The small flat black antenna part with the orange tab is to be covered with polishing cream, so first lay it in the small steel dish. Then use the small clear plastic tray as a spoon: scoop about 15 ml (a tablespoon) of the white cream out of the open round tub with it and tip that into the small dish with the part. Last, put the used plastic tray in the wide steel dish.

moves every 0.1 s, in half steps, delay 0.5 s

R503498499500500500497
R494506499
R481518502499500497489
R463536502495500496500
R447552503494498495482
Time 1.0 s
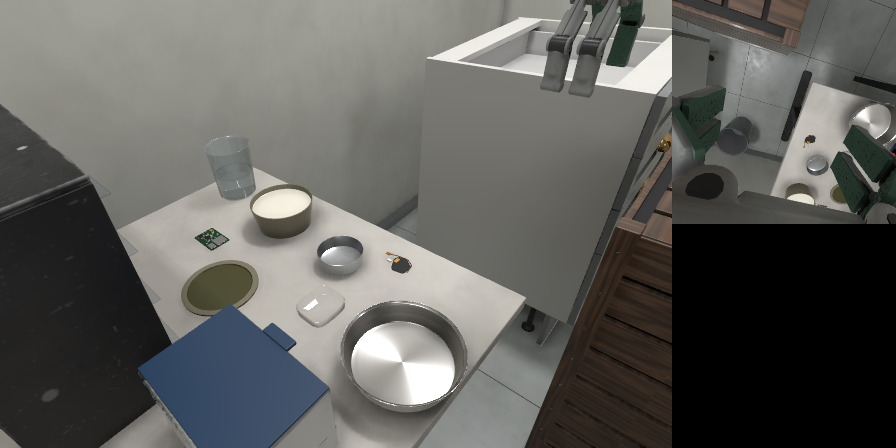C536 R568541372500600499431500427112

R437562505493498492500
R432568507493500492493
R429570506493500492500
R429570506492498494492
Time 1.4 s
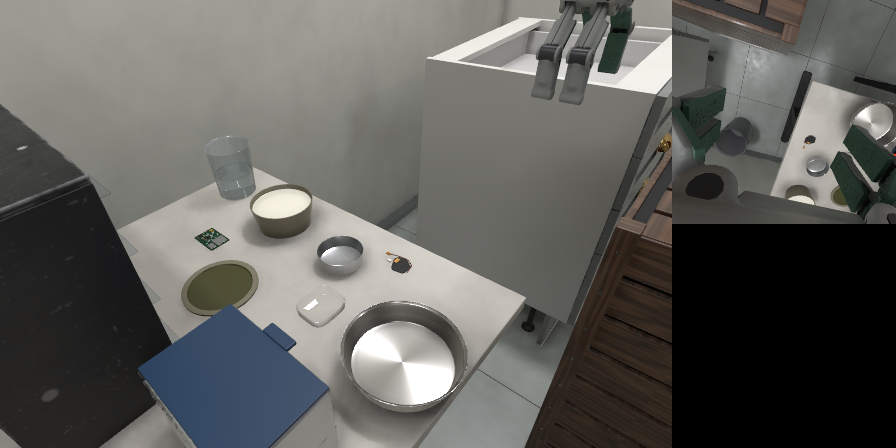C536 R566544372502600499431500427107

R428570507492498494500
R429570508492500494492
R428570507493500492500
R429570508493500492494
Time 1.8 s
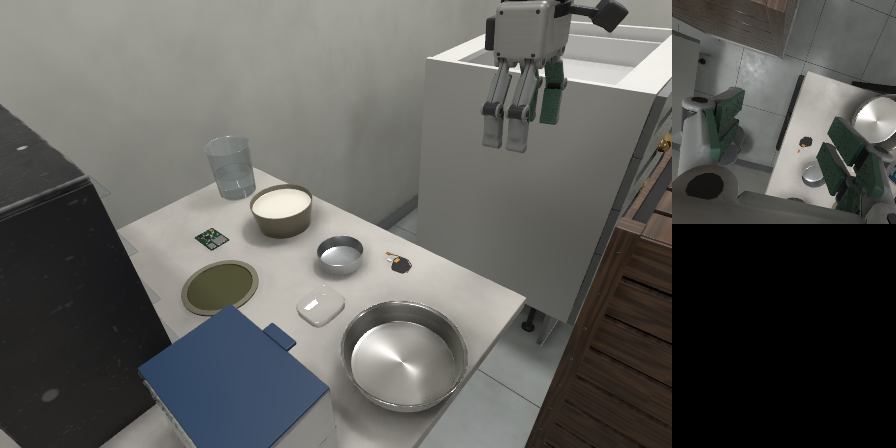C536 R552558373508599493432501427086

R430570506492500494500
R435564506492498494497
R444554506493498497500
R457540506495500497500
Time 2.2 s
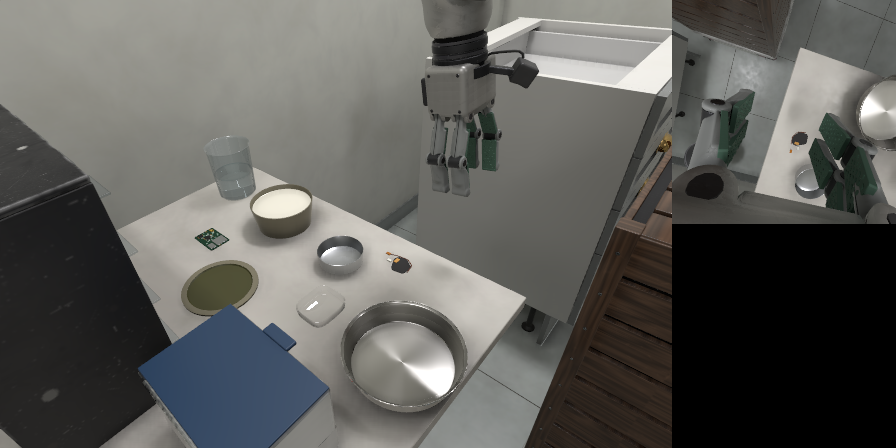C536 R536573375514598488433501426070

R477522502
R493506501
R500498500499500502500
hold
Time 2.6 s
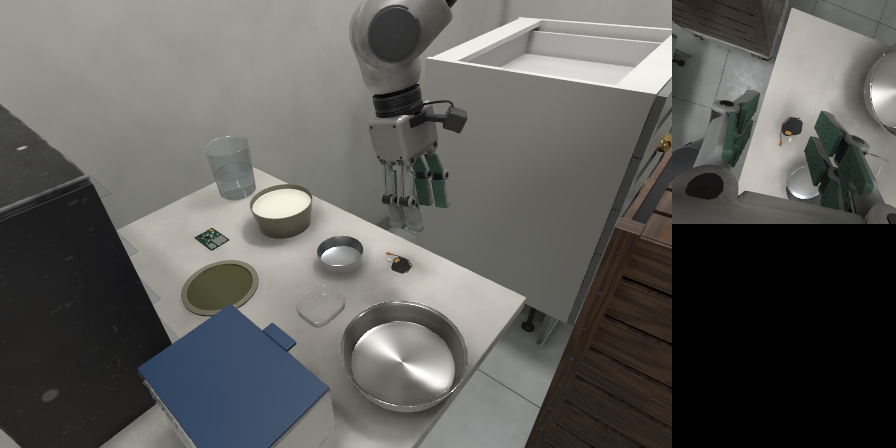C536 R521588376521596483433501425061

R503496499500500500493
R502506496
R499520493500500500484
R496536489
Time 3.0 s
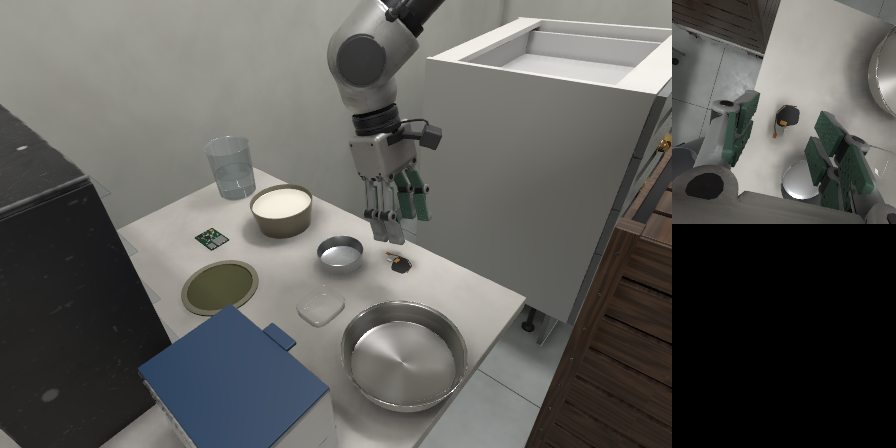C536 R517593376522596481433500425061

R494544486
R495544487
R499536493
R501524498
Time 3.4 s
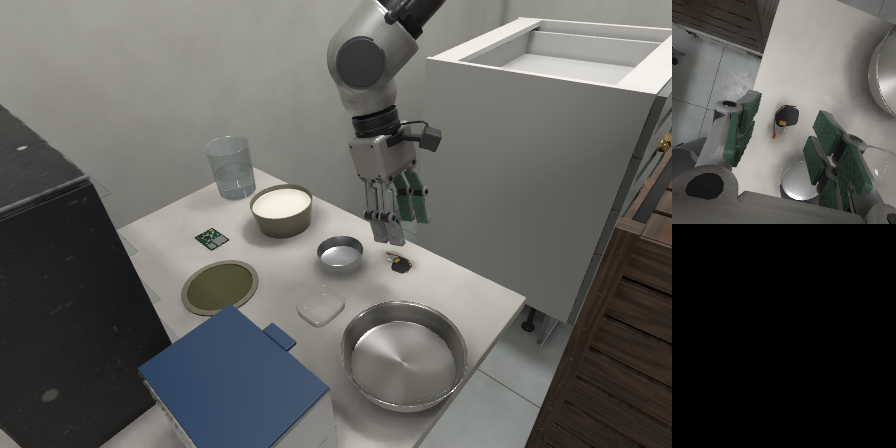C536 R517594376522596481433500425049

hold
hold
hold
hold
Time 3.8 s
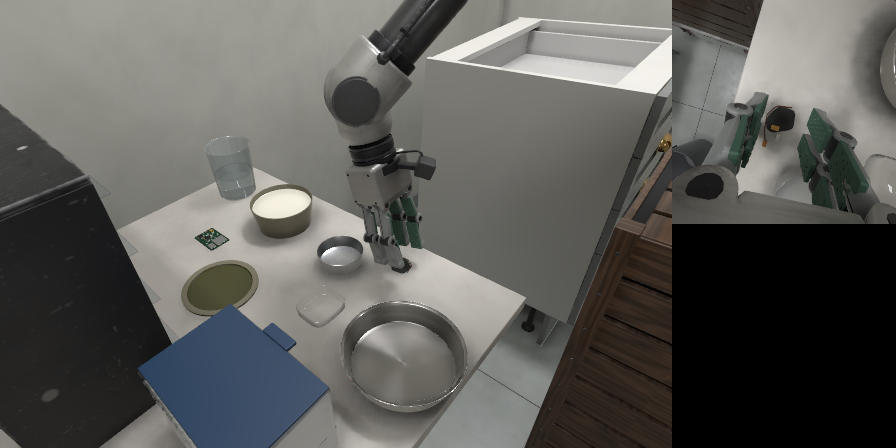C536 R515604373522596481433501425045

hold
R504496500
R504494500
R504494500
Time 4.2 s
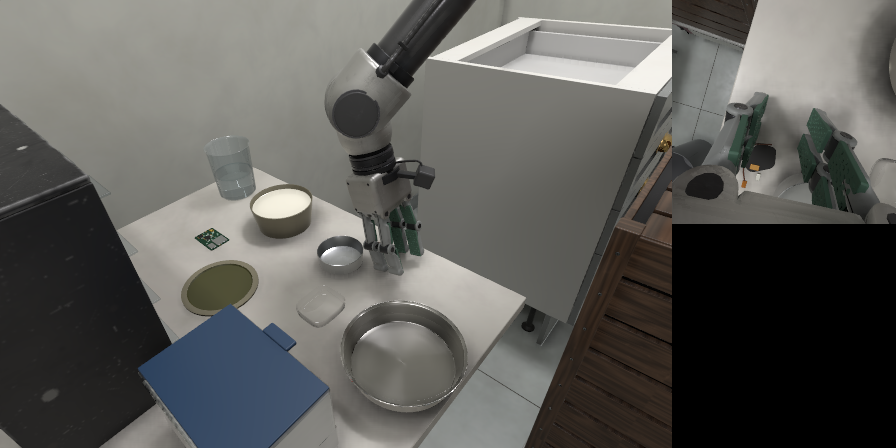C536 R515606373522596481433500426045

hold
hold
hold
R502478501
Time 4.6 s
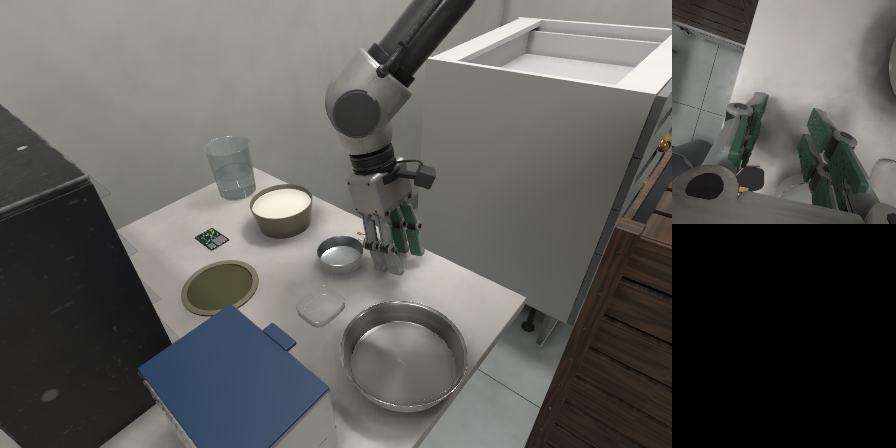C536 R515606373522596481433500426045

R501462503500500500503
R490454515500498500500
R479458530500494500507
R468472549500490500500
R460488561500488500500
R464500556500488500500
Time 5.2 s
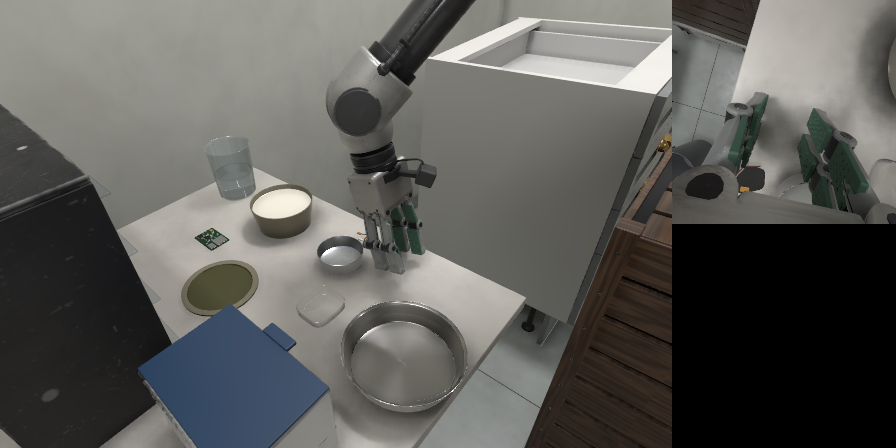C536 R515605373522596481433500426045

R473500542500492500500
R488498521500496500500
R497496507500498500503
hold
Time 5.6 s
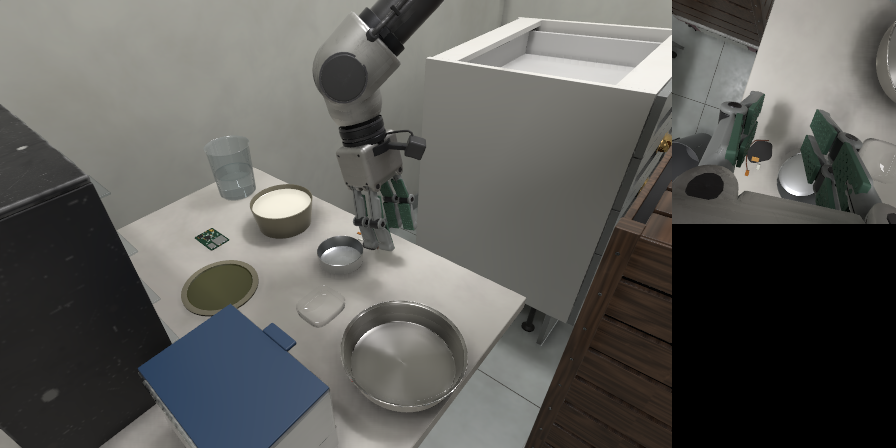C536 R511597379523596481436500423052

hold
hold
hold
hold
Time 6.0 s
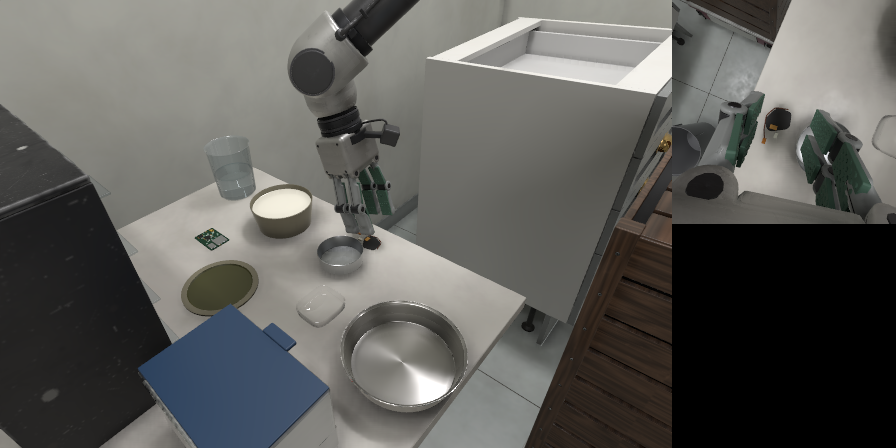C536 R505597388524595482441500419052

hold
R502498501501500503460
R502498501501500503460
R503496499500500500460
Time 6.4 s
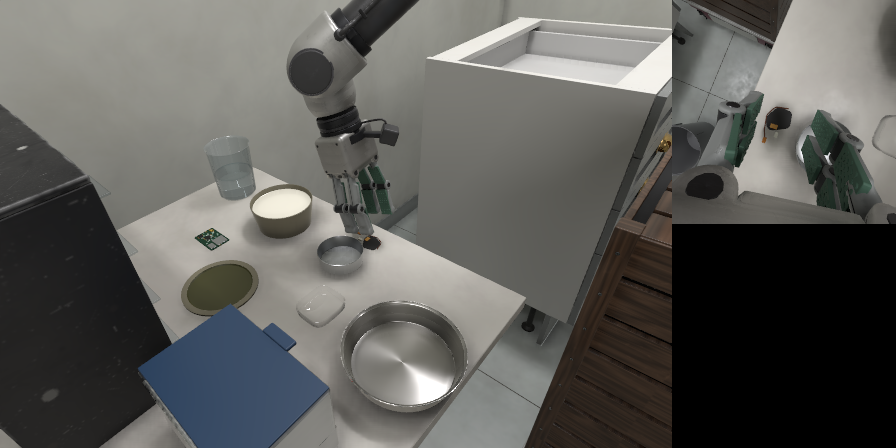C536 R505597388524595483442500419055

hold
R503496499500500500471
hold
R504506502500502500500
R503522504500504500500
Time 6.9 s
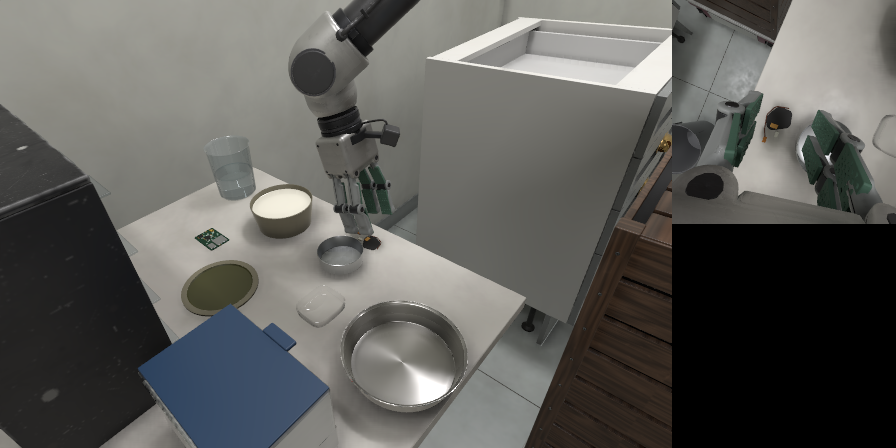C536 R505597388523596483442500419055

R501534503
R502536501
R503530499
R503518499
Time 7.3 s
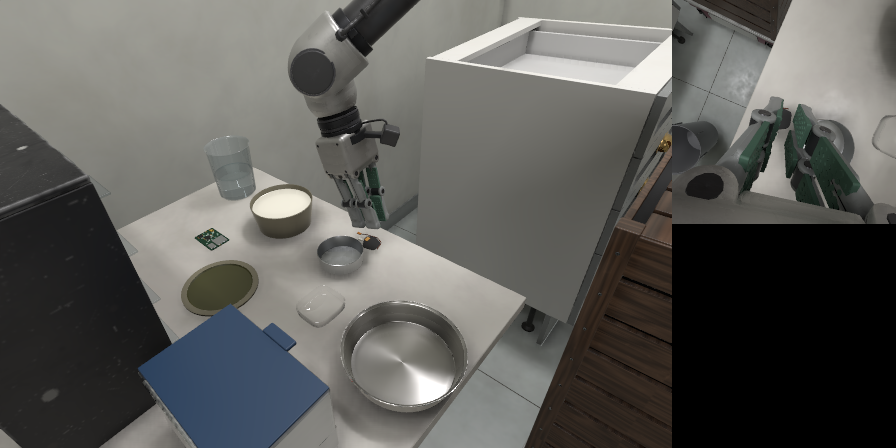C536 R505597388524596483442500419015

R500506500
R502504501
hold
R503500499
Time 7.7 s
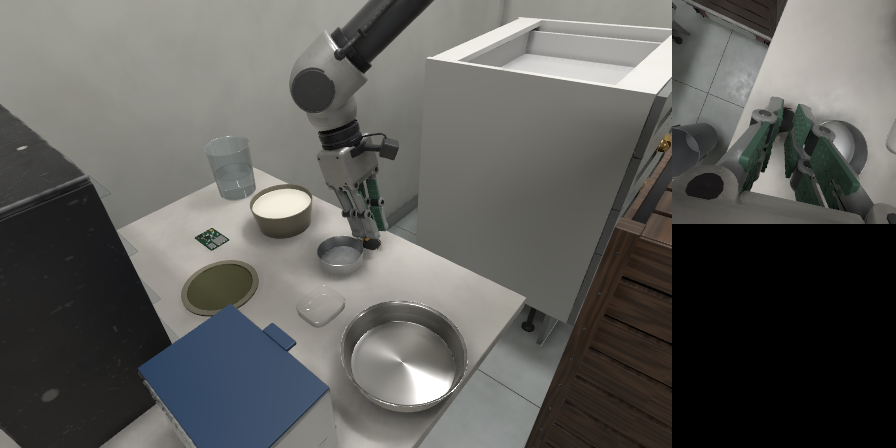C536 R505604388524596483440500420014

hold
R503500499500500500493
hold
hold
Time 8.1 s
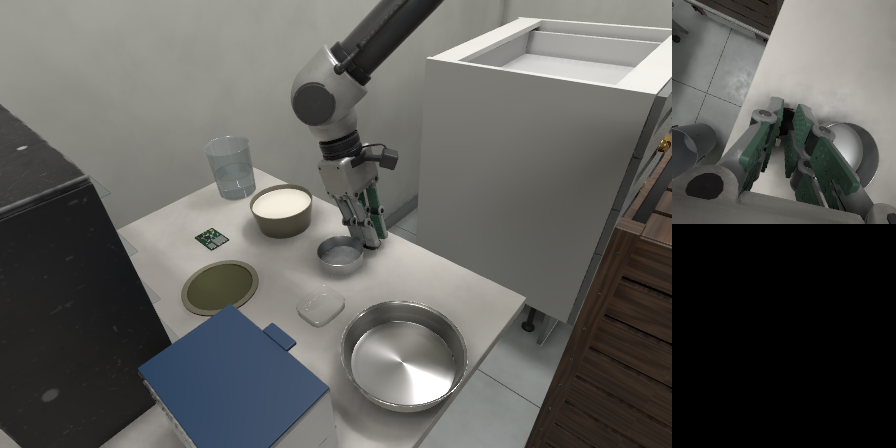C536 R504607388524596482440500420014

hold
hold
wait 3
R503498499500500500497
hold
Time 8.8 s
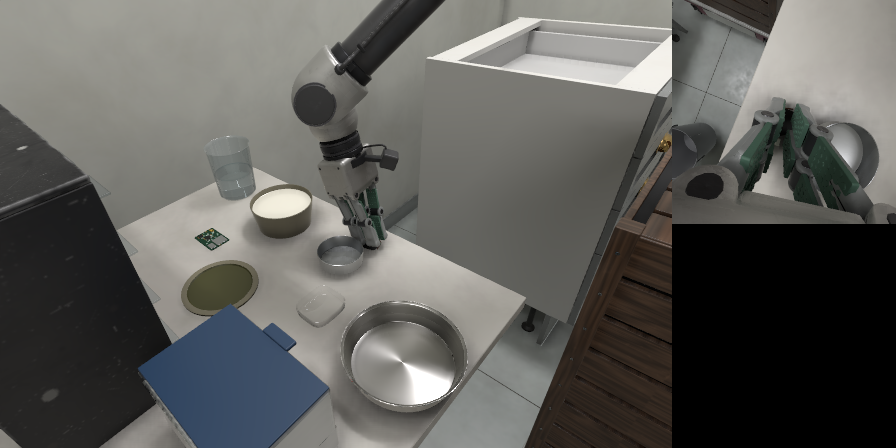C536 R504607388523596483440500420005

hold
R504478500
R503458499498502499500
R493444492496508498500
R481444484494518495500
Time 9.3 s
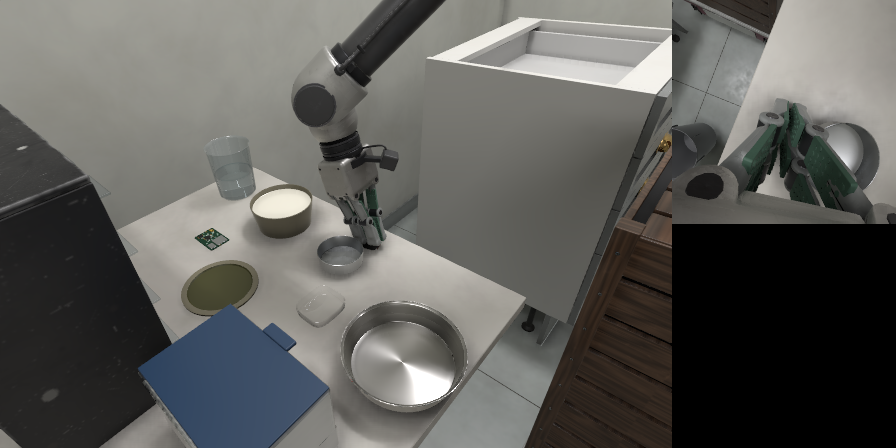C536 R504607388523596483440500420004

R466460470488532488500
R453478460481542484500
R453492460479542483500
R462494468484536488500
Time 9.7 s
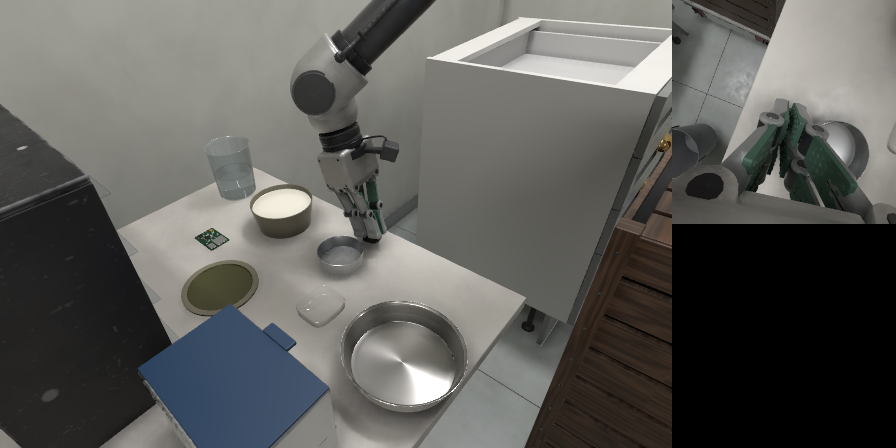C536 R504602388524595482439500421004

R480496482490522493500
hold
R500496500
hold
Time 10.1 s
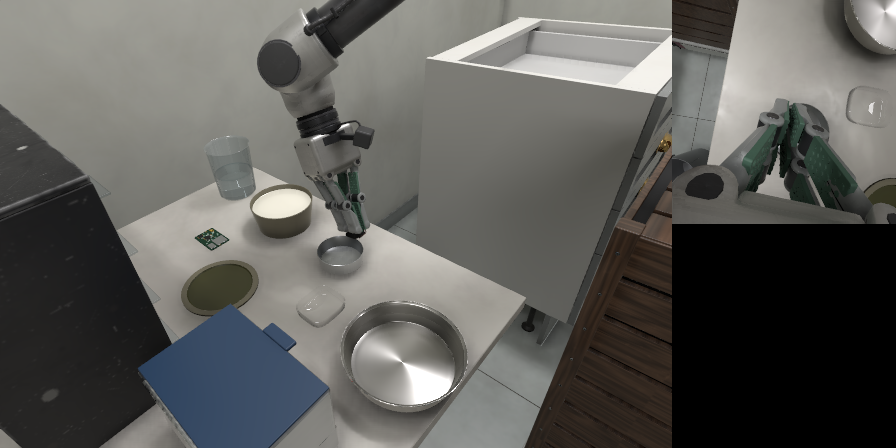C536 R496595381526591467422499437004

hold
R505512498
R508528497
R505534498
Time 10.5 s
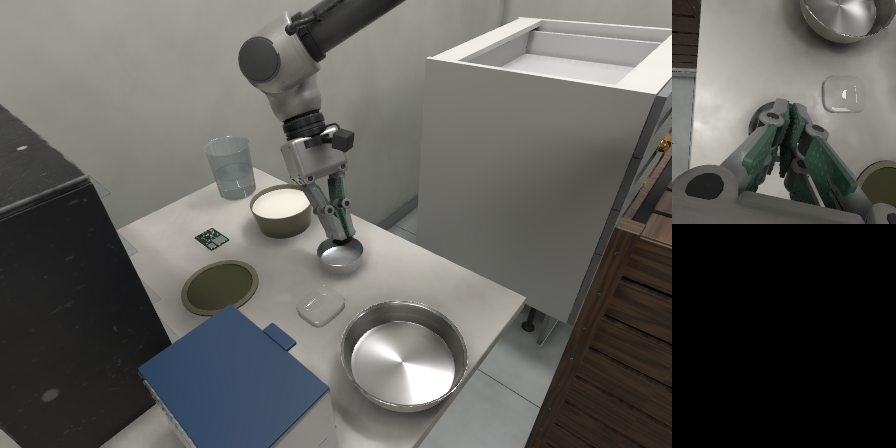C536 R492595378525588459415500448004

R503528499
R502522501
R502514501500500500507
R502504501
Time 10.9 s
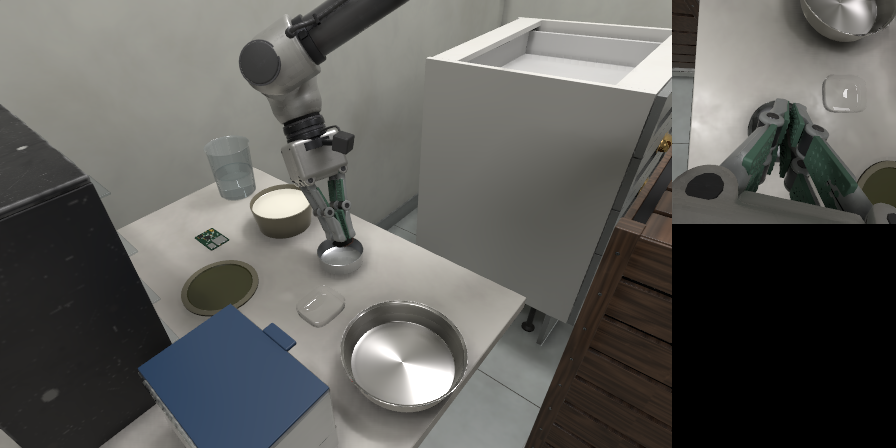C536 R493597377525587459415500448004

hold
hold
hold
hold
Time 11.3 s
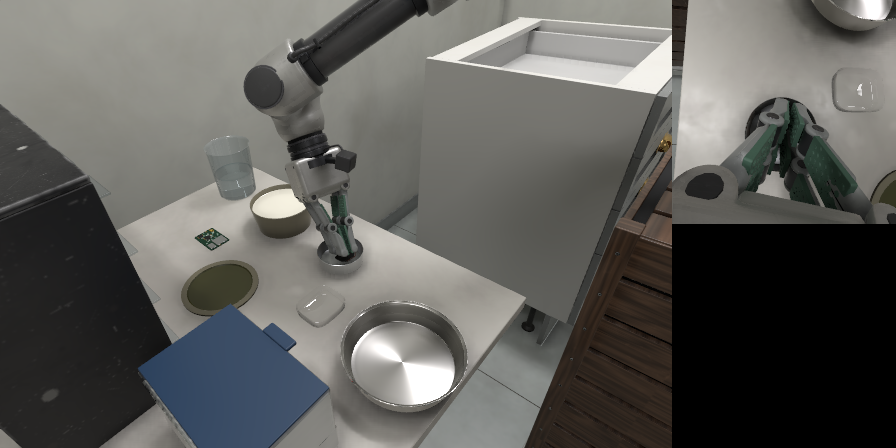C536 R493604377526587459415500448004

hold
hold
R503478499
R501462494503500504514
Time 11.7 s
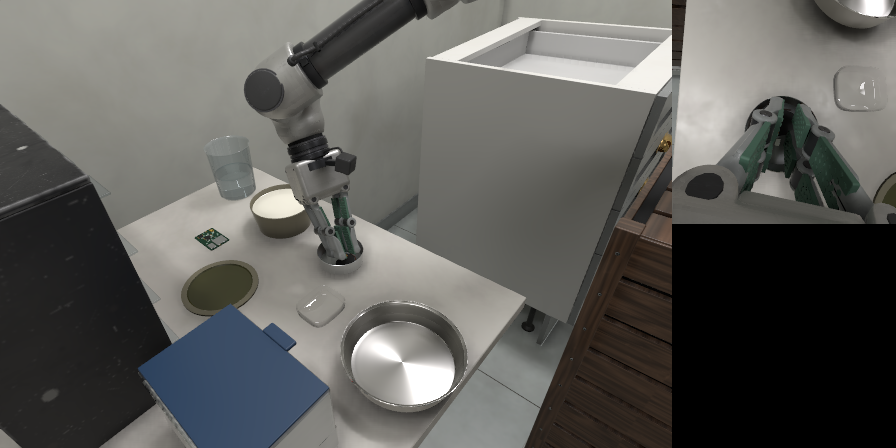C536 R493604377526587459415500448013

R499456475511494510500
R496464454521488517538
R493478428531482524500
R489492413539478530540
R488500405542478533529
R488500410540478533523
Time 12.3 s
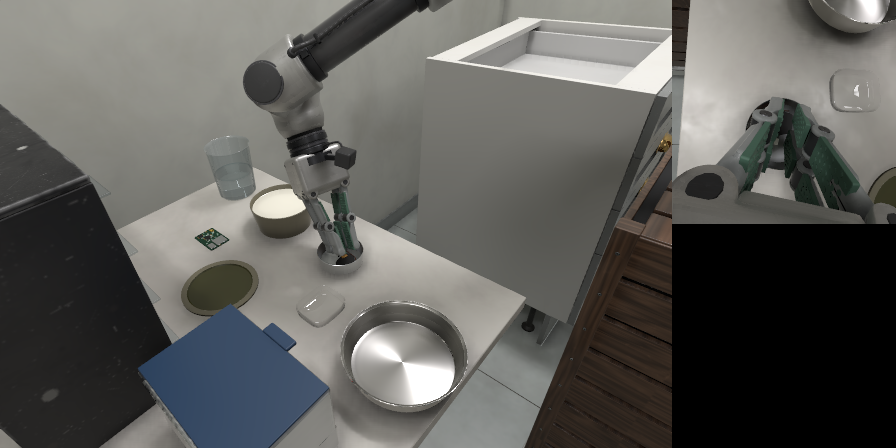C536 R493601377525588459415500448013

R491500427533482527500
R495500446525486521500
R499498471
R502496487504498506500
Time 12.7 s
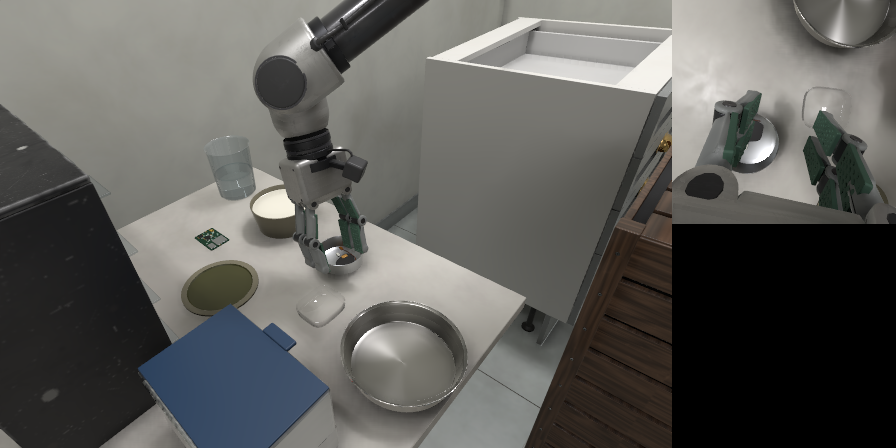C536 R491597364514597480422498438061

hold
hold
R504508502500502500494
R505522503500502500492
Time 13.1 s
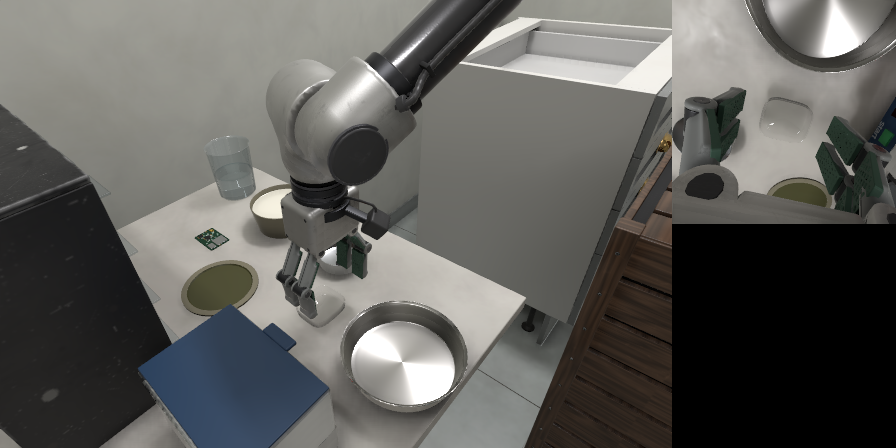C536 R489598349496600504430500428084

R505530503500502500500
R504528500
R504528500
R504524500
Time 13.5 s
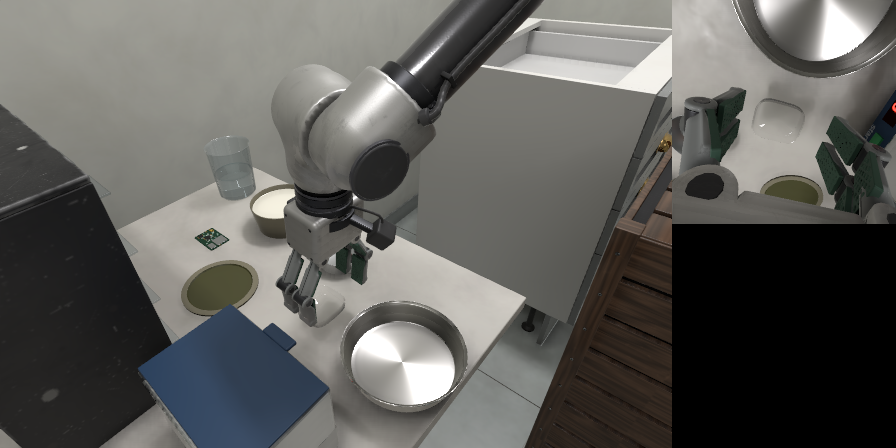C536 R489598347494600506431500427084

R502512501
R502502501
hold
hold
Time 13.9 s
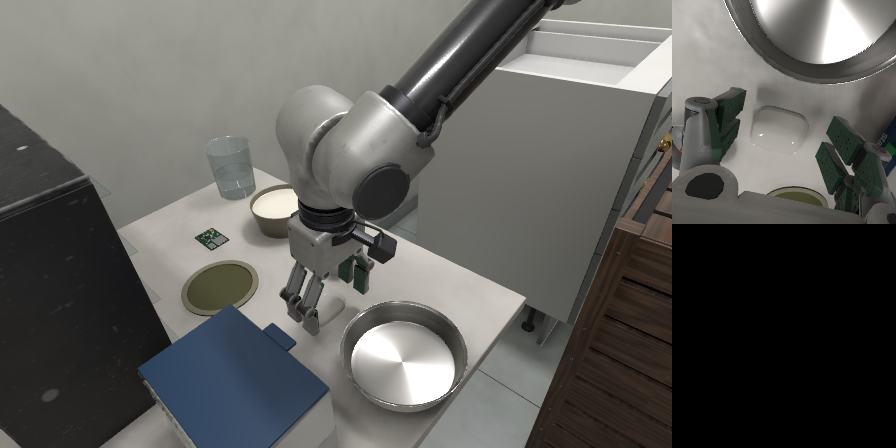C536 R489603347494600506430500428080

R503496499500502500479
hold
hold
hold
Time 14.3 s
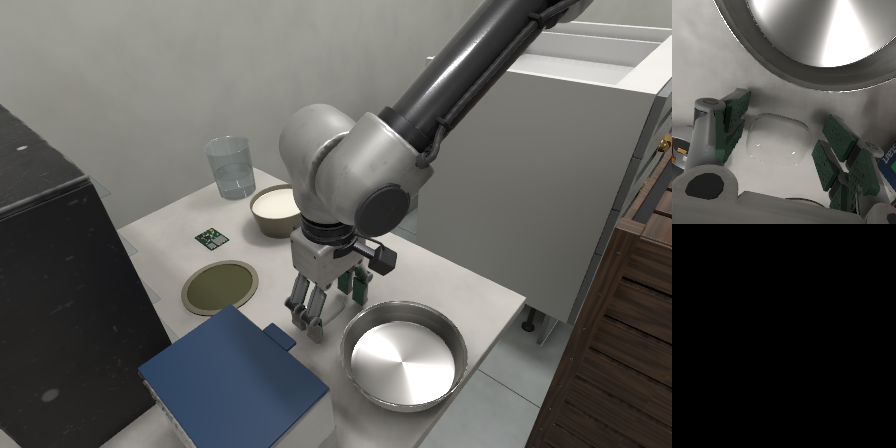C536 R489607347494600506430500428076

hold
hold
hold
R502496501500500500492
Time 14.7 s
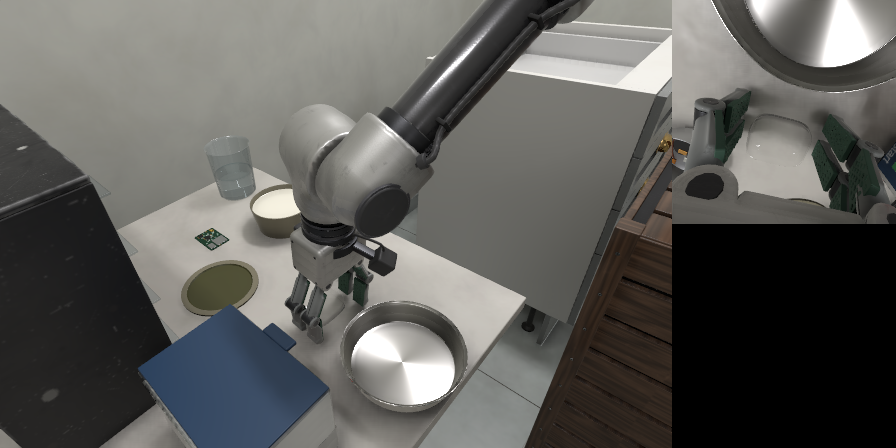C536 R489607347494600506429500429076

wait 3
R503476499
R502454501
R500436504497502501500
R498436513494510499500
R492446531481524498500
R482460551469538496500
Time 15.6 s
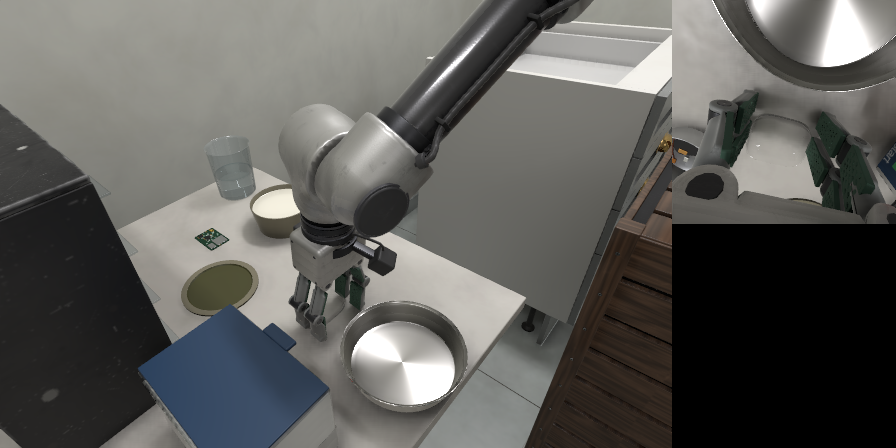C536 R489607347494600506429500429063

R476470564462546495500
R475478566461550494500
R474482567461550494500
R474482567459550493500
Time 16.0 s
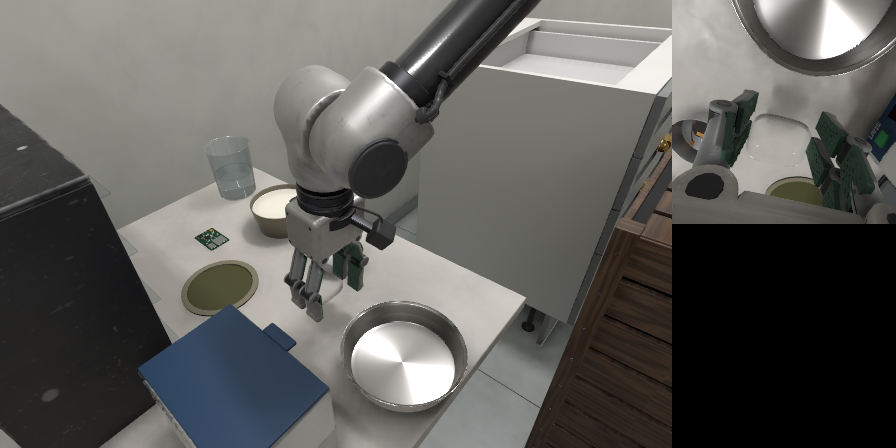C536 R489597348494600504428498431063

R474480567459550493500
R474480567460550496500
R474480567460550496500
R474480567460550496500
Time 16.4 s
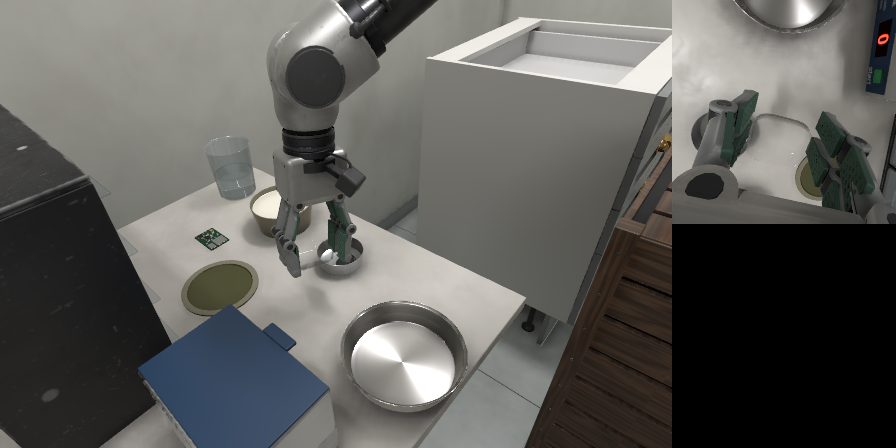C536 R484590360495598481410488458063

R472482573461550494500
R469484578462548495500
R469492583468540498500
R469500583476528499500
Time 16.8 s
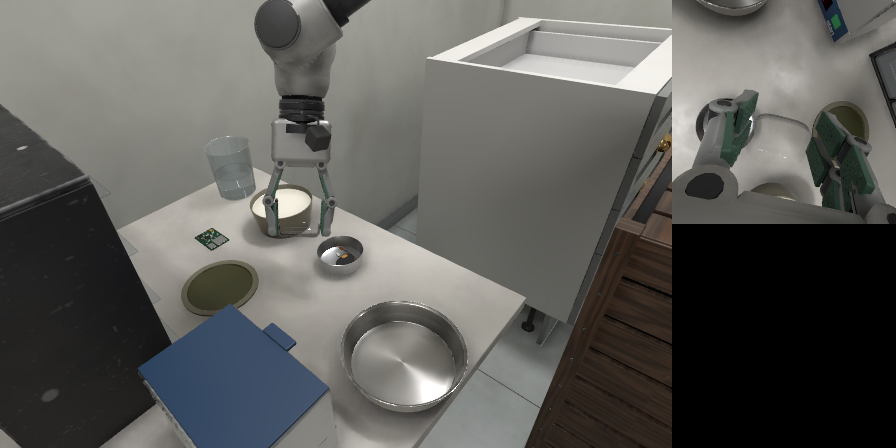C536 R478587373488590457401486497063

R474506572487516500500
R481508553
R491504529500502500500
hold
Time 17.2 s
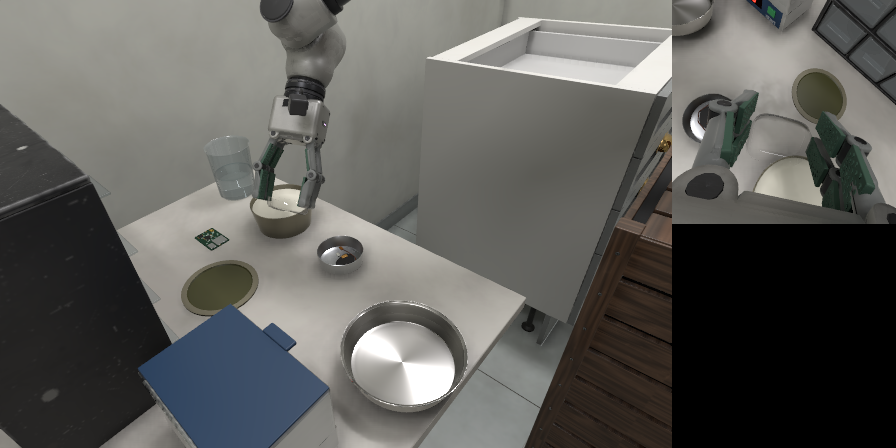C536 R471584388473576441406495535063

hold
hold
hold
hold
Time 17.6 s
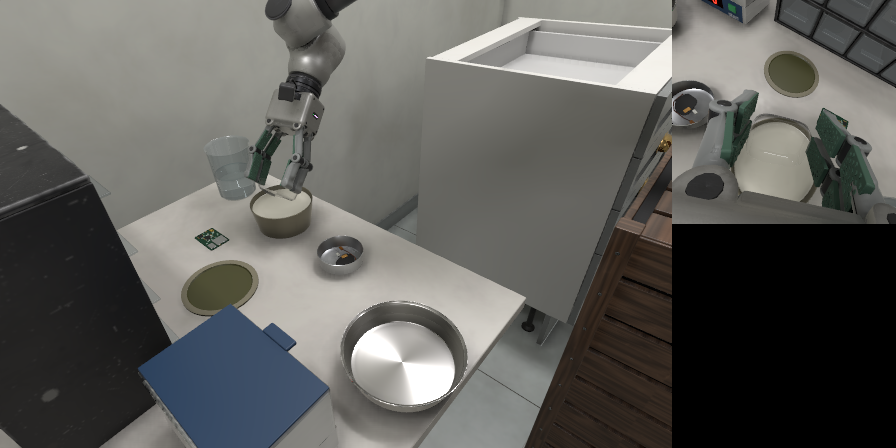C536 R465585403466569437412500548063

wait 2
R501496498
R501498498
R501502498
R502506501
R502508501
R502508501
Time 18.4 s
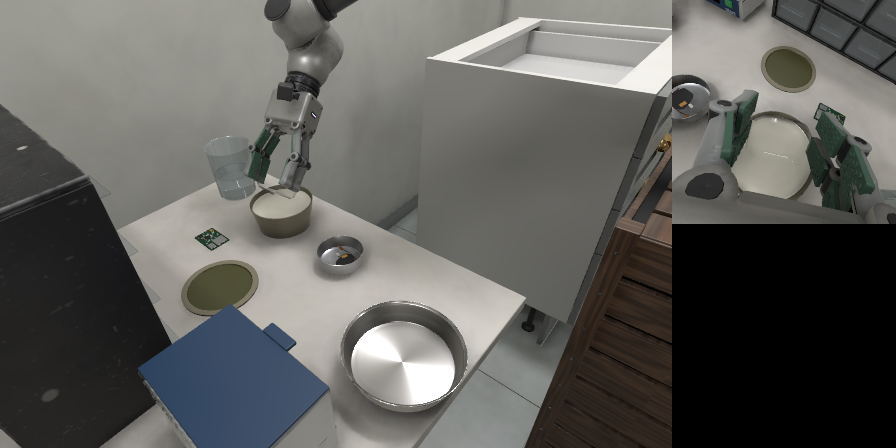C536 R465586404466570437412500548063

R503508499
R504508500
R504508500
R502508501
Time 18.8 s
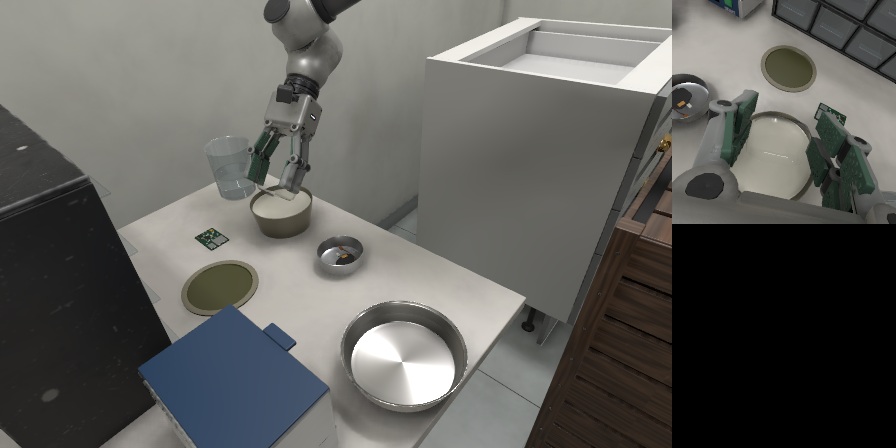C536 R464587404466570437412500548063

R502508501
R503508499
R503506499
R503504499
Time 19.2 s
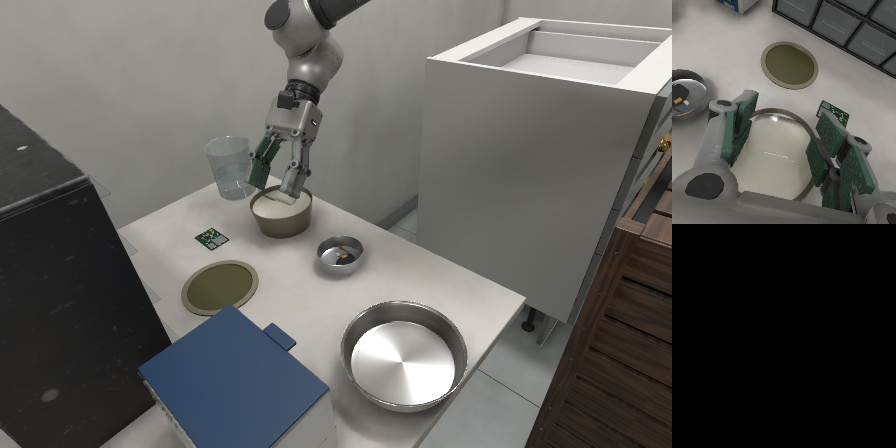C536 R464589404466570437412500548063

hold
R503500499
R502502501
R502502501
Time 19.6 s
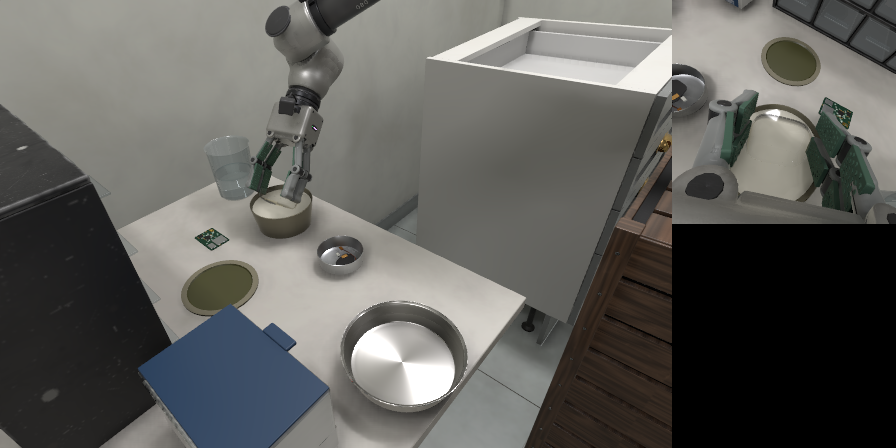C536 R464592404466570437412500548063

R503496499
hold
hold
R502496501
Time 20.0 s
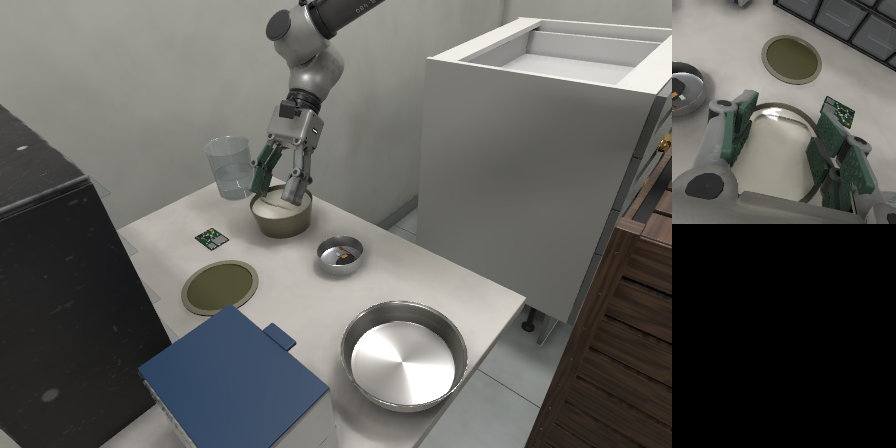C536 R464593404466570437412500548063

hold
hold
R502496501
R501498503
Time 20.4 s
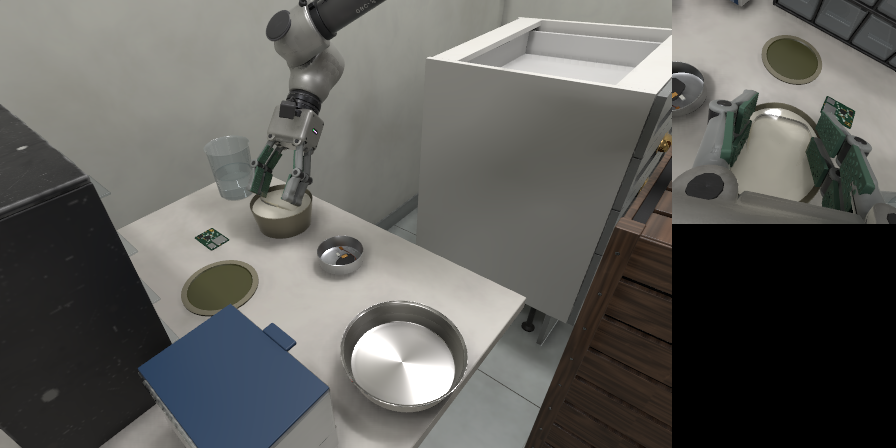C536 R464593404466570437412500548063

R501498503
R503496499
R502496501
hold
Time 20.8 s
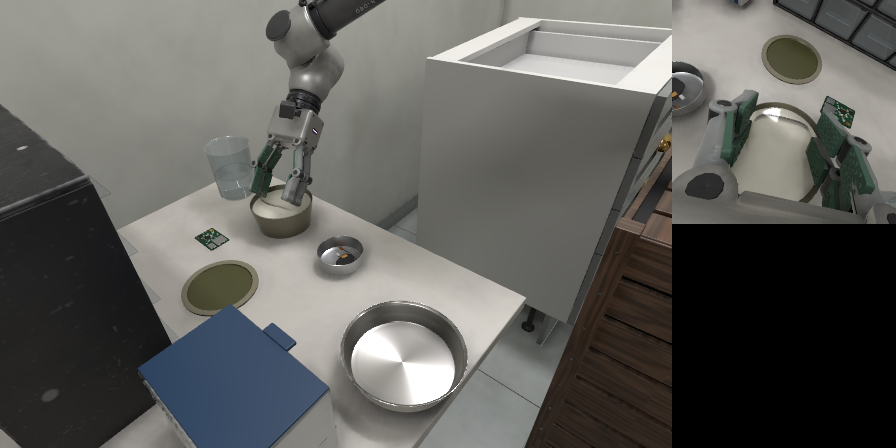C536 R464593404466570437412500548063

hold
hold
hold
R500498496509500495500
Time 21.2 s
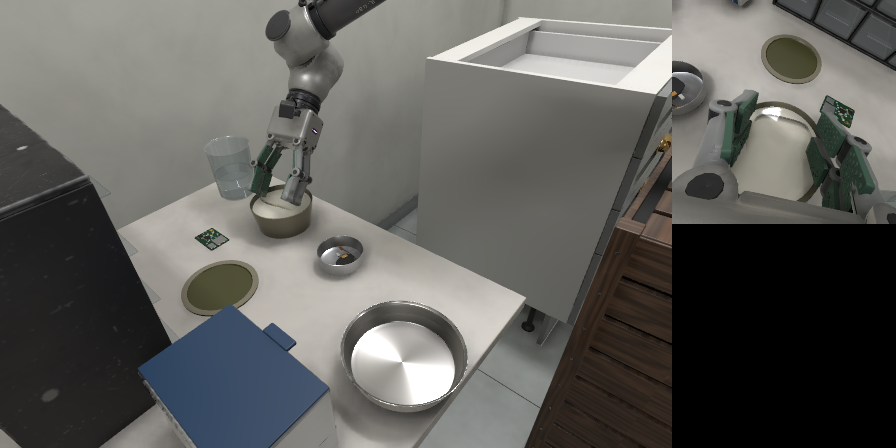C536 R464593405466570437412500548063

R497498492518500491500
R496500489523500489500
R495500493523502489500
R495500491524500487500
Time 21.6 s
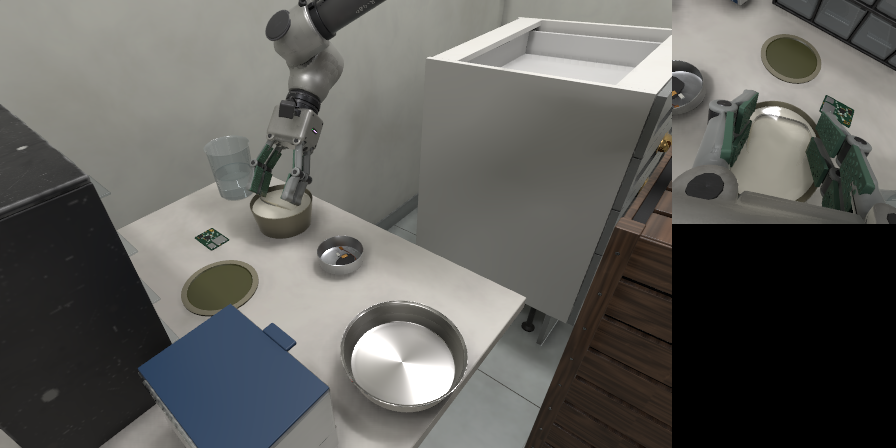C536 R464593405466570437412500548063

R497498492527500486500
R497498492529500485500
R498494495532500484500
R500482496533500483500
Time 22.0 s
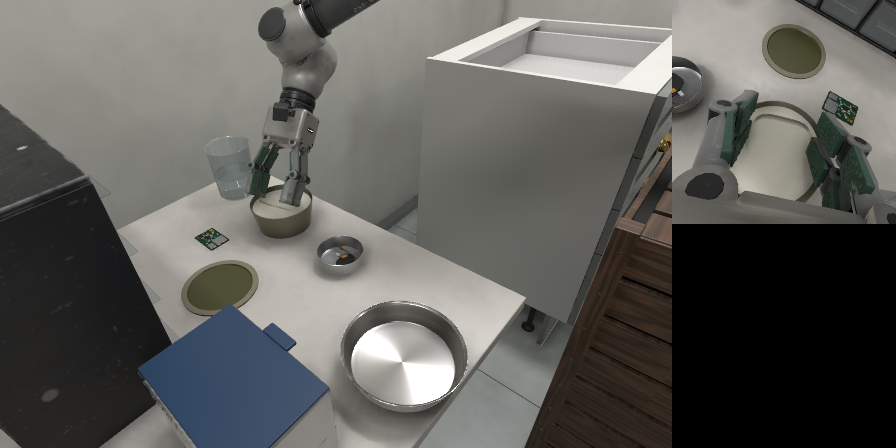C536 R464593404470577444412500548063

R502470496530500483500
R506466492526500488500
R513472482520498490500
R531484459512492494500
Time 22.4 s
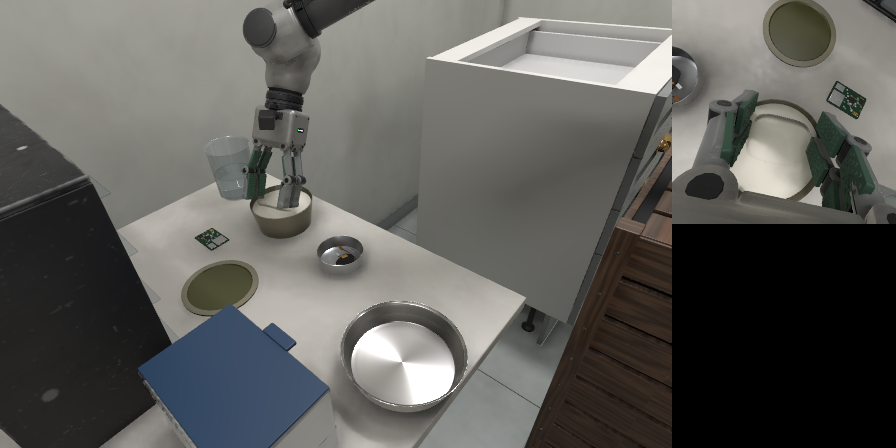C536 R463594402478589459412500548063

R546500442503488499500
R556506434497484501500
R559508433497484501500
R558506430497486501500
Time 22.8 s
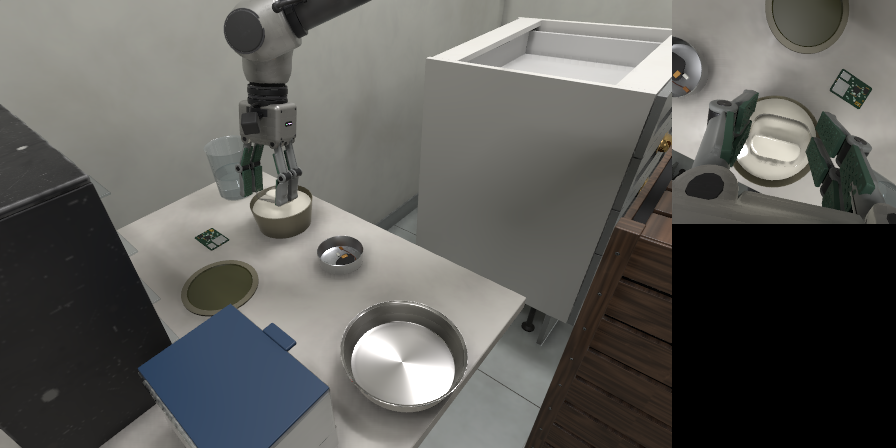C536 R463590401489597479412500548063

R558506430497486501500
R557506432496484498500
R555508436496484498500
R547506445497488501500
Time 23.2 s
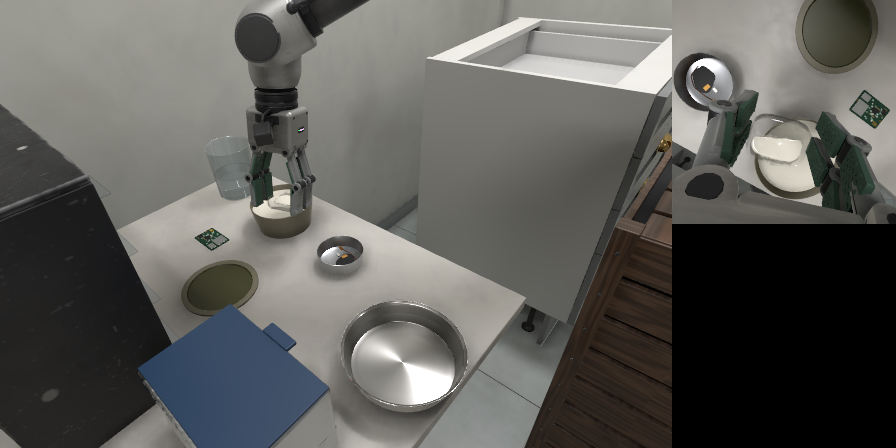C536 R471590391492598483409500541063

R536502457497492501500
R522500477498494499500
hold
R502496501
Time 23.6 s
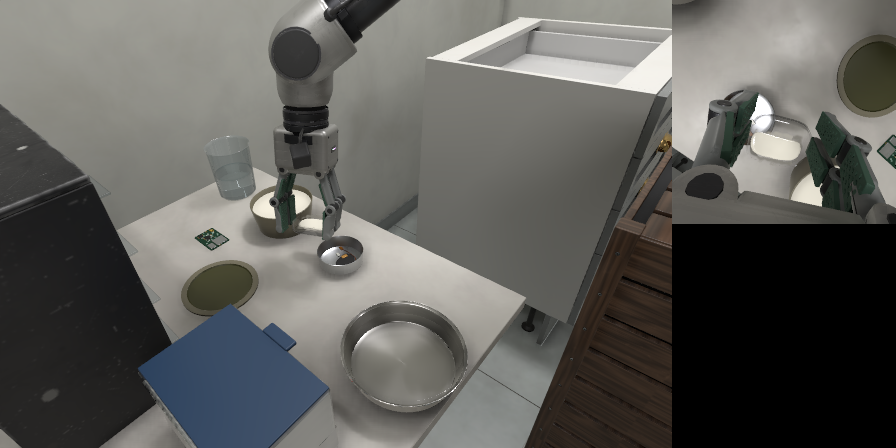C536 R482592376493598480405499531063

hold
hold
hold
hold
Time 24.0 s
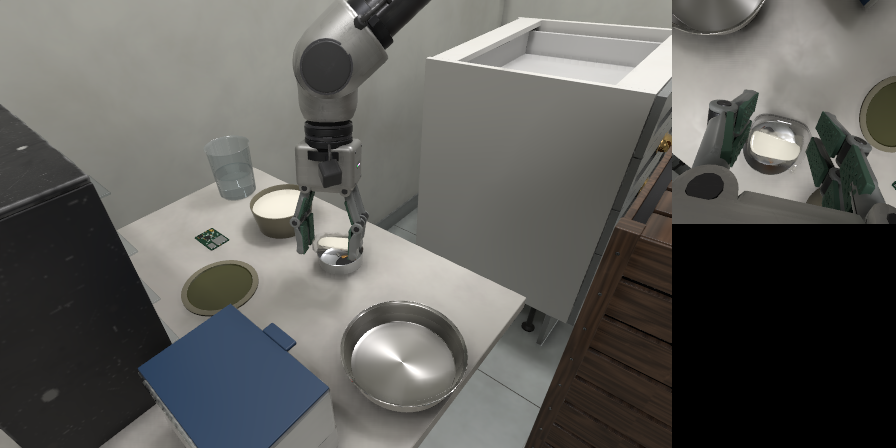C536 R490594367494597478403500524063

R504496502
hold
hold
R502496501
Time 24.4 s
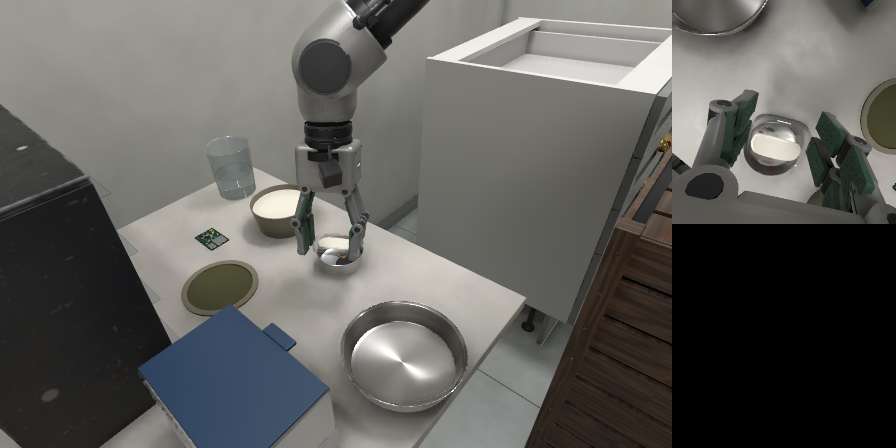C536 R490594367495597478403500523063

hold
hold
hold
hold
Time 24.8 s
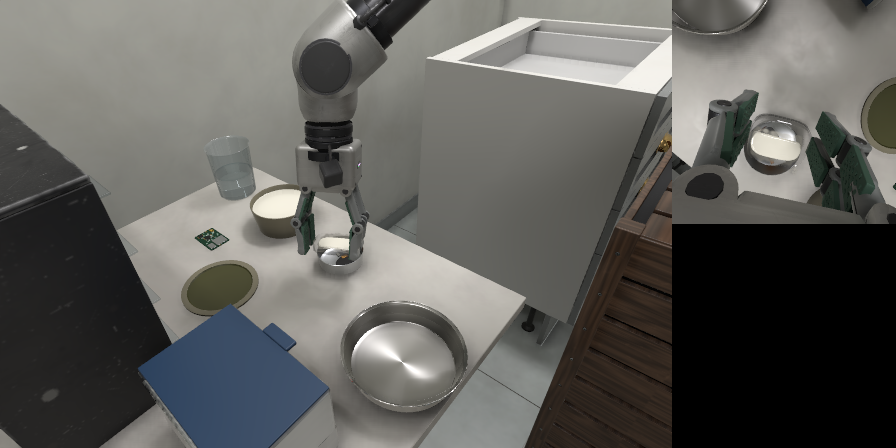C536 R490594367495597478403500523063

hold
hold
hold
R504498502484500506500
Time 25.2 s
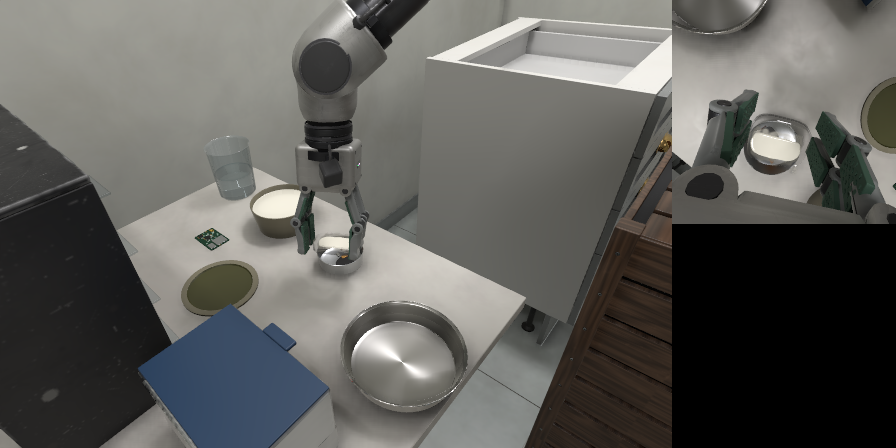C536 R490594368495597478403500523063

R505498504467500509500
R505498507457500510500
R504498506453500511500
R505498509450500511500
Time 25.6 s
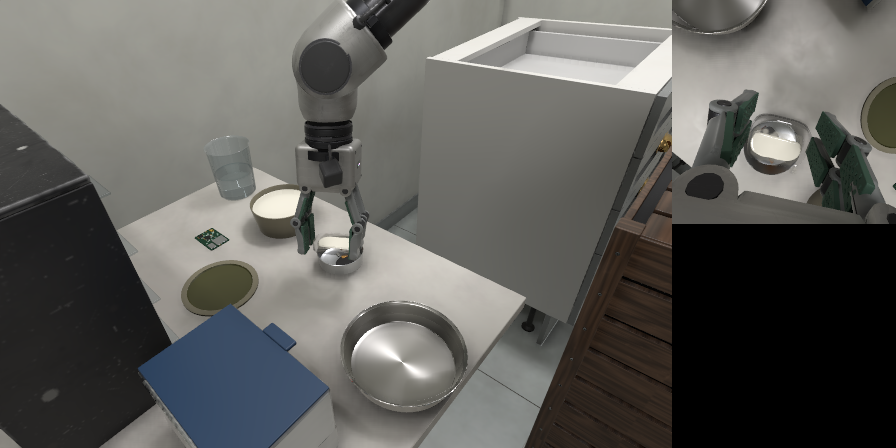C536 R490594368495597478403500523063

R506496512450500511500
R506494514450500511500
R507494519449500513500
R506494520449500513500
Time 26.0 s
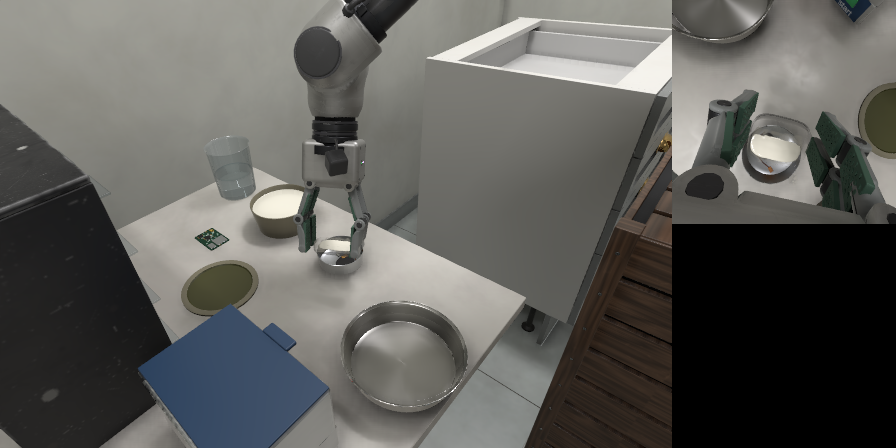C536 R490594368490591461403500523063

R506494520449500513500
R507492521450500511500
R508492524452500512500
R507494521454500513500
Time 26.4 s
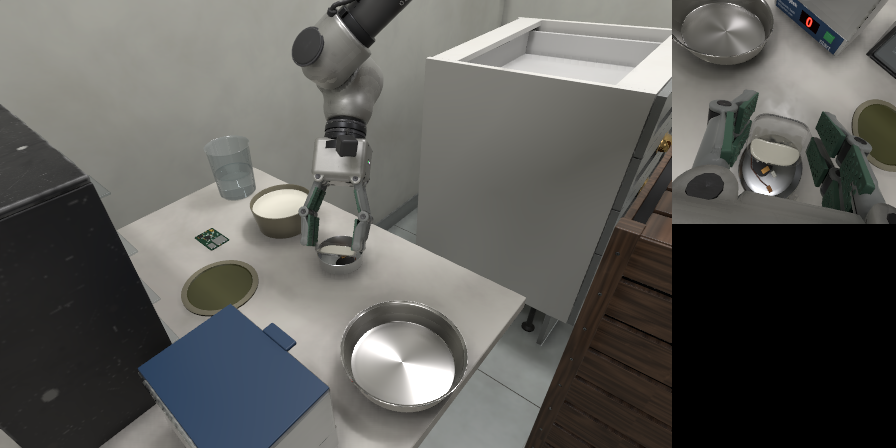C536 R491594370484572433403500524063

R506494520456500512500
R505496513472500507500
hold
R503496499497500501500
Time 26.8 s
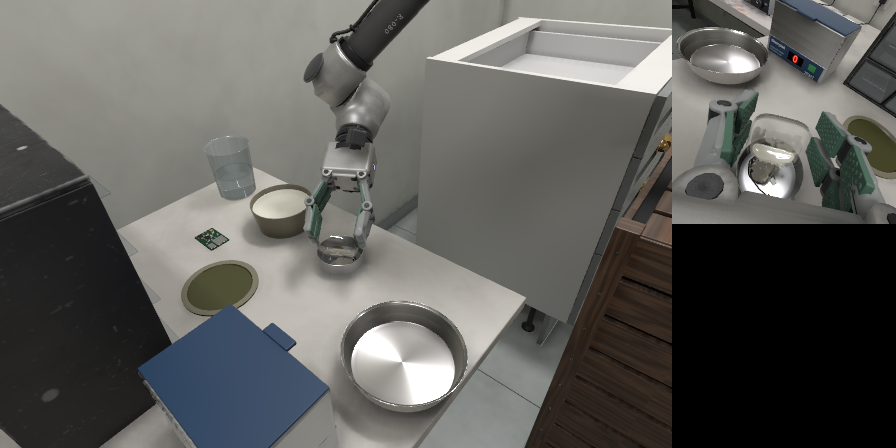C536 R492593374479543413403500524063

hold
hold
hold
R502496501
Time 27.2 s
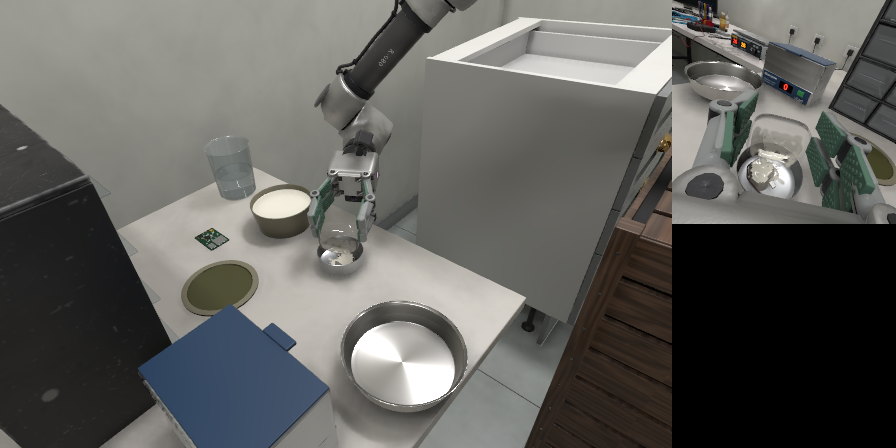C536 R492593378476517404403500524063

hold
hold
hold
hold
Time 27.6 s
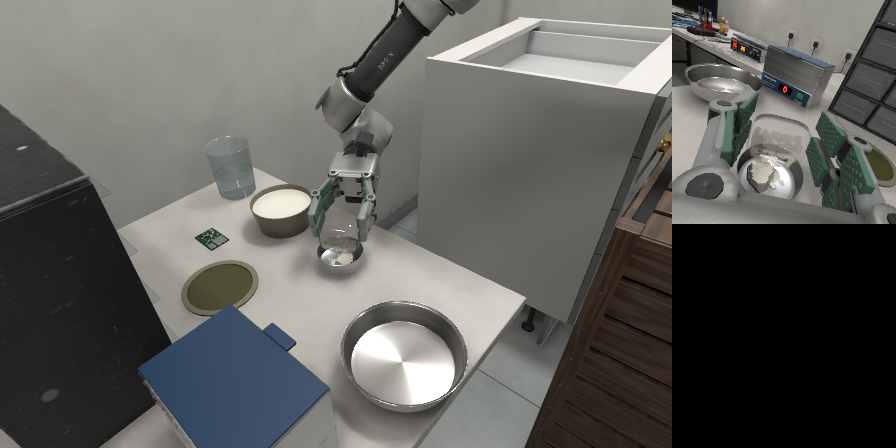C536 R493593378476515404403500524063

hold
R502496496
hold
hold
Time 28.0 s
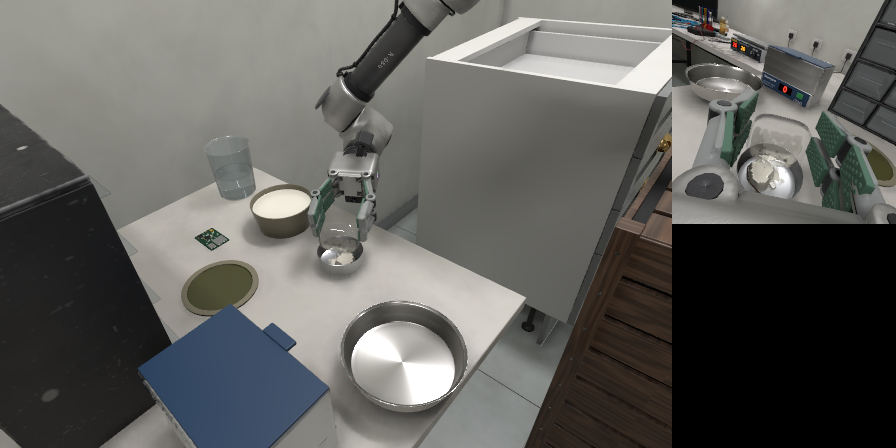C536 R493593379476515404403500524063

hold
hold
hold
hold
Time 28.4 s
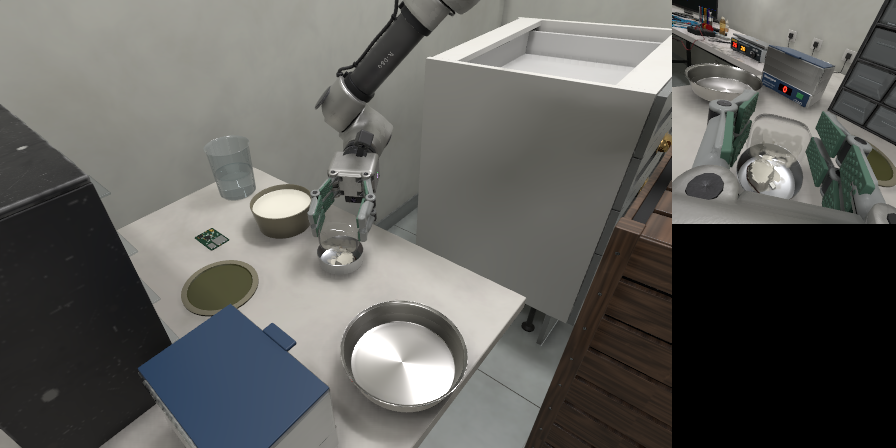C536 R492593378476515404403500524063

hold
hold
hold
hold
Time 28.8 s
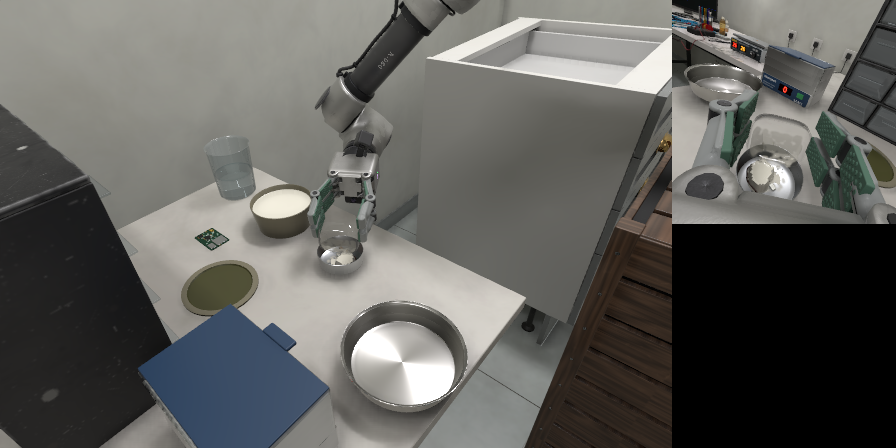C536 R492593378476516404403500524063

hold
hold
hold
hold
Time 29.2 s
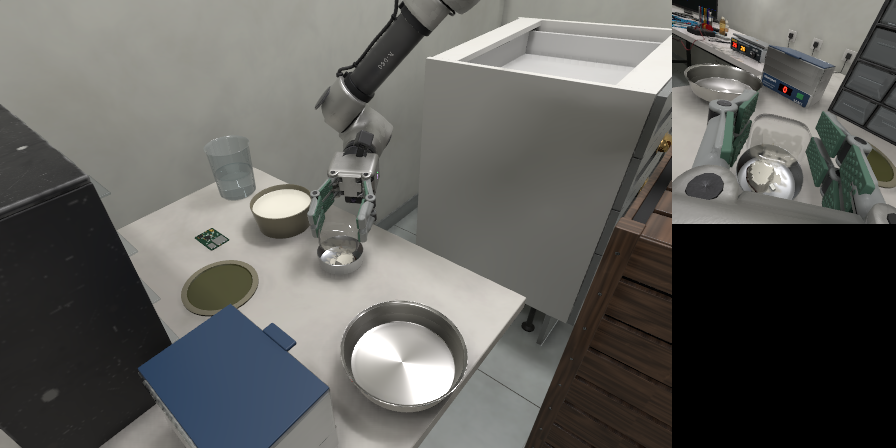C536 R492593378476516404403500524063

R501486494518500495500
R498476486537500491500
R493466483551500487500
R486466491553502486500
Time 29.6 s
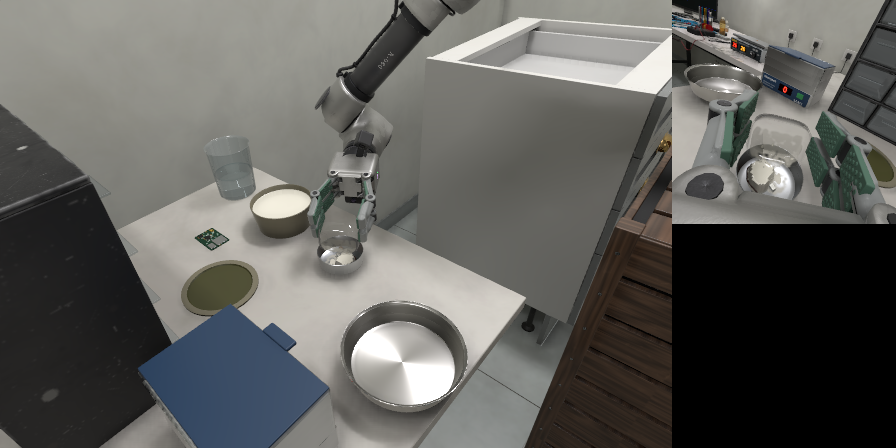C536 R492593378476516404403500524063

R466470519546508487500
R447478550537514489500
R434486573529518492500
R431490580523522493500
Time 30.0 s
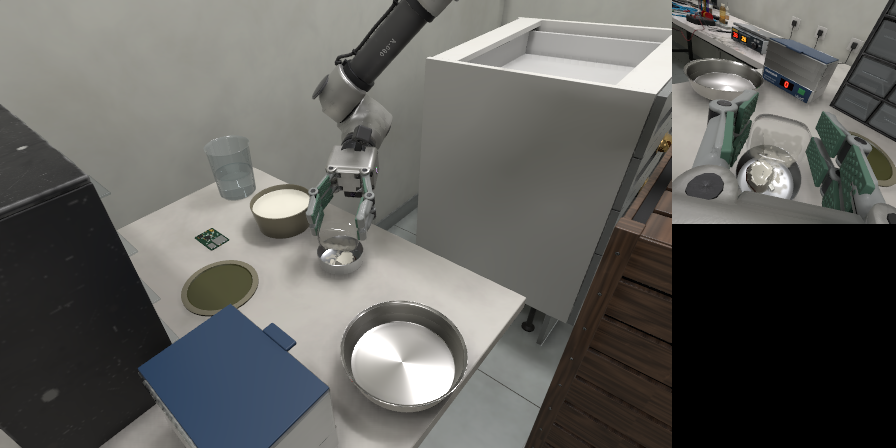C536 R492591377477527407403500524063

R429492583520522494500
R429494583518522495500
R442502570512518497500
R458510555506514501500
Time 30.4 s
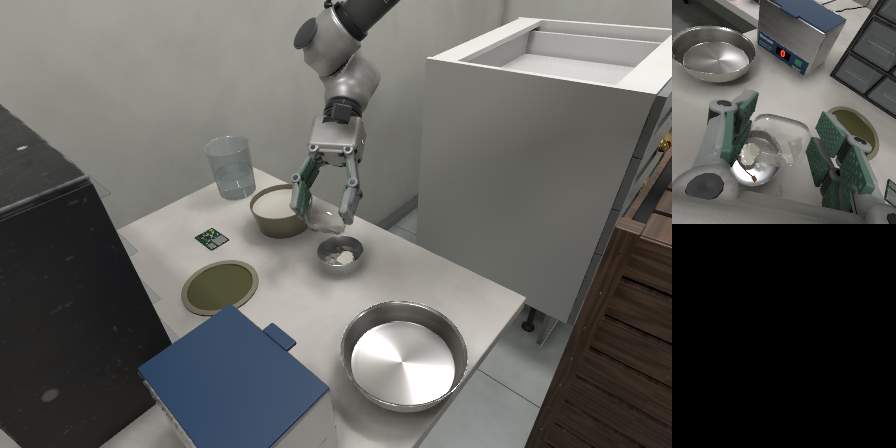C536 R485586381477558421404501529063

R480522532498508504500
R495530515494504504500
R503530504
R503522499
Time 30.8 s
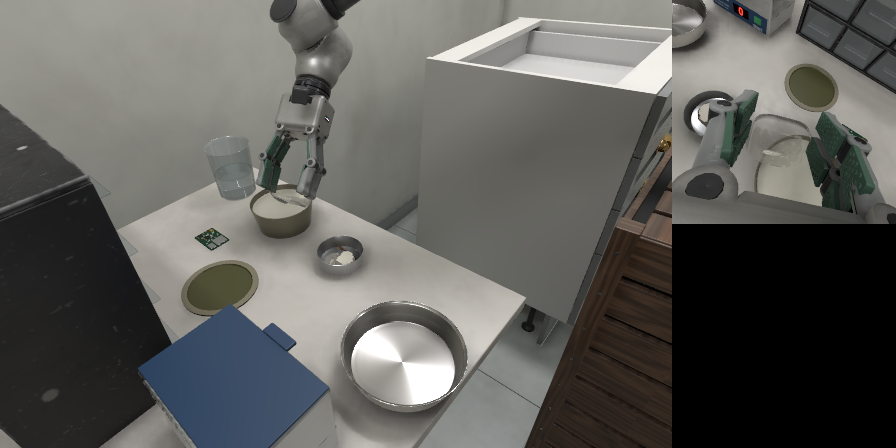C536 R470585397471570435409501542063

R503510499
R503504499503500499500
R503500499
R502498496505500498500
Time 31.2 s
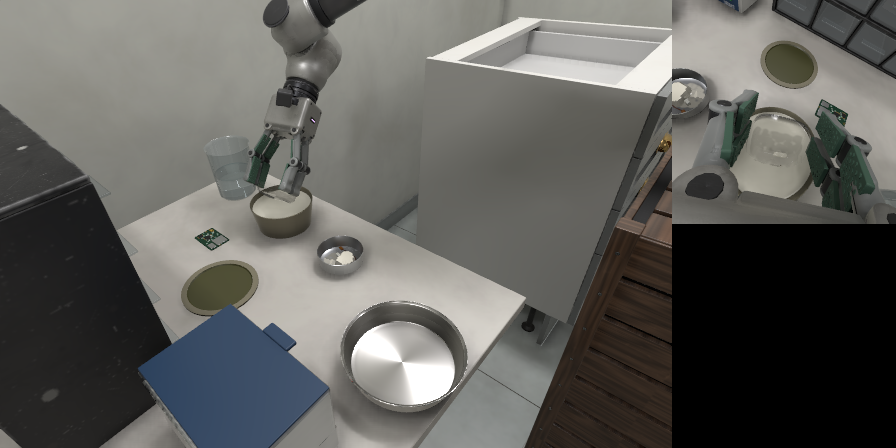C536 R464589405466570437412500548063

R500498496508500497500
R500498496509500495500
R498498495515500492500
R497500492520500490500
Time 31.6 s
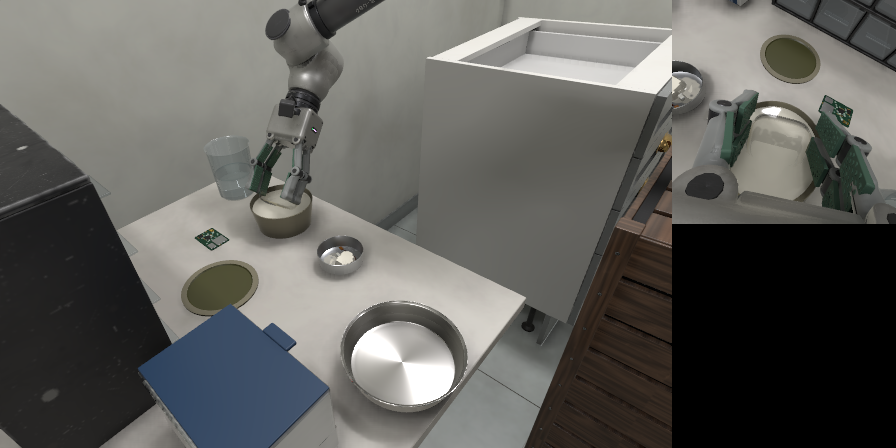C536 R464593405466570437412500548063

R496500489524500487500
R497500492527500486500
R497500492529500485500
R498496495530502483500
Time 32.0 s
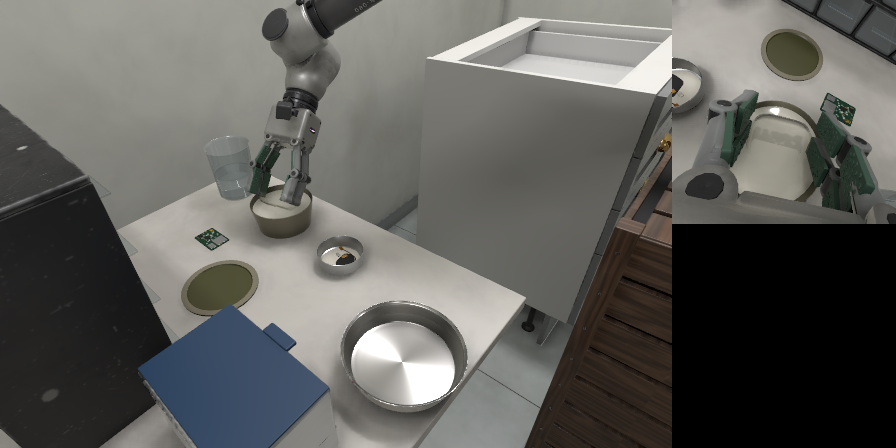C536 R464593404468574441412500548063

R500486496533502483500
R502474496533500483500
R503466493529500485500
R508468484523498489500
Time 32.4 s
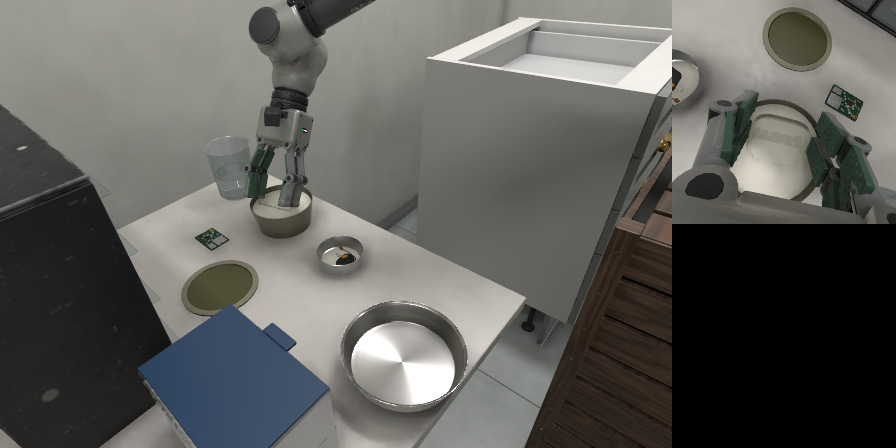C536 R463594403475585453412500547063

R526480464514492494500
R544496446504488497500
R556506434498486499500
R560508431497484501500
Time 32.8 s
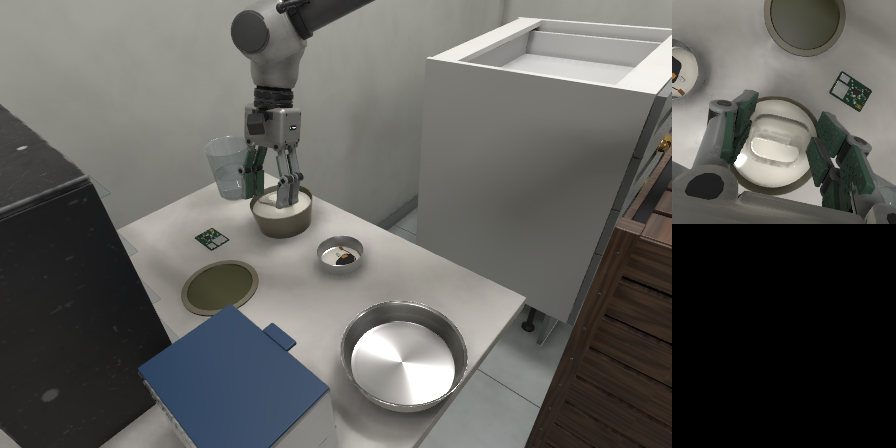C536 R462592402486595473412500548063

R562508428497484501500
R559508428497484501500
R558508430497484501500
R557506432496486500500
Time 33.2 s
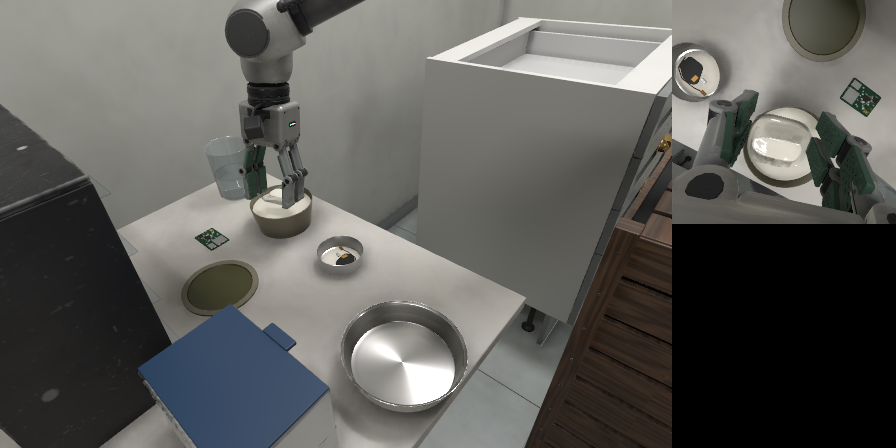C536 R467589395492598483410500544063

R549504444496488500500
R538502458498490499500
R522500477
R509498491
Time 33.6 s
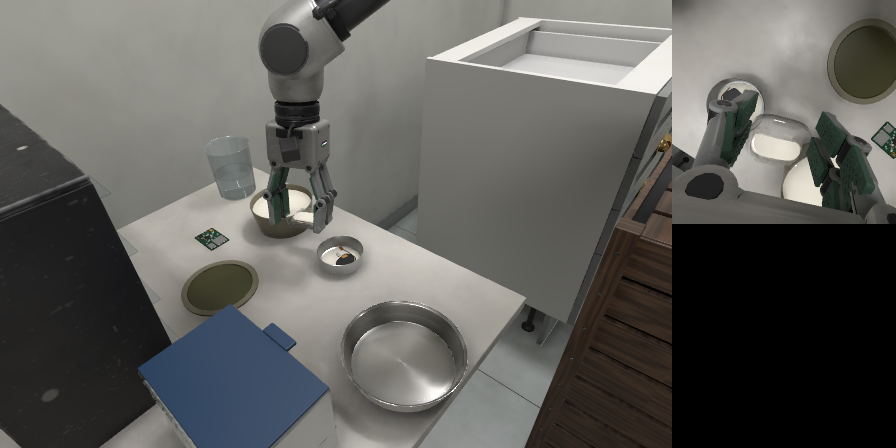C536 R479592380493598481406499533063

hold
hold
hold
hold
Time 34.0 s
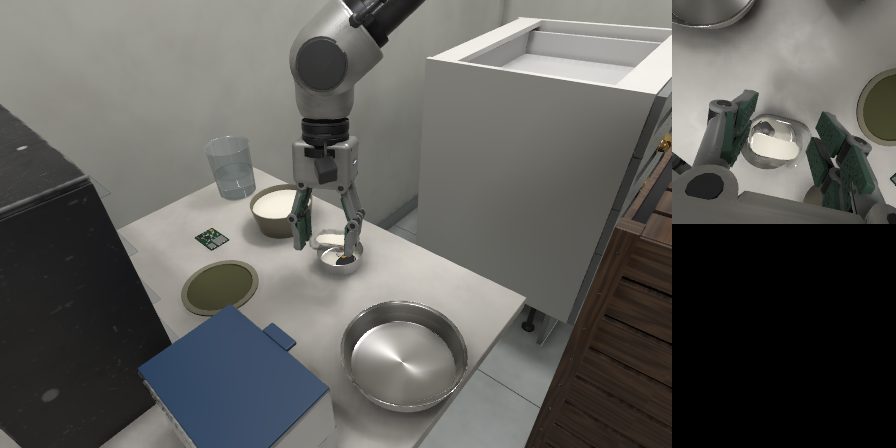C536 R489594369494597478403500525063

hold
hold
hold
hold
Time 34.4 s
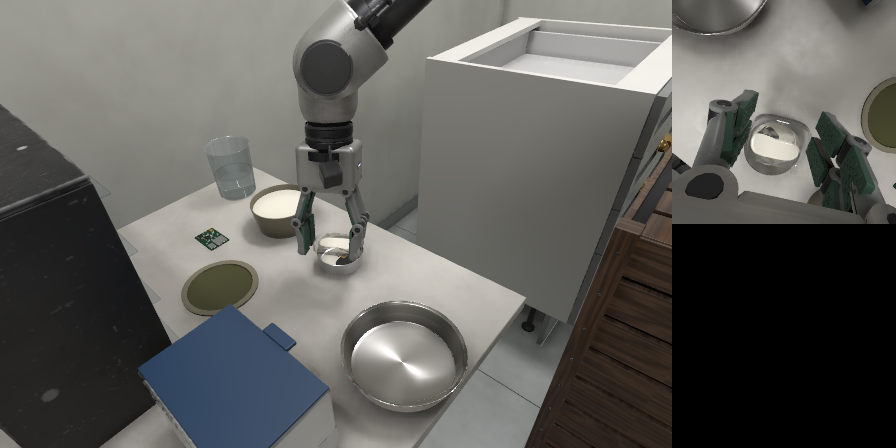C536 R490594367495597478403500524063

R504498502482498505500
R505498504467498509500
R505498507456500512500
R504496506452500512500
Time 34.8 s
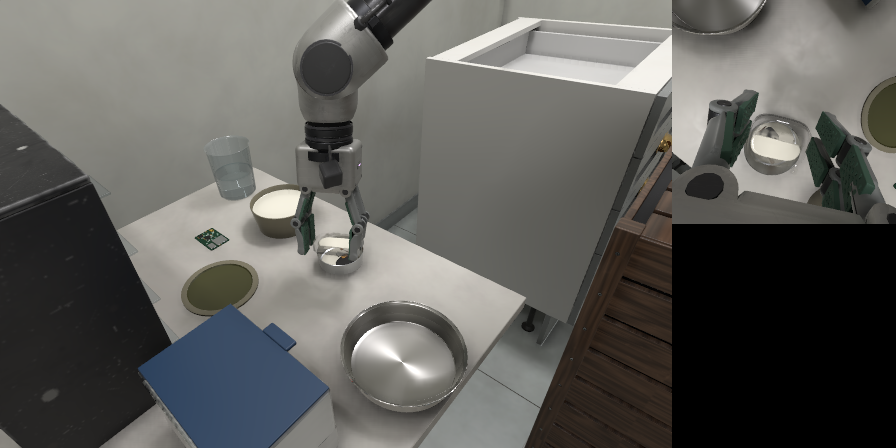C536 R490594367495597478403500524063

R505496509450500511500
R506496512450500511500
R506496514450500511500
R505496518450500511500
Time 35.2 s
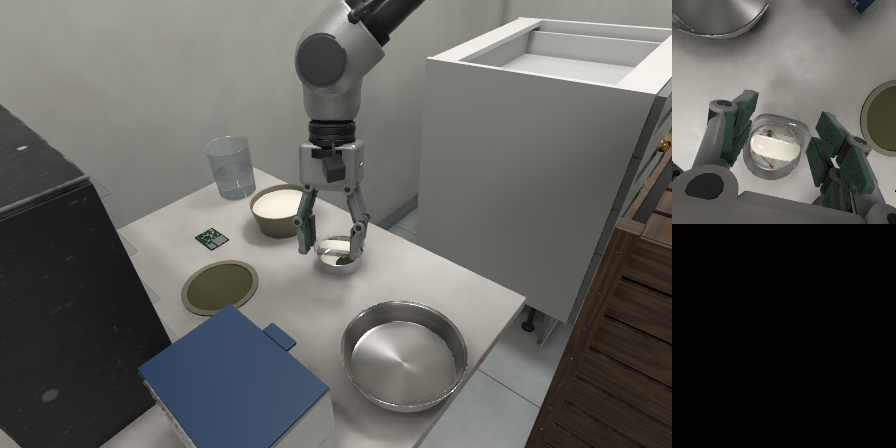C536 R490594368492594468403500523063

R506494520450498511500
R507494521451498514500
R507492521449500513500
R507492521450500511500
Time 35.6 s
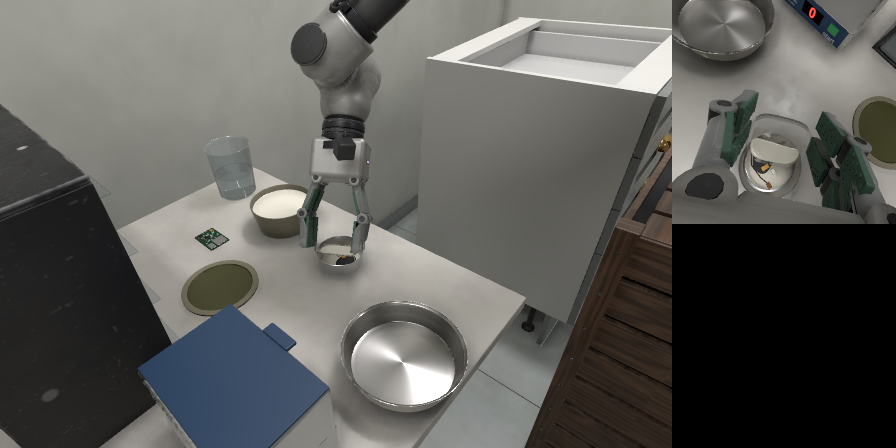C536 R491594369485578439403500524063

R507494523452500512500
R506494520458500513500
R505496513474500508500
R505496504488500503500
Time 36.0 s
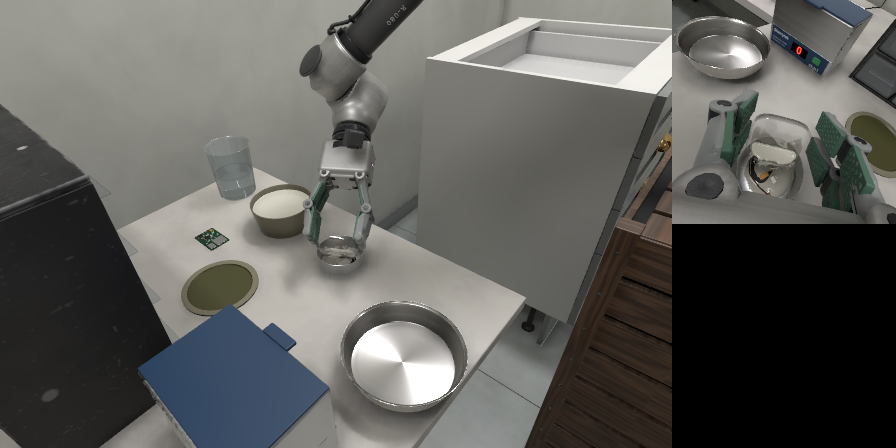C536 R491594373480551417403500523063

hold
hold
hold
hold
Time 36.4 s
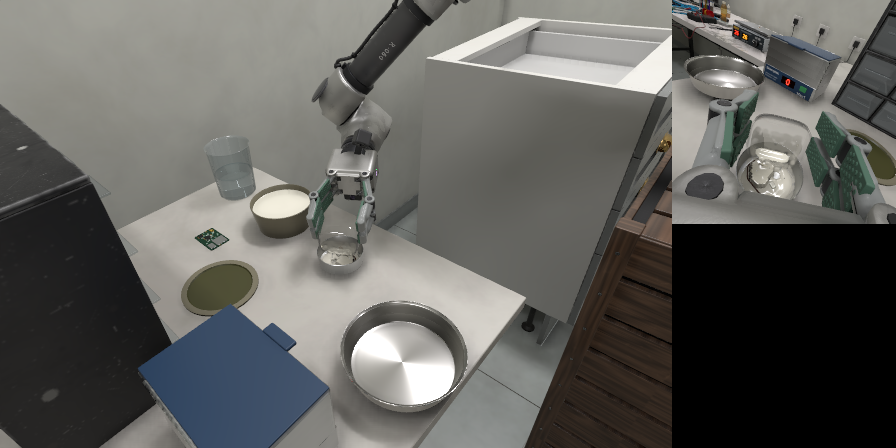C536 R492593378477520405403500523063

hold
hold
hold
hold
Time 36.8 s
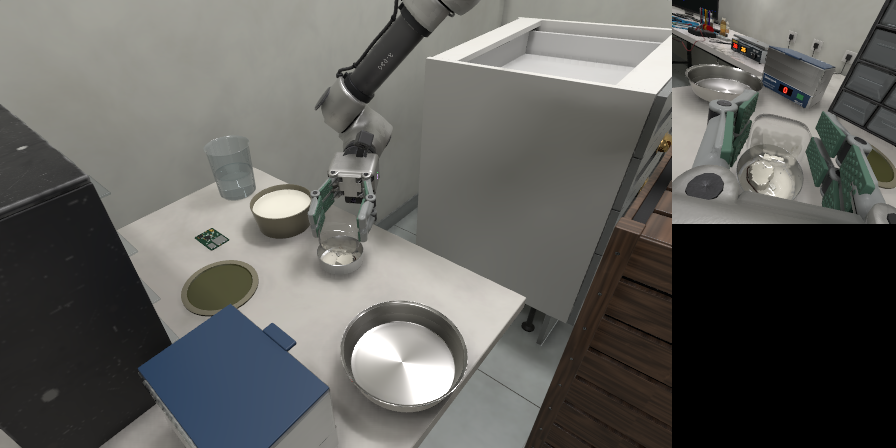C536 R493593378477515404403500524063

hold
hold
hold
R500486491520500496500
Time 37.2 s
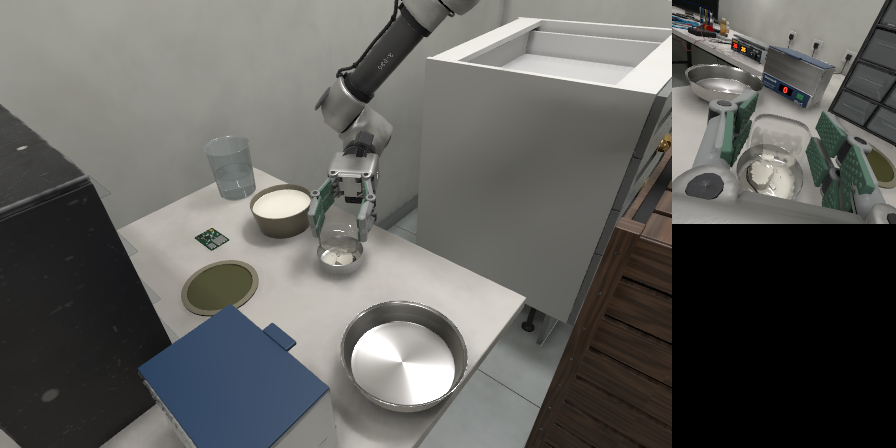C536 R493593378477515404403500524063

R496474485540500490500
R493464483553502488500
R485466495554504484500
R465472523547510485500
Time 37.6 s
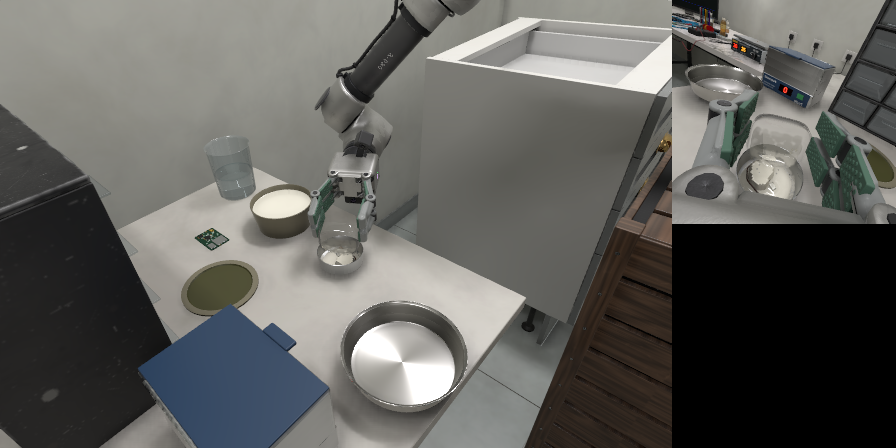C536 R493593378477515404403500524063

R443478555537516489500
R430486575529520492500
R427490582523520493500
R425492586520522494500
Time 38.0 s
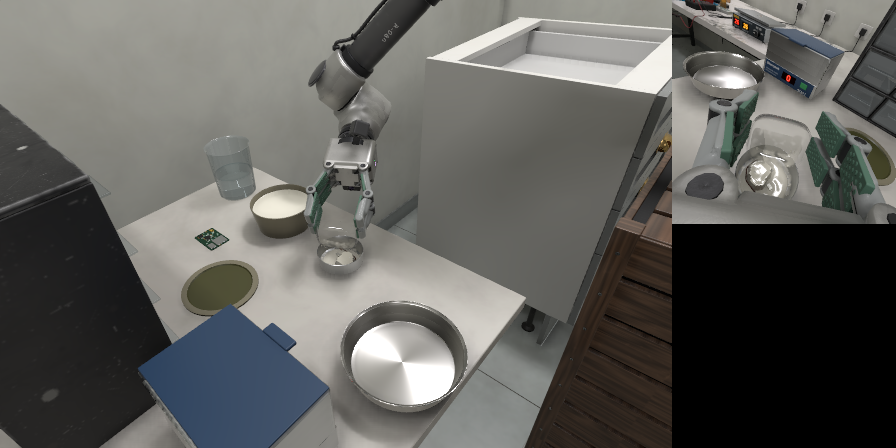C536 R491589376478537410403500524063

R429494583518522495500
R446504567504518500500
R465516550492512507500
R486526529487508509500
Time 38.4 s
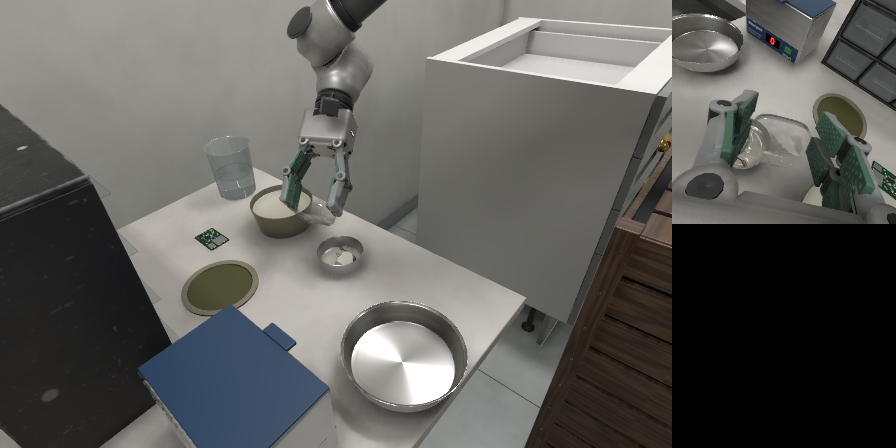C536 R481585385475562426406501533063

R497530510489504508500
R504526502494500504500
R504516502
R503506499500500500500
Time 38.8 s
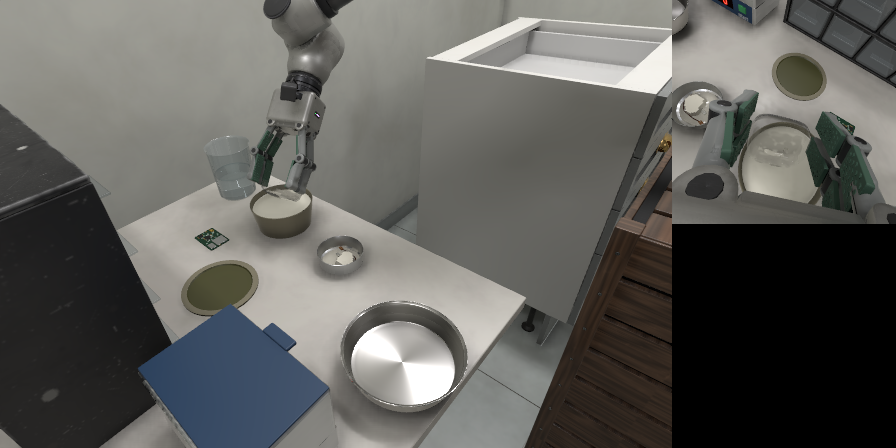C536 R466585401468571437411501545063

R502504496503500499500
R502500496505500498500
R501498498506500496500
R501494498
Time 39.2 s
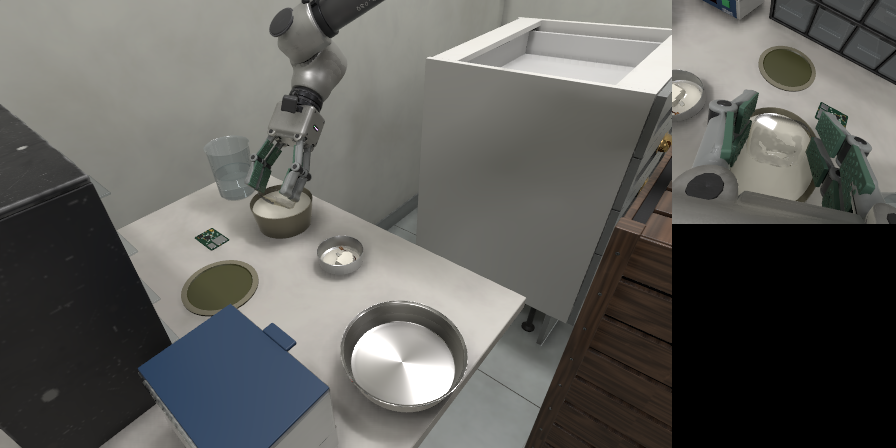C536 R464591405463564433412500548063

R503488499
R502482501
R502480501
R501484498512500493500
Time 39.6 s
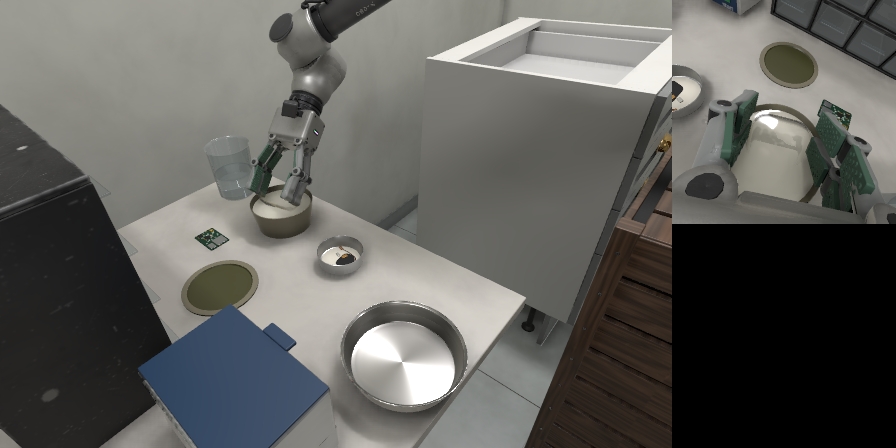C536 R464593405464566434412500548063

R499488493529500485500
R496488489541500480500
R496490489544500477500
R495490491544500477500
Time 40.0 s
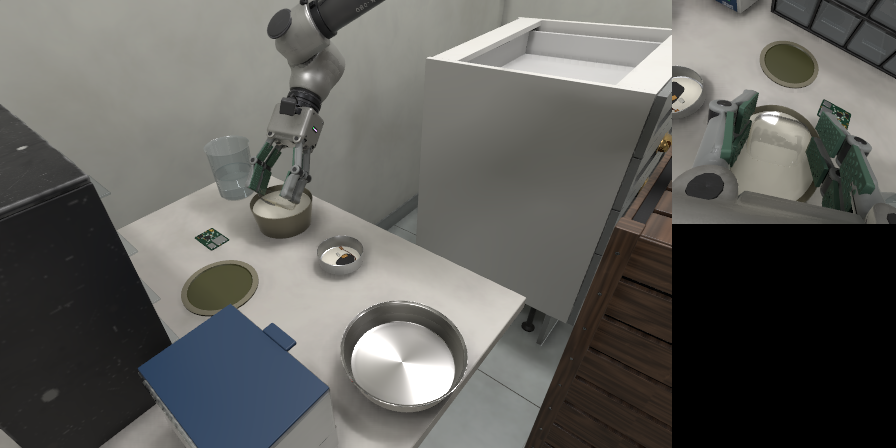C536 R464591405464567435412500548063

R496490489544500477500
R498492490542500478500
R503492484536500482500
R521498466523496489500
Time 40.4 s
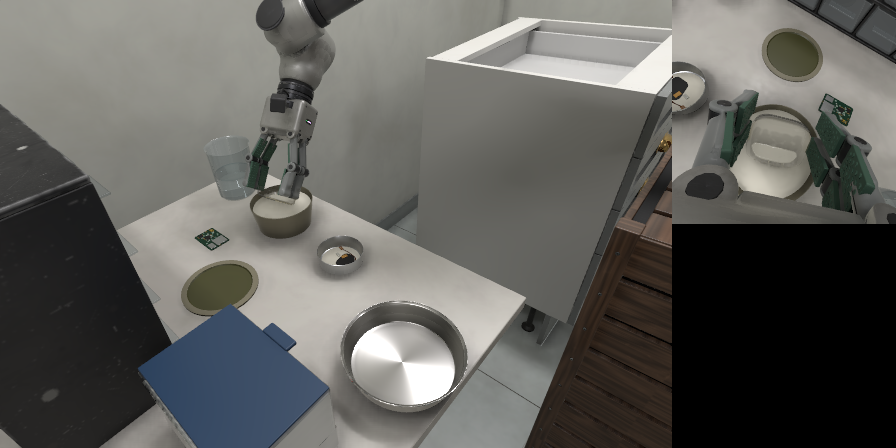C536 R464589404471580447412500548063

R541502447511490496500
R554506433503486499500
R559506428497484501500
R562510426496482500500
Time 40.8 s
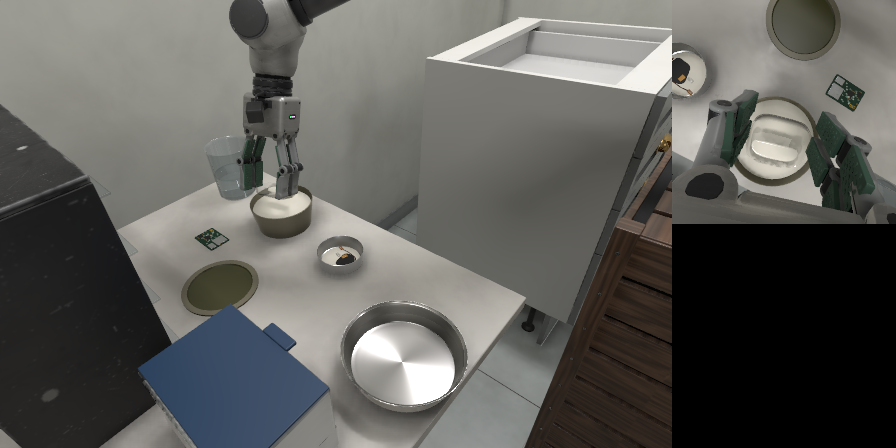C536 R463588402486595474412500547063

R562508428496484500500
R560508427497484501500
R558508430497484501500
R550506442497486501500
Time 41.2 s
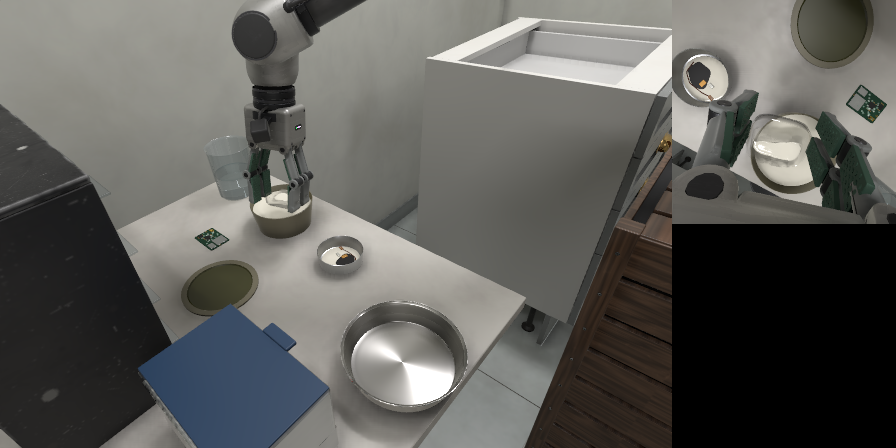C536 R469589392492598483409499542063

R539502456498490499500
R523500476
hold
hold
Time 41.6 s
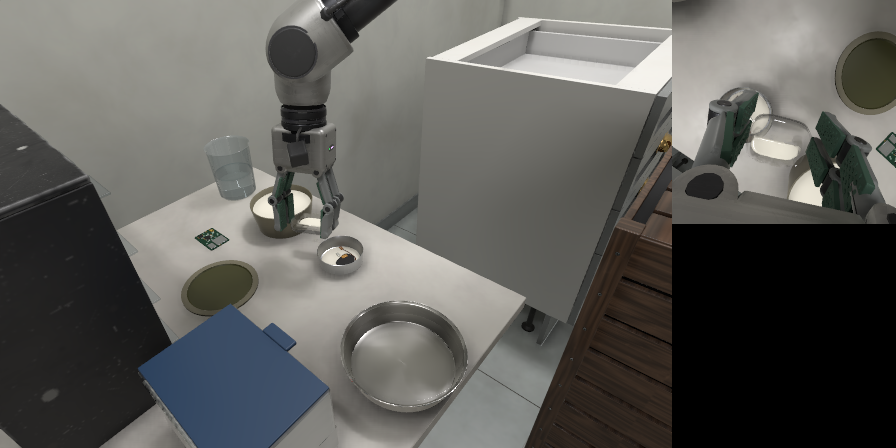C536 R482592377493598480405500531063

hold
hold
hold
hold
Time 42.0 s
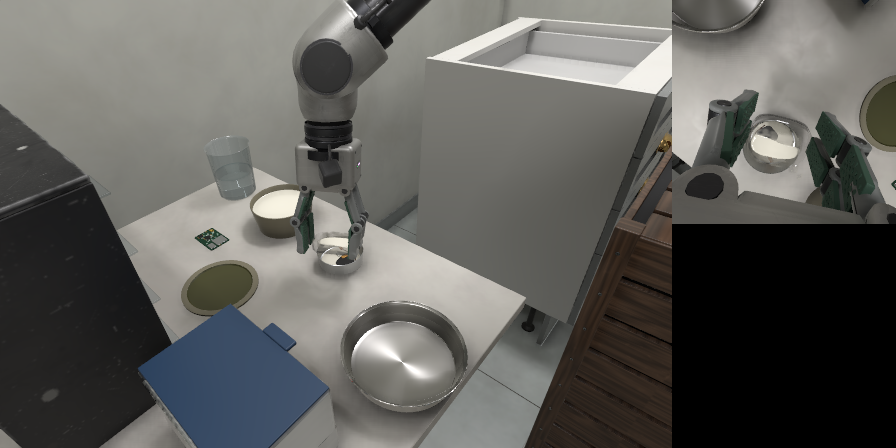C536 R490594367494598479403500524063

hold
hold
hold
R503496499497500501500
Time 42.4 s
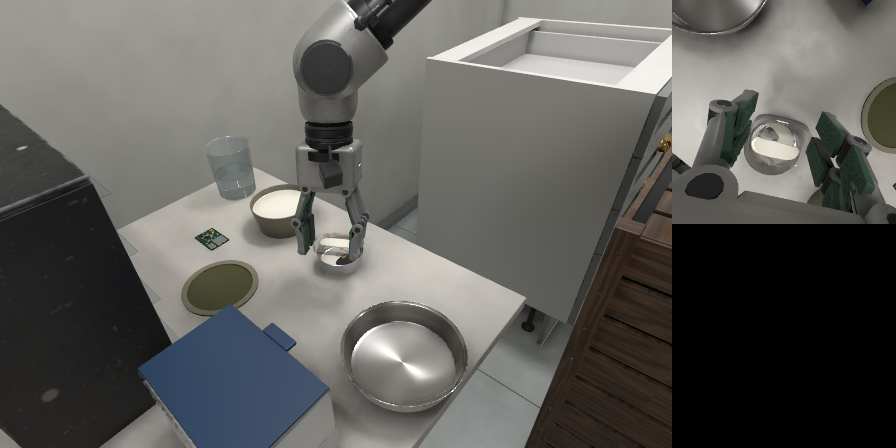C536 R490594367495597478403500524063

R504496502482500505500
R505498504467500509500
R505498507457500510500
R504498506453500511500
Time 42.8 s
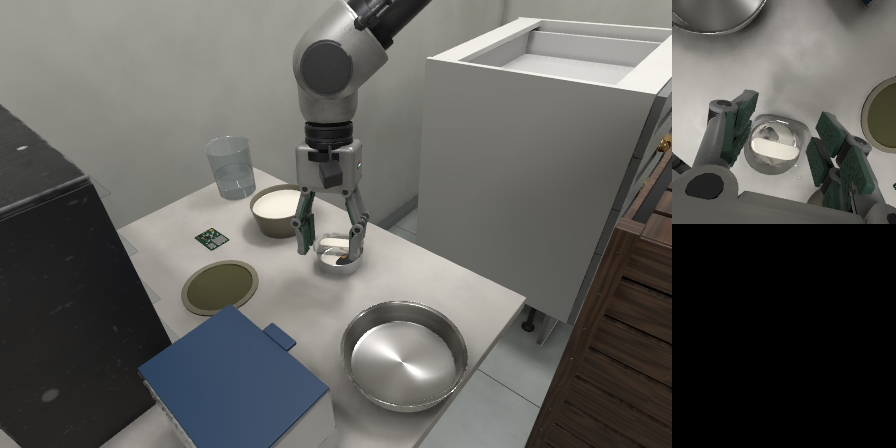C536 R490594367495597478403500524063

R505498509452500512500
R506496512450498511500
R506494514450498511500
R505494518449500513500
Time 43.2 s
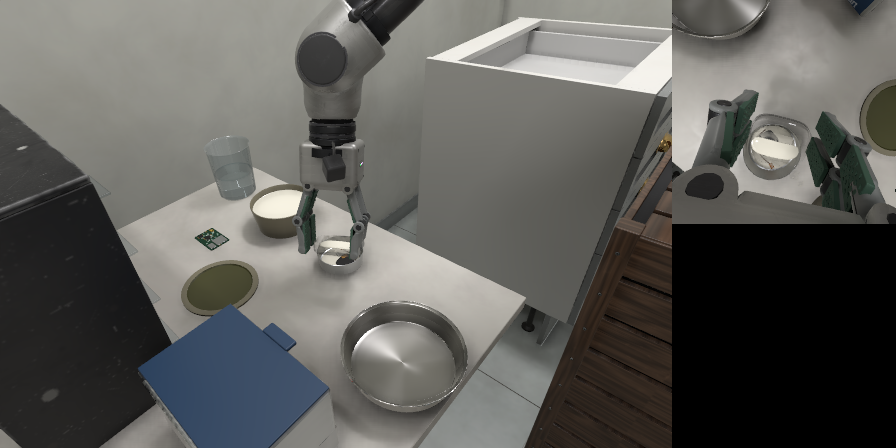C536 R490594368492594468403500524063

R507494519449500513500
R507494521449500513500
R507494521450500511500
R507494523452500512500
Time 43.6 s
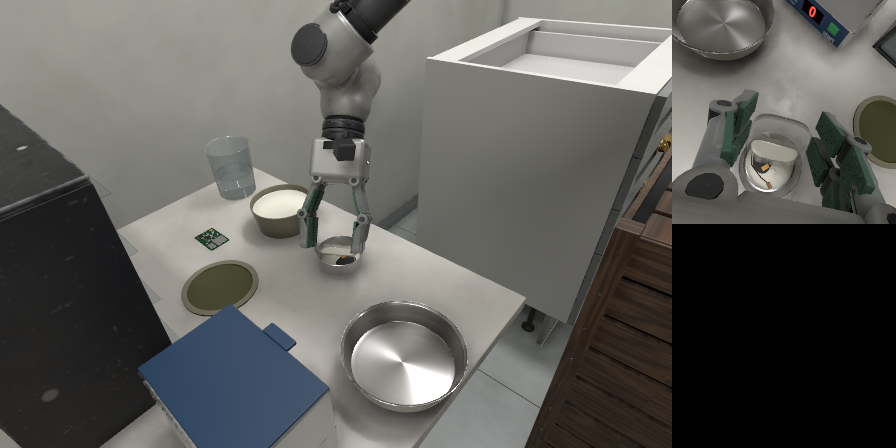C536 R491594369485578439403500524063

R507494523454500513500
R506494520456500512500
R506494512472500507500
R505496504
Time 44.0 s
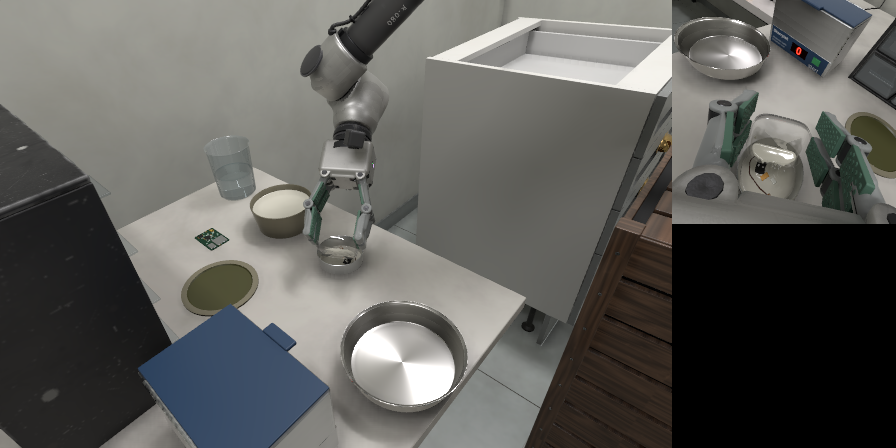C536 R491594373480551416403500524063

R502496501497500501500
R502498501
hold
hold
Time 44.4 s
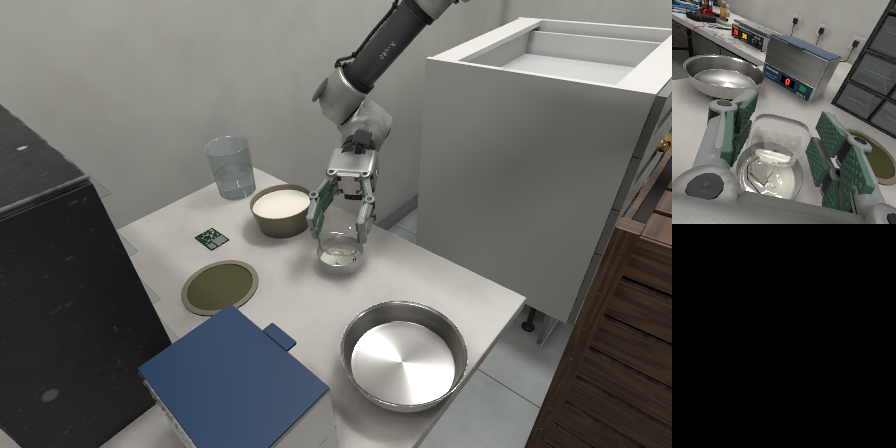C536 R492593378477520405403500524063

hold
hold
hold
hold
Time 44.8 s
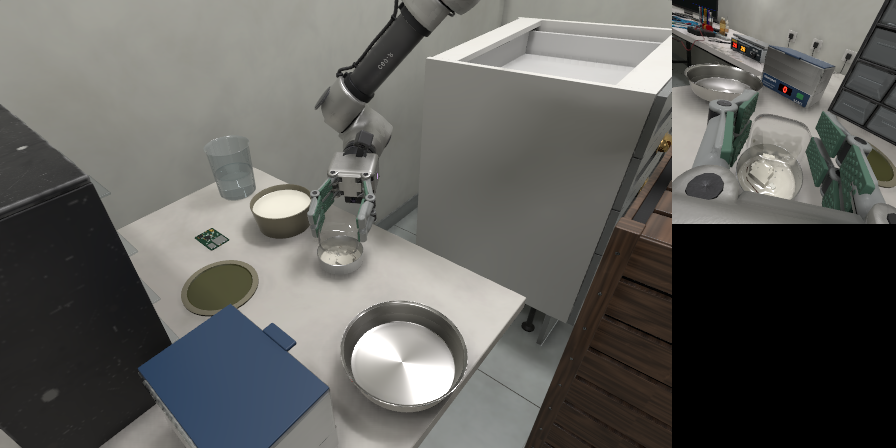C536 R492593378476515404403500524063

hold
hold
hold
hold
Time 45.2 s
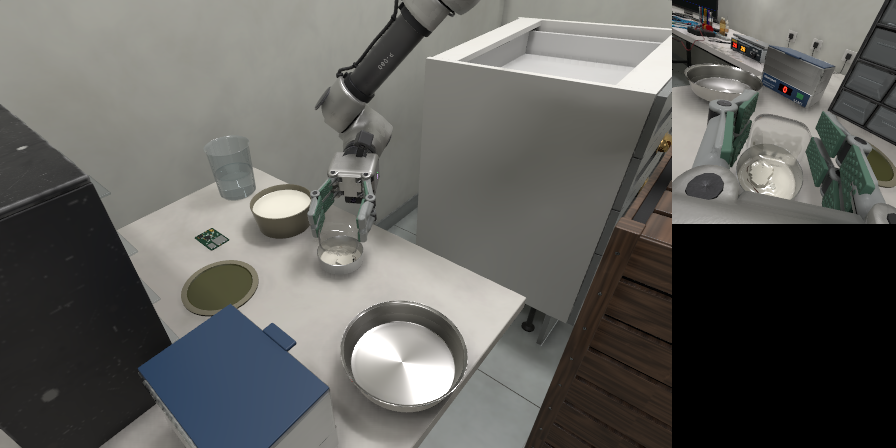C536 R492593378476515404403500524063

R500488491520500496500
R499478484537500491500
R498470477550500489500
R499472475555500487500
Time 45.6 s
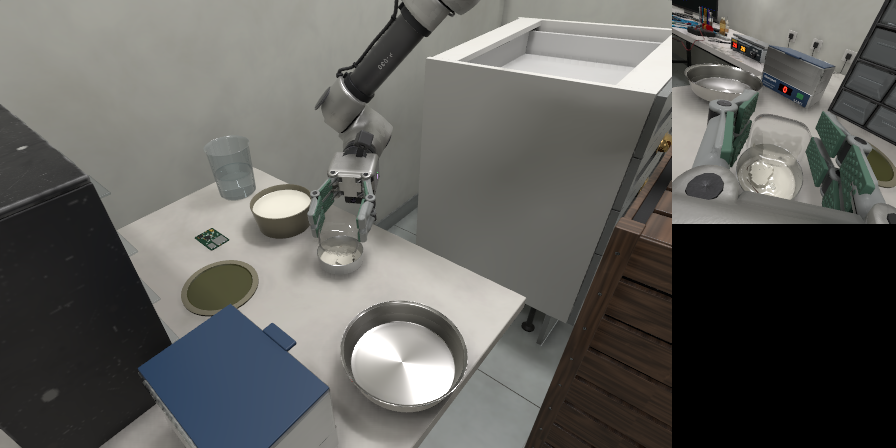C536 R492593378476515404403500524063

R505478462560496487500
R514486449559494488500
R525496430560492491500
R535504417559490493500
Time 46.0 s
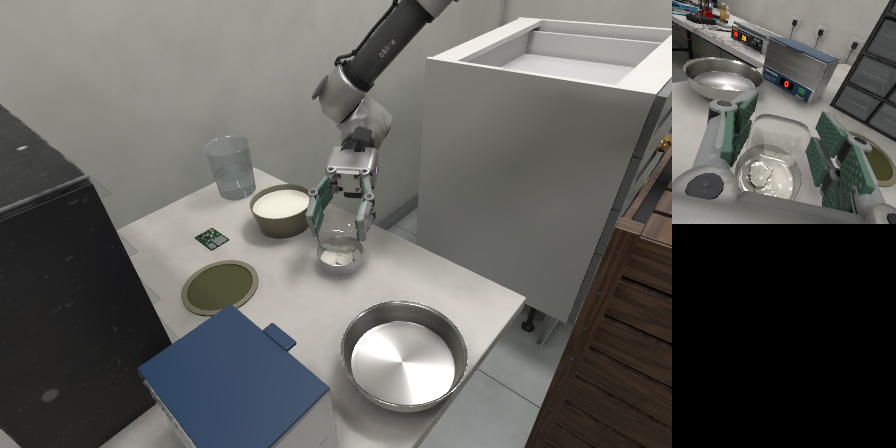C536 R492591377477528407403500524063

R540510408558488495500
R540512408558486495500
R540510408558486495500
R538508407558486495500
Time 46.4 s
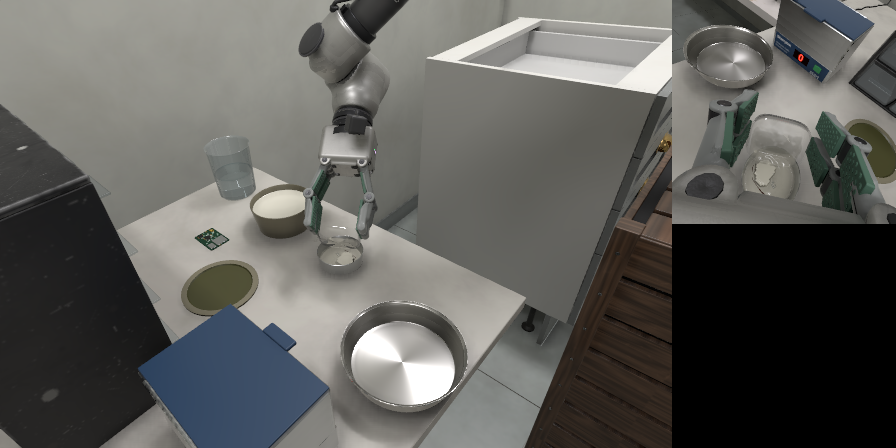C536 R493588369483563424402499521063

R538510407558488495500
R537510414554488495500
R532508429544490497500
R523504447534492499500
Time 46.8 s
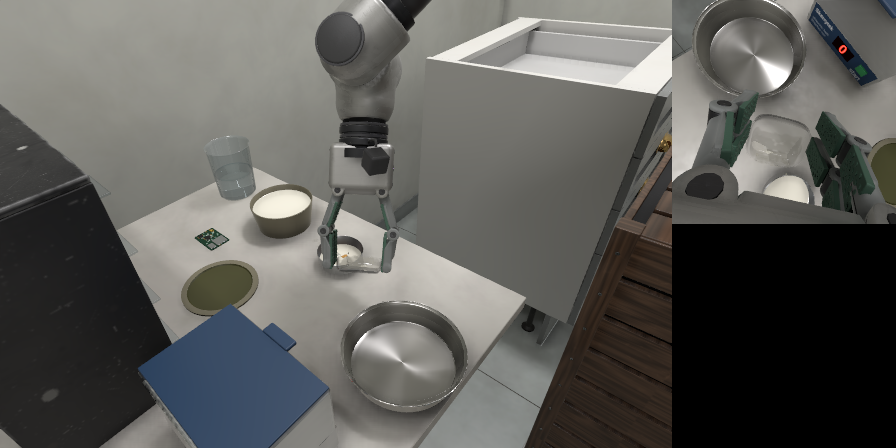C536 R500590352492589455401497512063

R514502471
R507500490506498501500
R504498500500500500500
hold
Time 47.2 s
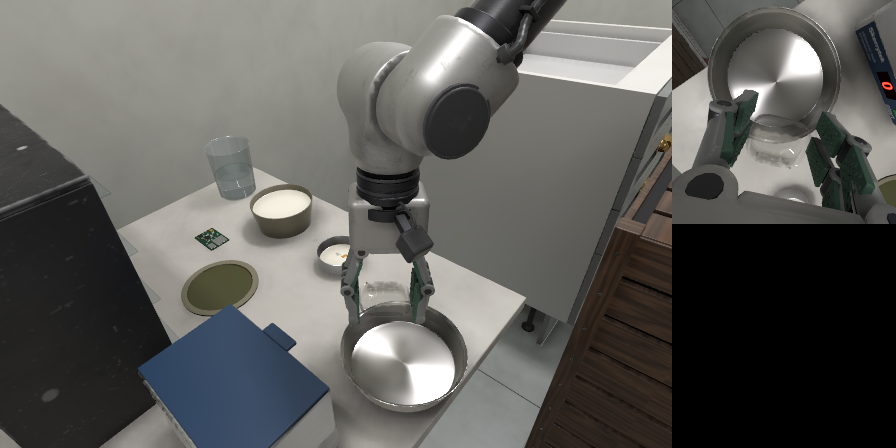C536 R508593333499600493400499502063

hold
R502496501
hold
hold
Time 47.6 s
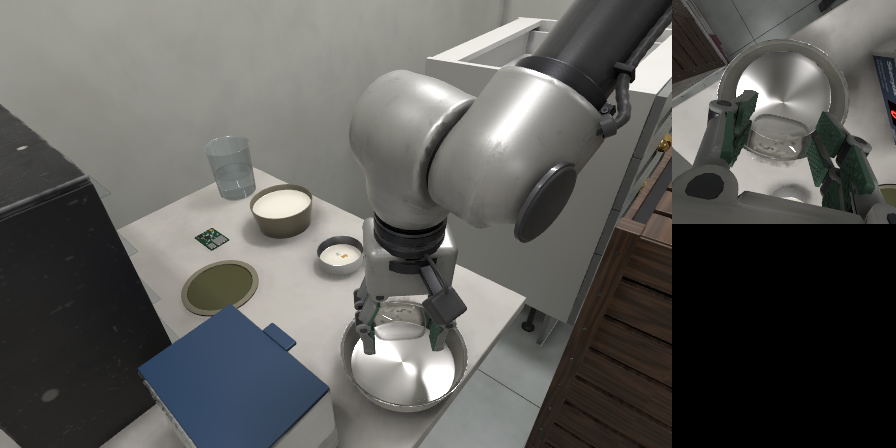C536 R511594326499600508400499498063

hold
hold
hold
hold
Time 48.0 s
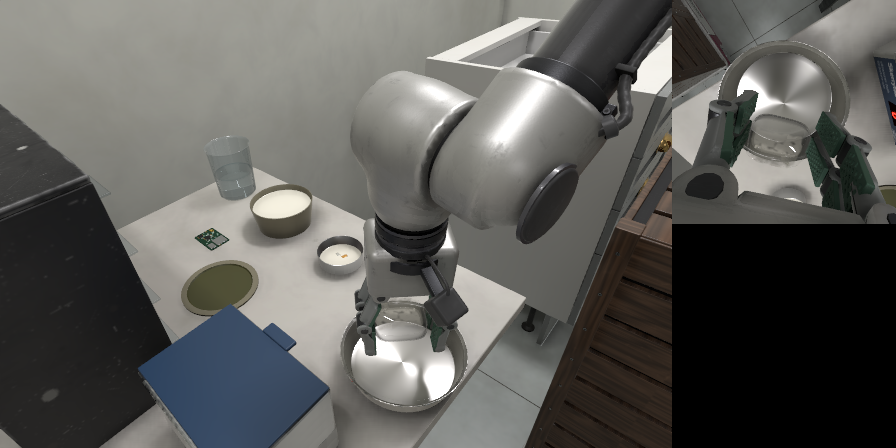C536 R511594326499600508400499498063

hold
hold
hold
hold
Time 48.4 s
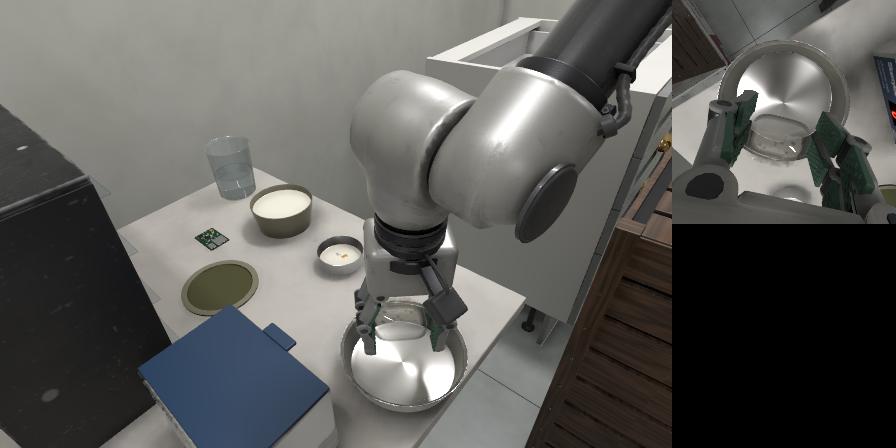C536 R511594326499600508400499498063

hold
hold
hold
R503516499
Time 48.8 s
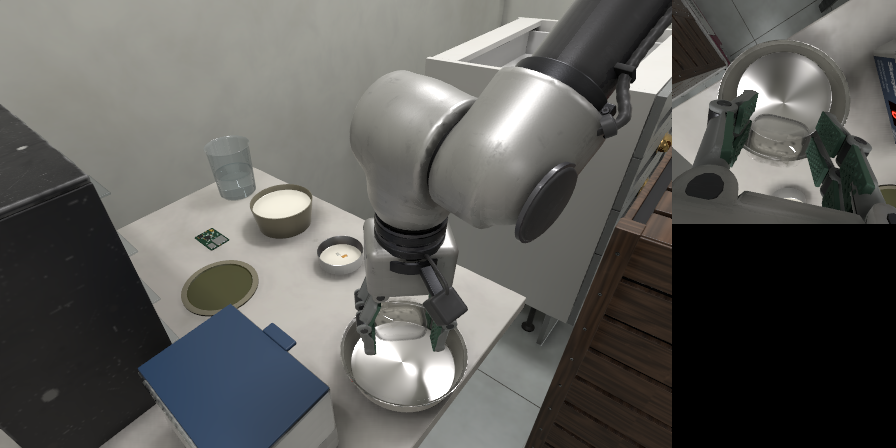C536 R511594326499600508400499498063

R504534497
R504542497
R503534499500500500500
R502526501
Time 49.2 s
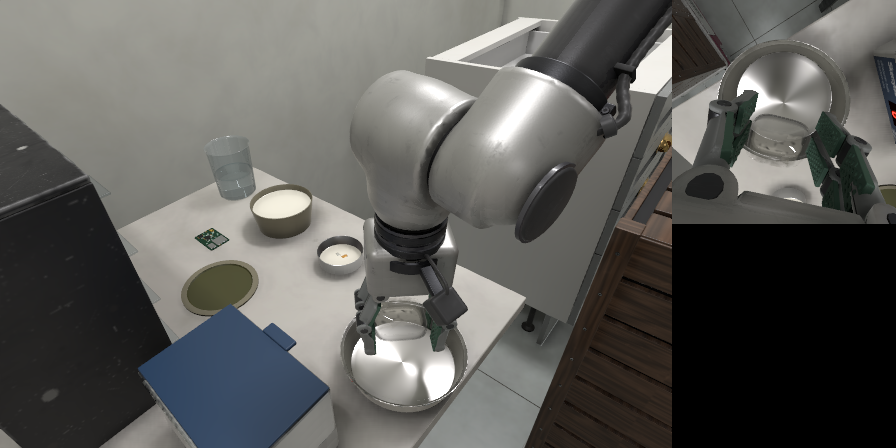C536 R511594326499600508400499498063

R502516501500500500510
R504504502500500500509
hold
hold
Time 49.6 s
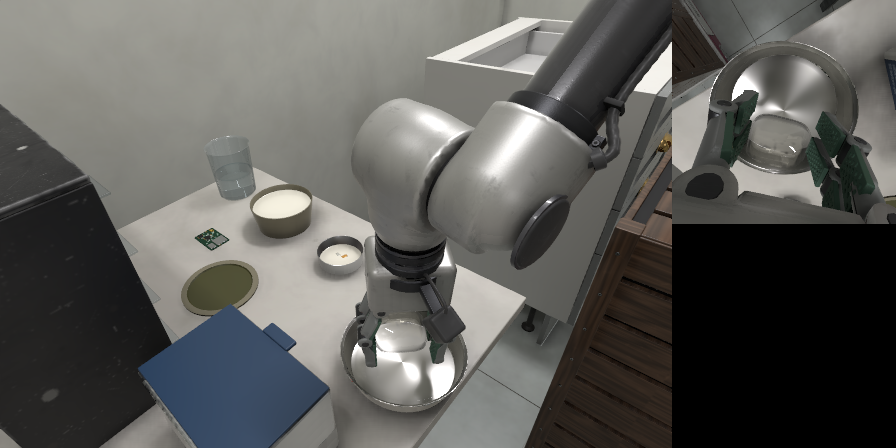C536 R511600326499600508400500498063

R503500499
hold
hold
hold
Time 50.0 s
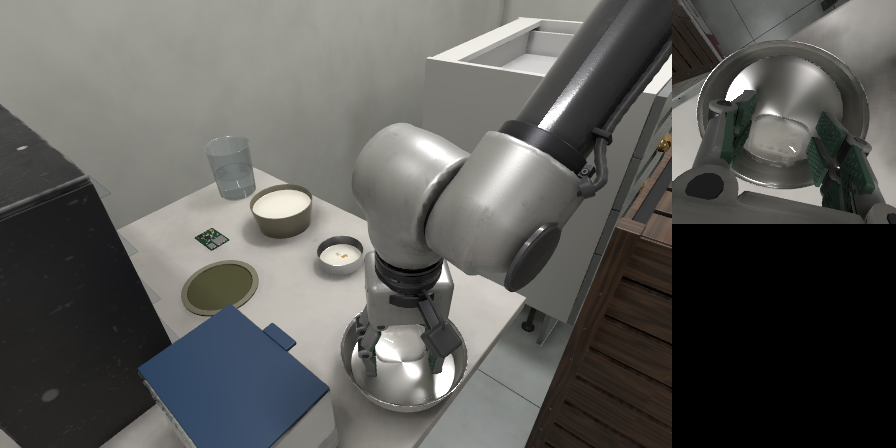C536 R511604326500600509400500498063

hold
hold
R502480501
R504462502
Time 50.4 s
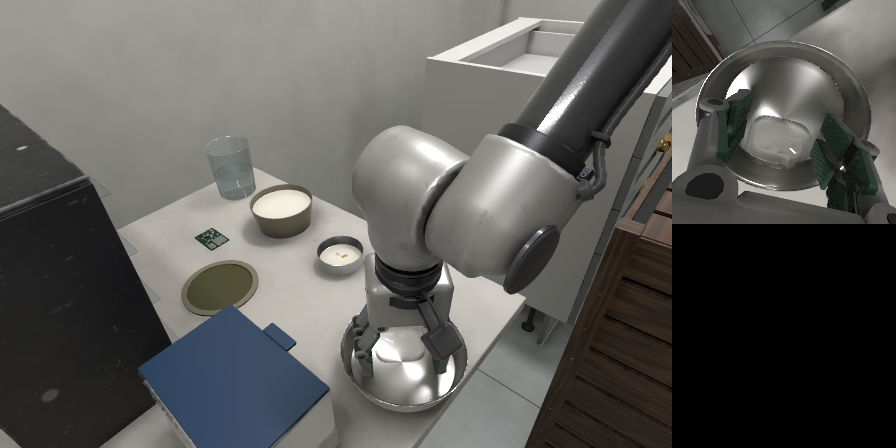C536 R511604326500600509400500498072

R504446502
R503438499500500500517
R501426498
R501418498500500500532
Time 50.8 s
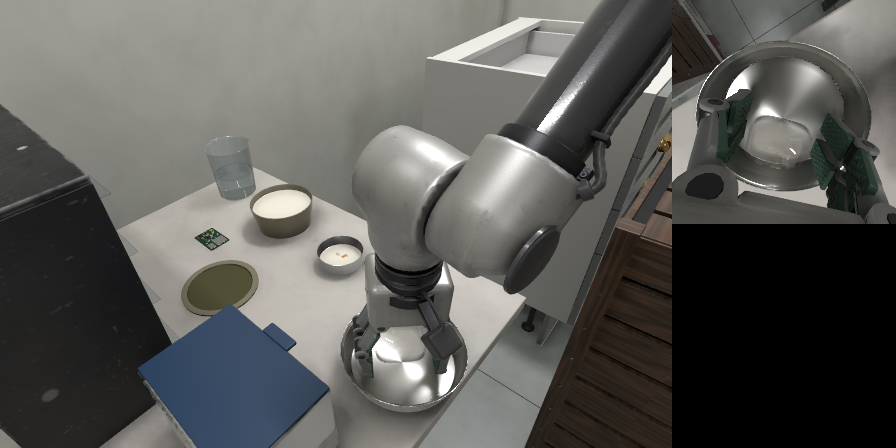C536 R511604326500600508400500498072

R503414499
R504418500500500500540
R503432499
R503450499
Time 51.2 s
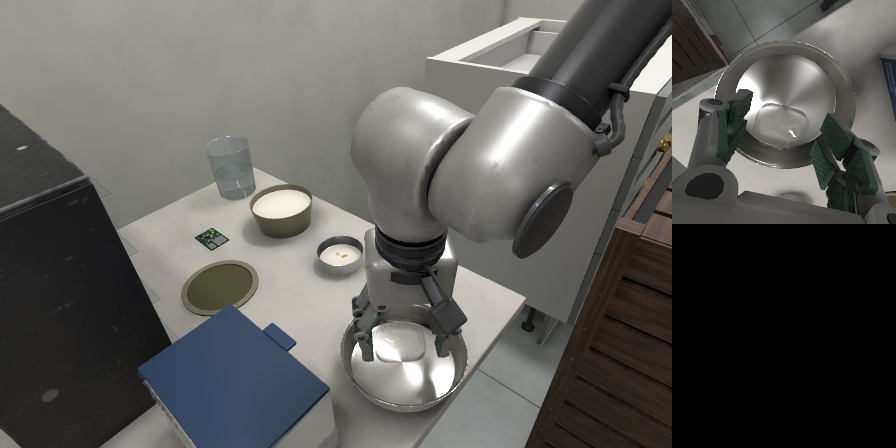C536 R512595326500600508400500498072

R503474499
R503488499
hold
hold
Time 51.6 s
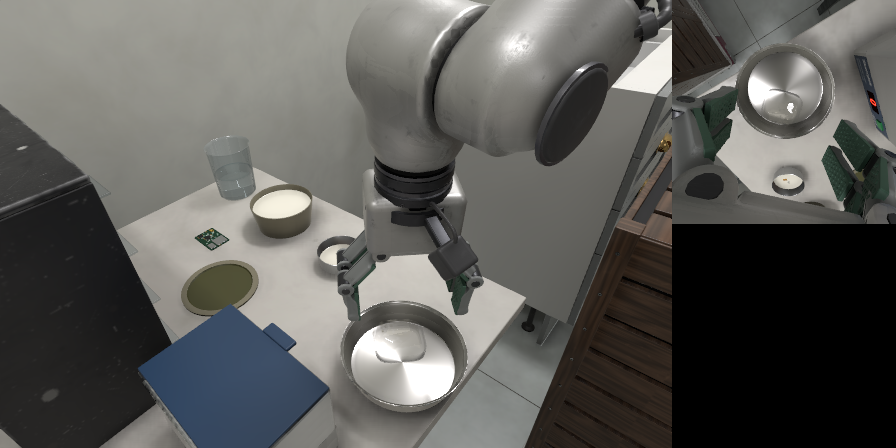C536 R512578326500600508400500498108

hold
hold
hold
hold
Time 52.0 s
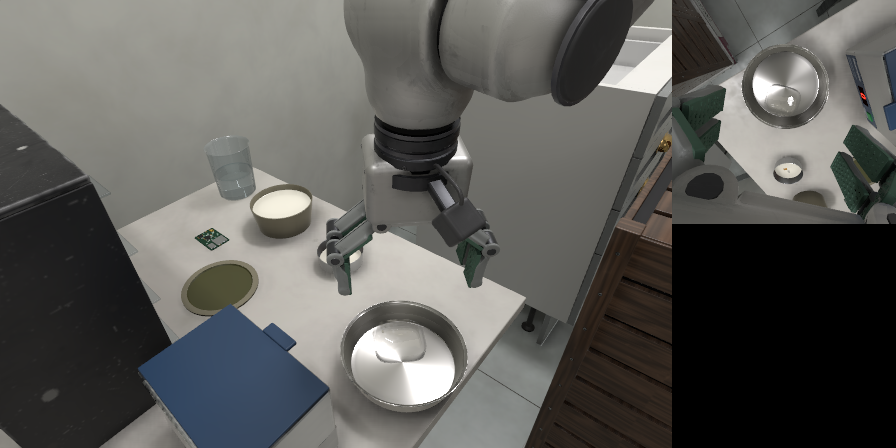C536 R512572326500600508400500498112

hold
hold
hold
hold
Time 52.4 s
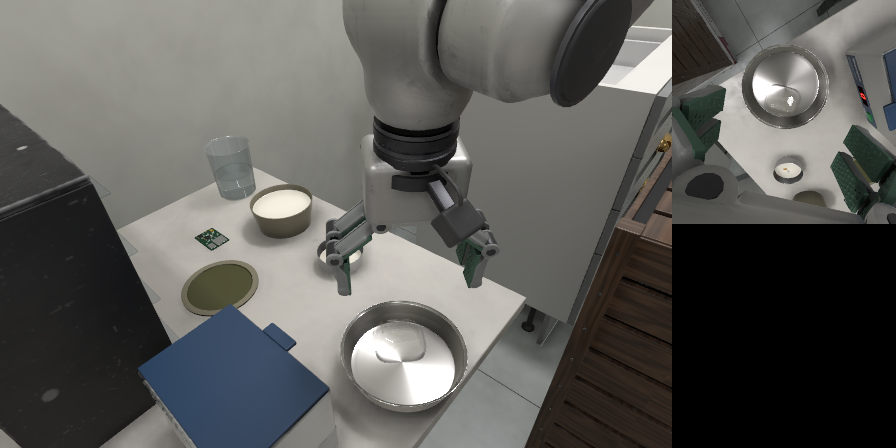C536 R511572326500600508400500498112

hold
hold
hold
hold
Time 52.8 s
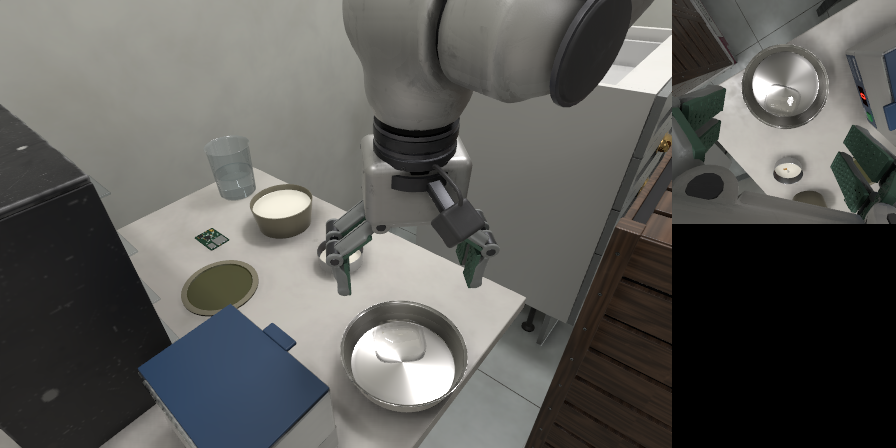C536 R511572326500600508400500498112

hold
hold
hold
hold
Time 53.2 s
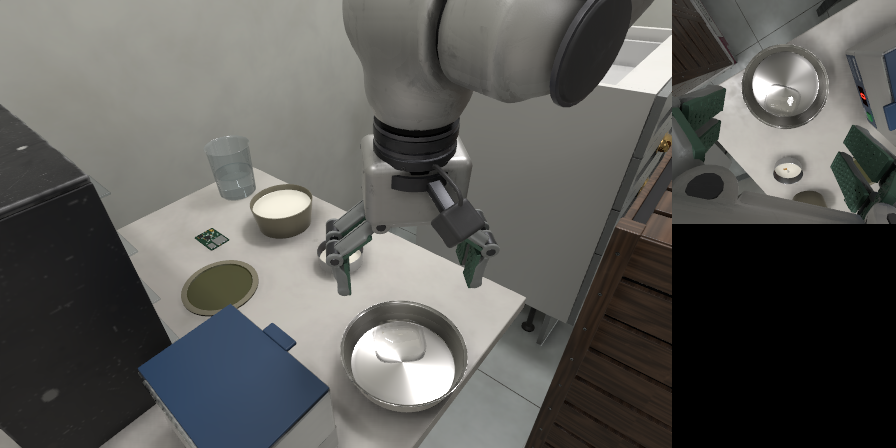C536 R511572326500600508400500498112

hold
hold
hold
hold
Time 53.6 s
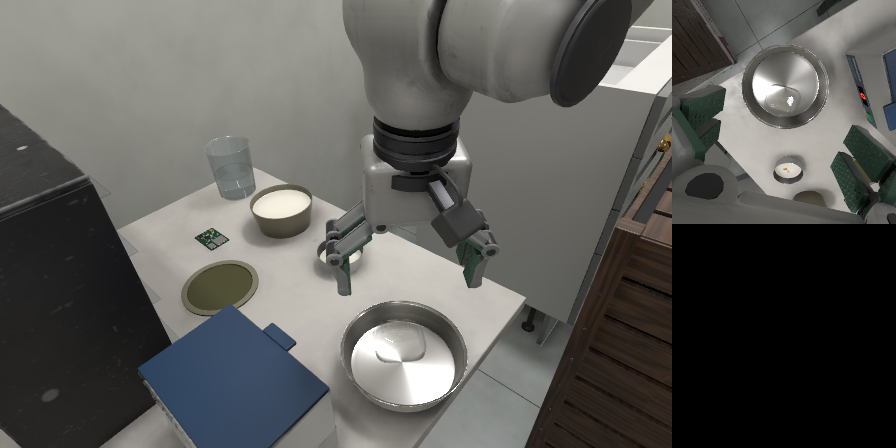C536 R511572326500600508400500498112

done
